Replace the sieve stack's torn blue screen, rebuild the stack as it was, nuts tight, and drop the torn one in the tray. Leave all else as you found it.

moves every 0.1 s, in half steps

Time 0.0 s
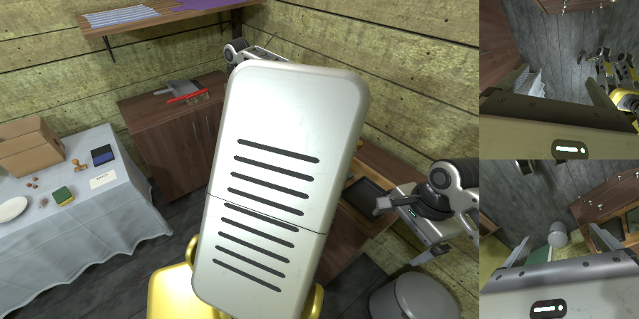C547 R584629307500600500476500597110e583584235 L496617414500600500525500403110e543572360

hold
R501500494500508500500
R504498484500518500500
R509494465500540500500
R514490445500564500500
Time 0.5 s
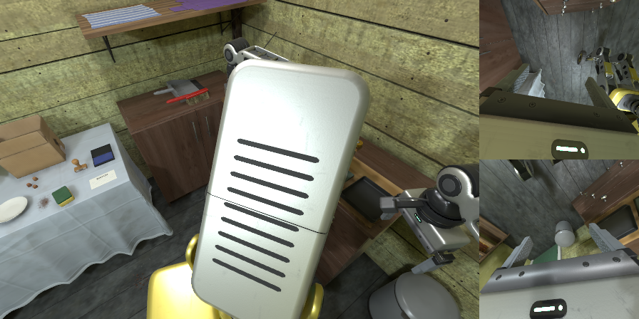C547 R585628301500600500499500600110e584583231 L496617414500600500525500403110e543572360

R518488428500584500500
R522486416500598500500e495476417
R522484412500606500500e488474414
R522484410500606500500e483478415
R520486416500600502500e480484423
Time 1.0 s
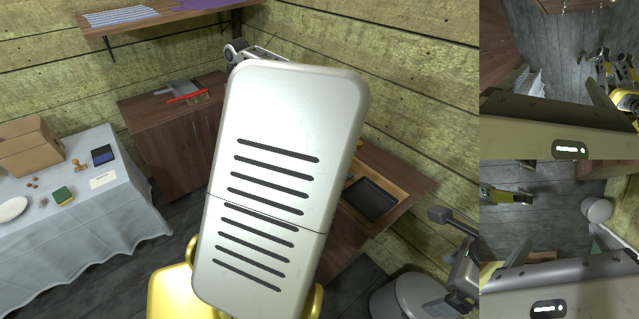C547 R591625278500600500580499561110e582578209 L496617414500600500525500403110e543572360

R519488424500590502500
R514490441498570500500
R509494463498546500500
R504496482500524500500
R503498492
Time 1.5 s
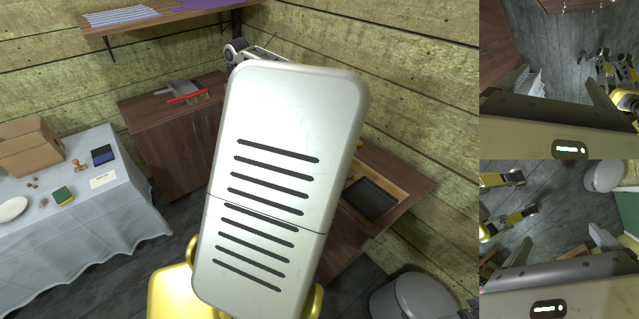C547 R594623267500600501599500517110e578576197 L496617414500600500525500403110e543572360

R500500498
R500500500498500500500
hold
hold
B500500502
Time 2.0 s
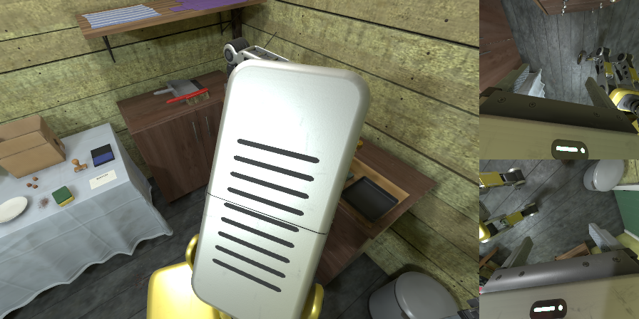C547 R594623267500600500599500517110e578576197 L496617414500600500525500403110e543572360

B500500508
B500500517
B500500526
R500500502 L498500500 B500500535
L498500500 B500500542
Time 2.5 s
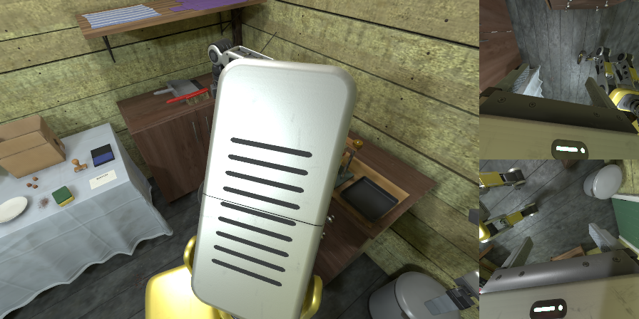C547 R594623276500600500597500526110e583576204 L483617413500600500533500406110e536572363

R500500502 B500500549
B500500556
L498500500 B500500562
R498500502 B500500567
B500500572
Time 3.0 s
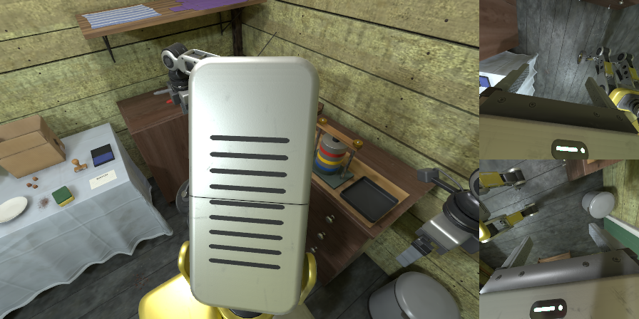C547 R589623300500600500588500547110e595576226 L450617408500600500554500416110e515572371

B500500576
R500500500 B500500579
L498500500 B500500580
B500500581
B500500581
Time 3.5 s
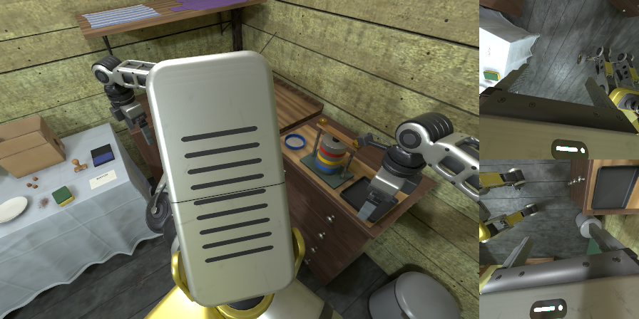C547 R576623329500600500570500572110e603576259 L410617389500600500577500436110e483571374

B500500581
B500500579
B500500576
B500500572
B500500568
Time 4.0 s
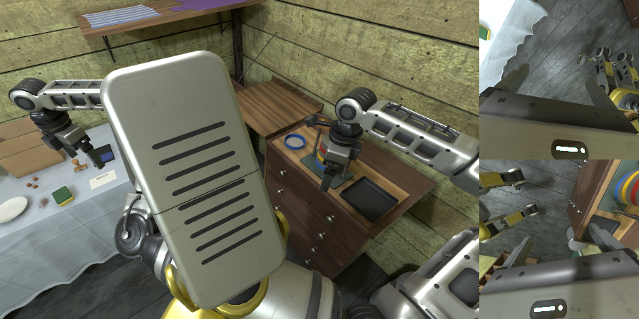C547 R555623351500600500546500589110e601576293 L379617361500600500592500461110e453571367

B500500563
L502500502 B500500557
B500500550
B500500543
R502500500 B500500536
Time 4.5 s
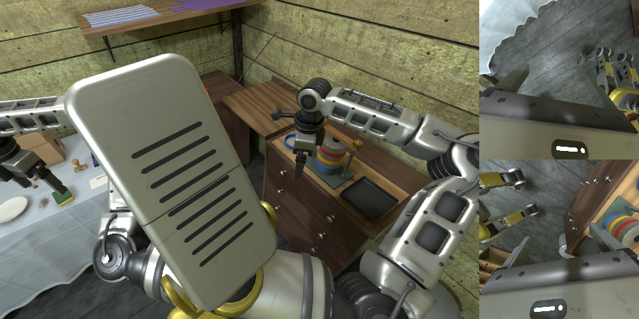C547 R539623361500600500529500596110e594576315 L364617340500600501598500478110e434572357

B500500528
B500500519
R502500498 L502500502 B500500510
B502500504
B509500502
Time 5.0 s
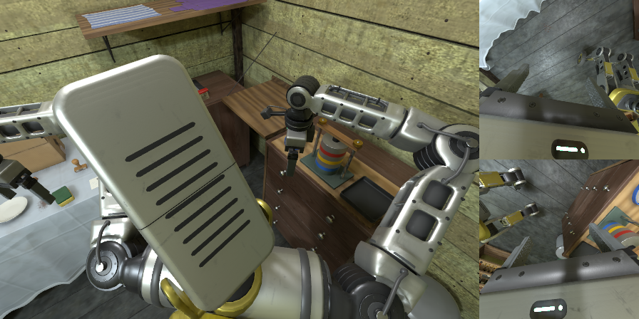C547 R534623364500600500523500597110e591576322 L360617332500600501599500485110e428572354

B520500505
B532500509
B543500512
B551501513
B557501515
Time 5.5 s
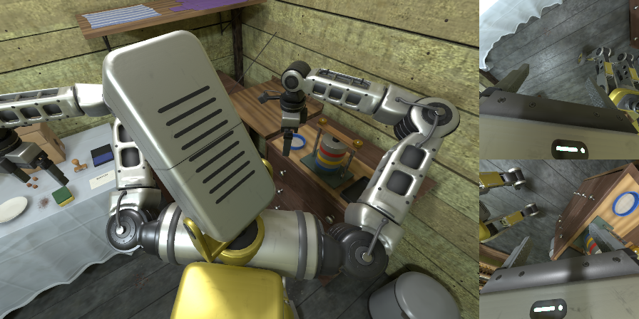C547 R533623387500600500519500598110e592576344 L361617348500600501599500488110e428572370

B562501517
B565501518
B566501518
B564501517
B560501516
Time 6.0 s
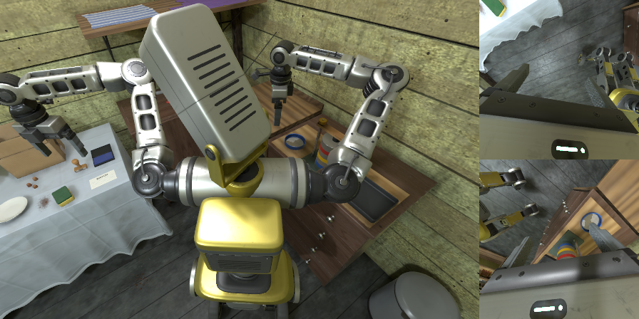C547 R530623425500600500513500599110e592576385 L361617375500600500600500495110e427572401

B555501515
B548501513
B539500511
B529500508
B518500505
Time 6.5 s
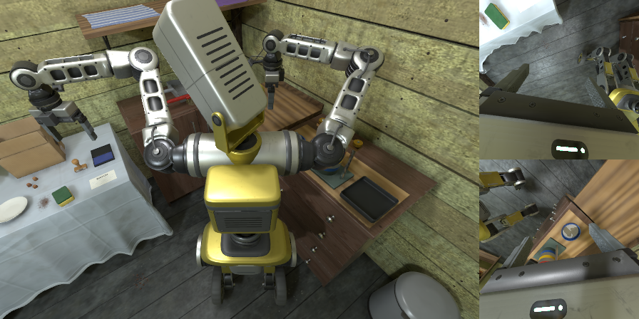C547 R526623448500600500509500600110e590576414 L360617391500600500600500499110e424572422

B507500502
B501500495
B499500486
B500500476
L502500502 B500500467
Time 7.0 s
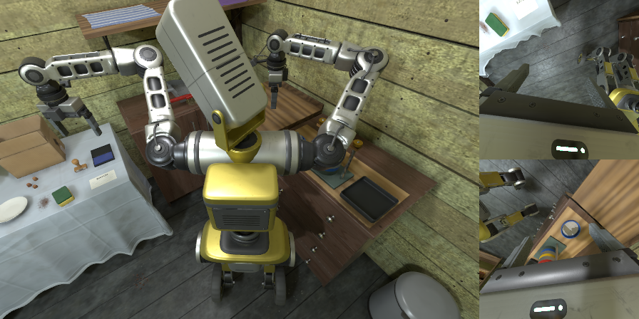C547 R531623447500600500513500599110e592576412 L362617398500600500600500494110e427572426

R502500500 L502500502 B501500457
B501500449
B501500442
L500500502 B500500436
R502500498 B500500430
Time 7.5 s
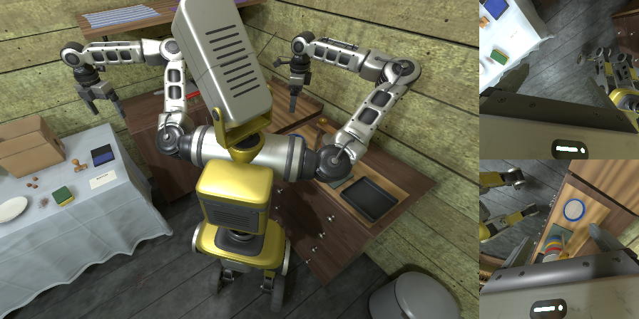C547 R552623438500600500534500594110e603576392 L376617427500600500596500473110e444572439

B500500425
L502500500 B500500422
B500500421
B500500420
B500500421
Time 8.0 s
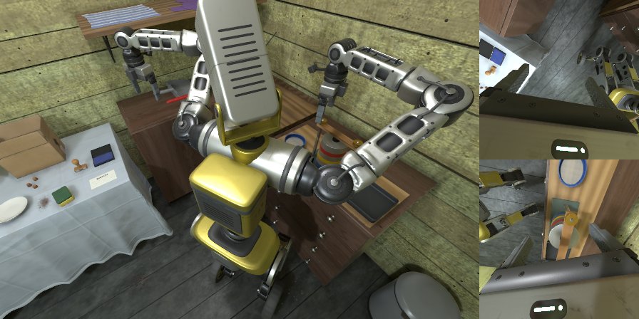C547 R576623418500600500561500579110e611576359 L404617459500600500584500446110e472572451

B500500422
B500500426
B500500430
B500500436
B500500442
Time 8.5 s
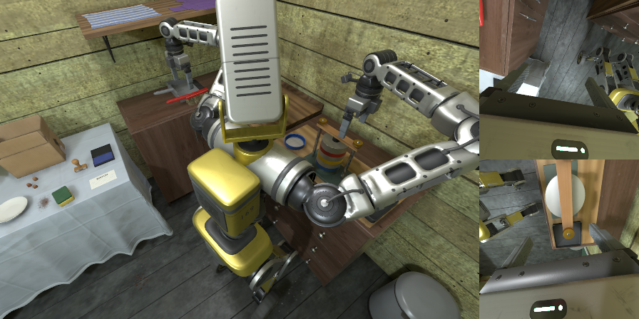C547 R591623395500600500580500561110e609576328 L437617480500600500567500425110e501572454

B500500449
R498500502 L498500500 B500500458
B500500467
B500500476
L498500500 B500500486
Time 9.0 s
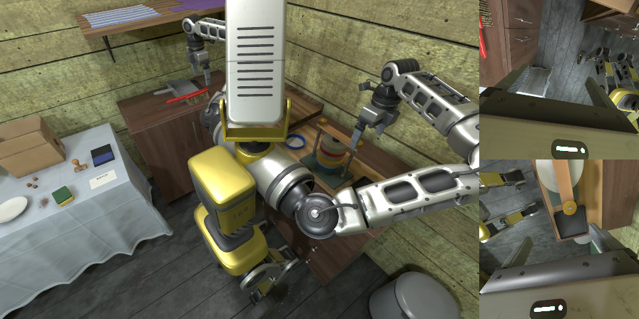C547 R596623382500600500587500549110e605576312 L454617487500600500556500417110e516572452

R500500502 L496500499
hold
hold
hold
R500500500500500500460 L515500492500504500460
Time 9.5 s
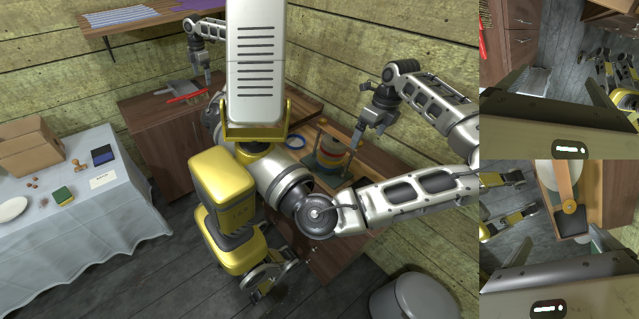C547 R596623382500600500587500549110e604576311 L455617487500600500556500417104e517572452

R502500502500500500460 L532502484500508500460
R504500503500500500460 L563504470500512502460
R504502503 L586506459500516502474
R505502505 L602506451500520500500
R507502507502502500461 L606506450500522498500
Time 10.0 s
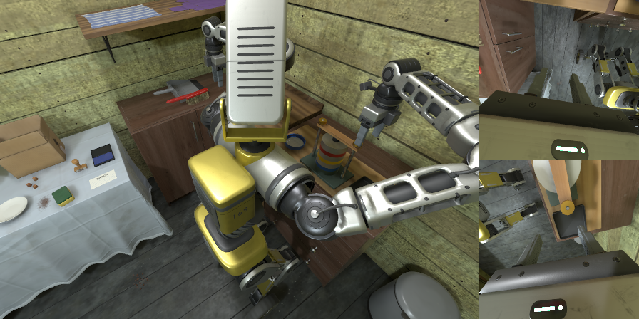C547 R597623383500600500587500549055e605576312 L475618477500600501543501410044e532576439

R507502509 L608508448498524500500e564526402
R509504509500502500500 L606508450498522500500e554528398
R507504509 L593506456500518500500e545548423
R505504511500502500500 L576504464500516498500e542594471
R505504511 L558504474498512498500e532604502
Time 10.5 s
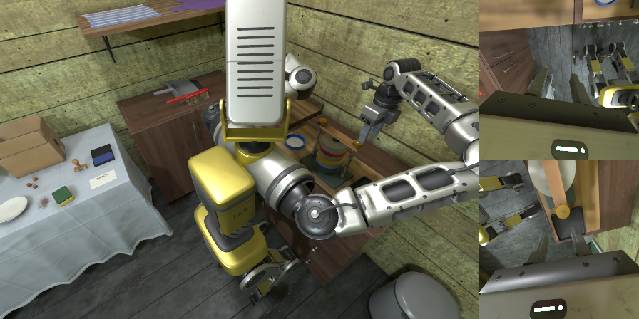C547 R599624386500600500588500547044e605577314 L500620465500600501526501403044e547590418

R505502507 L532504488498506500500e513562510
L508500497e503518505
Le499502506
hold
hold
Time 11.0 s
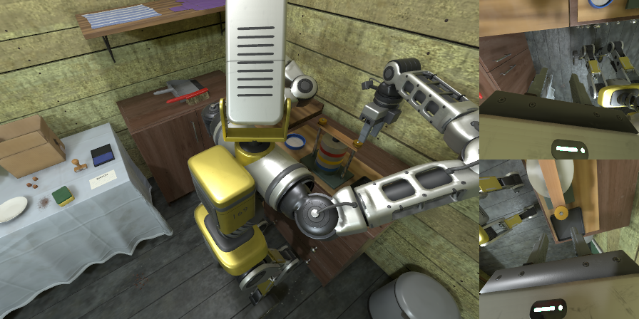C547 R599624386500600500588500547044e605577315 L503620464500600500524500403044e549598419

L496496499
L490492503502500500500
L479484505505500505500e496496512
L467476508507500507500e495498522
L455468506509498509500e489494533
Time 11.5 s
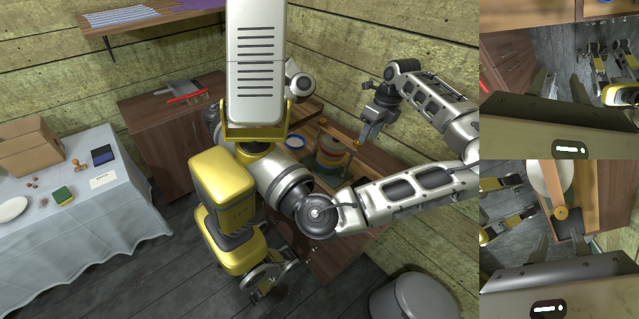C547 R599624386500600500588500547044e605577315 L497616465496600504525505403044e548597422

L443460504510496514500e487492537
L434454499512496518500e484492540
L424446492511494520500e479490548
L418440483511492524500e475490553
L413436470508490527500e470492556
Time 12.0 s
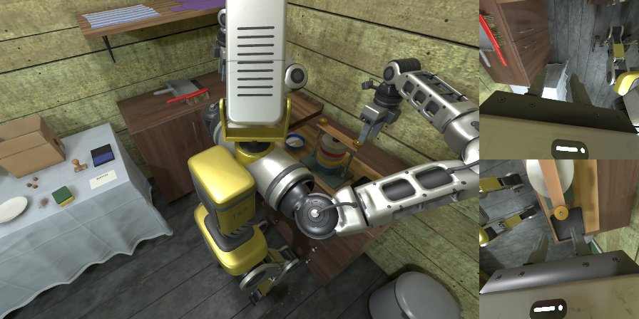C547 R599624386500600500588500547044e605577314 L477601463477596514528520406044e543594434

L411432455504488531500e464490560
L413430440500486532500e459490561
L422430425495482534500e453492562
L434430410491480533500e447492563
L448432396485476532500e441494563
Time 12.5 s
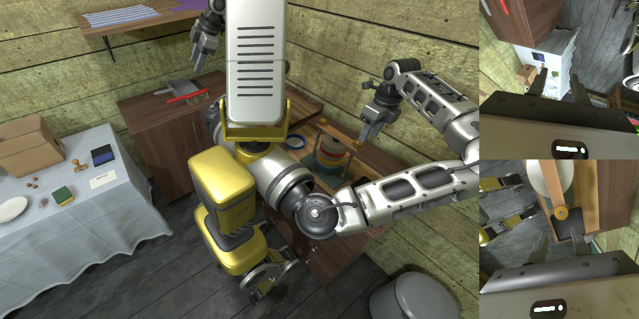C547 R599624386500600500588500547044e605577314 L456582443448585505535527410044e531591451

L467436386481472532500e435496560
L490440382476468529500e427498559
L512446383470466524500e424498554
L536454388467462518500e420502550
L559462397466460513500e417504545
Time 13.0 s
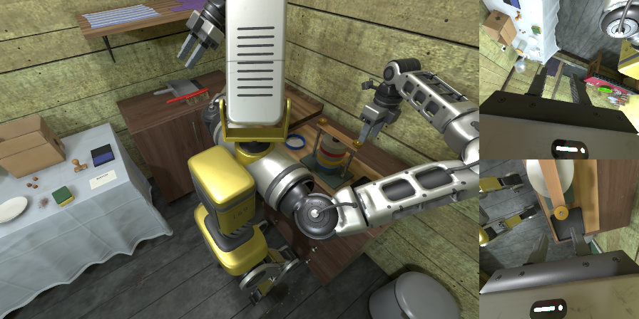C547 R599624386500600500588500547044e605577314 L458567411435568467557516419044e512590465

L578470414467458508500e416506539
L592478432467456504500e414510535
L602490451470458496500e416508527
L601508471483464477500e419490515
L592520490500470460500e427474504
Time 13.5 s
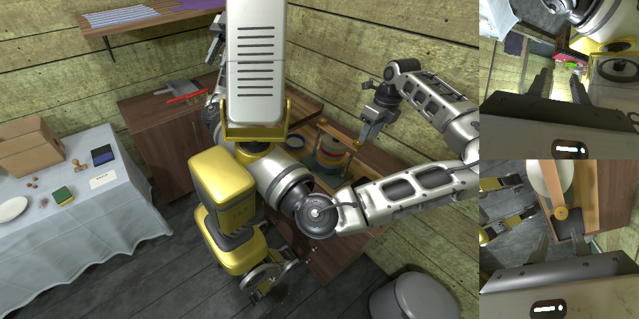C547 R599624386500600500588500547044e605577314 L484565398458560432582493443044e490590473

L580524509510474455500e434472499
L571522524514478458500e436474495
L562518537515480462500e440480494
L551516543515482466500e448486493
L542512546516486472500e452490493
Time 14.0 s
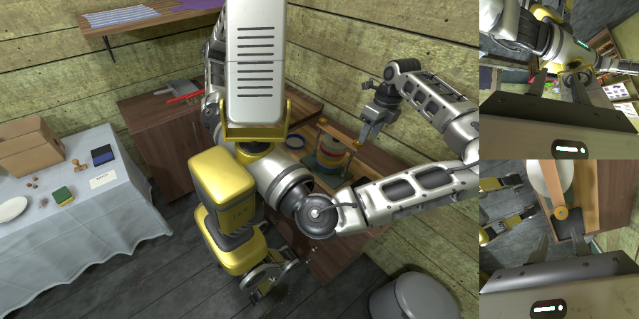C547 R599624386500600500588500547044e605577315 L501570406495577436584469456044e473585472

L532510545515488478500e458494494
L525508542513490482500e464498495
L517506537510492485500e472500496
L512504530508494489500e478502497
L507504519505496493500e486502498
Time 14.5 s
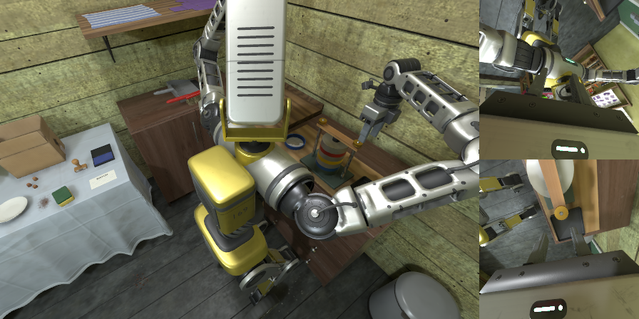C547 R599624386500600500588500547044e605577315 L507572416511582444582461459044e465584471

L503502510e492500499
L501500504502500498500
hold
hold
R501504504 L512510504512506500500
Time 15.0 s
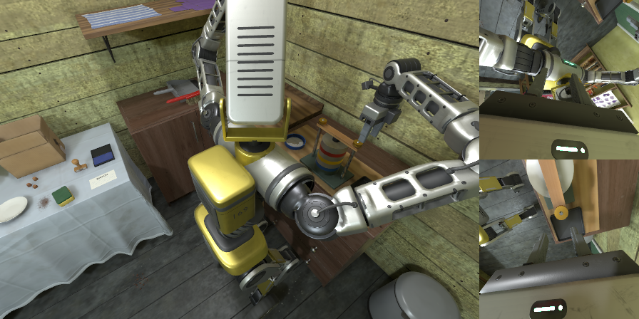C547 R599624386500600500588500547044e605577314 L507572417512583446582461458044e464584471

R502508512 L529524508523514497500
R505514521 L559544510527526492500
R506518527500502502500 L581560513530536488500
R507518525 L595570517530544488500e568498501
R505514519 L599572518530548488500e573502500
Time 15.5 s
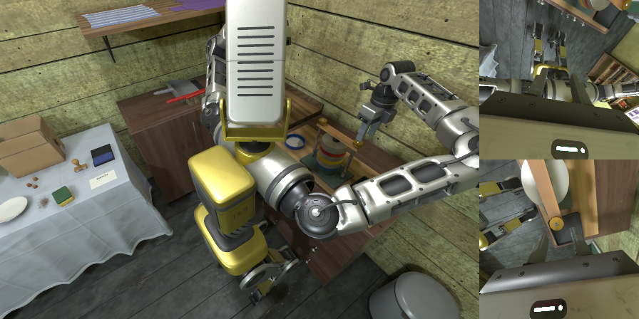C547 R601628392499600500588501547044e605579320 L527587420507594467560470426044e477582471

R503506510 L601572516530550490500e569498495
R501502504 L601572516529550492500e562490488
L601574516529550494500e559482482
L601574516527548496500e562482476
L601574518526544500500e572494476
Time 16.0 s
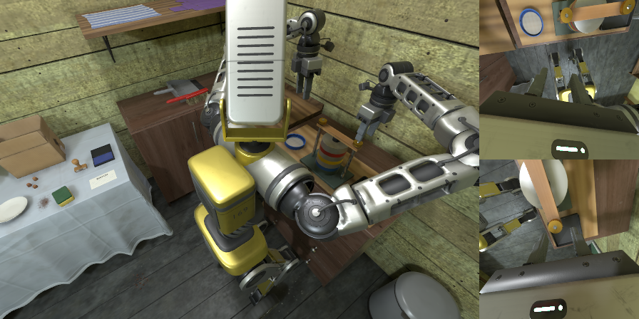C547 R601629393499600500588501547044e605579321 L554607425501600491518491402044e496579468

L599574516524538501500
L597576511516530500500
L594576507506522499500
L576564504500512498500
L554548501
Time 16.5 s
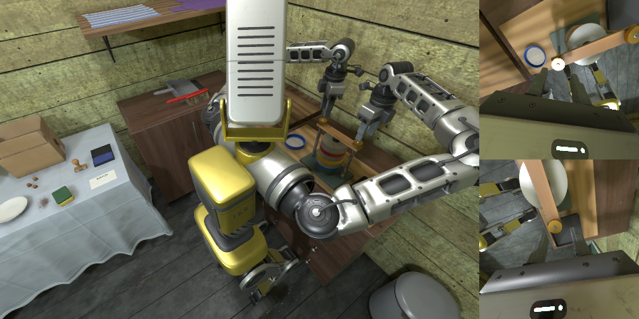C547 R601629393499600500588501547044e605579321 L577626427499600500496500400044e515586462

L530526502
L512510502
hold
hold
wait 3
R492514501500500498500 L490514501
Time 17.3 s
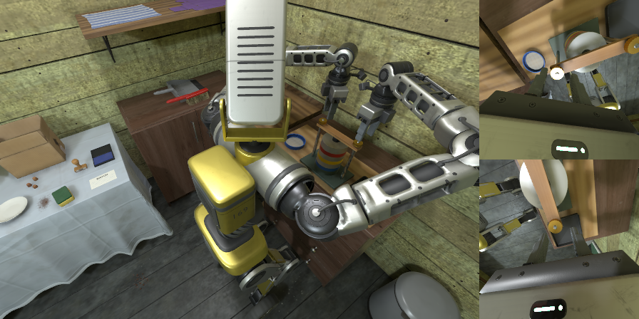C547 R601629393499600500588501547044e605579321 L580628427500600500496500400044e518588461

R486532502 L481530503502498500500
R487542504 L485542504
R496542501500498500500 L494544501e493514509
R498528500 L498530500
R500510500500500500472 L498510500500500500472
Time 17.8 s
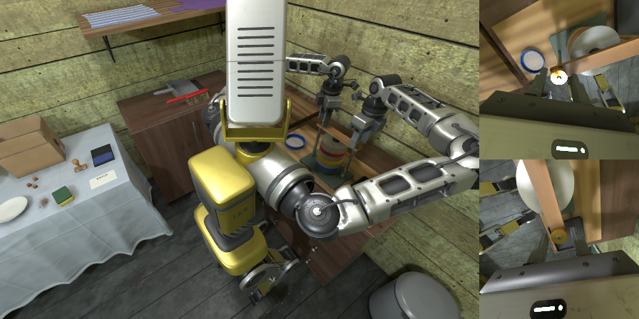C547 R599638393500600500588500547044e606582322 L577638427500600501497501400044e515591464

R500502500
hold
hold
R500502500500492500500 L500500500498492500500
R500502500500450500500 L500500500498450500500
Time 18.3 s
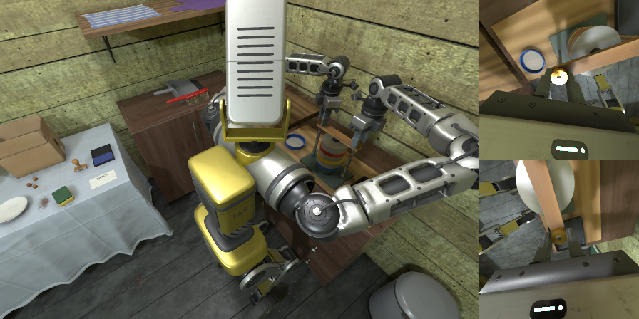C547 R599638393500600500587500549028e607583322 L577638427500600501499501400028e515591464

R500502500500406500500e506512501 L500500500500406500500
R500500500500386500500 L500500500500386500500
R500500500500382500500 L500500500498382500500
R500500500500382500500e506518501 L500500500498382500500e495480495
R500500500500382500500 L500500500500382500500
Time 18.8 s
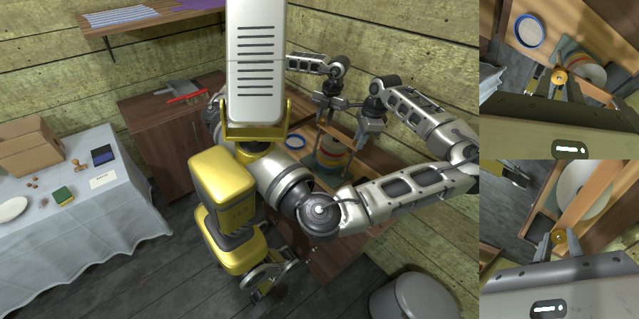C547 R599638393500600500506500600028e608587322 L577638427499600500584501446028e515587463

R500500500500382500500 L500500500500382500500
R500500500500382500500e504514503 L500500500500382500500
R500500500500382500500 L500500500500382498500
R500500500500382500500 L500500500500382498500e493478493
R500502500500382500500 L500500500500382500500
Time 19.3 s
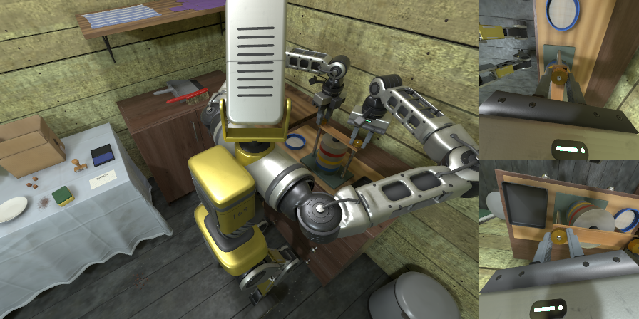C547 R599638393500600500413500550028e610592322 L577638427499600500586501551028e514582461

R500502500500382500500e504514503 L500500500500382500500
R500502500500382500500 L500500500500382498500
R500502500500382500500e502510502 L498500500500382498500e493474491
R500502500500382500500 L498500500500382500500
R500502500500382500500 L498500500500382500500
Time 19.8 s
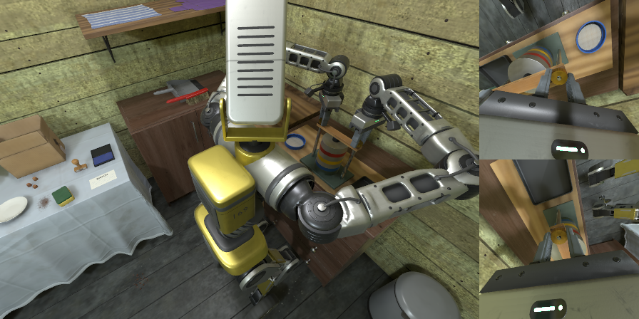C547 R598638393500600500417500445028e610595323 L577638427500600500493500600028e512576459

R500502500500382500500e502510502 L498500500500382500500e496474485
R500502500500380500500 L498500500498382500500
R500502500500380500500 L498500500498382500500
R500502500500382500500 L500500500498382500500e497472479
R500502500500382500500 L500500500500382500500
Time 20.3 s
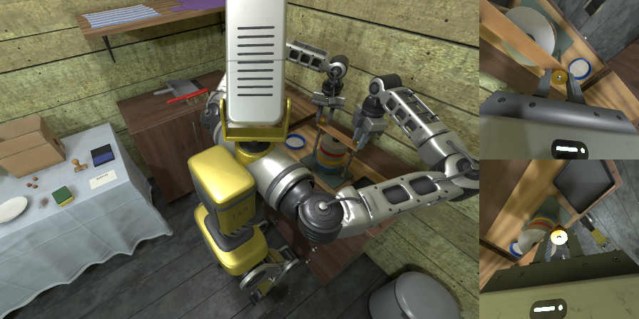C547 R598638393500600500513500401028e611598324 L577638427500600500407500538028e511569454

R500500500500382500500e500502500 L500500500500382500500
R500500500500382500500e499486496 L500500500500382500500
R500500500500390500500e499486496 L500500500500390500500
R500502500500424500500 L500500500500426498500
R500502500500464500510 L500500500500464498510
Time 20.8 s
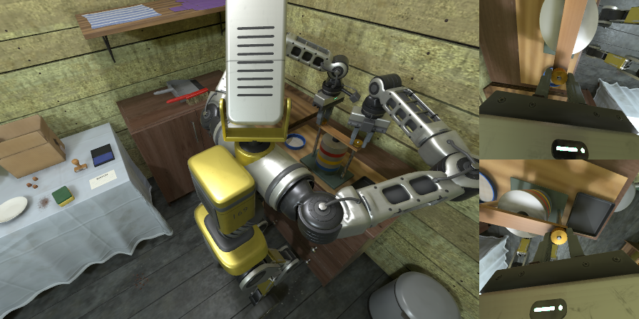C547 R598638393500600500589500455028e611597324 L577638427500600500417500445028e511562448

R500502500500488500509 L500500500500488500509
R500500500
hold
R500498500500510500500 L500500500500510498500
R500500500500550500500 L500500500500550498500
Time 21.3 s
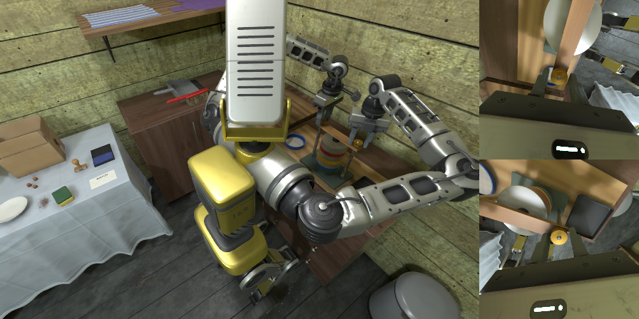C547 R598638393500600500591500457037e611598324 L577638427500600500418500443037e511562448

R500500500500594500500e499490496 L500500500500594500500
R500500500500614500500 L500500500500614502500
R500500500500618500500 L500500500500618500500
R500500500500620500500e496484497 L502500500500620500500e502524518
R500500500500620500500 L500500500502620500500
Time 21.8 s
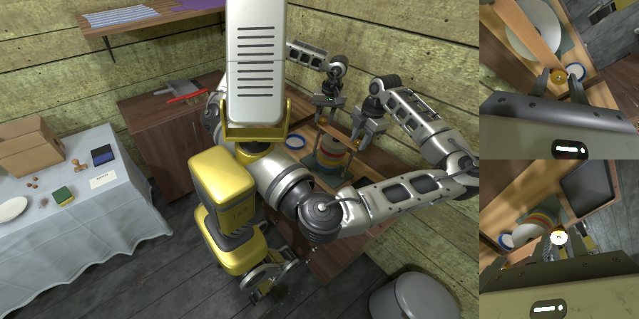C547 R598638393500600500512500401037e610595323 L577638427500600500408500539037e511570454

R500500500500620500500 L500500500502618500500
R500500500500620500500e496484497 L500500500500618500500
R500500500500618500500 L500500500500618500500
R500500500500618500500 L500500500500620500500
R500500500500620500500e496484497 L500502500500620500500e505520511
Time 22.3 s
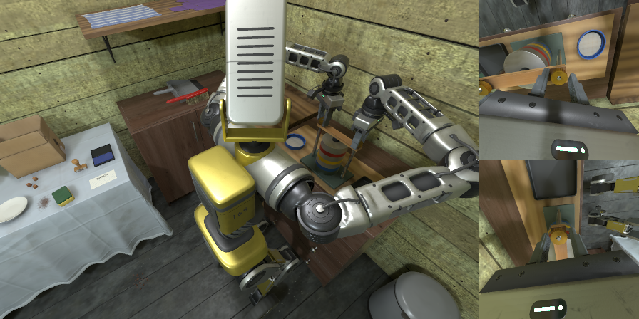C547 R598638393500600500416500446037e609591323 L577637427500600500495500600037e512577459

R500500502500620500500 L500502500500618500500
R500500500500618500500 L498500500502618500500
R500500500500618500500e495482495 L500500500502620500500
R500500500502620500500 L502500500500620500500
R500500500500620500500 L500500500500618502500
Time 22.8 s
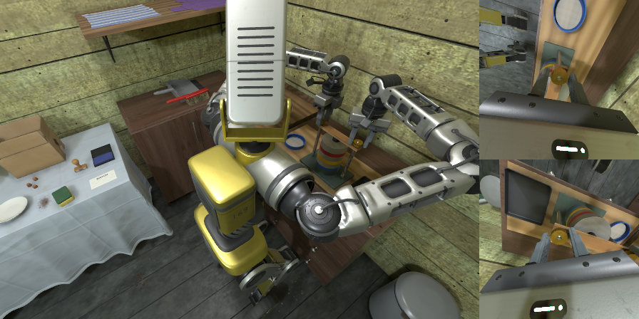C547 R598638393500600501415500552037e608587322 L577638427500600500588500548037e513583462

R500500500500620500500e492480499 L500500500500618502500e503514505
R500500500500618500500 L500500498500620500500
R500500500500618500500e492478499 L500500500500620500500
R500500500500620500500 L500500500500620500500
R500500500502620500500e490476499 L500500500500618500500
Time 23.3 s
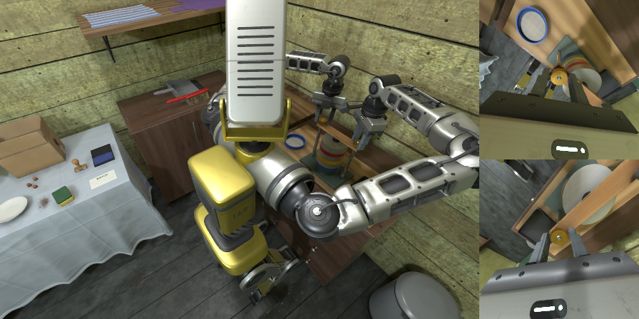C547 R599638393500600500510500600037e606581322 L577637427500600500582500442037e515588463

R500500500500618500500 L500500500502618500500
R500498500500618500500 L500500500502620500500
R500500500500610500500e488478500 L500502498500612500500e502510502
R500500500500570500500 L500500500500570500500
R500500500500526500500
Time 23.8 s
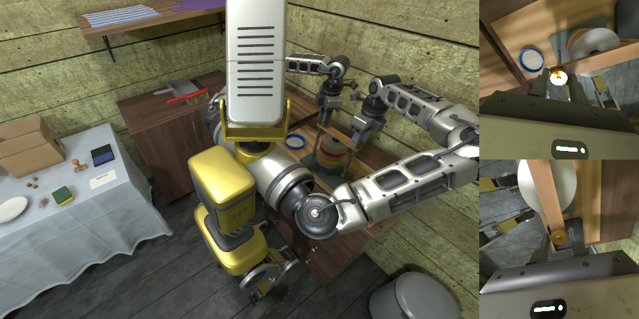C547 R598638393500600500587500549037e603576322 L577638427500600500499500400037e515591464

R500500500
hold
R500500500500498500478 L500500500500500500478
hold
hold
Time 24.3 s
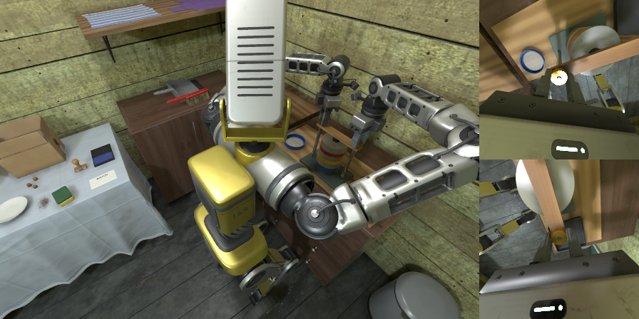C547 R598638393500600500588500548028e603576322 L577637427500600500497500400028e515591464

hold
R500500500500492500500 L500500500500492500500
R500500500500452500500 L500500500500450500500
R500500500500408500500 L500500500500406500500
R500500500500386500500e510520497 L500500500500386500500
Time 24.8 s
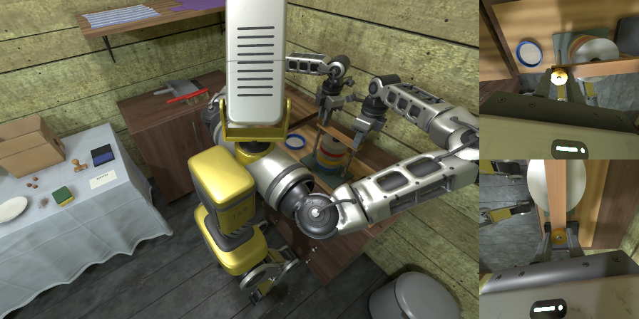C547 R598638393501600500566500575028e605578322 L577637427500600500533500406028e515590463

R500500500500382500500 L500500500500382500500
R500500500500382500500 L500500500500382500500e495480495
R500500500500382500500 L500500500498382500500
R500500500500382500500e508518499 L500500500498382500500
R500500500500382500500 L500500500500382498500
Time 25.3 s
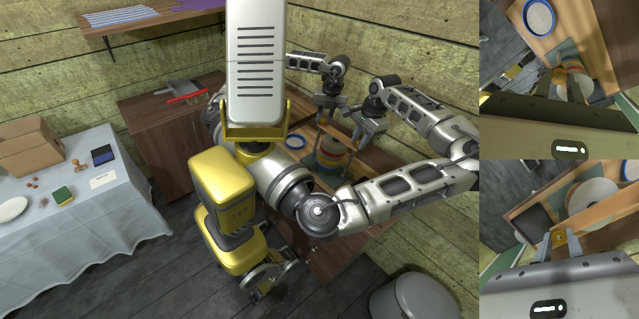C547 R598638393501600500473500596028e607584322 L577637427499600500597501476028e514586462

R500500500500382500500 L500500500500382500500
R500500500500382500500e506516503 L500500500500382500500e495478491
R500500500500382500500 L500500500500382500500
R500500500500382500500 L500500500500382500500
R500500500498382500500e503514505 L500500500500382500500
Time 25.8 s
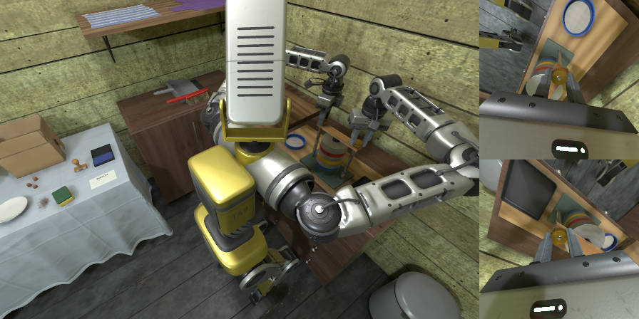C547 R598638393500600501402500519028e609589322 L577637427500600500565501576028e513580461

R500500500498382500500 L500500500500382500500e493474489
R500500500500382500500 L500500500500382498500
R500500500500382500500 L500500500500382498500
R500500500500382500500e502508502 L500500500500382500500
R500500500500382500500 L500500500500382500500
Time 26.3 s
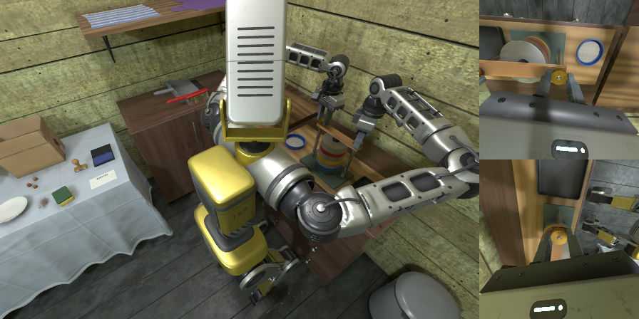C547 R599638393500600500439500420028e610593323 L577637427500600500461500592028e512574457

R500500500500382500500 L500500500500382500500e497472481
R500500500500382500500 L500500500498382500500
R500500500500380500500 L500500500500382500500
R500500500500380500500e502508502 L500500500500382500500e497470475
R500500500500382500500 L500500500500382498500
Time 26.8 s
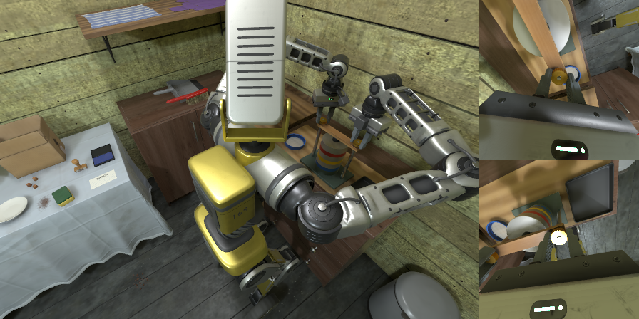C547 R599637393500600500554500416028e610596324 L577637427500600500400500495028e511567452

R500500500500390500500 L500500500500390498500
R500500500500426500500 L500502500500426500500
R500500500500464500510 L500502500500464500510
hold
hold
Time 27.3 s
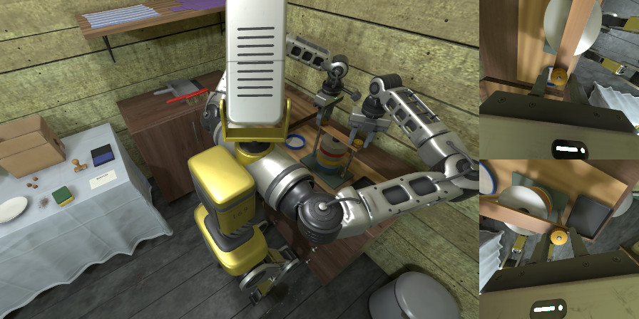C547 R599637393500600500592500460038e611598324 L577637427500600500420500440038e511563448

hold
R500500500500508500500 L500498500500508500500
R500500500500550500500e498488498 L500498500500550500500
R500500500500594500500 L500500500500594500500
R500500500500614500500 L500500500500614500500
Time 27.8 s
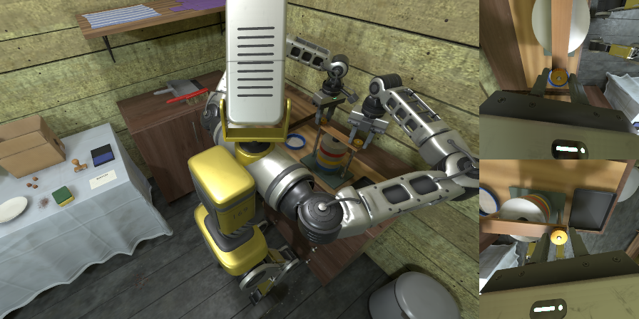C547 R598637393500600500571500430038e611597324 L577637427500600500404500473038e511565451

R500500500500618500500e498488498 L500500500500618500500
R500500500500620500500 L500500500500620500500
R500500500500620500500 L500502500500620500500e502524516
R500500500500620500500e496484497 L500502500500618500500
R500498500500620500500 L500500500500618500500
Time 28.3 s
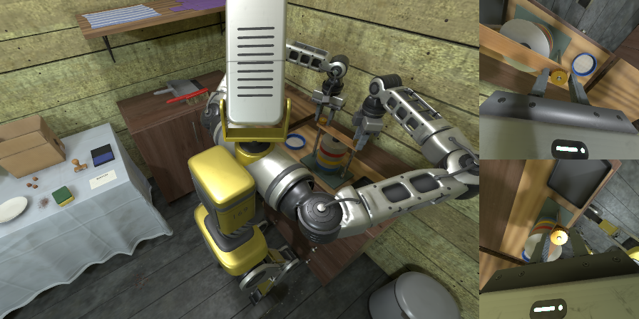C547 R598637393500600500468500405038e610594323 L577637427500600499434500575038e512573457

R500500500500618500500 L500498500500620500500
R500502500500618500500e497484495 L500500500500620500500
R500500500500620500500 L500500500500618500500
R500498500500620500500 L500500500500618500500
R500500500500618502500e494484497 L500500500500620500500e503518506
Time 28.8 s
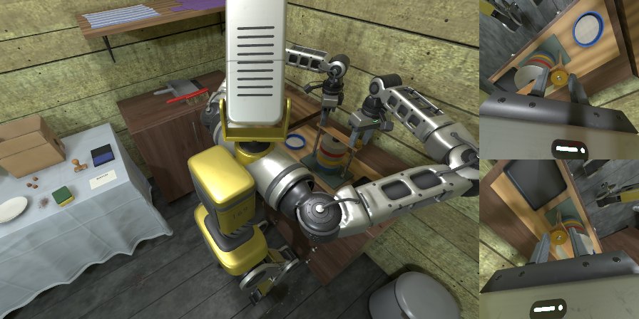C547 R598637393500600500401500488038e609590322 L577637427500600499538501592038e513580460

R500500500500618500500 L500500500500620500500
R500498500500620500500 L500500500500618500500
R500500500500620500500e494480497 L500500500500618500500
R500500500500620500500 L500502500500620500500
R498500500500618500500 L500500500500620500500
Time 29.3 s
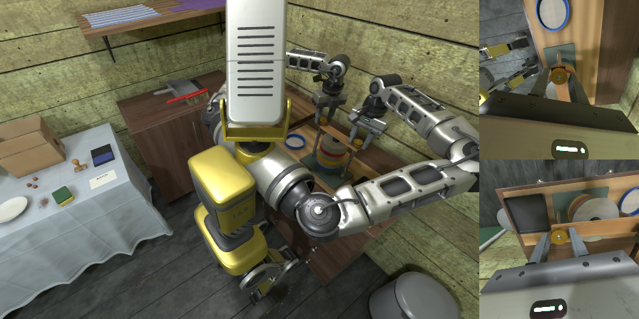C547 R598637393500600500446500584038e607585322 L577637427499600500600501506038e514585462

R500500500500618500500e492480497 L500500500500618500500e504514503
R500500500500618500500 L500500500500618500500
R500500500500620500500 L500500500502620500500
R500500500500620500500e488476498 L500502500502620500500
R502500500500620500500 L500500498500620500500e502510502
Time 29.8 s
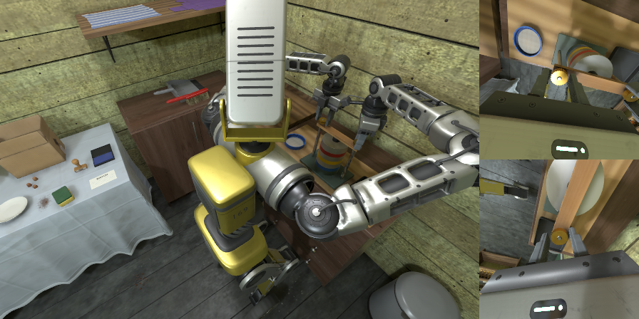C547 R599638393500600500552500586038e605579322 L577637427500600501549501413038e515590463

R500498500500610498478 L500500500500610500478
R500500500500568498500 L500500500500568500500
R500500500500524500500 L500500500500526500500
hold
R500500500500492500500 L500500500500492500500
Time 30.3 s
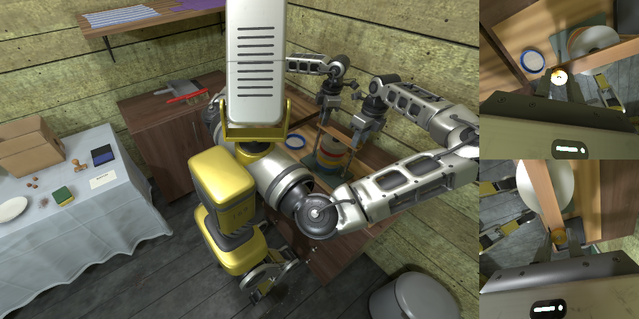C547 R599637393501600500588500547028e603576322 L577637427500600500497500400028e515591464

R500500500500450500500 L500500500500448500500
R500500500500406500500e510518497 L500500500500404500500
R500500500500386500500 L500500500500386500500
R500500500500382500500e510520497 L500500500500382500500e497482495
R500500500500380500500 L500500500498380500500
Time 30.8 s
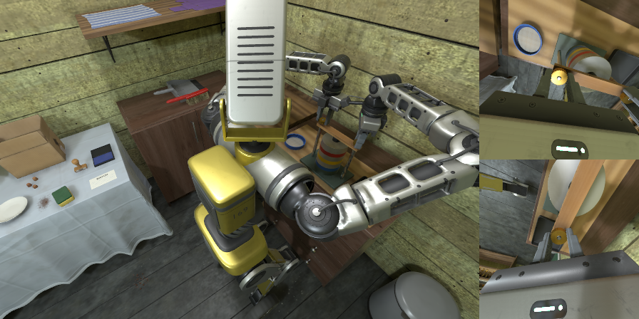C547 R599637393501600500527500596028e606581322 L577637427500600500570501429028e515588463

R500500500500380500500 L500500500498380500500
R500500500500380502500e508518501 L500500500500380500500e495480495
R500500500500380500500 L500500500500382500500
R500500500500382500500 L500500500500382500500
R500500500500382500500e506518503 L500500500500380500500e493480493
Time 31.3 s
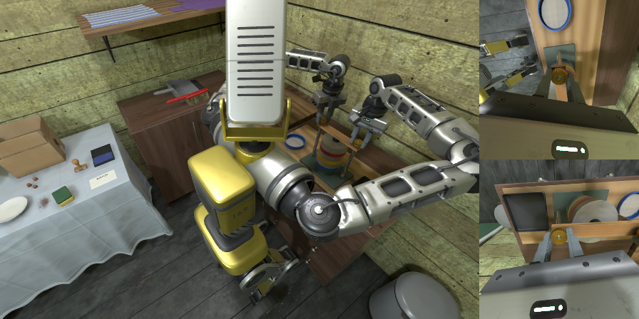C547 R599637393500600501425500566028e608586322 L577637427499600500595501532028e514584462

R500500500500380500500 L500500500500380498500
R500500500500380500500 L500500500500380500500
R500500500500382500500e504514503 L500500500500382500500e495476491
R500500500500382500500 L500500500500382500500
R500500500500380500500 L500500500500380500500
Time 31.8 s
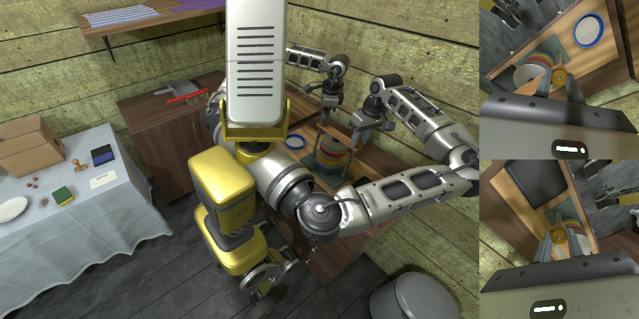C547 R598637393499600500408500462028e609591322 L577637427500600499512501599028e513578459

R500500500500380500500e502510502 L500500500500380500500
R500500500500380500500 L500500500500380500500e494472485
R500500500500380500500 L500500500500380500500
R500500500500380500500 L500500500500382500500
R500500500500382500500 L500500500500382500500
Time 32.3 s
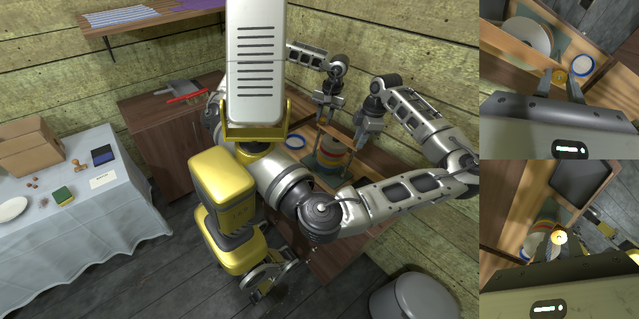C547 R598637393499600500495500400028e610595324 L577637427500600500416500554028e512571456

R500500500500382500500e502510502 L500500500500380498500e495470477
R500500500500380500500 L500500500500380498500
R500500500500380500500 L500500500500382500500
R500500500500388500500e502508500 L500500500500390500500
R500500500500430500500 L500500500500430498500
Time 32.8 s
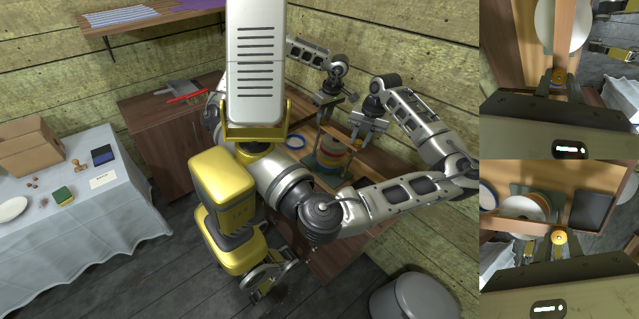C547 R598637393500600499587500450028e611598324 L577637427500600500413500450028e511564449

hold
R500500500500496500500 L500500500500496500500
hold
hold
R500500500500500500510 L500500500500500500510
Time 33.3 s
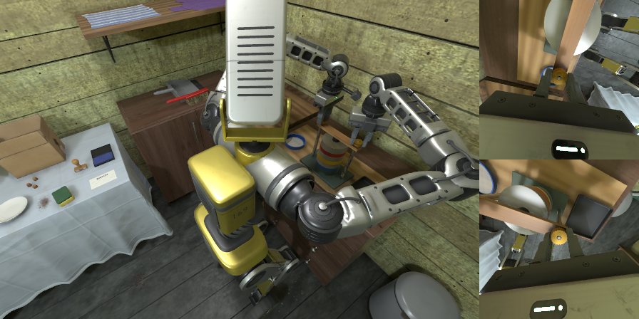C547 R598637393500600499592500460028e611598324 L577637427500600500420500440028e511563449

hold
hold
hold
R500500500500508500500 L500500500500508500500
R500500500500550500500 L500500500500550500500
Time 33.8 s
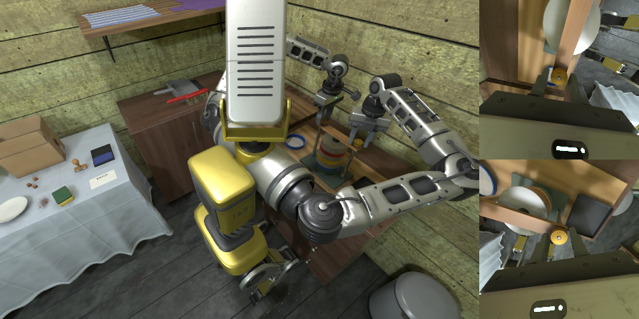C547 R598637393500600499589500454038e611598324 L577637427500600500416500446038e511563449

R500500500500594500500e499490496 L500500500500596500500
R500500500500616500500 L500502500500616500500
R500500500500620500500 L500502500502618500500
R500500500500620500500e499486496 L500500500502618500500e502522518
R500500500500618500500 L500500500500618500500
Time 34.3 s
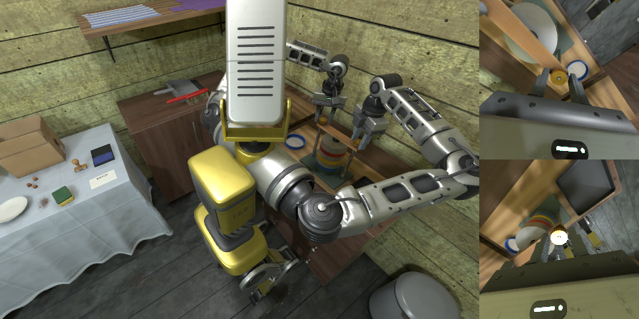C547 R598637393500600500501500400038e610595324 L577637427500600500413500549038e511570455

R500500500500618500500 L500500500500620500500
R500500500500620500500e496484497 L500500500500620500500
R500500500500620500500 L500500500500618500500
R500500500500618500500 L500500500500618500500e503520510
R500500500500618500500 L500500500500620500500
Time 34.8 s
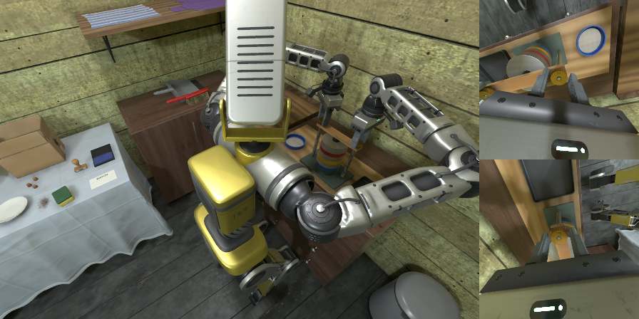C547 R598637393500600500411500455038e610592323 L577637427500600500506500600038e512577459

R500500500500620500500e494480497 L500500500500620500500
R500500500500620500500 L500500500502618500500
R500500500500618500500 L500500500502618500500
R500500500500618502500e494482497 L500500500500620500500e505518507
R500500500500620502500 L500500500500620502500
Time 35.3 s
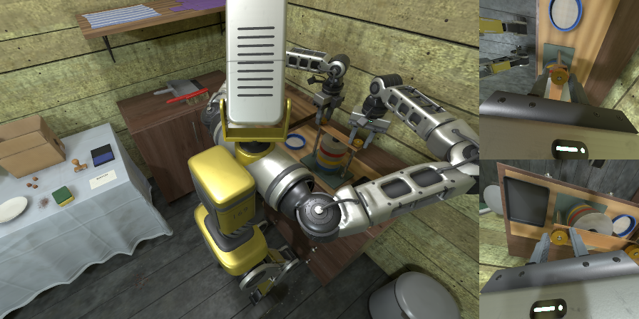C547 R599637393500600500421500561038e608587322 L577637427500600500593500538038e513583462

R500498502500620500500 L500500500500618500500
R500500500500618500500e492480499 L500502500500618500500
R500500500500618500500 L500500500500620500500
R500500500500620500500 L500500500502620500500e504512503
R500500500500620500500 L500500500502618500500
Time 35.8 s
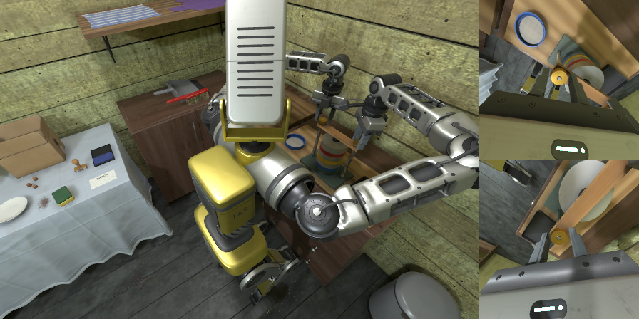C547 R599637393500600500521500598038e606582322 L577637427500600500575500434038e515588463

R500500500500620500500e488476498 L500500500500618500500
R500500500500618500500 L500500500500620500500
R500500500500610500478 L500500500502612500478e506512501
R500500500500570500500 L500500498502570500500
hold
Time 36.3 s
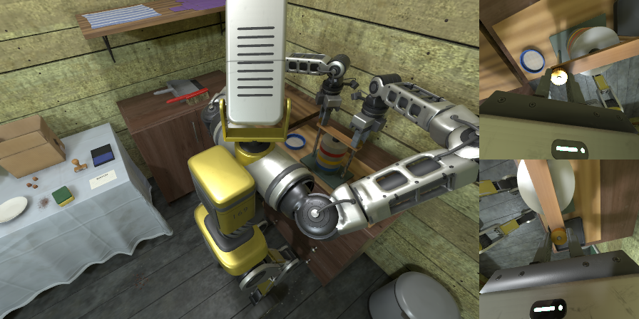C547 R598637393500600500588500548028e604576322 L577637427500600501498501400028e515592464

R500500500500504500500 L500502500
R500500500500492500500 L500502500500492502500
R500500500500450500500 L500502500500452500500
R500500500500406500500e508516497 L500502500500406500500e496484497
R500500500500386500500 L500502500498386500500
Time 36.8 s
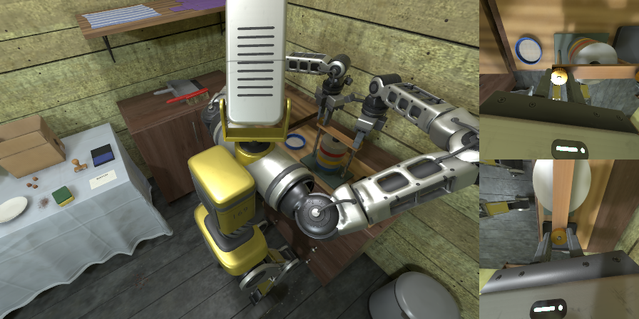C547 R598637393500600500557500582028e605578322 L577637427500600501543501410028e515590463

R500500500500382500500 L500502500498382500500
R500500500500382500500e508520499 L500500500500382500500
R500500500500382500500 L500500500500382500500e495480495
R500500500500382500500 L500502500498382500500
R500500500500382500500 L500502500500382500500
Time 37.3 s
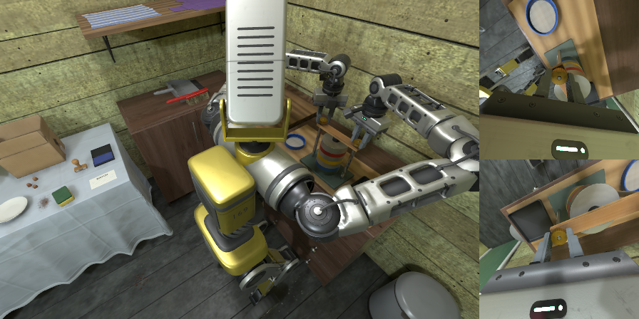C547 R598637393500600500452500588028e607584322 L577637427499600500600501498028e514586462

R500500500500382500500e506518501 L500502500500382500500
R500500500500382500500 L500502500500382498500e493476493
R500500500500382500500 L500502500500382498500
R500500500500382500500 L500502500500382500500
R500500500500382500500e504514503 L500502500500382500500
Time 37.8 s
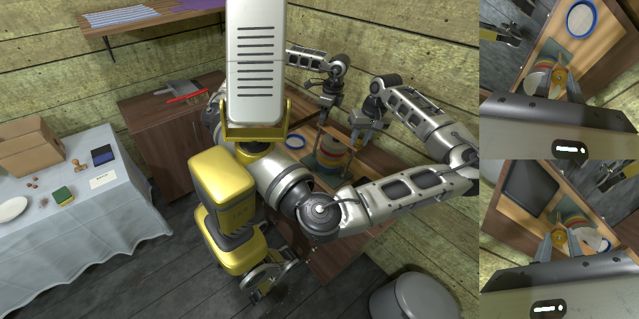C547 R598637393500600500400500496028e609589322 L577637427499600500547501588028e513581461

R500500500500382500500 L500502500500382498500
R500500500500382500500 L500502500500382498500e493474489
R500500500500382500500 L500502500500382500500
R500500500500382500500e501508504 L500502500500382500500
R500500500500382500500 L500502500500382500500
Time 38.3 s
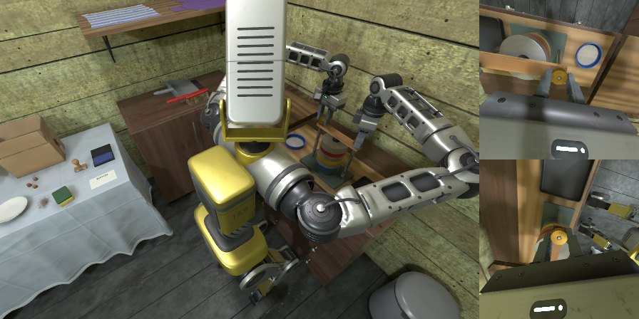C547 R599637393500600500459500409028e610593323 L577637427500600500442500581028e512574458

R500500500500382500500 L500502500500382500500
R500500500500382500500 L500502500500382500500e495470481
R500500500500382500500 L500502500500382500500
R500500500500382500500e502508502 L500502500500382500500
R500500500500382500500 L500502500500382498500
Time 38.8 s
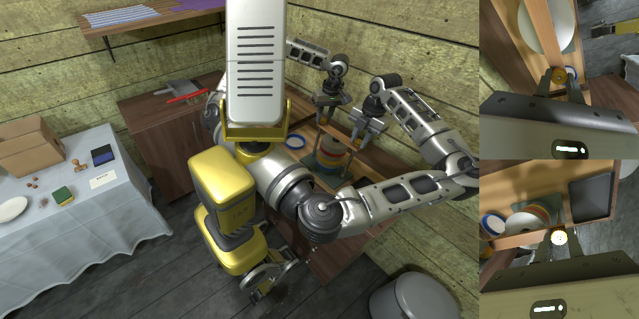C547 R599637393500600500563500422028e610597324 L577637427500600500401500484028e511567453

R500500500500388500500 L500502500500390498500
R500500500500424500500 L500502500500426500500
R500500500500464500510 L500502500500464500510
hold
R500500500500498500500 L500500500500498498500
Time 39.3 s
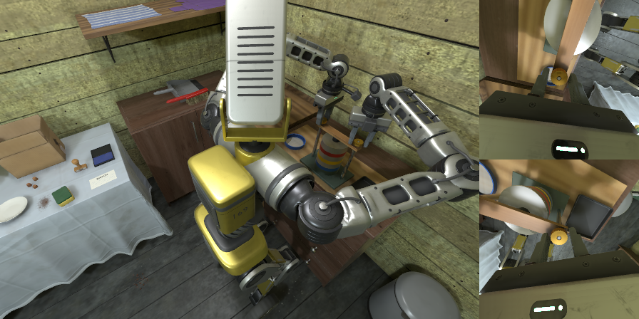C547 R599637393500600500592500460038e611599324 L577637427500600500420500441038e511563449

hold
R500500500500508500500 L500498500500508500500
R500500500500550500500e498488498 L502500500500550500500
R500500500500596500500 L502500500500594500500
R500500500500616500500 L500500500500616500500
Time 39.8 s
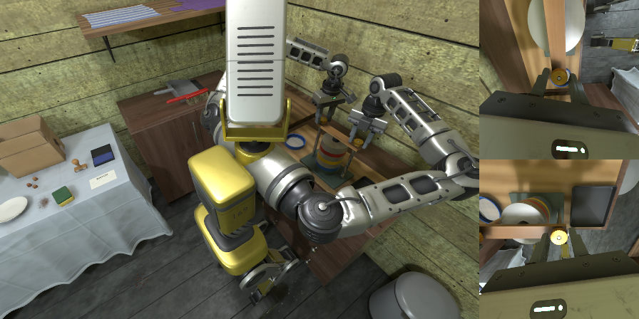C547 R598637393500600500563500422038e611597324 L577637427500600500401500484038e511566452

R500500500500618500500e498490498 L500500500500620500500
R500500500500618500500 L500500500502618500500e502524516
R500500500500620500500 L500500500502618500500
R500500500500620500500e497484495 L500500500500620500500
R500500500500620500500 L500502500500620500500
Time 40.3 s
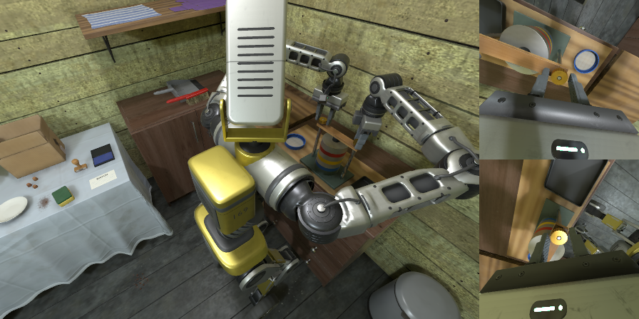C547 R598637393500600500468500405038e610594323 L577637427500600500434501575038e512574457

R500498500500618500500 L500500500500618500500
R500500500500618500500e496484497 L500500500500618500500e505518511
R500500500500620500500 L500500500502618500500
R500500500500620500500 L498500500502620500500
R500500500500618500500e494482497 L500500500500620500500
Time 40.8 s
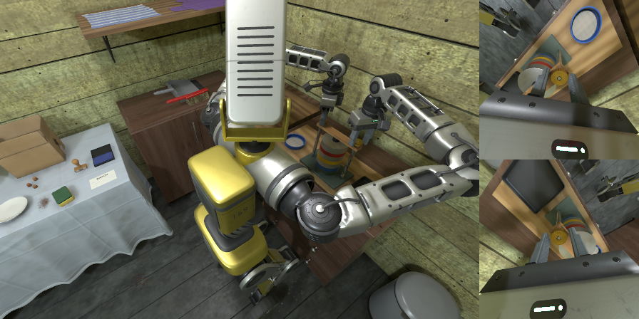C547 R598637393500600500401500488038e609590322 L577637427500600500539500592038e513580460

R500500500500618500500 L500502500500618500500
R500500500500620500500 L500500500500618500500
R500500500502620500500e494480497 L500500500502620500500e506514503
R500500500500618500500 L500500500502620500500
R500500500500618500500 L500500498500620502500
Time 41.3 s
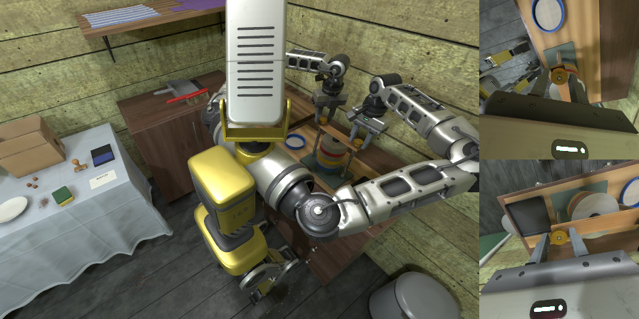C547 R598637393500600500455500589038e607585322 L577637427500600500600500494038e514585462

R500500500500620500500e492480497 L500500500500618502500
R500500500502620500500 L500502500500618500500
R500500500502618500500e490476499 L500500500500620500500e502512502
R500500500500618500500 L500500500500620500500
R500498500500620500500 L500500500502618500500
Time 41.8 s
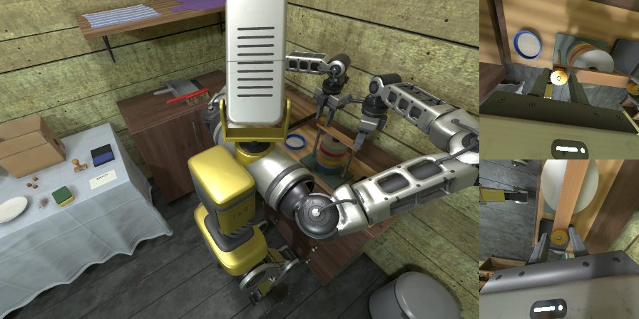C547 R598637393501600500561500579038e605579322 L577637427500600500539500408038e515590463

R500500500500612500500e490478501 L500502500502610500500
R500500500500570500500 L500500498500570500500
L500500500500526500500
hold
R500500500500500500500
hold
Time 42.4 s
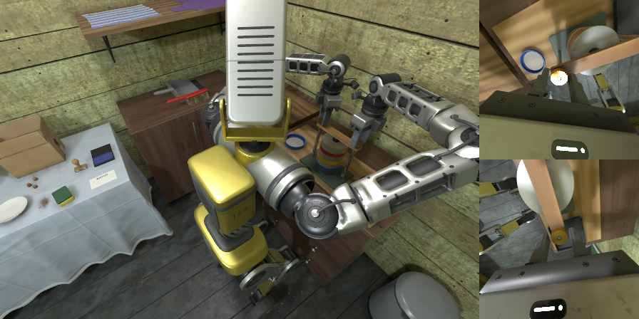C547 R598637393501600500588500547038e604576322 L577637427500600501497501400038e516592464

R500500500500500500477 L500500500500500500478
hold
hold
hold
R500502500500492500500 L500500500500490500500
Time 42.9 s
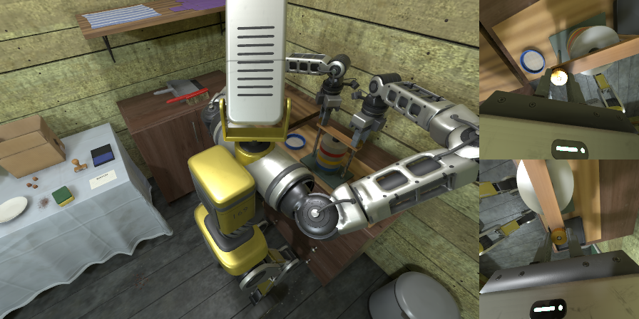C547 R598637393501600500588500547028e604576322 L577637427500600501497501400028e516592464

R500500500500450500500 L500500500500450500500
R500500500500404500500 L500500500500406500500e497482495
R500500500500384500500e510522497 L500500500498386500500
R500500500500382500500 L500500500498382500500
R500500500500382500500e508518499 L500500500500380500500
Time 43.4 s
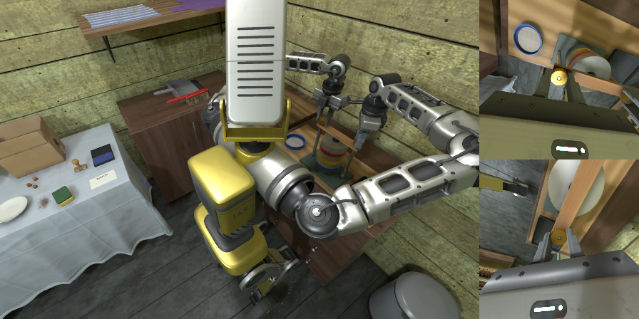C547 R598637393501600500526500596028e606581322 L577637427500600500570500429028e515588463

R500500500500382500500 L500500500500380500500
R500500500500380500500 L500500500500380500500
R500500500500380500500e508520501 L500500500500380500500
R500502500500380500500 L500500500500380498500
R500502500500380500500e506514503 L500500500500382498500e493476493
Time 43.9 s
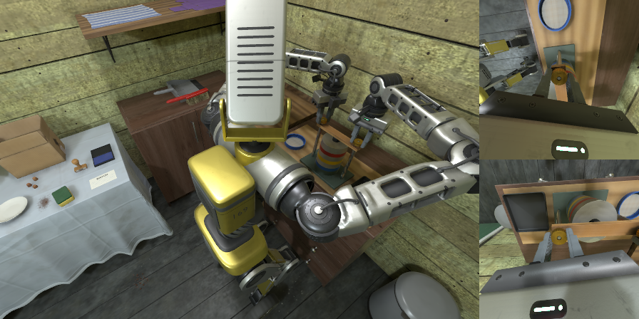C547 R598637393500600501425500566028e608587322 L577637427499600500594501533028e514585462

R500502500500382500500 L500500500500382498500
R500502500500382500500 L500500500500380498500
R500502500500380500500e503516505 L500500500500380500500
R500502500500380500500 L500500500500382500500e493474489
R500502500500380500500 L500500500500382498500
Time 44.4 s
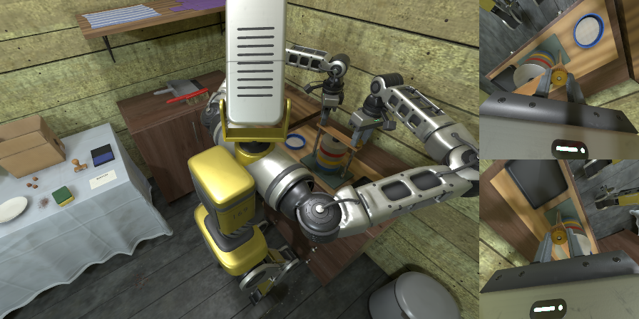C547 R599637393499600500408500461028e609591322 L577637427500600500512501599028e513578460

R500502500500380500500 L500500500500380500500
R500502500500380500500e501510504 L500500500500380500500
R500502500500382500500 L500500500500380500500
R498502500500382500500 L500500500500380500500e494470483
R498502500500380500500 L500500500500382500500
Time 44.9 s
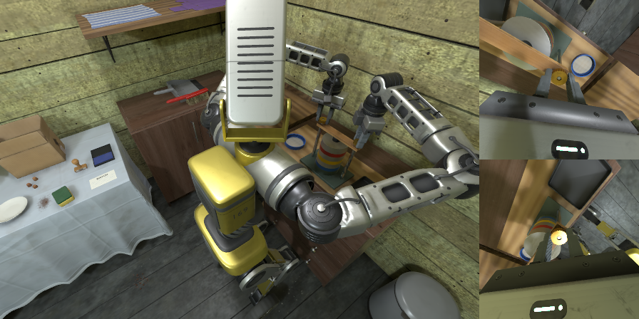C547 R599637393499600499494499400028e610594323 L577637427500600500416500554028e511572456

R500502500500380500500 L500500500500382500500
R500502500500380500500e502510502 L500500500500380500500
R500502500500380500500 L500500500500380498500
R500500500500388500500 L500500500500390498500e496470473
R500500500500430500500 L500498500498432500500
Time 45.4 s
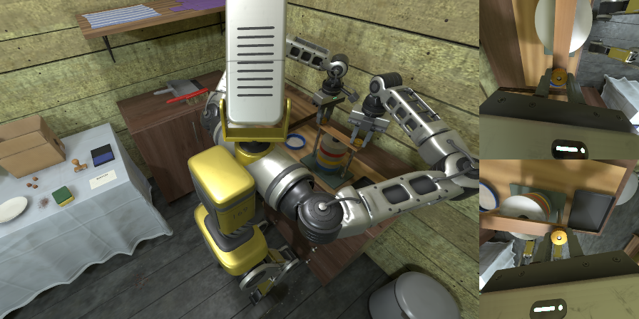C547 R598637393500600499587500450028e611598325 L577637427501600500414501450028e511564450

R500498500 L500496500500476500500
L500496502500496500500
L500498500
R500498500
hold
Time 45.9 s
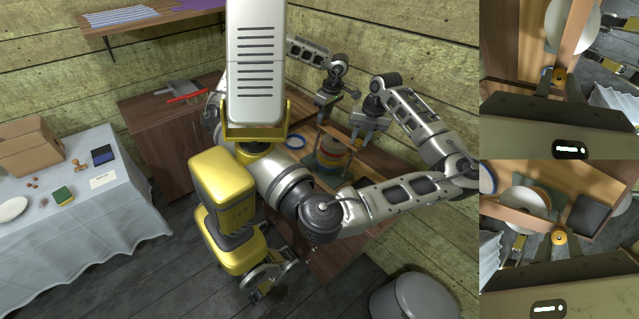C547 R599636393500600499591500459028e611598325 L577636427500600500420500441028e510563449

R500496500 L500496500
R500480500 L500482500
R502464500e494470499 L500466502
R514452498500502500500e491454495 L500454514
R535452497500508500500e491462493 L500450530500498500500
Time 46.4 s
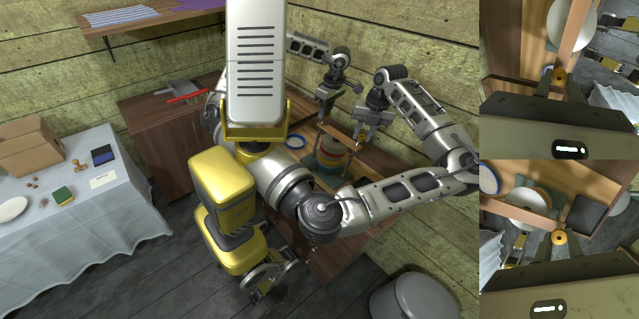C547 R600629393500600500591500459028e609592324 L577630429500600500420500441028e509562449

R572476492500520500500e497486490 L501466565500496500500
R602504490500530500500 L501488599500494500500
R611538489500536500500 L502504617500494500500e488536543
R600566490500540498500 L502516619502492500500e494544544
R580590491500542498500 L500542605502492500500e498556544
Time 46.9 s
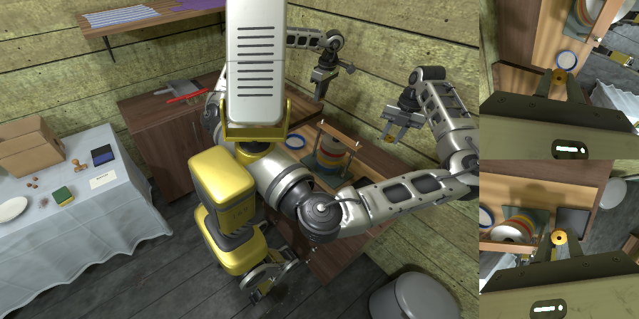C547 R624634391500600500576500435028e610594322 L577627454500600500423500436028e505568457

R561608494500542498500 L500572589500492500500e500560540
R543618496500538500500 L501596569500492500500
R529620498500536500500 L501608551502490500500e506558529
R518620498500534498500 L500614532502492500500e506564527
R510612499500530498500 L499618520500492498500
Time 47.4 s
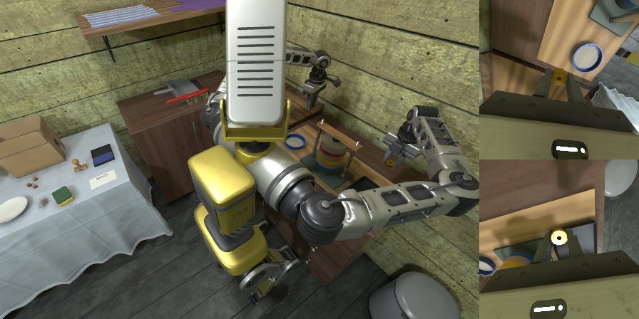C547 R635665389500600499548499412028e612609321 L577652471500600500428500430028e506585466

R504584499500522500500 L500616512500492498500
R502552500500514500500 L501606506500494500500
R500524500 L500580502500496500500
L500550502
L500522500
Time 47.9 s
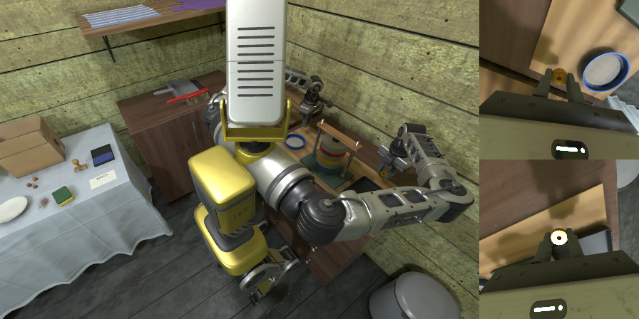C547 R636678389500600499538499407028e612616322 L577677473500600500432500427028e510597468

hold
hold
hold
hold
R500518500502500500500 L500518500
R500536500 L500536500500498500500e503530505
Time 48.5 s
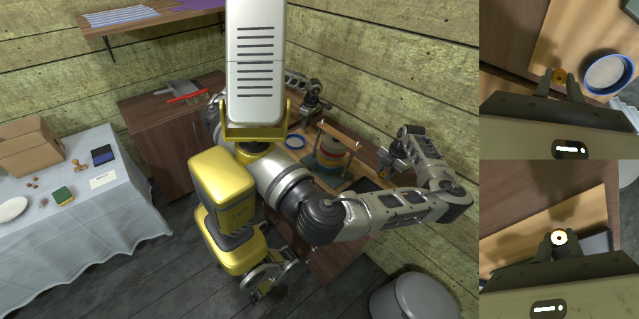C547 R636681389500600500538500407028e612616322 L577681473500600500432500427028e510598468

R500546500 L500546500e503536505
R500542502 L500542500
R500528500 L500528500
R500510500500500500516 L500510500500500500515
R500502500 L500502500
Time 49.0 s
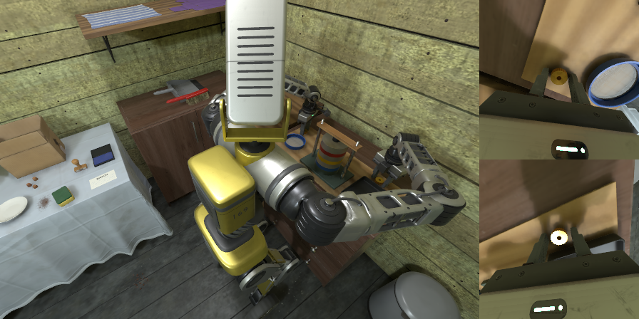C547 R636688389500600500538500407044e612621323 L577688473500600500433500426043e511604469

hold
hold
R500496500 L500498500
R500484500 L500488500
R500466500500504500500 L500476500
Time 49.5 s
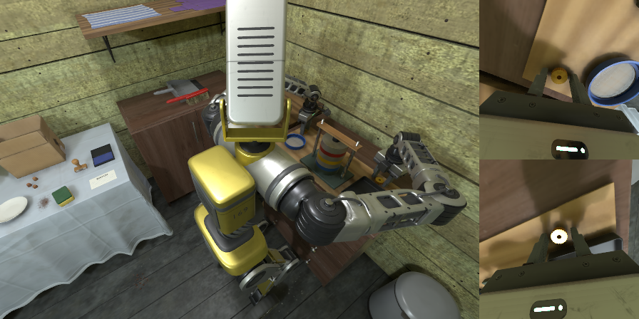C547 R636687389500600500538500407044e612620323 L577687473500600500432500426043e511603469

R498438500500516500500 L498470500
R496412501500530500500 L500472500
R491396505500542500500 L500482500
R485390506500548500500e500444500
R476390511500550500500
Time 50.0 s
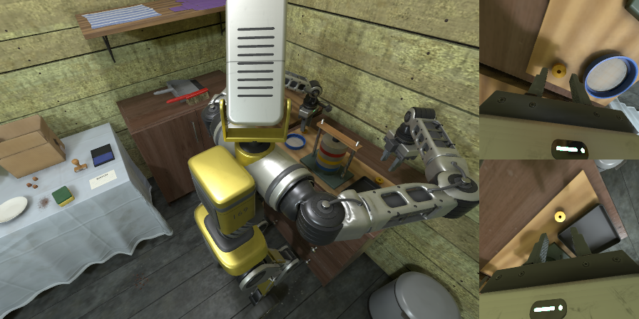C547 R634660390500600500504500400044e612609321 L577682473500600500432500426043e510601469

R468392514500552500500
R453400520500554500500
R442408524500558502506
R429420531500558502500
R418432535500558500500e483454532
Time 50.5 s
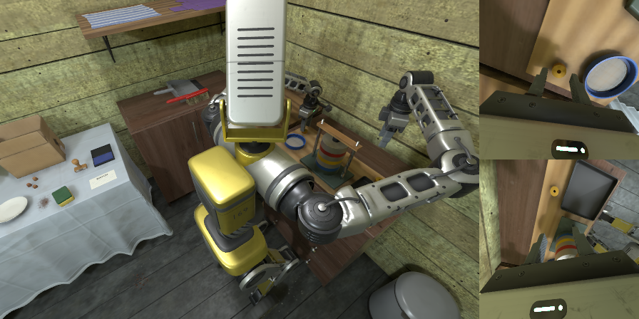C547 R618635397500600501453501412050e610597326 L577682473500600500433500426043e510601469

R408450540500556500500
R401466543500554500500
R401480543500550502500
R405492542500542502500
R427506532500532500500
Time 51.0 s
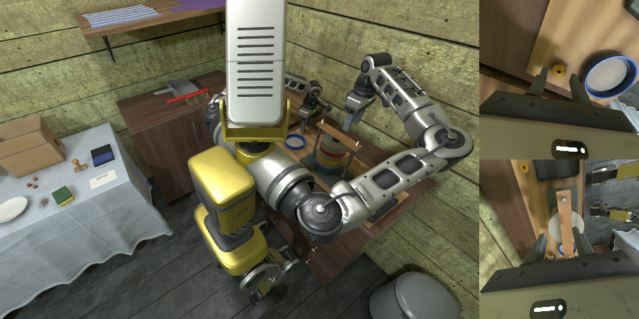C547 R592628408501600500420500440050e604590338 L577682473500600500433500426043e510601469

R451512521500522500500e487492524
R477510509
R494506503
hold
hold
hold
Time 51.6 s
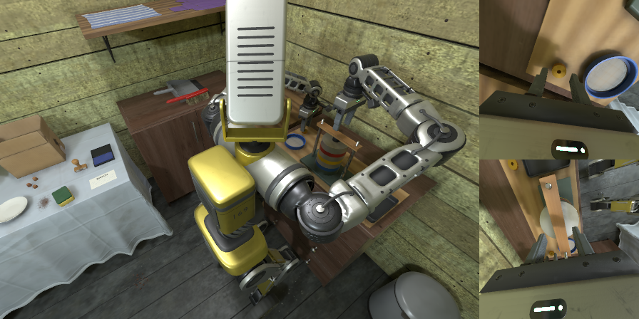C547 R588630410500600500416500446050e603589341 L577682473500600500433500426043e510601469

hold
R500500500
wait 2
R500518500500502502500
R500536500
R500548500
R500550500 L500498500500502500500
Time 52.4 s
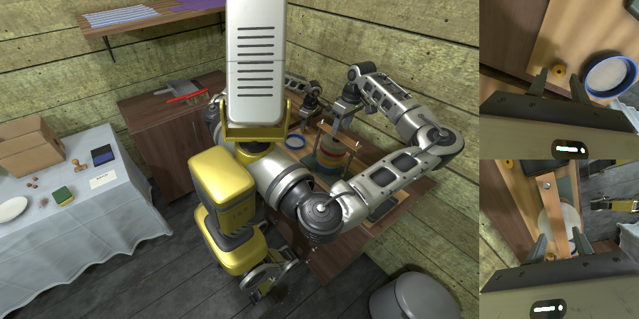C547 R588637410500600500415500447050e604592341 L577682473500600500433500426043e510601469

R500534500 L500484500500506500500
R500514500500500500466 L500466498500510500500
L501436494500520500500
L501410490500530500500
L503394480500538500500
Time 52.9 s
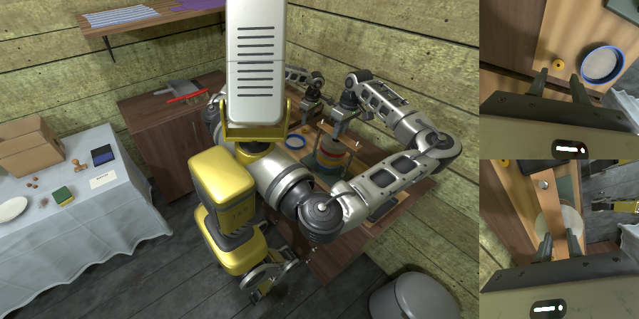C547 R588641410500600500415500447026e605595341 L577669472500600500422500437043e508595469

R500496500 L504392468500542500500
R500482500 L508396455500544502500
R500464500 L510402441500546502500
R500442498 L512412425500548500500
R503430494e488460496 L514424415500548500540
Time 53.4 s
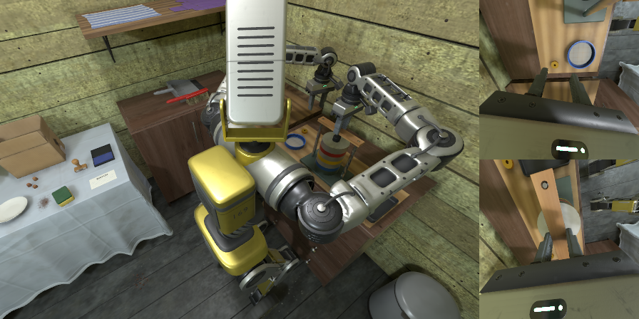C547 R588634410499600500415500447026e604592341 L580641458500600500403500475043e508583465

R514444474 L515440405500548500540e527462467
R529466448 L518454396500546500540
R545484419 L519466390500542502526
R556496403 L519476388500540502500
R559500397500502500500e523504394 L519486388500538500500
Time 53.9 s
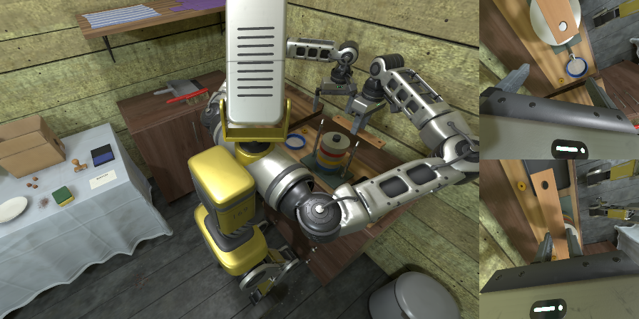C547 R597625394500600500415500447026e608589325 L584629430500600500402500518109e517576455

R557500397e511494392 L519496394498534500500
R554500398e504502396 L513506417498526500500
R554504404e499510405 L510514445500518500500
R542520427 L506512473
R527540451 L501506492
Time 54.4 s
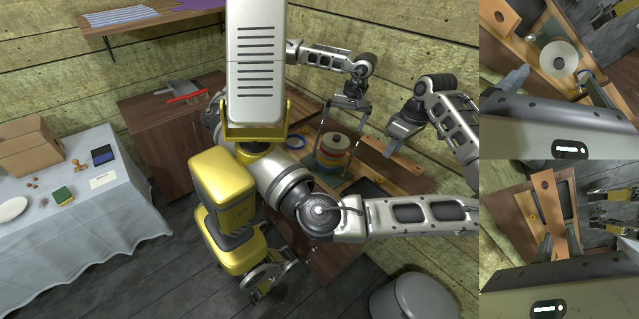C547 R611627368500600501415500448026e609591298 L588630410500600501408499539109e526575447

R513574478
R505602495 L500500502
R500616500500502500500
R500616500
R500612500
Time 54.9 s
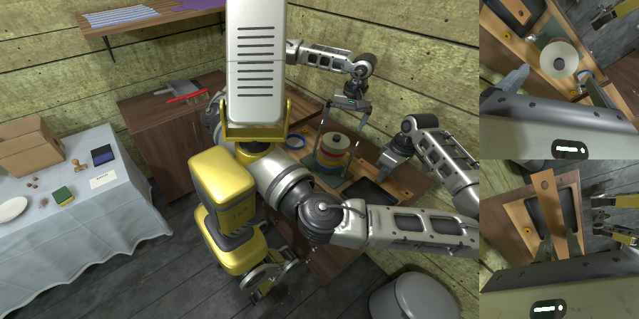C547 R613654365500600500414500448026e611603293 L588630410500600500408500538109e526575447

R500604500
R500578500
R500550500
R500522502
hold
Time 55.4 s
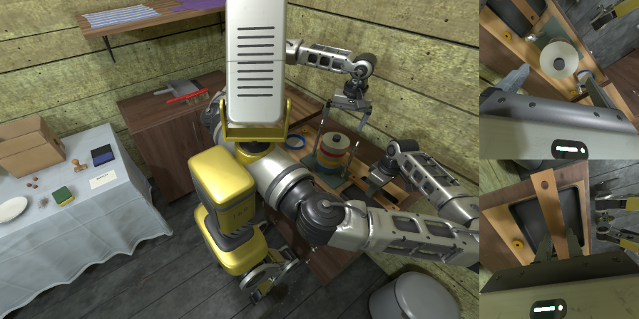C547 R613672365500600500414500448026e611611293 L588630410500600500408500538109e526575447

hold
hold
hold
R500518498 L500516500
R500536498 L500536500
R500546498 L500566500
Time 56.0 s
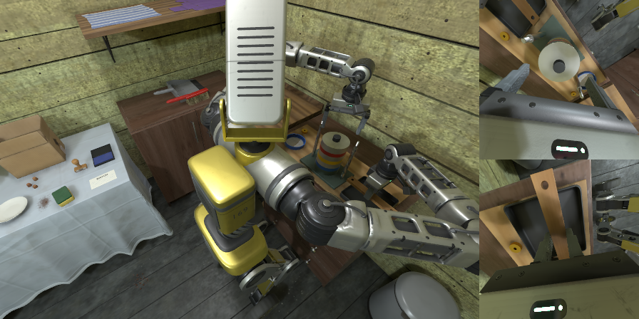C547 R613677365500600500414500448026e611613293 L588636410500600500408500538109e526577447

R500542500 L500590500
R500526502 L500602500
R500510502500502500523 L500600500
L500580498
L498556498
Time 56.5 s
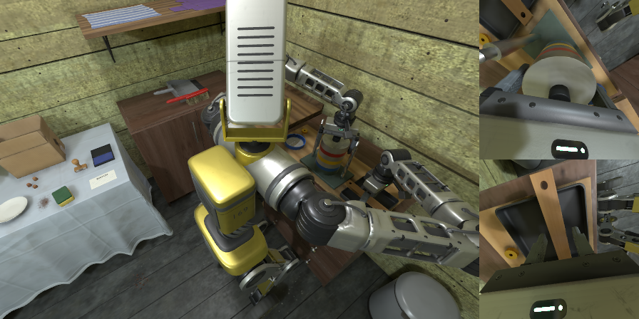C547 R613682365500600500414500449049e611615294 L588660410500600500408500538109e530587450

L500530500
L500510500498500498481
hold
L500500500500500500500
hold
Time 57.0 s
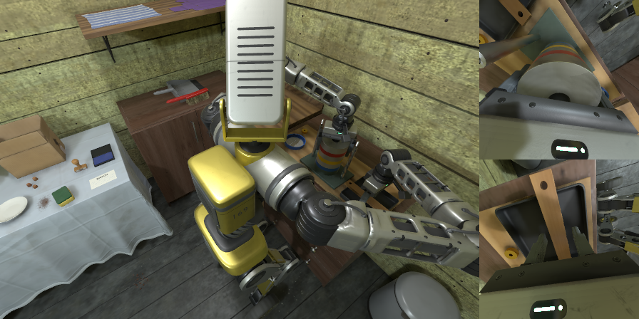C547 R613682365500600500414500449049e611615294 L587663410500600500408500538101e530589450

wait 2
R500498500 L500496500
R500484500500498500500 L500482500
R500462500500494500500e500478498 L500460500
R498430502500484498500e502466498 L500426500
R497404506500474498500e500458502 L500396502e492478497
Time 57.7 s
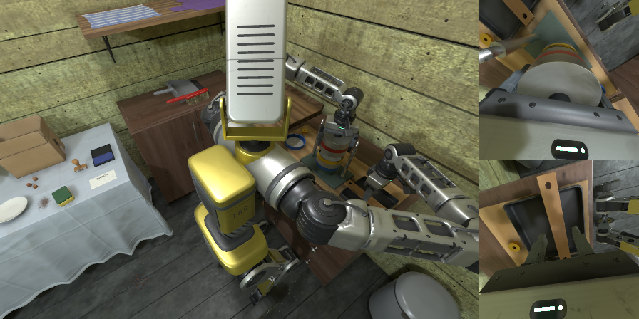C547 R613674365500600500417500444049e611611293 L587654410500600500408500538101e529585450

R492390513498466500500e500456512 L500380502e480450487
R487384522498460502500e502456529 L501382508
R479386535500458500500e502454543 L506402531
R473396549500456500500e501450555 L512432562
R465408566500454500500 L517470593
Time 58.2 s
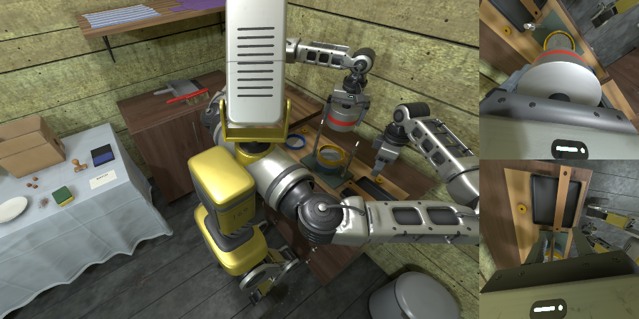C547 R608643373500600500443500418049e612598302 L589627417500600500408500538101e524575449

R457422577500454500540 L519502610
R452440588500456500540 L519536610
R446458596500458500540 L519560599
R444476601500462500524e473478605 L515584581
R446488598500466500500e466482600 L511600564
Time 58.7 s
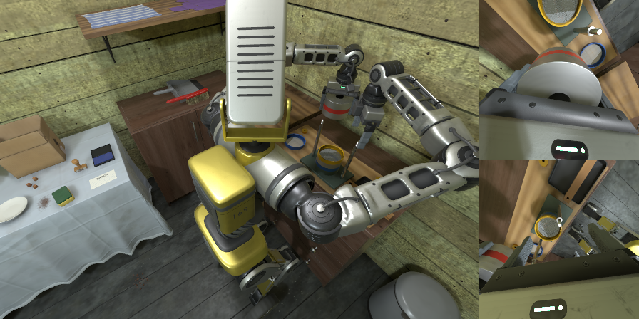C547 R596629395500600500478500403108e608590329 L593636443500600499408500538101e523585456

R457504579500474500500 L510610546
R471514552502484500500 L508614533
R486512526502492500500 L503612519
L501606510500502500500
R500502500 L502580502
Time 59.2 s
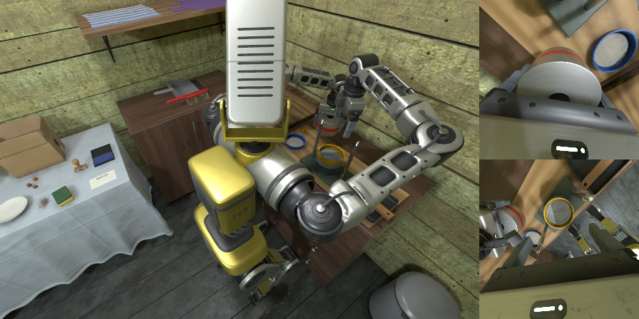C547 R588630410500600500495500400109e603590342 L595669453500600499408500539101e525600459

L502550500
L500520500
L498504500
hold
hold
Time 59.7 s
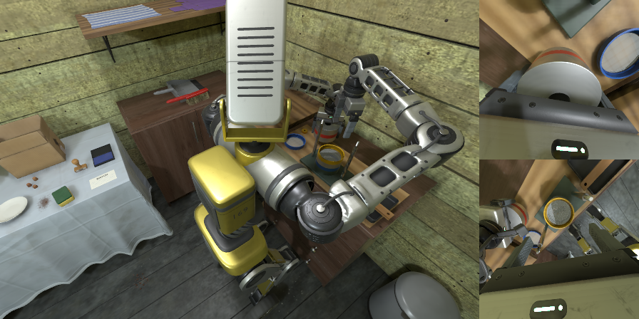C547 R588630410500600500495500400109e603590341 L595676453500600499408500539101e525604459

hold
R500516500 L500514498502500500500
R498538500 L500534498
R500570500 L500544498
R500598500e512542498 L500540500
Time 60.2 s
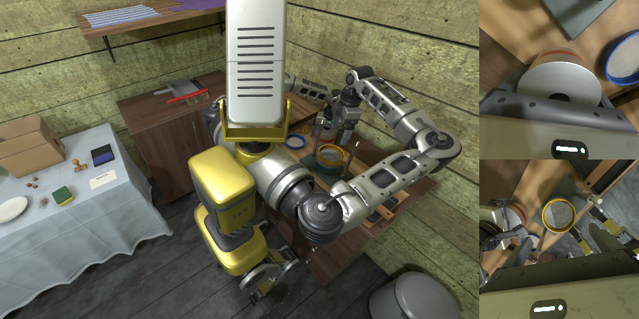C547 R588641410500600500495500400109e604595341 L595683453500600500408500539101e526607459

R500614500 L500526500
R500616500 L500510500500500498510
R500616500 L500502500
R500610500 L500498500
R500588500e499540504 L500484500
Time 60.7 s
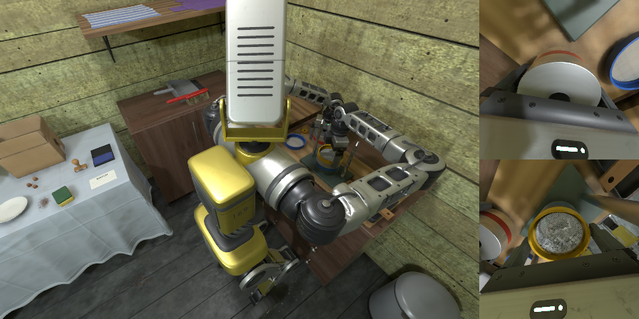C547 R588672410500600500495500400109e607610341 L595685453501600500408500539110e527609459

R500560500e500522500 L500464500
R498532500 L500436500e494460501
R500510500500500500481 L498412500
L498410500
L492430499
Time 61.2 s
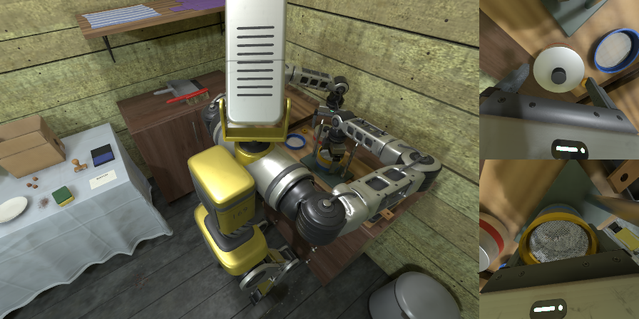C547 R588678410500600500495500400101e606613342 L595666453501600500408501539110e524599459

L470450500500500502500
R500498500 L439466500
R500486500 L409482502
R500472500 L393496499
R500464500 L393518499500498500500
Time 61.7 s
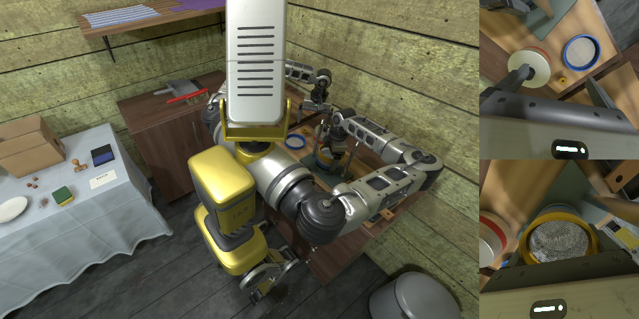C547 R588674410500600500495500400101e606612341 L574660453501600501408500539110e508592468

R498466500 L405540499
R500478500 L430568498
L458584498
L480572499e497524506
L494546501
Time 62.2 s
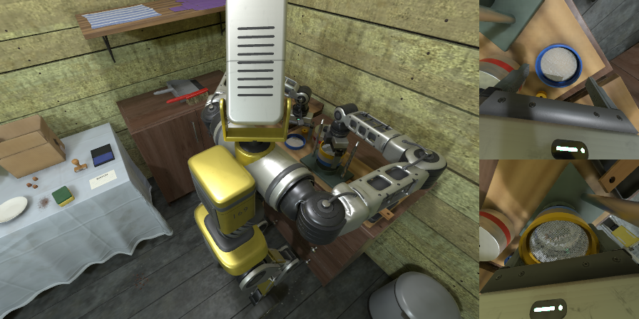C547 R588671410500600500495500400101e607609341 L560677452500600501407500538110e496598474

L500520500
L500506500
hold
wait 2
R500482500 L502512500
R500458500 L502524500498500500500
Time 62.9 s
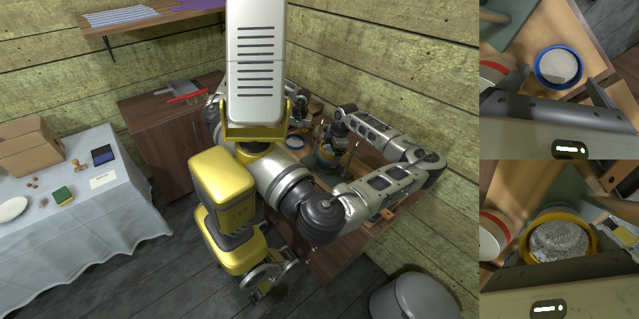C547 R588670410500600500495500400101e607609341 L560680452500600501407500538110e497599474

R500424500 L502534500
R500396500 L502534500
R500380500 L500524500
R502378500 L500510500500500500481
R516384502500496500500e486442502
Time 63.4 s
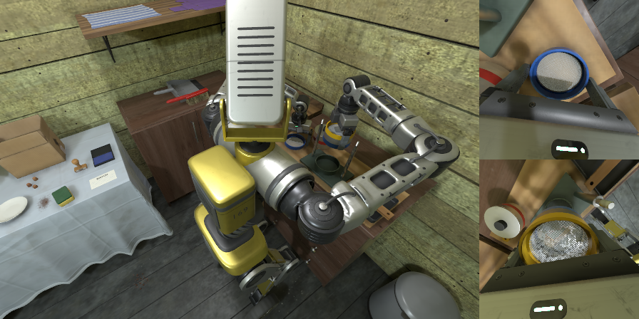C547 R588642410500600500495500400101e605597341 L561687453500600500407500538101e498603474

R536396503500494500500e486450500 L500500500
R570428506500488500500e490470501
R600468510500482500500e493490505 L500496500
R608518509500476500500e501514506 L500482500
R598558507500472498500 L500462500
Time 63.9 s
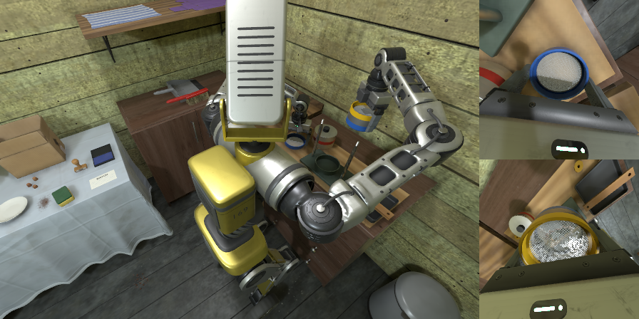C547 R608628412499600500509500400101e603591342 L561685453500600500407500538100e498602474

R576592506500472498500 L500430498
R554610505500472498500 L502402498
R536622503500472498500 L503388496e485448492
R524624501502474498500 L503384492
R514620500502478500500e506556497 L508382487e495472493
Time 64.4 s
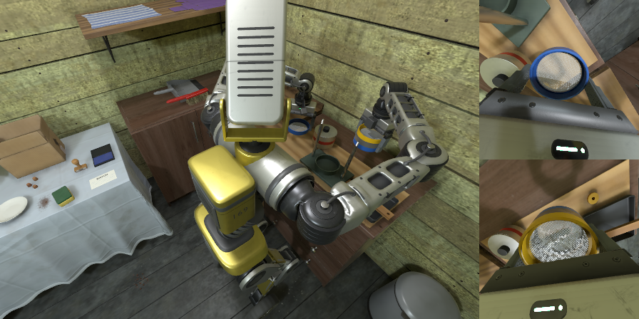C547 R622657413500600500535500406101e606606343 L561660452501600500407501538100e493591473

R508610501500480500500e500548500 L511382481e504452482
R502582500500484500500e499538506 L516386474
R500552500500490500500 L525390463
R500524500 L536412444
L547434426
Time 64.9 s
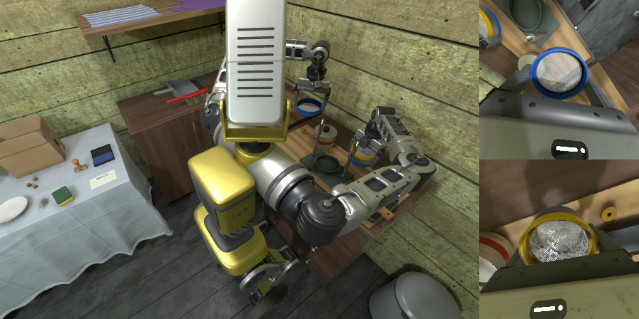C547 R623677413499600500546500411101e605616343 L567630442500600500408500538100e499578466

L557464411
L564488404
L564502400
L561504405
L547514426e555496449
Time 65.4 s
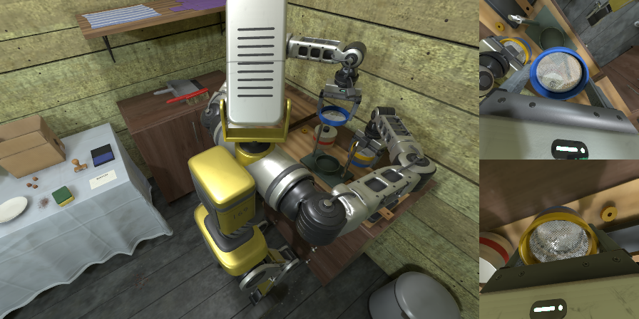C547 R623677413499600500546500411101e605615343 L584625417500600500408500538100e520573450

L529524453
L513520480
hold
L500502500
hold
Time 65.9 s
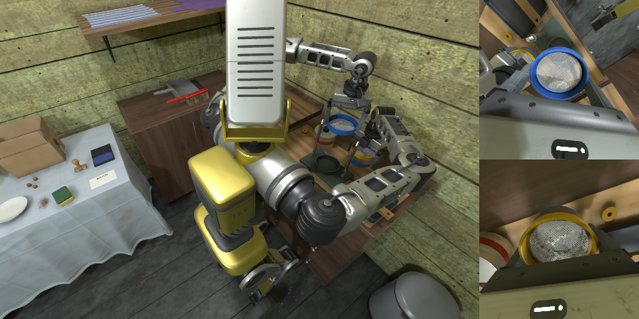C547 R623677413499600500546500411101e605615343 L588629410500600500408500538100e525574446

hold
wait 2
R500516500 L500514500
R500536500500498498500 L500532502
R500546500 L500562502
R500542500 L500586500
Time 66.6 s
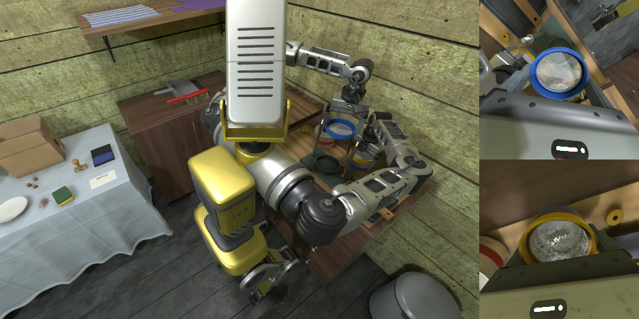C547 R623683413500600500546500411101e605619344 L588637411500600500407500538100e526577448

R500528500 L500602500
R500512500500500500510 L500608500
L500610500500500500500
R500500500 L500608500
R500492500 L500590500
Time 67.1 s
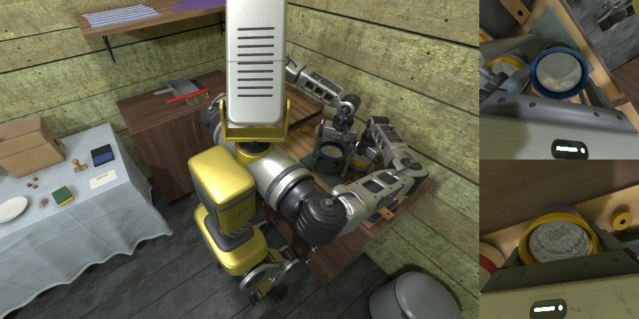C547 R623687413500600500546500411110e604621344 L588666411500600500407500538100e531590450

R500482500 L500570500
R500474500 L500548500
R500474500 L500532500
R500484500 L500516500
R500494500500500500481 L500506500500500500510
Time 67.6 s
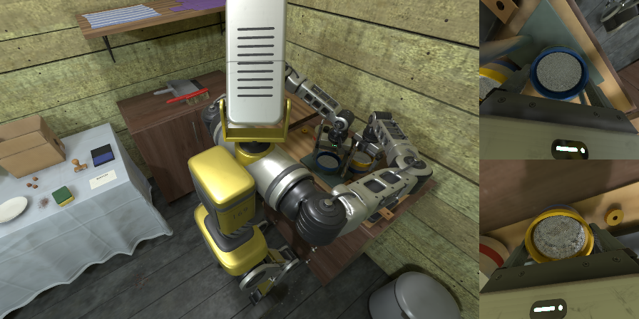C547 R623681413500600500546500411110e605618343 L587678411500600500407500538100e533596450

hold
hold
hold
L500496500
L500480500
L500460500
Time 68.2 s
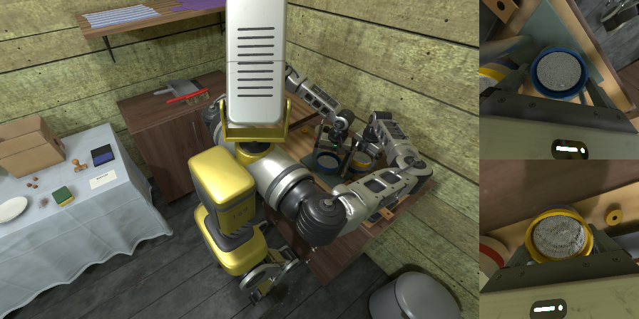C547 R623681413500600500546500411101e605618343 L587677411500600500407500538110e533595450

L500428500e488458498
L500400500
L500382500
L498380500
L500378500
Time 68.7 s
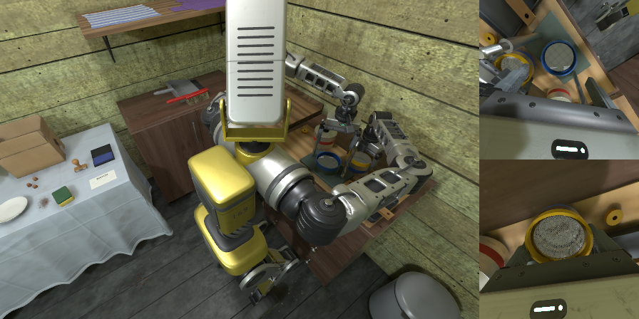C547 R623681413500600500546500411101e605618343 L587650411500600500408500538110e528582449

R500496500 L501382504
R500480500 L505406525
R500458500500502500500 L509434552
R498426500500510500500e505458493 L515470585
R496398499500518500500e503442494 L520500608
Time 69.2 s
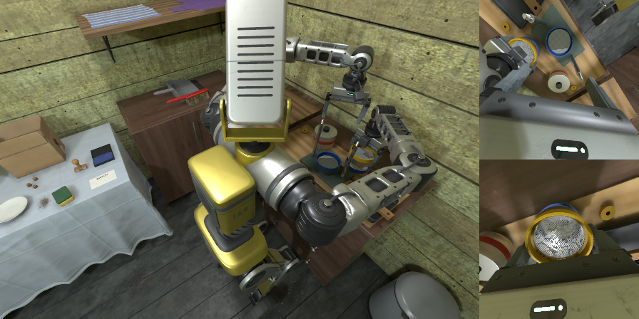C547 R623672413500600500544500410101e606613343 L589628421500600500408500538110e523576450

R490382499500522500500e501440496 L520528616
R482378500500524502500e496442501 L519546610
R472380498500526500500e494440503 L517570593
R460386497500526500500e490440499 L516590577
R440396496500528500500 L511602554
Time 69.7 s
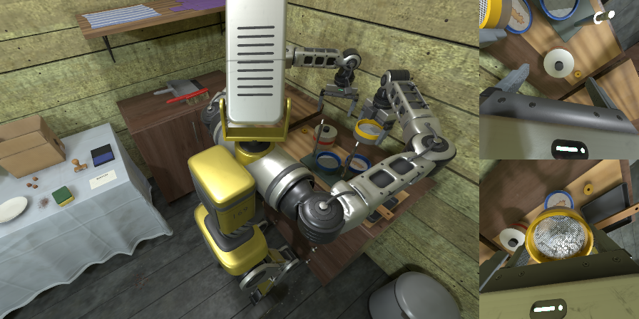C547 R616640412501600501522500402101e605597342 L594643448500600499408500538110e523587456

R422410495500530502500 L506602533
R402438493500528502500 L502580516
R392468491500524500500e492472497 L501552504
R410496492500518500500 L500524498
R436514495500512502500 L500508498502502500500
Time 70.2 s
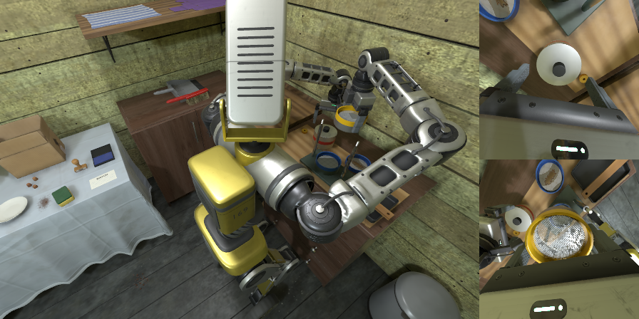C547 R592626411501600501498501400101e602588341 L595662453500600500408500538110e524596459

R468516498
R490508499 L500500500500500500500
R500502500500500500500
hold
hold
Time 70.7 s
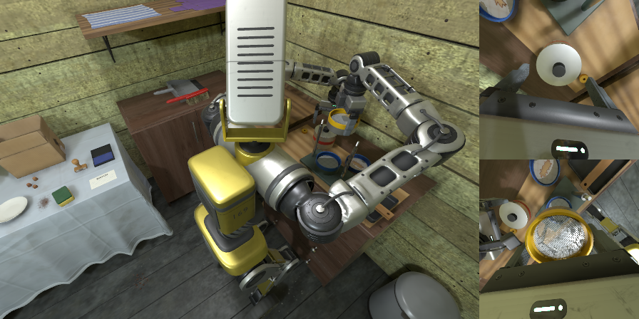C547 R588628410500600500496500400101e603589341 L595662453500600500408500539110e524596459

hold
hold
R502518500 L500518500
R504540503 L500542500
R504574503 L500576500
R502602500 L500596498
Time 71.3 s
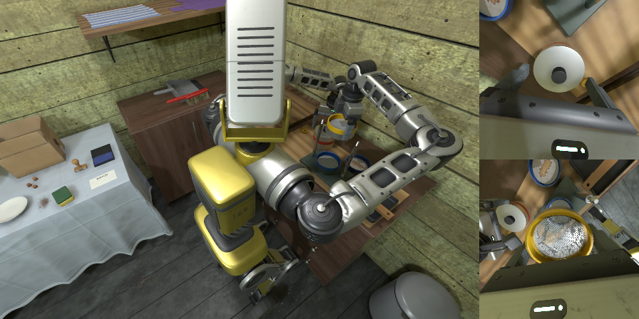C547 R588637411500600500496500400101e604594341 L595671453500600500408500539110e525600459

R500620498e513554496 L500590500e512540498
R500620500 L500566500e509528495
R498608500 L500536500
R498592500 L500514500500500498481
R500564500
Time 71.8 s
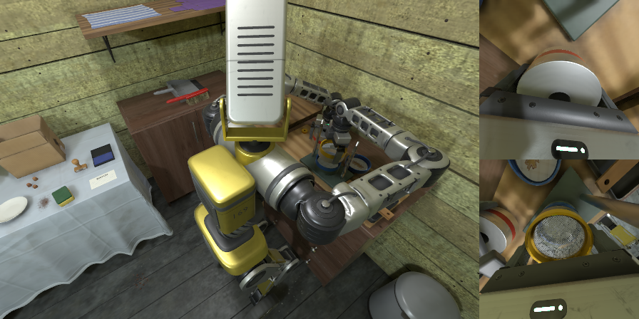C547 R588668410500600500496500400101e607608341 L595686453500600500408500539108e527608458

R500538500 L500498500500500500500
R500518500
R500508500500500500510
hold
hold
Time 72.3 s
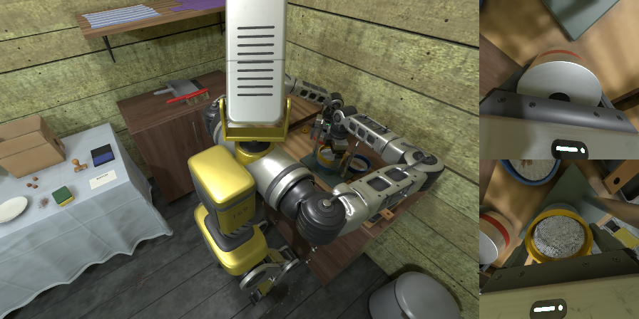C547 R588673411500600500496500400110e607612341 L595686453500600500408500539101e527608458

hold
R500496500 L500496500
R500484500 L500482500
R500464500 L500460500
R498432498 L500426498
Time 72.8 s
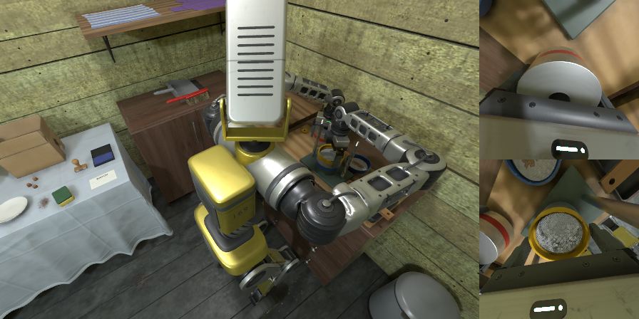C547 R588668411500600500496500400110e607610341 L595680453500600500408500539101e527605459

R500404498e496446501 L499396496
R500390500 L499380492
R500386498500502500500 L498378488
R508388485500506500500 L497380477
R517396468498510500500 L494382469e494438483
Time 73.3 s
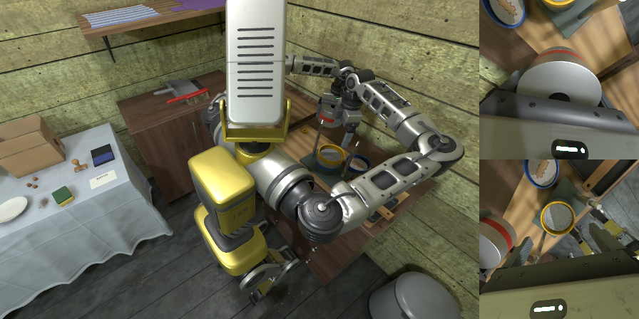C547 R589638408501600500493500400110e605596339 L595648449500600500408500539101e523591458

R532420440498518502500 L492388455e495438477
R544448417500528502460 L488398440
R552480404500534500460e524494402 L487418417500498500500
R554504400500536500460e520504396 L483438401
R554532404500540500476e516520397 L481466390
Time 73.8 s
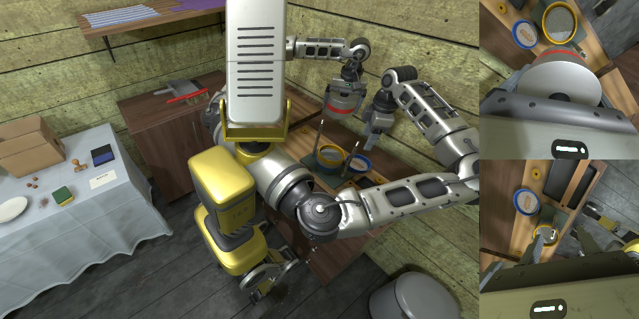C547 R601629387500600501468501405065e610591318 L591627431501600500407500538101e522576451

R549552410498544500500 L481490390
R541574425498546500500 L484508411
R532590440500546500500 L488518440
R524604457500546500500 L496514469
R519608468500542500500e499544465
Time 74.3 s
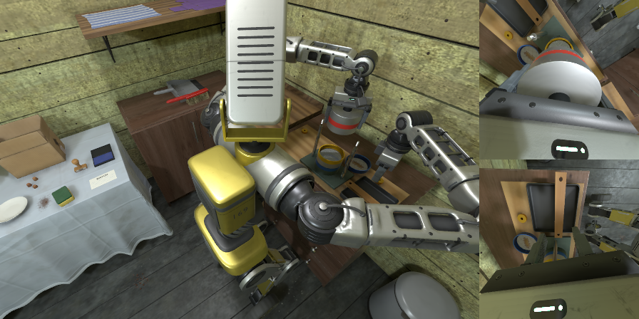C547 R611653368500600500428500430050e611602296 L588628410500600500407500538101e525573446

R511608481498538500500e499536478 L500500500
R506600489500532500500
R503574494500522500500
R500544498500514500500
R500520502
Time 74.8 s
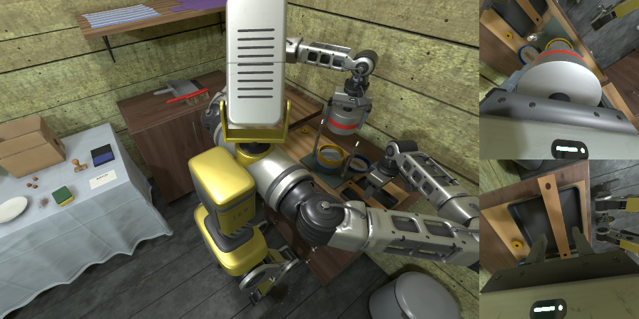C547 R612673365500600500414500448050e611611294 L588628411500600500407500538101e525574446

hold
R500500500500500500500
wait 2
R500512500 L500512500
R502528500 L500530500
R502538500 L500556502500500502500
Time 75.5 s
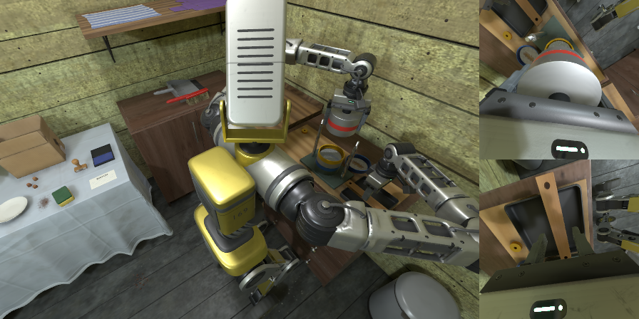C547 R613677365500600500414500448050e611613294 L588631411500600500407500538101e525575446

R500538500 L500580502
R500526500 L500594500
R500510500500500500466 L500596498
L500582500
L500564500e512522504
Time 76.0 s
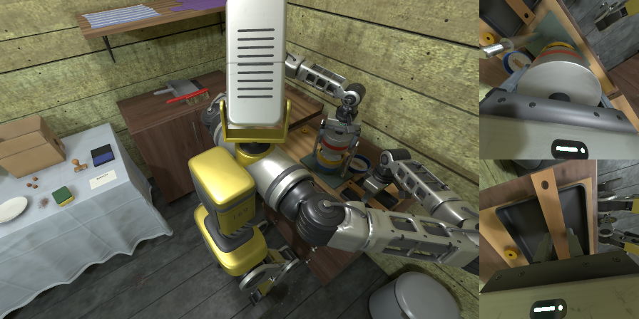C547 R613682365500600500414500448026e611615294 L588655411499600500407499538101e529585449

L500542500
R500496500 L498528498
R498484500 L498514500
R500462500 L500504500500500500510
R500428500
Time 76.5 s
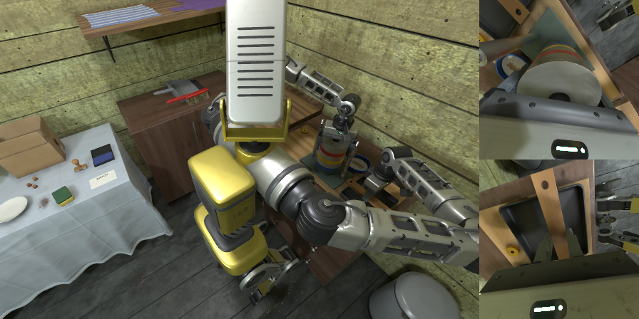C547 R613678365500600500414500448026e611613294 L588663411500600500407500538110e531588449

R500400500 L500498500500500500500
R500384500 L500482500
R500380500e496446499 L500462500
R500380500500498500500 L500428500
R500380502 L500400502
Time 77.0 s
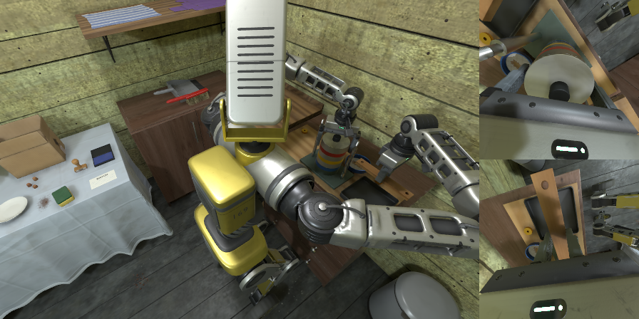C547 R613648365500600500415500448026e611601294 L588654411500600500407500538110e529584449

R498386502 L499386508500498500500
R495400507 L495390520500494500500
R481434532 L491414549500484500500
R468466558e500468559 L487444583500474500460
R456488585e499472579 L483478609500466500460
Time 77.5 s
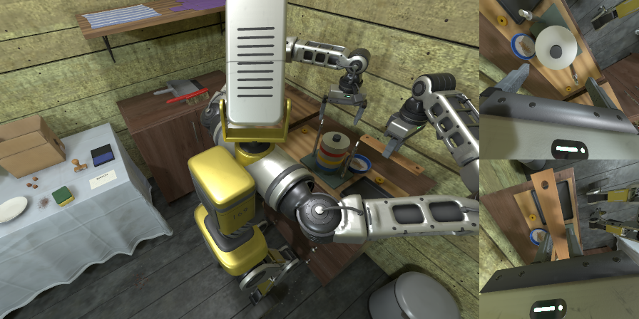C547 R610626370500600500415500448026e610591303 L586630418500600500405500530110e520574451

R446496600e495478596 L480502616500462500460
R441502605500498500500e488484603 L480518618500458500464
R441502605e480486604 L480530616500456502500
R441502603e472488603 L481546608500454502500
R446506596 L482562601502450500500
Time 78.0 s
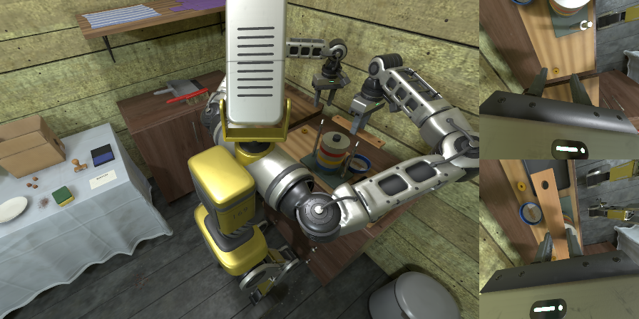C547 R593625400500600499415499447026e606586331 L581635452499600499401499487044e510579462

R462522569 L486578589502448500500
R478534539 L488592575500448500500
R492526515 L492604555500452498500e496538518
R497510504 L494610542502454498500
L494610525502458500500
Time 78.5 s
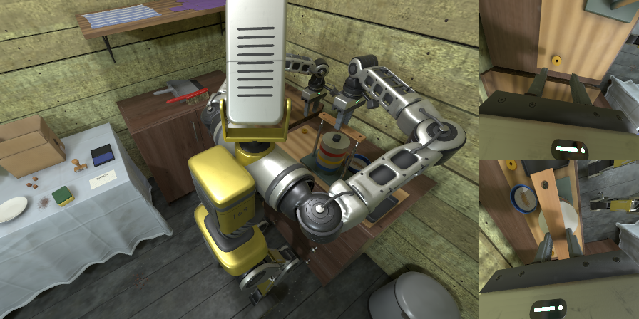C547 R587631410500600500415500447026e602588341 L578661471500600500418500443044e508590468

L496604516500464500500
L499580508500474500500
L499548504500484500500
L500522500500492498500
hold
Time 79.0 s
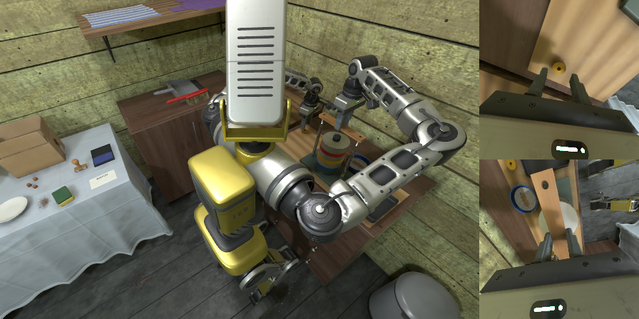C547 R588631410500600500415500447026e602588341 L577679473500600500432500426044e510598469

hold
hold
hold
R500510500
R502520500
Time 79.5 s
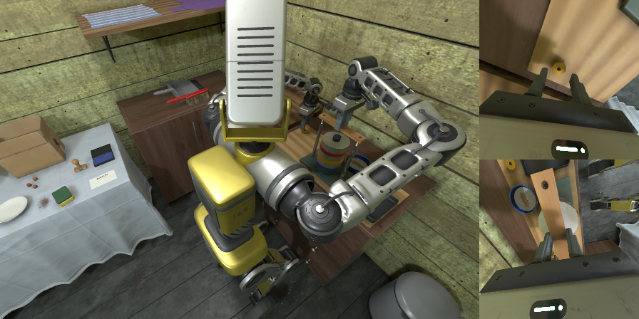C547 R588632410500600500415500447026e603588341 L577679473500600500432500426044e510598469

R502526500
R500528500
R498526500
R500522500
R500512500
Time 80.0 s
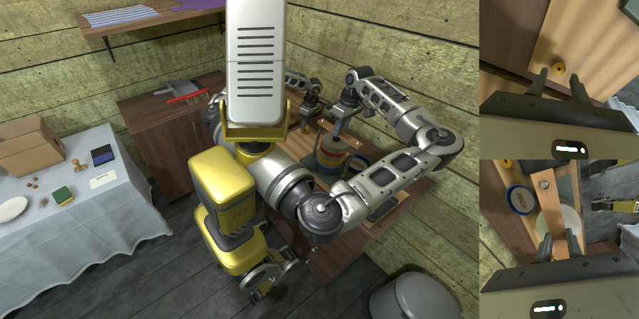C547 R588639410500600500415500447026e604592341 L577679473500600500432500426044e510598469

R500504500
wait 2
R500498500
R500496500
R500504500
R500516500
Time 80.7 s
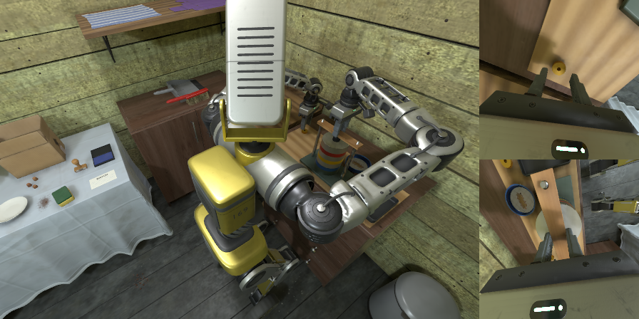C547 R588640410500600500415500447026e604592341 L577679473500600500432500426044e510598469

R500516500
R500506500500498500523
hold
R500500500
hold
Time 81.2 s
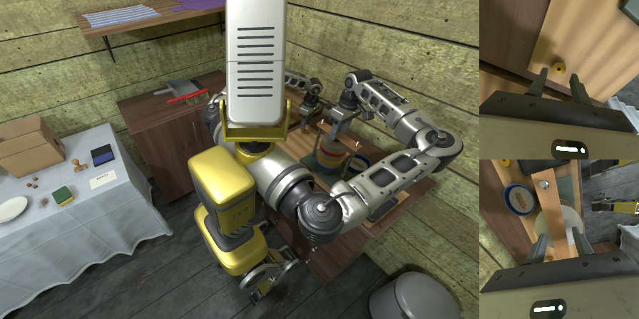C547 R588641410500600500416500446049e604594341 L577679473500600500432500426044e510598469

R500498500e498490498
R500482500
R502464498
R517446492500494500500
R538436485502484500494
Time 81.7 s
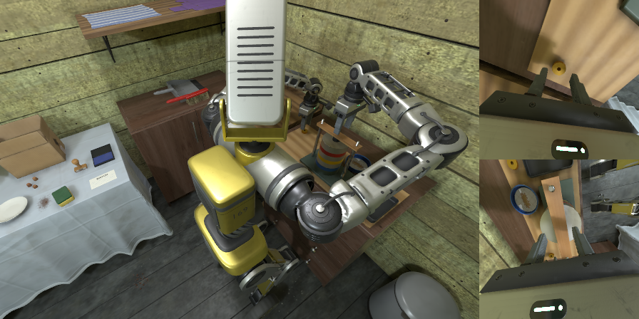C547 R591632409500600500418500443045e604590340 L577679473500600500432500426044e510598469

R569456469500470500500
R595484458500458500500
R607512454500450500500e523518453
R607530454500444500500e520522454
R599548457500438500500
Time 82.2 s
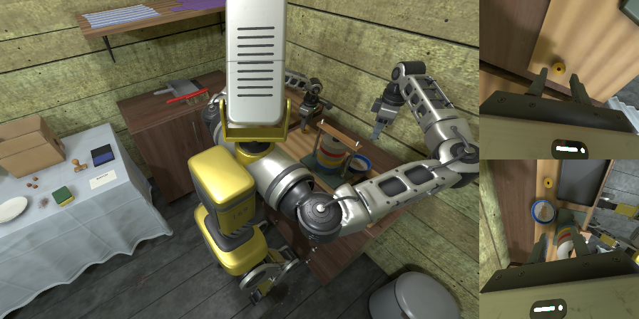C547 R616633398499600500450500414043e608592329 L577679473500600500432500426044e510598469

R590566462500436498500
R577584468500436498500
R562596474500436498500
R547606480500438500500e508550483
R532612486500440500500e505546491
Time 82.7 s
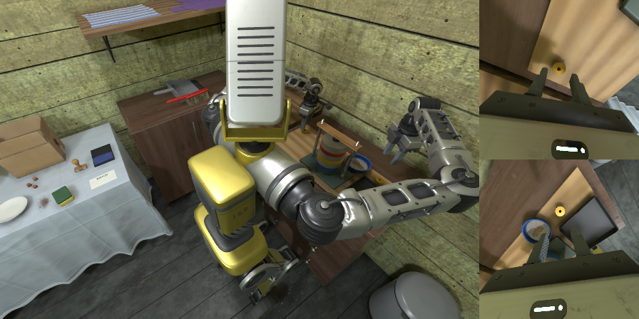C547 R634658390499600500506500400043e612605322 L577679473500600500432500426044e510598469

R521610491500446498500
R511602495500454498500
R505576497500468500500
R502546500500480500500
R500520502 L500500500
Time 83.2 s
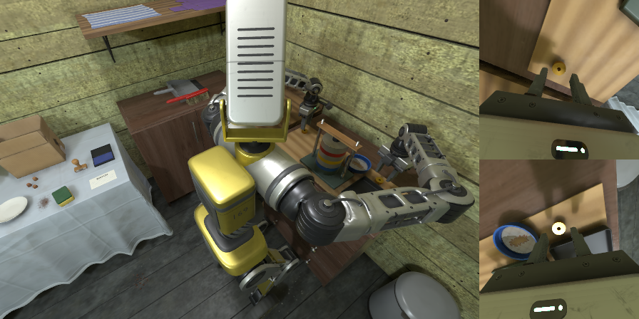C547 R636679389499600500538500407043e612616322 L577679473500600500432500426044e510598469

hold
hold
R500500498
hold
hold
hold
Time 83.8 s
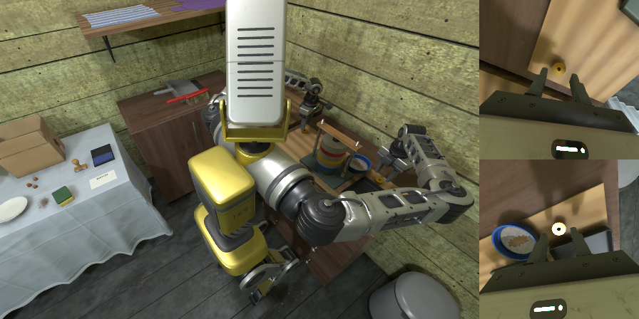C547 R636679389500600500538500407043e612616322 L577679473500600500432500426044e510598469

R500514500 L500514500
R500530500 L500530500
R500542500 L502542500
R500542500 L500542500
R500528500 L500528500
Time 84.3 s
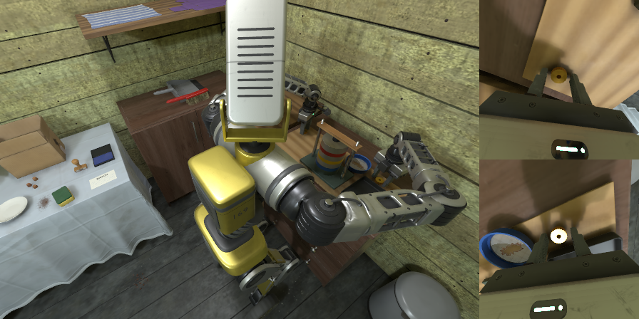C547 R636688389499600500538500407043e612620322 L577688473500600500432500426044e511603468

R500510500500500498472 L500510500500500500472
hold
L500500500
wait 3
R500496500 L500498500
R500482500 L500482500
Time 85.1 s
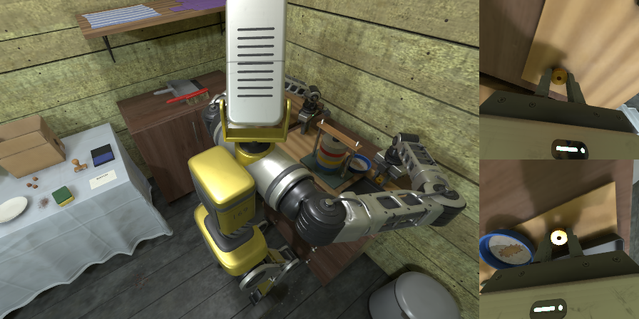C547 R636688389500600500538500407028e612621322 L577688473500600500432500427028e512603468

R500462500500498500500e503476496 L500458500
R500430500500488500500e505458497 L500422498500502500500
R498402500500478500500 L501394494500506500500
R492386501500472500500 L500378488500508500500
R486382502500470502500 L498374482500508502500e486436488
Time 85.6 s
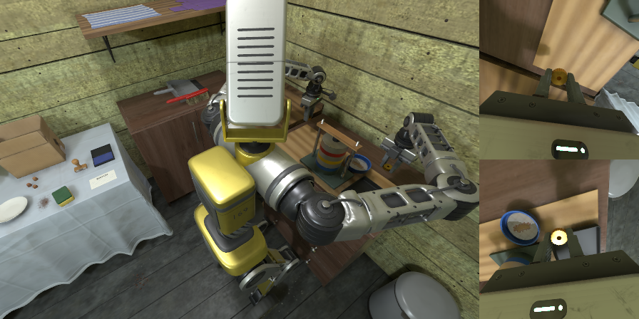C547 R635664389500600500553500415028e612610321 L577662472500600500429500429028e507593468

R480382501500468502500 L498378471500508502500
R473384504500466500500 L500382458500508500500
R459388504500466500500 L500390441500508500500
R445394507500464500500e491450507 L500402425500508502500
R426410508500462500500e489452505 L499422407500508502500
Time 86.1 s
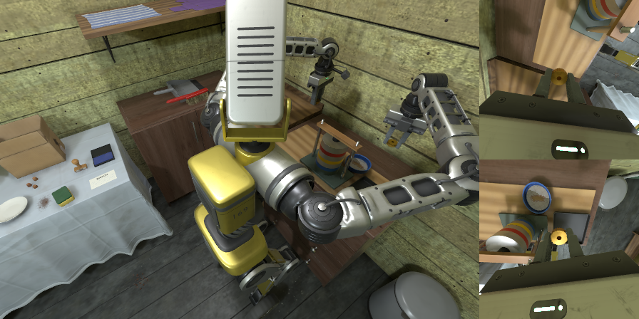C547 R624634391500600501578500437028e611597321 L577632456499600500424500435028e505577463

R410430510500464500500 L499440393500508500500
R397458512500466500500 L500464385500508500500
R397486512500470502500 L500488385500508500500
R422514507500480502500 L500514413
R455530504500490502500 L499530447498502500500
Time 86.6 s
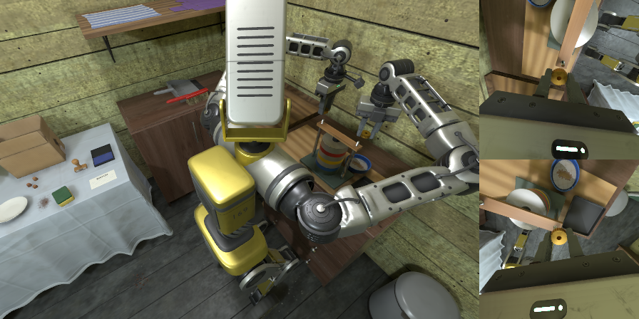C547 R600628393500600500591500459028e609592324 L577628429500600501420500440028e510570455

R479526503 L501526478
L501512494
R500502500
hold
hold
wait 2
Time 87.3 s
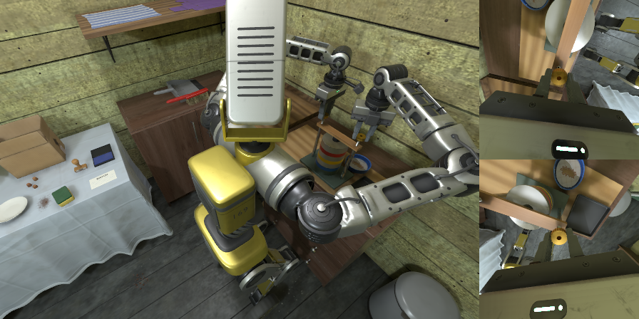C547 R598631393500600500592501460028e610594324 L577631427500600500420500440028e511570455

R500506500 L502506500
R502514502e500498500 L502514500
R502518502 L500518500
R500518500 L498520500
R500522498 L500520502
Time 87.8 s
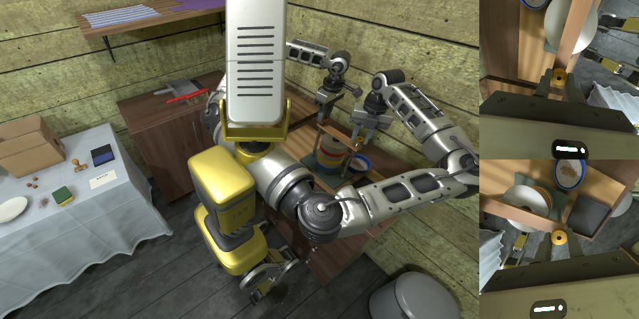C547 R599635393500600500592500460028e610594324 L577635427500600500420500440028e511572456

R500520500 L500518502
R500512500 L500512500
R500504500500508498500 L500504500500508498500
R502502500500548500500 L500502500500550500500
R500502500500592500500 L500502500502594500500
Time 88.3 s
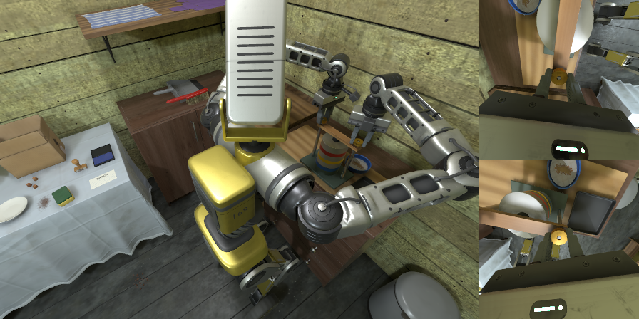C547 R598637393500600500579500439028e610596323 L577637427500600500408500462028e512574457

R500502500498616500500e496484499 L500502500502614500500e503520510
R500502500500620500500 L500502500500618500500
R500502500500618500500 L500502500500620500500
R500502500498618500500e496484499 L500502500500620500500
R500502500500618500500 L500502500500618500500
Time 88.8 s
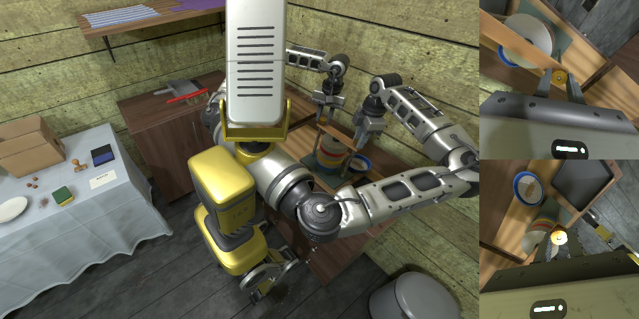C547 R598637393500600500480500402028e610592323 L577637427501600500425500566028e513580460

R500502500500618500500 L500502500500618502500
R500502500500618500500e494484499 L500502500500618502500e503516506
R500502500500618500500 L500502500500618500500
R500502500500618502500e494482499 L500502500500618500500
R500502500500618502500 L500502500502618500500
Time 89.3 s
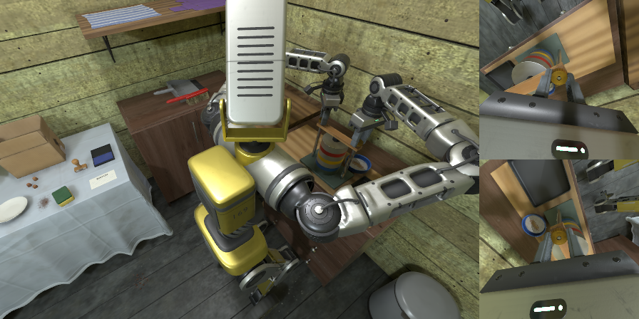C547 R598637393500600500403500474028e608587322 L577637427500600500525500597028e514585462

R500502500500618500500 L500502500502618500500
R500502500500618500500e494482499 L500502500500618500500
R500502500500618500500 L500502500500618500500
R500502500500618500500e492480499 L500502500500618500500
R500502500500618500500 L500502500500618500500
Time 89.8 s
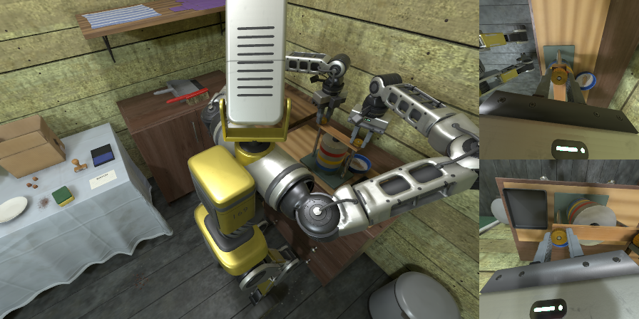C547 R598637393500600500433500575028e607583322 L577637427500600500598500521028e515590464

R500502500500618500500e490478499 L500502500500618500500e502510502
R500502500500618500500 L500502500500618500500
R500502500500618500500e488476500 L500502500500618500500
R500502500500618500500 L500502500502618500500
R500502500500618500500 L500502500502620500500
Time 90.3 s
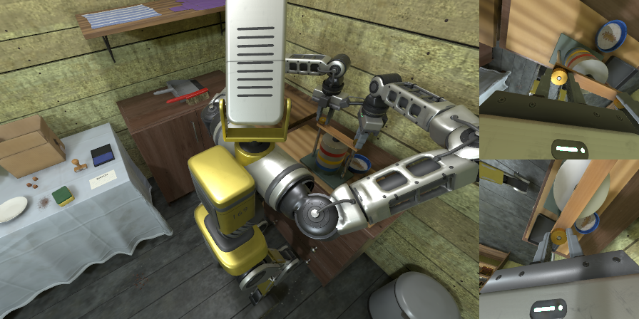C547 R598637393500600500537500593028e604577322 L577637427500600500562500422028e516594464

R500502500500618500500e486476500 L500502500500620500500
R500502500500612500500 L500502500500610500500
R500502500500576500500 L500502500502574500500
R500502500500534500510 L500502500502536500510
R500502500500510500500 L500502500500512500500
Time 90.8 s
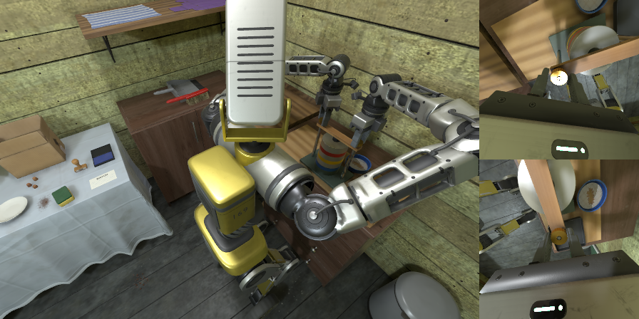C547 R598637393500600500588500548038e601572322 L577637427500600500498500400038e517597464

hold
hold
R500498502500492500500 L500500500500492500500
R500500502500450500500e504506499 L500500500500450500500e498488498
R500500500500406500500 L500500500500406500500
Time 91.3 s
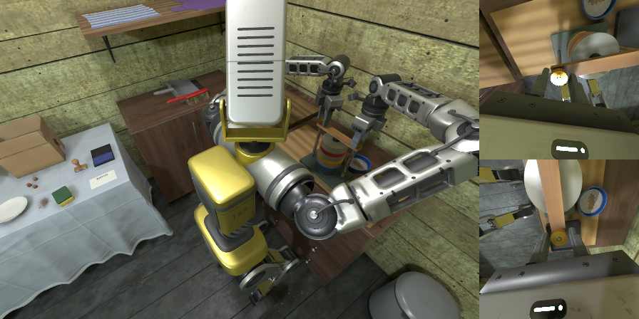C547 R598637394500600500573500568038e601573322 L577637427500600500523500403038e517596464

R500500498500386500500 L500498500500386500500
R500500500500382500500e514524498 L500500500500382500500
R500500500500380500500 L500500500500380500500
R500500500500380500500e510520499 L500500500498380500500e496484497
R502500500500382500500 L500500500498380500500
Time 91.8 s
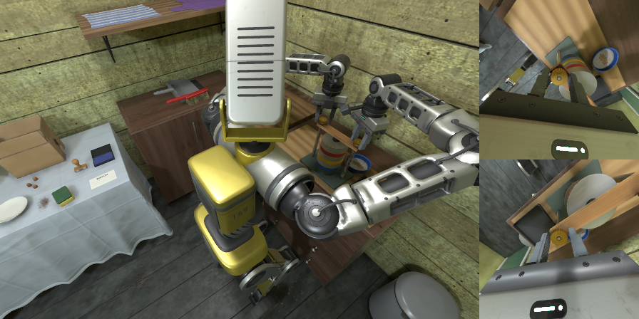C547 R598637393500600500471500596038e605579322 L577637427500600500597500478038e516592464

R500500500500382500500 L500500500500380500500
R500500500500380500500e508518501 L500500500500382500500
R500500500500380500500 L500500500500382500500
R500500500500382500500 L500500500500380500500e495478495
R500502500500382500500 L500500500500380498500
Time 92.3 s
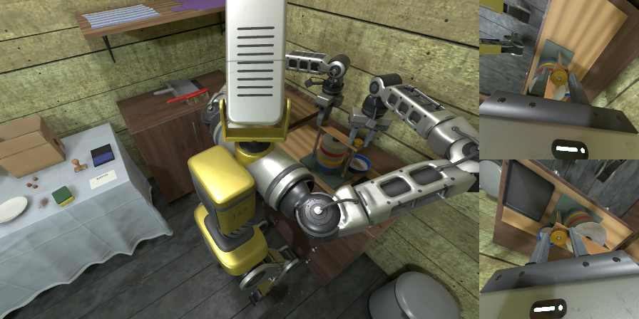C547 R598637393500600500401500516038e608585322 L577637427500600500562500578038e515588463

R500500500500380500500e506516503 L500498500500380498500
R500500500500380500500 L500500500498382500500
R500500500500382500500e504514503 L500500500498382500500
R500502500500382500500 L500500500500380500500
R500498500500380500500 L500500500500380500500
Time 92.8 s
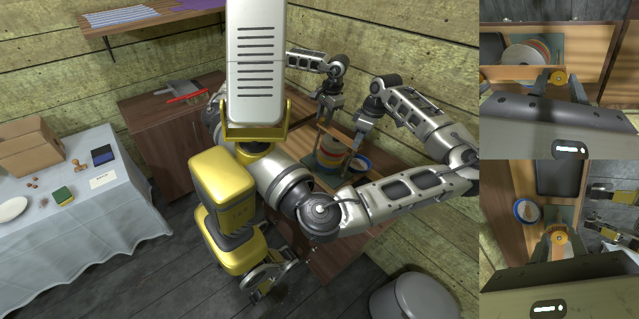C547 R598637393500600500443500418038e609590322 L577637427500600500457500590038e513583462

R500500500500380498500e504512503 L500500500500382500500e495474489
R500500500500380500500 L500500500500382500500
R500500500500380500500 L500498500500380500500
R500500500500382500500e502508502 L500500500500380500500
R500500500500382500500 L500500500500382500500
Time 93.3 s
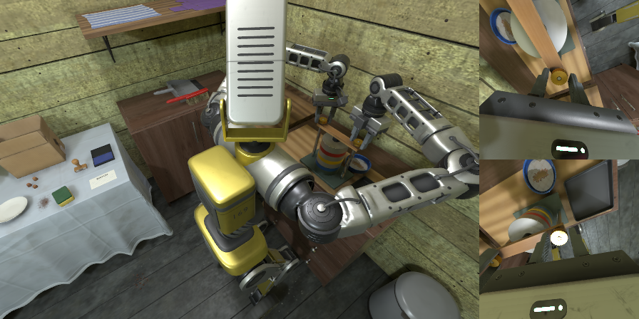C547 R599637393500600500549500413038e610594323 L577637427500600501400500501038e512577459

R500500500500380500500 L500500500500382500500
R500500500500388500500 L500500500500388498500
R500500500500430500500e500500500 L500500500500430500500
L500498500498476500500
hold
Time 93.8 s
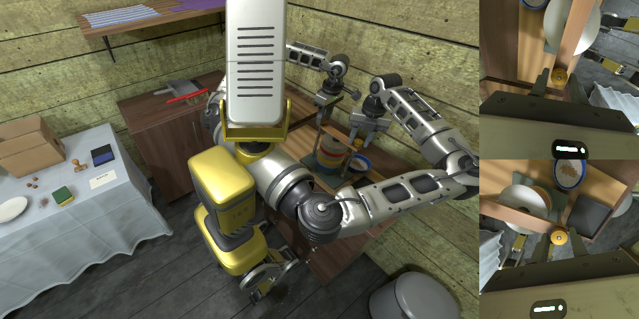C547 R599637393500600500592500460038e610595324 L577637427500600500420500440038e512573457

L500502500500500500500
hold
hold
R500500500500500500478 L498500500500500500478
hold
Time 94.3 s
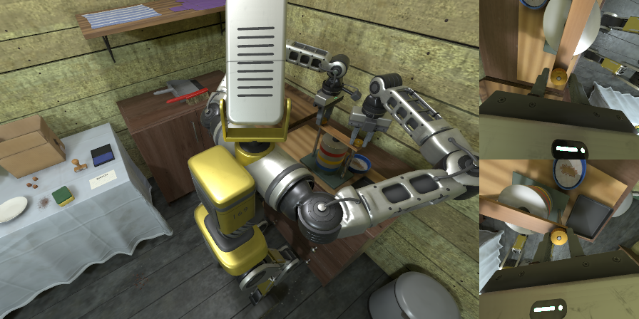C547 R598637393500600500592500460028e610595324 L577637427500600500420500440028e512573457

hold
hold
R500500500500508500500 L500500500500508500500
R500500500500548500500 L500500500500550500500e502504502
R500500500500592500500 L500500500500594500500
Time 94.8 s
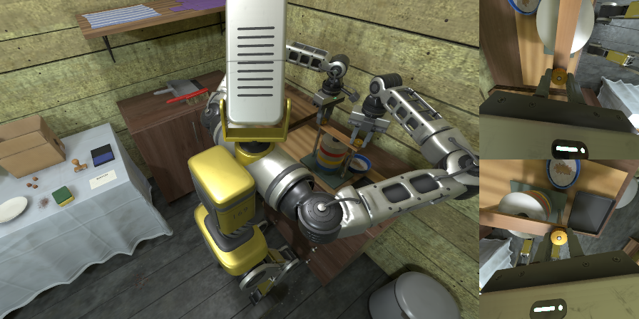C547 R599637393500600500579500438028e610595324 L577637427500600500407500462028e512574457

R500500500500614500500 L500500500500614500500
R500500500500618500500 L500500500500618500500
R500500500500618500500e496484497 L500500500502618500500
R500500500500618500500 L500500500502618500500
R500500500500618500500 L500500500500618500500
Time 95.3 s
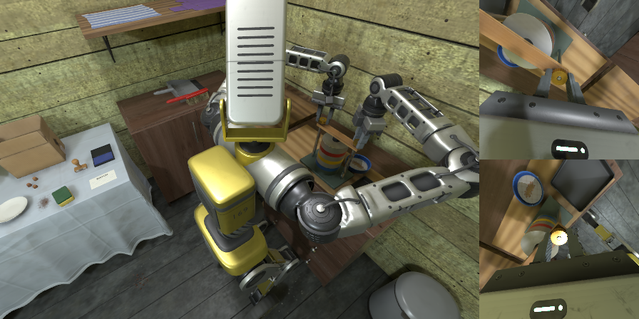C547 R599637393500600500481500402028e610592323 L577637427500600500425500566028e513580461

R500500500500618500500e496484497 L498500500500618500500
R500500500500618500500 L498500500500618500500
R500500500500618500500 L498500500502618502500e503514505
R500500500500618500500e494480499 L498500500502618502500
R500500500500618500500 L498500500502618500500
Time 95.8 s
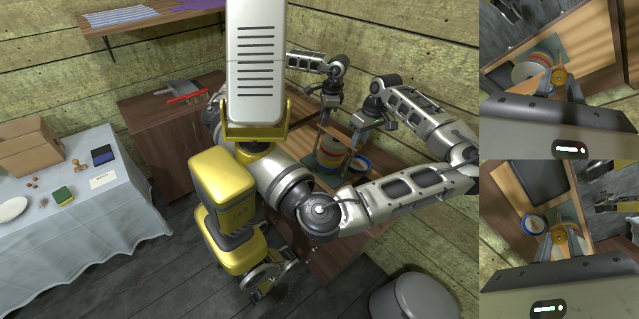C547 R598637393500600500404500473028e609588322 L577637427500600500525500597028e514585462

R500500500500618500500 L498500500500618500500
R500500500500620500500e492480499 L498500500502618502500
R500500500500620500500 L498500500502618500500
R500500500500618500500 L500500500500618500500
R500500500500618500500e492480501 L500500500500618500500e504510503
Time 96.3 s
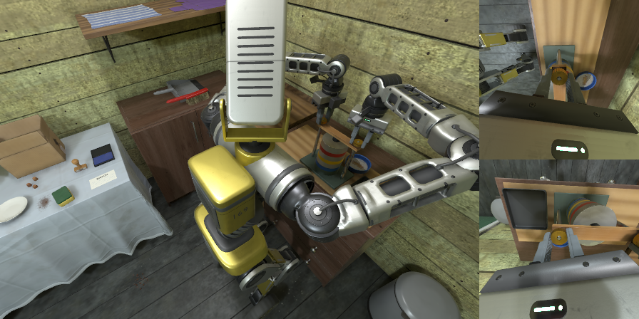C547 R598637393500600500434500575028e607583322 L577637427500600499598500521028e515591464

R500500500500618500500 L500500500502618500500
R500500500500618500500e490478501 L500500500502618500500
R500500500500618500500 L500500500500618500500
R500500500500618500500e488476500 L500500500500618500500
R500500500500618500500 L500500500500618500500
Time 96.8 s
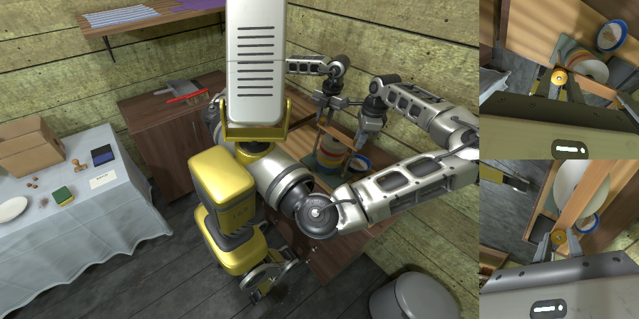C547 R598637393500600500537500593028e604577322 L577637427500600500562500422028e516594464

R500500500500618500500e486474500 L500500500500618500500
R500500500500610500500 L500500500502612500500
R500500500500574500500 L500498500502576500500
R500500500500536500510 L500498500500536500510
L500498500500512500500
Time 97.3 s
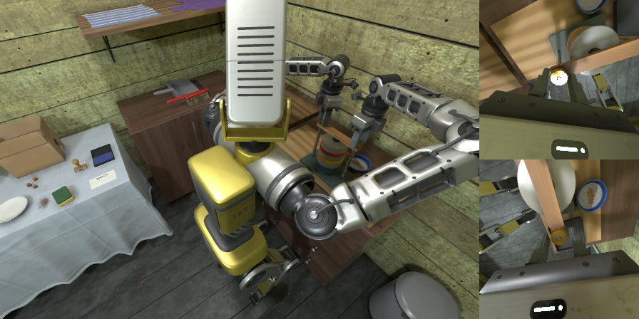C547 R598637393500600500588500548038e601573322 L577637427500600500498500400038e517597464

hold
R502500500500500500500
R502500500500492500500 L500502500500490500500
R500500500500450500500e504506499 L500502500500450500500e496488497
R500500500500406500500 L500500500500406500500
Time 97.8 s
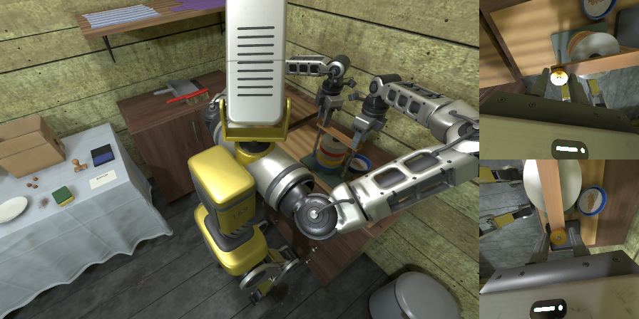C547 R599637393500600500573500568038e602573322 L577637427500600500523500403038e517596464

R498500500500386500500 L500498500500386500500
R500500500500382500500e512524498 L500500500500382500500
R500500500500380500500 L500500500500380500500
R500500500500380500500e510520499 L500500500500380500500
R500500500500380500500 L500500500498380500500
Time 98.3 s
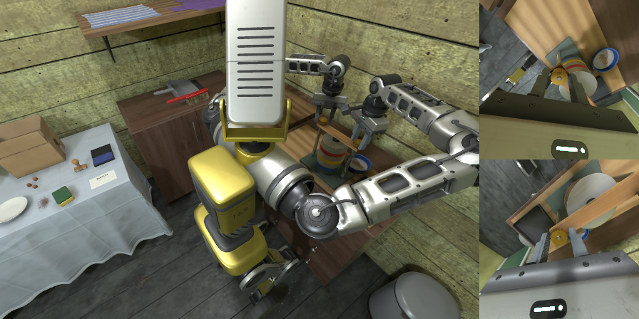C547 R599637393500600500471500596038e605580322 L577637427500600500597500478038e516593464

R500500500500382500500 L500500500498380500500e494484499
R500500500500382500500 L500500500500382500500
R500500500500380500500e506516503 L500500500500382500500
R500502500500380500500 L500500500500380500500
R500500500500382500500 L500500500500380500500e495478495
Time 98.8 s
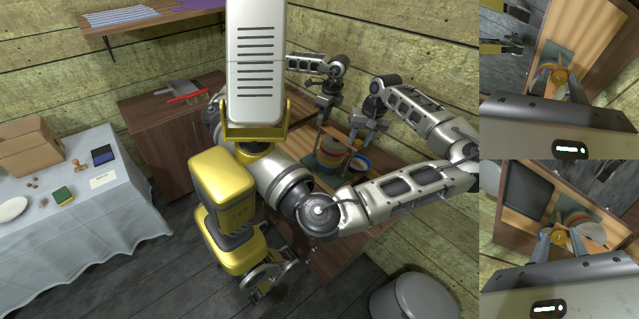C547 R598637394500600500401500516038e608585322 L577637427500600500562500578038e515589463

R500500500500382500500 L500500500500382500500
R500500500500380500500e504514503 L500500500500382500500
R502500500500380498500 L500500500500380500500
R500500500500380498500 L500500500500380498500
R500500500500382500500e504514503 L500498500500382498500e495476493
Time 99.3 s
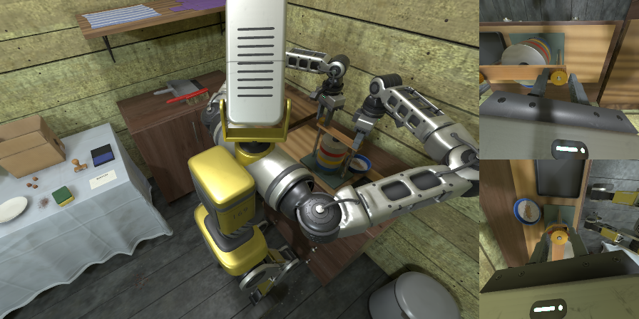C547 R599637393500600500443500418038e609590322 L577637427500600500457500590038e513584462

R500500500498382500500 L500500500500382500500
R500500500500380500500 L500500500500380500500
R500502500500380500500e504514503 L500500500498380500500
R500500500500382500500 L500500500498380500500
R498500500500380500500 L500500500500382500500
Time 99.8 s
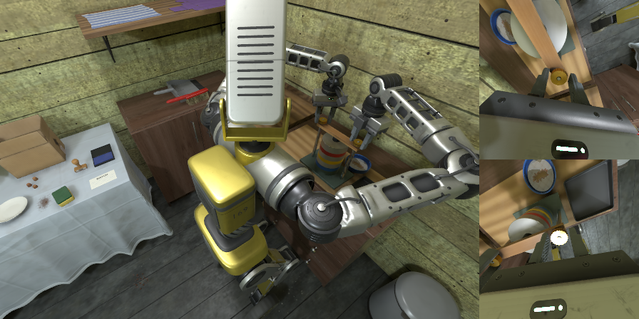C547 R598637393500600500549500413038e610594323 L577637427500600500400500501038e512578460

R500500500500380500500e502510500 L500500500500382500500e496472483
R500500500500390500477 L500500500500388500478
R500500500500432500500 L500498500500430500500
R500500500500474500500 L500500500500476500500
L500500500
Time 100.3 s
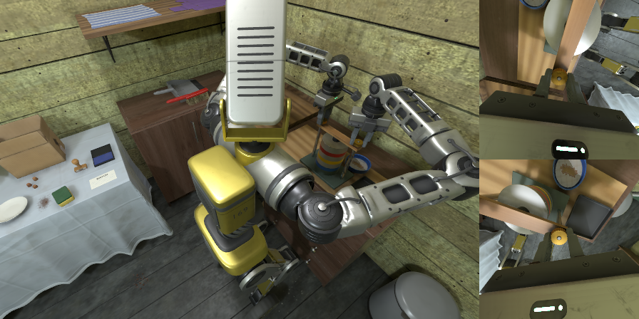C547 R598637393500600500592500460028e610596324 L577637427500600500420500440028e512573457

R500500500500508500500 L500500500500508500500
R500500500500552500500 L500500500500550500500
R500500500500596500500e499488496 L500500500500596500500
R500500500500614500500 L500500500500616500500
R500500500500618500500e497484495 L500500500500618500500
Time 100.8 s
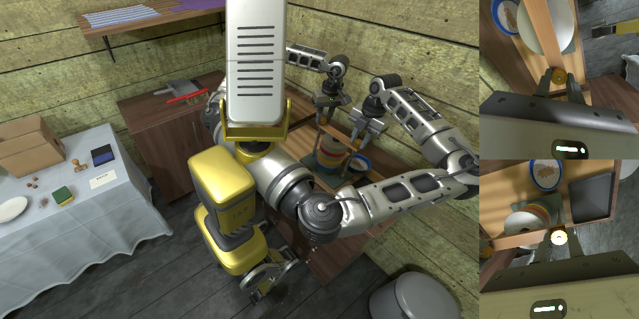C547 R598637393500600500554500416028e610595323 L577637427500600500400500495028e512577459

R500500500500620500500 L500500500500618500500
R500500500500620500500 L500500500500618500500
R500500500500620500500e496484497 L500500500502620500500
R500500500500620500500 L500500500502620500500
R500500500500618500500 L500500500500620500500e503514505
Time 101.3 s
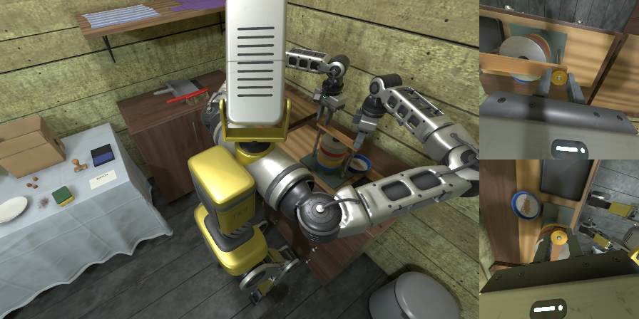C547 R598637393500600500448500415028e609591323 L577637427501600500452500588028e513583462

R500500500500618500500 L498500500500618502500
R500500500500620500500e494480497 L498500500502618500500
R500500500500620500500 L500500500500620500500
R500500500500620500500 L500500500500620500500
R500500500500620500500e492478499 L500500500502620500500
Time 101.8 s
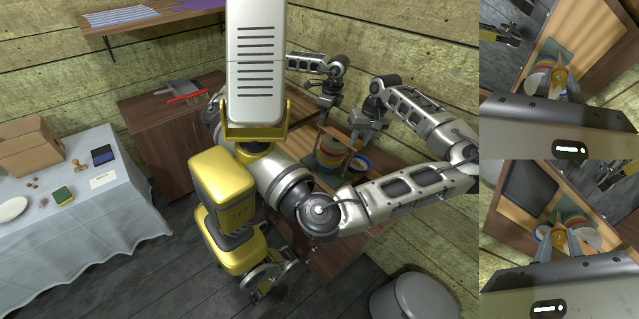C547 R598637393500600500402500521028e608587322 L577637427500600499566500575028e514588463

R500500500500618500500 L500500500502620500500
R500500500500618500500 L500500500502620500500
R500500500500620500500e492480499 L500500500500618500500e502510502
R500500500500620500500 L500500500500618500500
R500500500500620500500e490478501 L500500500500620500500
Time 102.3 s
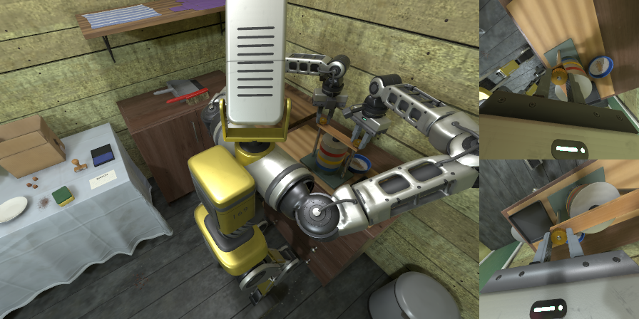C547 R598637393500600500476500597028e606581322 L577637427500600500596500473028e516592464

R500500500500620500500 L500500500500620500500
R500500500500618500500e488476500 L500500500500620500500
R500500500500618500500 L500500500502620500500
R500500500500620500500e486474502 L500500500502620500500
R500500500500612500500 L500500500500610500500
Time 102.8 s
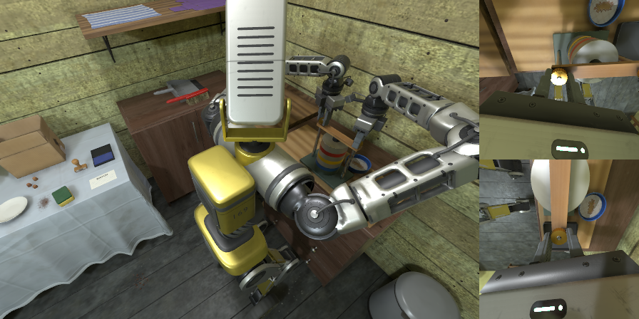C547 R598638393500600500569500572028e603575322 L577638427500600500528500404028e517596464

R500500500500570500500 L500500500500570500500
hold
R500500500500504500500
hold
hold
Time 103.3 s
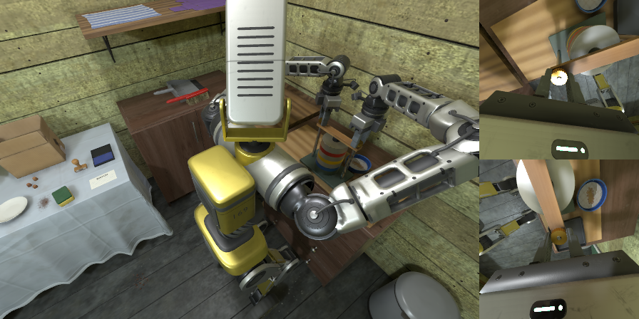C547 R598638393500600500588500547028e602573322 L577638427500600500498500400028e517597464

R500500500500500500510 L500500500500500500510
R500500500500500500509
hold
hold
R500500500500490500500 L500500500500492500500
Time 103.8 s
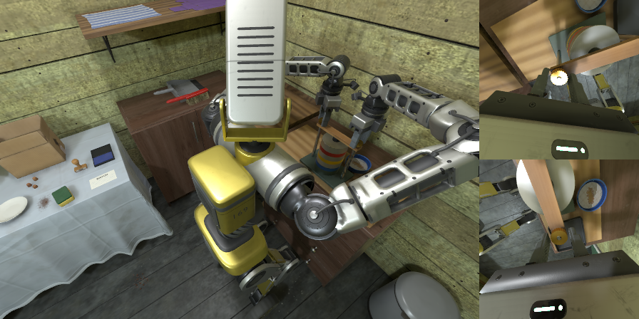C547 R598638393500600500588500548037e602573322 L577638427500600500498500400038e517597464

R500500500500450500500 L500500500500450500500
R500500500500406500500e510518497 L500500500500406500500e496484499
R500500500500386500500 L500500500500386500500
R500500500500382500500e512522500 L500498500500382500500
R502500500500380500500 L500500500498380500500
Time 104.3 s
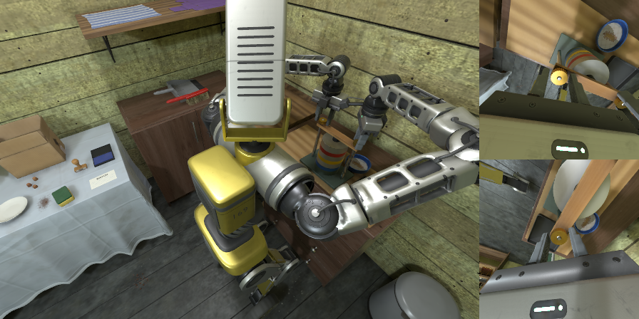C547 R598638393500600500516500599037e604578322 L577637427500600500578500437038e516594464

R500500500500380500500 L500500500500380500500
R500502500500382500500e508520501 L500500500500380500500
R500500500500382500500 L500500500500380500500e494482497
R500498500500380500500 L500500500500382500500
R500500500500380500500 L500500500500382498500
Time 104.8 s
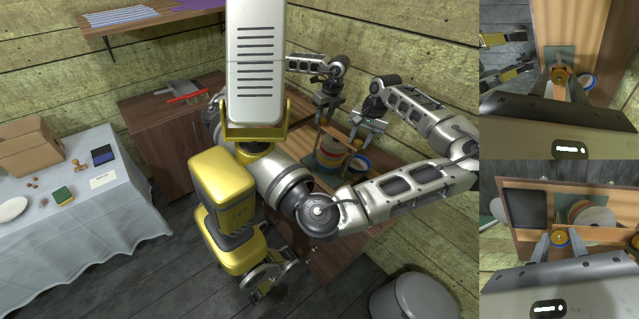C547 R598637393500600500418500557037e607584322 L577637427500600500590500543038e515590463

R500502500500382500500e508520503 L500500500500380498500
R500500500500382500500 L500500500498380500500
R500500500500380500500e504512503 L500500500498382500500e495480495
R502500500500380500500 L500500500500382500500
R500500500500380498500 L500498500500380500500
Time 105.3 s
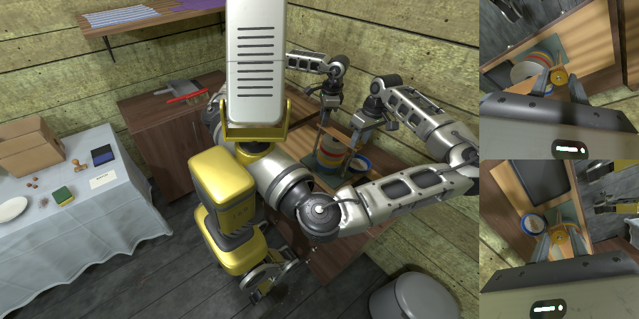C547 R599637393500600500413500451037e609589322 L577637427500600500501500600038e514586463

R498502500500380498500e504514503 L500500500500380500500
R500500500500382500500 L500500500500380500500
R500498500500382500500 L500500500500382500500
R500500500500380500500e503512505 L500500500500382500500e495474491
R500502500500380500500 L500500500500380500500
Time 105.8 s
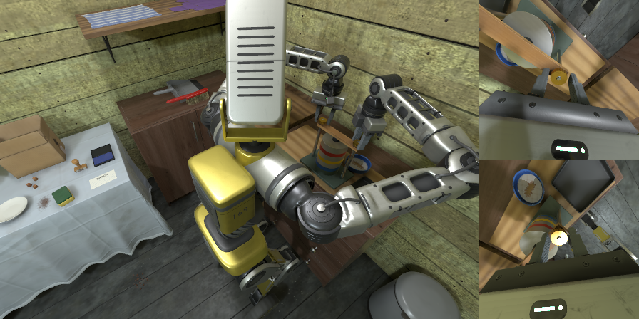C547 R599637393500600500507500400037e610593323 L577637427500600500410500544038e513580461

R500500500500382500500 L500500500500380498500
R500500500500382500500e502510502 L500500500500382500500
R500500500500380498500 L500500500498382500500
R500500500500388500478 L500500500500388500478
R500500500500430500500 L500500500500430500500
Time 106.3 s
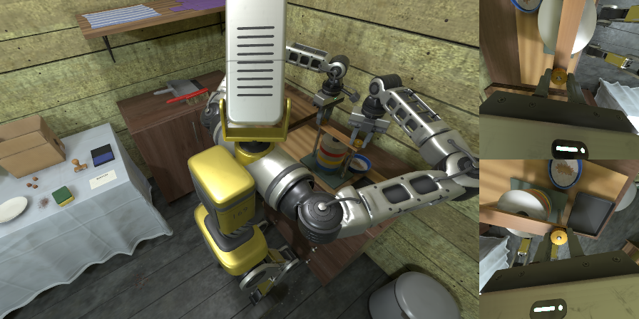C547 R598638393500600500587500450029e611597324 L577638427500600500414500449030e512575458

L500500500500476500500
hold
R500500500500508500500 L500500500500508500500
R500500500500548500500e498490498 L500500500500550500500
R500500500500594500500 L500500500500594500500e501514508
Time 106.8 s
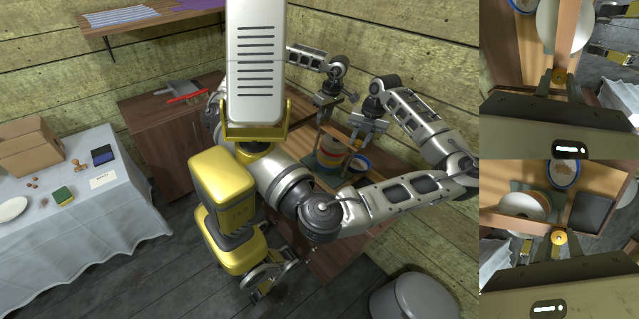C547 R598638393500600500579500439028e611596324 L577638427500600500407500463028e512575458

R502500500500614500500 L500500500500614500500
R502500500500618500500e496484497 L500500500500618500500
R502500500500618500500 L500500500500618500500
R502500500500618500500 L500500500500618500500
R502500500500618500500 L500500500500618500500
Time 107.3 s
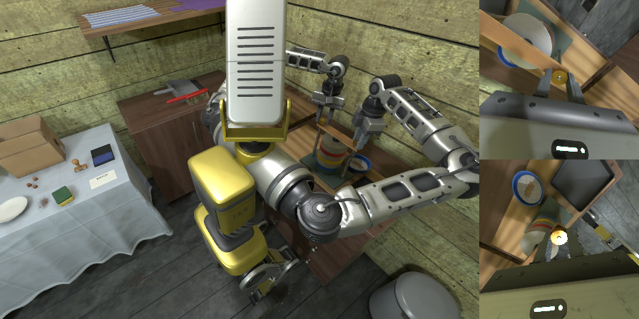C547 R598638393500600500481500402028e610593323 L577638427500600500425500566028e513581461

R502500500500620500500e496482497 L498500500500618500500
R502500500500620500500 L498500500502618500500
R502500500500618500500 L498500500502618500500
R502500500500618500500e494482497 L498500500500618500500e502512502
R500500500500618500500 L498500500500618502500
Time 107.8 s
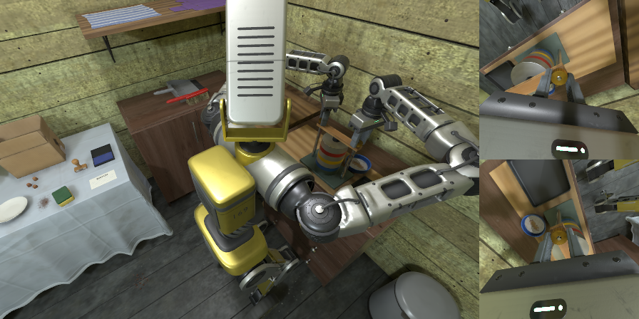C547 R598638393500600500403500474028e609589322 L577638427501600500525500597028e514586463

R500500500500618500500 L498500500502618502500
R500500500500618500500e494480499 L498500500502618500500
R500500500500618500500 L498500500500618500500
R500500500500618500500 L500500500500618500500
R500500500500618500500e492480499 L500500500502618500500
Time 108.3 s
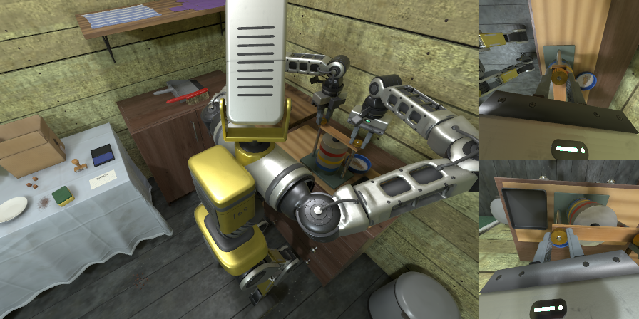C547 R599638393500600500433500575028e607584322 L577638427500600499598500521028e515591464

R500500500500618500500 L500500500502618500500
R500500500500618500500e490478501 L500500500500618500500
R500500500500618500500 L500500500500618500500
R500500500500618500500e488476500 L500500500500618500500e502508500
R500500500500618500500 L500500500500618500500
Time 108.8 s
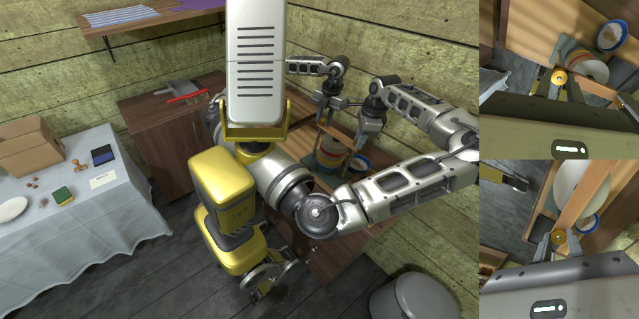C547 R599638393500600500537500593028e604578322 L577638427500600500562500422028e516595464

R500500500500618500500e486474502 L500500500500618500500
R500500500500612500500 L500500500500612500500
R500500500500576500500 L500500500502576500500
R500500500500534500510 L500500500500536500510
R500500500500512500509
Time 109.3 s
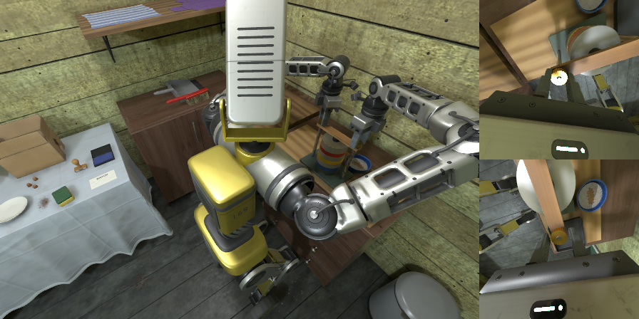C547 R599638393500600500588500548038e602574322 L577638427500600500498500400038e517597465

hold
L500500500502500500500
R500500500500490500500 L500500500502492500500
R500500500500448500500 L500500500500450500500
R500500500500406500500e510516497 L500500500498406500500
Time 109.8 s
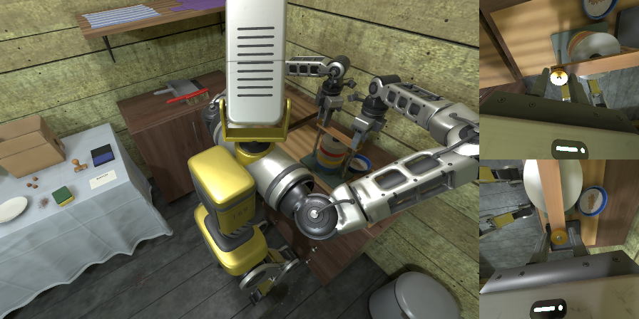C547 R599638393500600500573500568037e603575322 L577638427500600500523500403038e517597464

R500500500500386500500 L500500500500386500500
R500500500500382500500 L500500500500380500500e496482497
R500500500500380500500 L500500500500380500500
R500500500500380500500e510522501 L500498500500380500500
R500500500500380500500 L500500500500380498500
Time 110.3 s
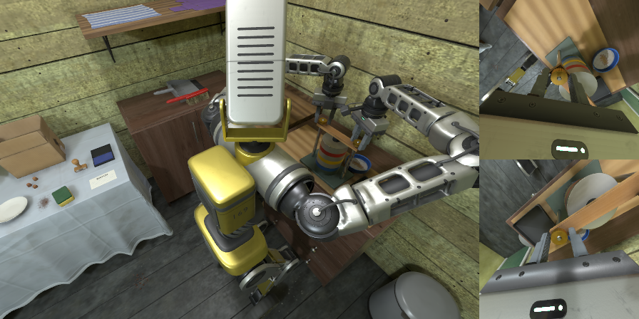C547 R598638393500600500471500596037e606581322 L577638427500600500598500478038e516593464

R500500500500382500500e508518501 L500500500500382498500
R500500500500382500500 L500500500498382500500
R500500500500380500500e506516503 L500500500498380500500e494482497
R502500500498380500500 L500500500500380500500
R500500500500382500500 L500498500500382500500
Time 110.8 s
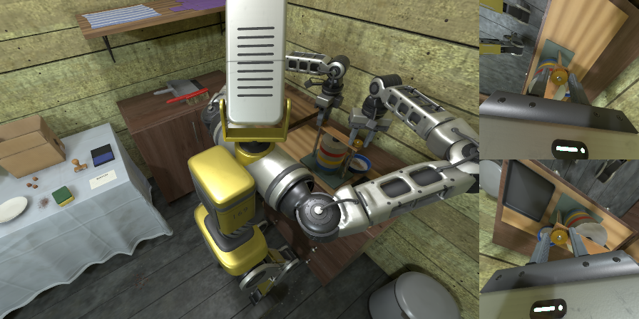C547 R599638393500600500401500516037e608586322 L577638427500600500563500578038e515589463

R500502500500382500500e506516503 L500500500500382500500
R500500500500380500500 L500500500500380500500
R500500500500380500500 L500500500500380500500
R500500500500382500500e504514503 L500500500500382498500e495478493
R500500500500382500500 L500500500500382498500
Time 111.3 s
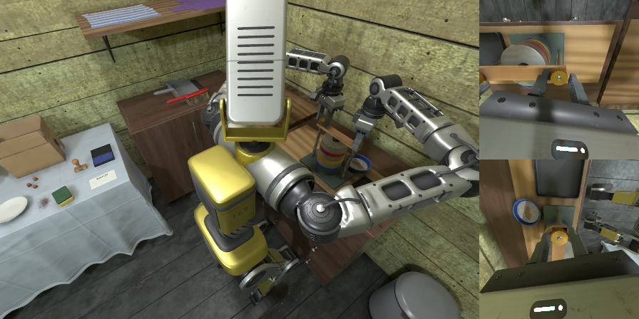C547 R599638393500600500443500418037e609591323 L577638427500600500457500590038e514584462

R500500500500380500500e502510502 L500500500500380500500
R500502500500380500500 L500500500498380500500
R500500500500380498500 L500500500498382500500
R500500500500382500500e502512500 L500500500500382500500e495474489
R500500500500382500500 L500500500500380500500
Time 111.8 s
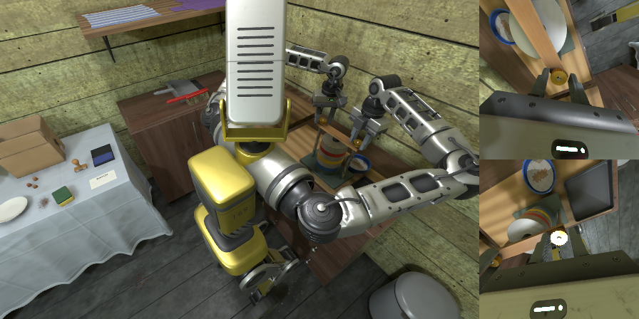C547 R599638393500600500549500413037e610595323 L577638427500600500400500501038e513579460

R500500500500380500500 L500498500500380500500
R500500500500388500500e502508500 L500500500500390500500
R500500500500430500500 L500500500500430500500
L500500500
hold
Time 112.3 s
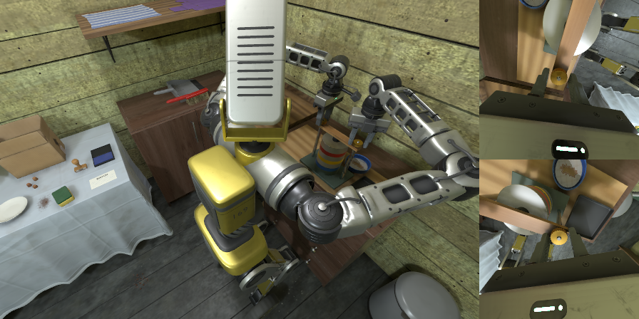C547 R598638393500600500592500460037e611597324 L577638427500600500420500440038e512574458

hold
R500500500500500500478 L500500500500500500478
hold
hold
hold
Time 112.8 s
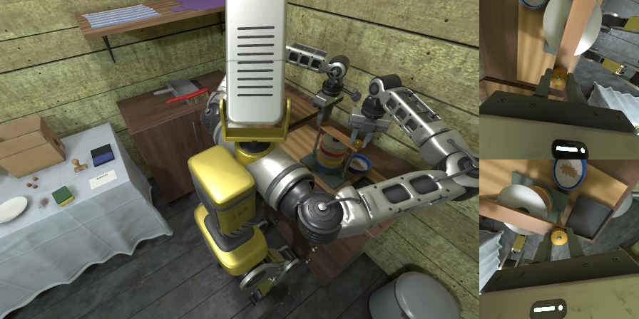C547 R598638393500600500592500460028e611597324 L577638427500600500420500440028e512574458

R500500500500526500500 L500500500500526500500
R500500500500570500500 L500500500500570500500
R500500500500602500500 L500500500500600500500
R500500500500610500500e497484495 L500500500500610500500
R500500500500612500500 L500500500500612500500e501516508
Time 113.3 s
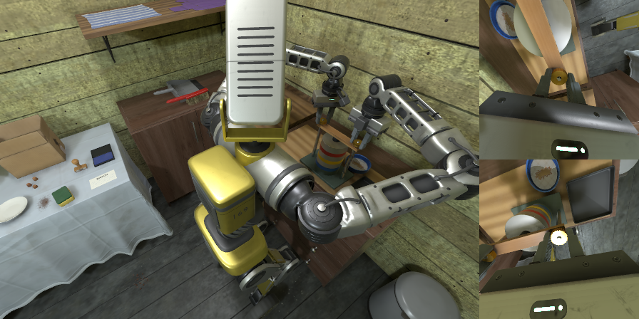C547 R598638393500600500539500408028e610595323 L577638427500600500401500512028e513579460

R500500500500612500500 L500500500500614500500
R500500500500612500500 L500500500500614500500
R500500500500614500500 L500500500502612500500
R500500500500614500500e496484497 L500500500502612500500
R500500500500612500500 L500500500500612500500
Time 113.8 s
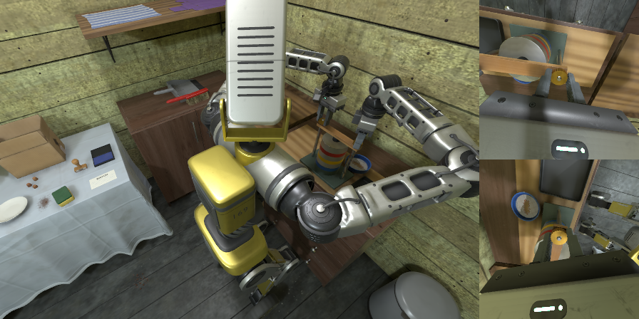C547 R598638393500600500439500421028e609591323 L577638427501600500462500592028e513584462

R500500500500612500500 L500500500500612500500
R500500500500612500500e494482497 L500500500502612500500
R500500500500612500500 L500500500502612500500
R500500500500612500500 L500500500502612500500e504510503
R500500500500612500500 L500500500502614500500
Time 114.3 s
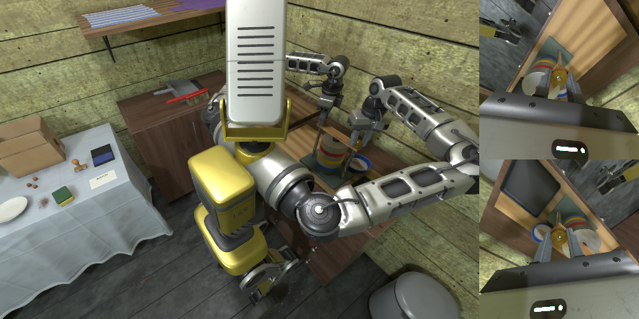C547 R598638393500600500401500514028e608587322 L577638427500600499561500579028e514589463

R500500500500612500500 L500500500502614500500
R500500500500614500500e492480499 L500500500502612500500
R500500500500614500500 L500500500500612500500
R500500500500612500500 L500500500500612500500
R500500500500612500500e490478501 L500500500500612500500e502508502
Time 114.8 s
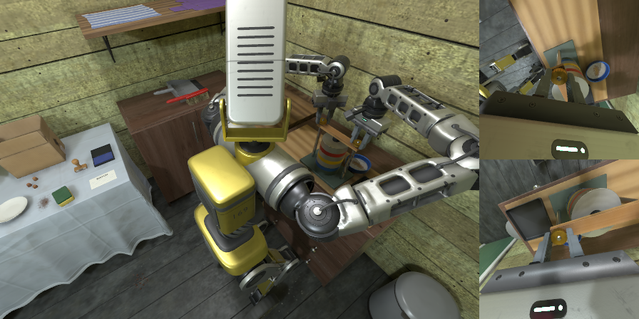C547 R598638393500600500464500593028e607583322 L577638427500600500599500485028e516593464

R500500500500604500500 L500500500500604500500
R500500500500590500500 L500500500500590500500
R500500500500572500500 L500500500500572500500
R500500500500552500500 L500500500500554500500
R500500500500536500500 L498500500500536500500
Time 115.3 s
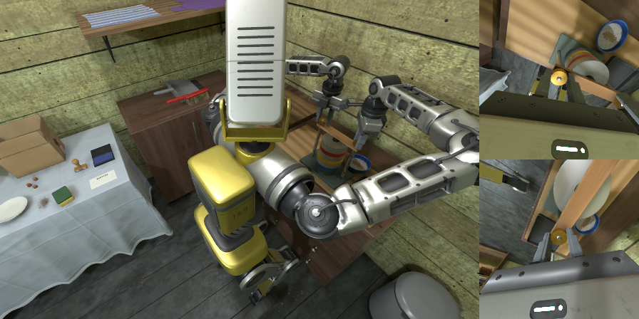C547 R598638393500600500529500596028e605579322 L577638428500600500569500427029e516595464

L498500500500518500500
hold
hold
R500500500500502500515 L500500500500502500515
hold
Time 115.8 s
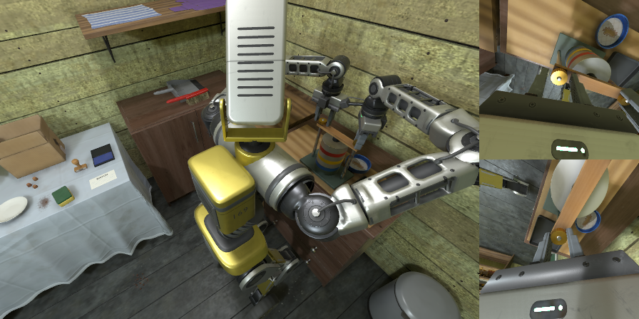C547 R598638393500600500533500595028e605579322 L577638427500600500565500424044e516595464

hold
hold
hold
hold
hold
hold
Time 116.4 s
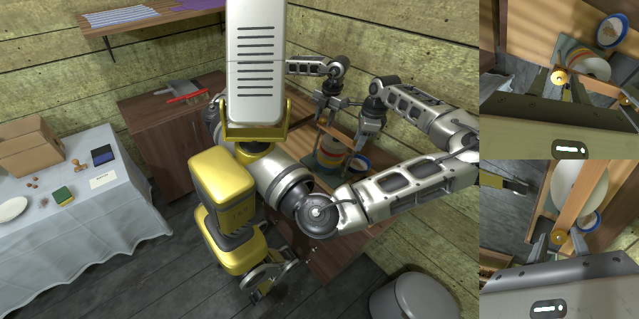C547 R598638393500600500533500594043e605579322 L577638427500600500565500424044e516595464

R500496500 L500498500
R500482500e494488499 L500486500
R502466502500498500500e490482501 L498472500
R511456510500480500500e491486507 L491458507
R524458519500456500540 L481454518
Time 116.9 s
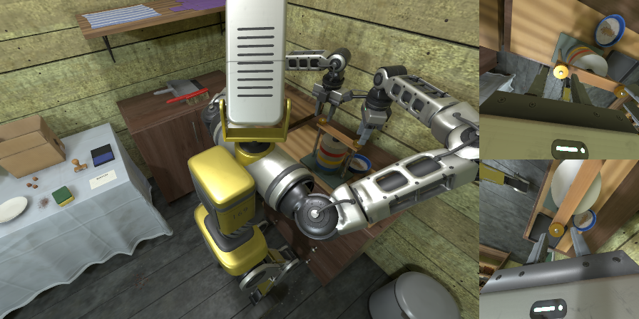C547 R600630395500600500523500597044e603576322 L575631428500600500565500424044e516593464

R542472534500428500540 L458468539
R553490544500406500540 L438486558e427486532
R553506544500394500526 L426496571e406486536
R549516539500390498500 L422500570e407498532
R542528532500388498500 L424502566e411516528
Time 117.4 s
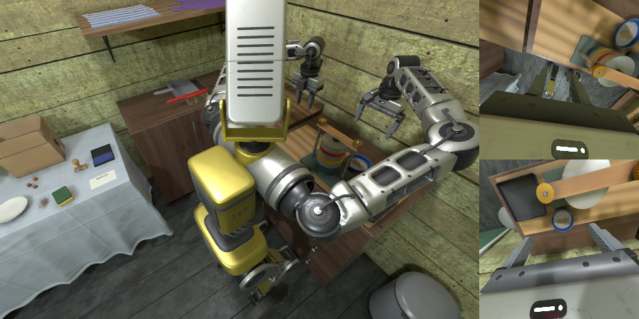C547 R613630405500600500437500578110e604583333 L557628445500600499565499424044e496590472

R533538527500388498500 L433504561e425520520
R525546522500390500500 L451506546
R522550517500390500500e503534523 L470504528
R520556515500390500500e502532516 L486502512
R516558512500390498500e504536513
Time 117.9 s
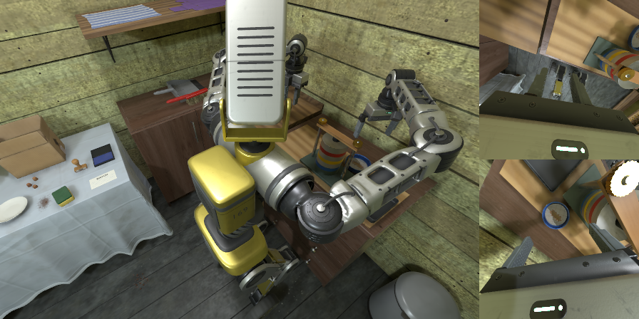C547 R620644411499600499401499485110e604593340 L548629454500600499565500424044e482594475

R513562510502388498500e507536509
R511564508502390500500e505536505
R509568505500390500500e503536505
R505570507500390500500
R503570505500390500500
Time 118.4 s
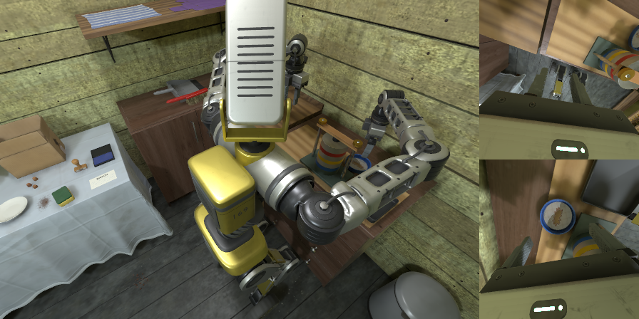C547 R622662413500600500463500407110e605603342 L548629454500600499565500424044e482594475

R504572503500390500500
R504570503500396498500e499536504
R502564502502408498500e499528504
R500546500500432500500
R500528500500458500500
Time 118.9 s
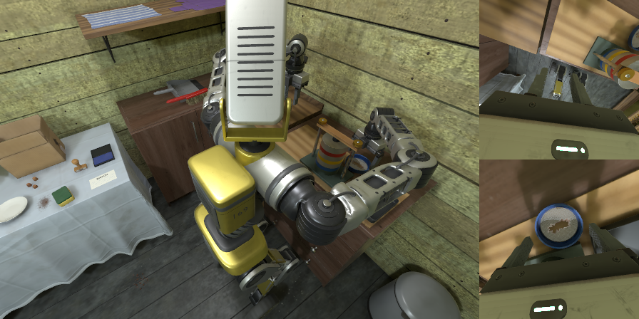C547 R623678413500600500541500409110e605613344 L548629453500600500565500424044e482594475

R500512500500480500500
hold
R500500500
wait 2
R500512500
R500524500
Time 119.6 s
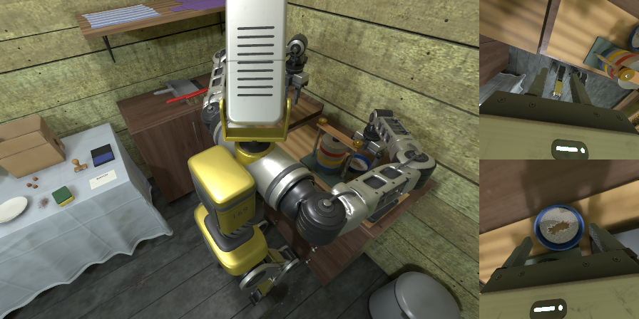C547 R623680413500600500546500411110e605614344 L548629453500600499565500424044e482594475

R500534500
R500534500502500500500
R500522498
R500508498500500500481
hold
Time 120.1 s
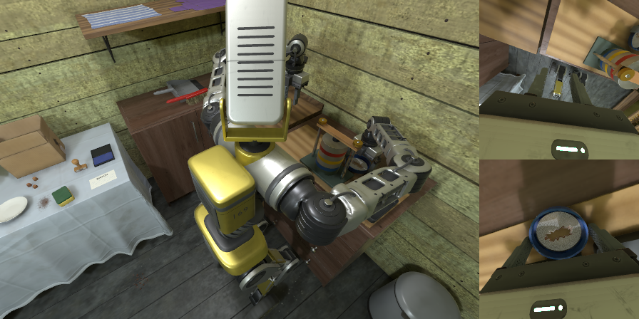C547 R623687413500600500546500411101e605618344 L548629453500600499565500424044e482594475

hold
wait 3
R500498500
R500482500
R500464500500502500500
R499452494500506500500 L500500500
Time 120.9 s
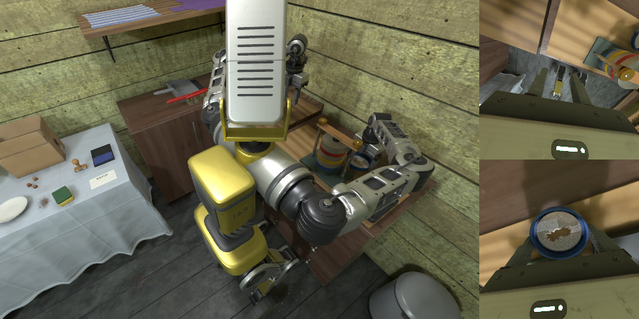C547 R623682413500600500545500411100e605616344 L548629453500600499565500424044e482594475

R497452479500510500500
R493462445500520500500e529468435
R488478408500528500500e534470400
R486490385500532502500
R482496378500534502500
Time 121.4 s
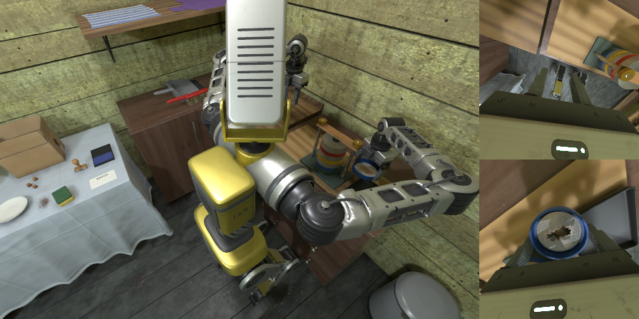C547 R620674391500600501524501403100e612609323 L548629454500600499565500424044e482594475

R482500380500534502500
R483504389498530502500
R487508415498522502500
R491510446498516500500e494496453
R495508475
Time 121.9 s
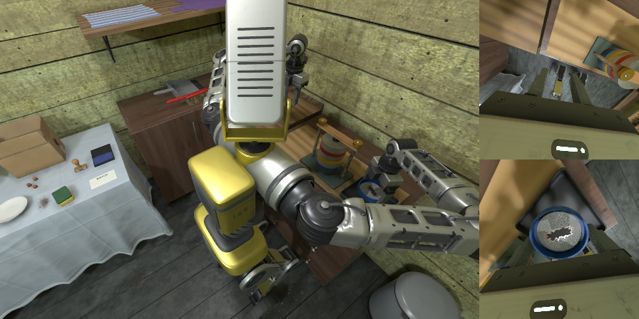C547 R616676369500600500502500400100e612608299 L548629453500600499565500424044e482594475

hold
hold
hold
hold
R502518500
R502536498
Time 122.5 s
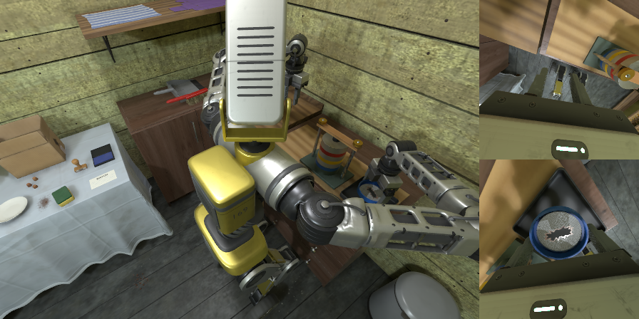C547 R616678369500600500502500400100e612609298 L548629453500600499565500424044e482594475

R500546498
R500544500
R500528502
R500510500502500500510
hold
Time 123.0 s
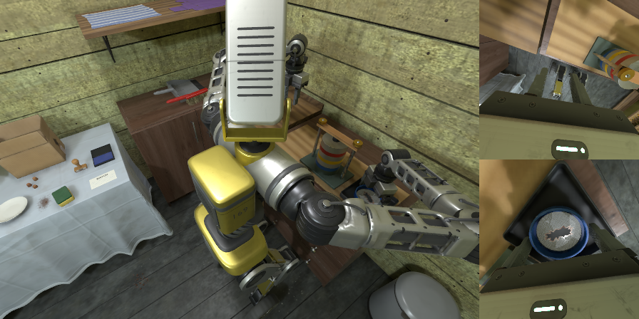C547 R616686369500600501502501400110e612613299 L548629454500600499565500424044e482594475

hold
hold
R500498500
R500484500
R500466500
R500438500
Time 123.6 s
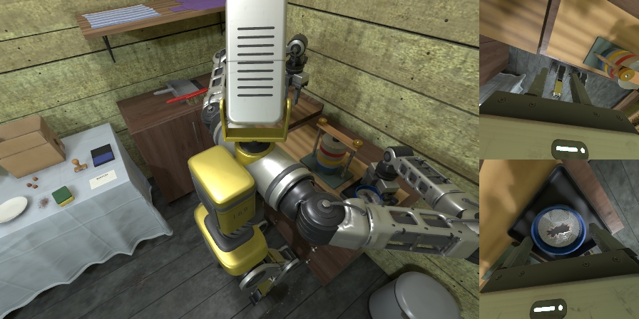C547 R616681369500600501502501400110e612612298 L548629454500600499565500424044e482594475

R500414498e497460492
R499398496e495454489
R497394494e494456487
R492396485e492460485
R487406476498500502500e491464481
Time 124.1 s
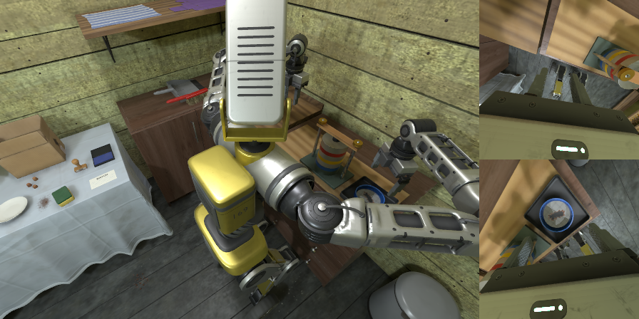C547 R615653366500600501502501400110e611600294 L548629454500600499565500424044e482594475

R483438465
R480470457
R479490459
R484498468
R490502483
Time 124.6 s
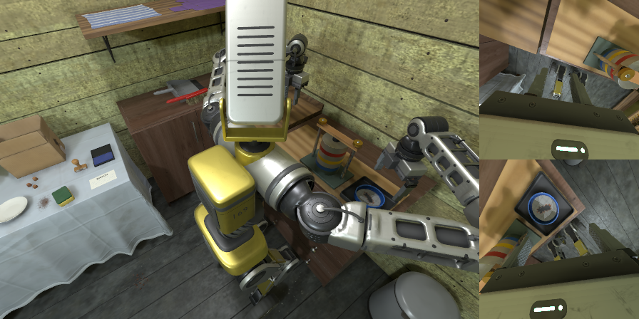C547 R611647357500600500502500400110e608598285 L548629453500600499565500424044e482594475

hold
hold
hold
hold
hold
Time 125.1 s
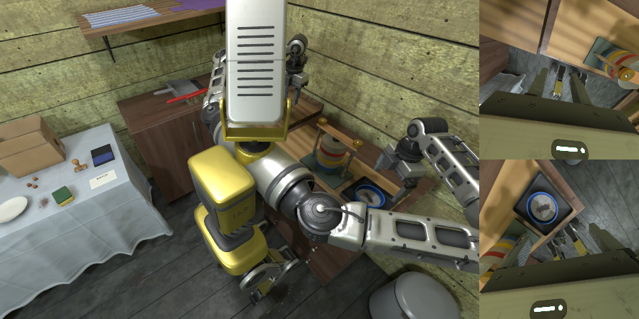C547 R610647356500600500502500400110e608598284 L548629453500600499565500424044e482594475

hold
hold
hold
hold
hold
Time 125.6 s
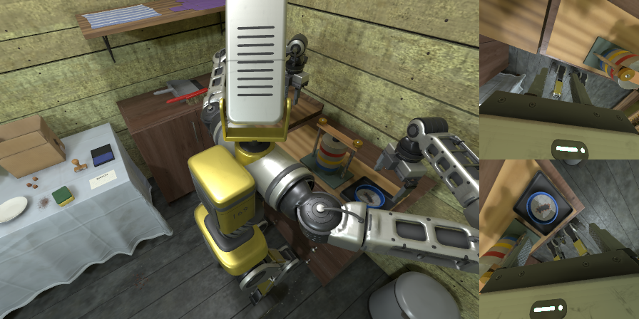C547 R610647356500600500502500400110e608598285 L548629453500600499565500424044e482594475

done
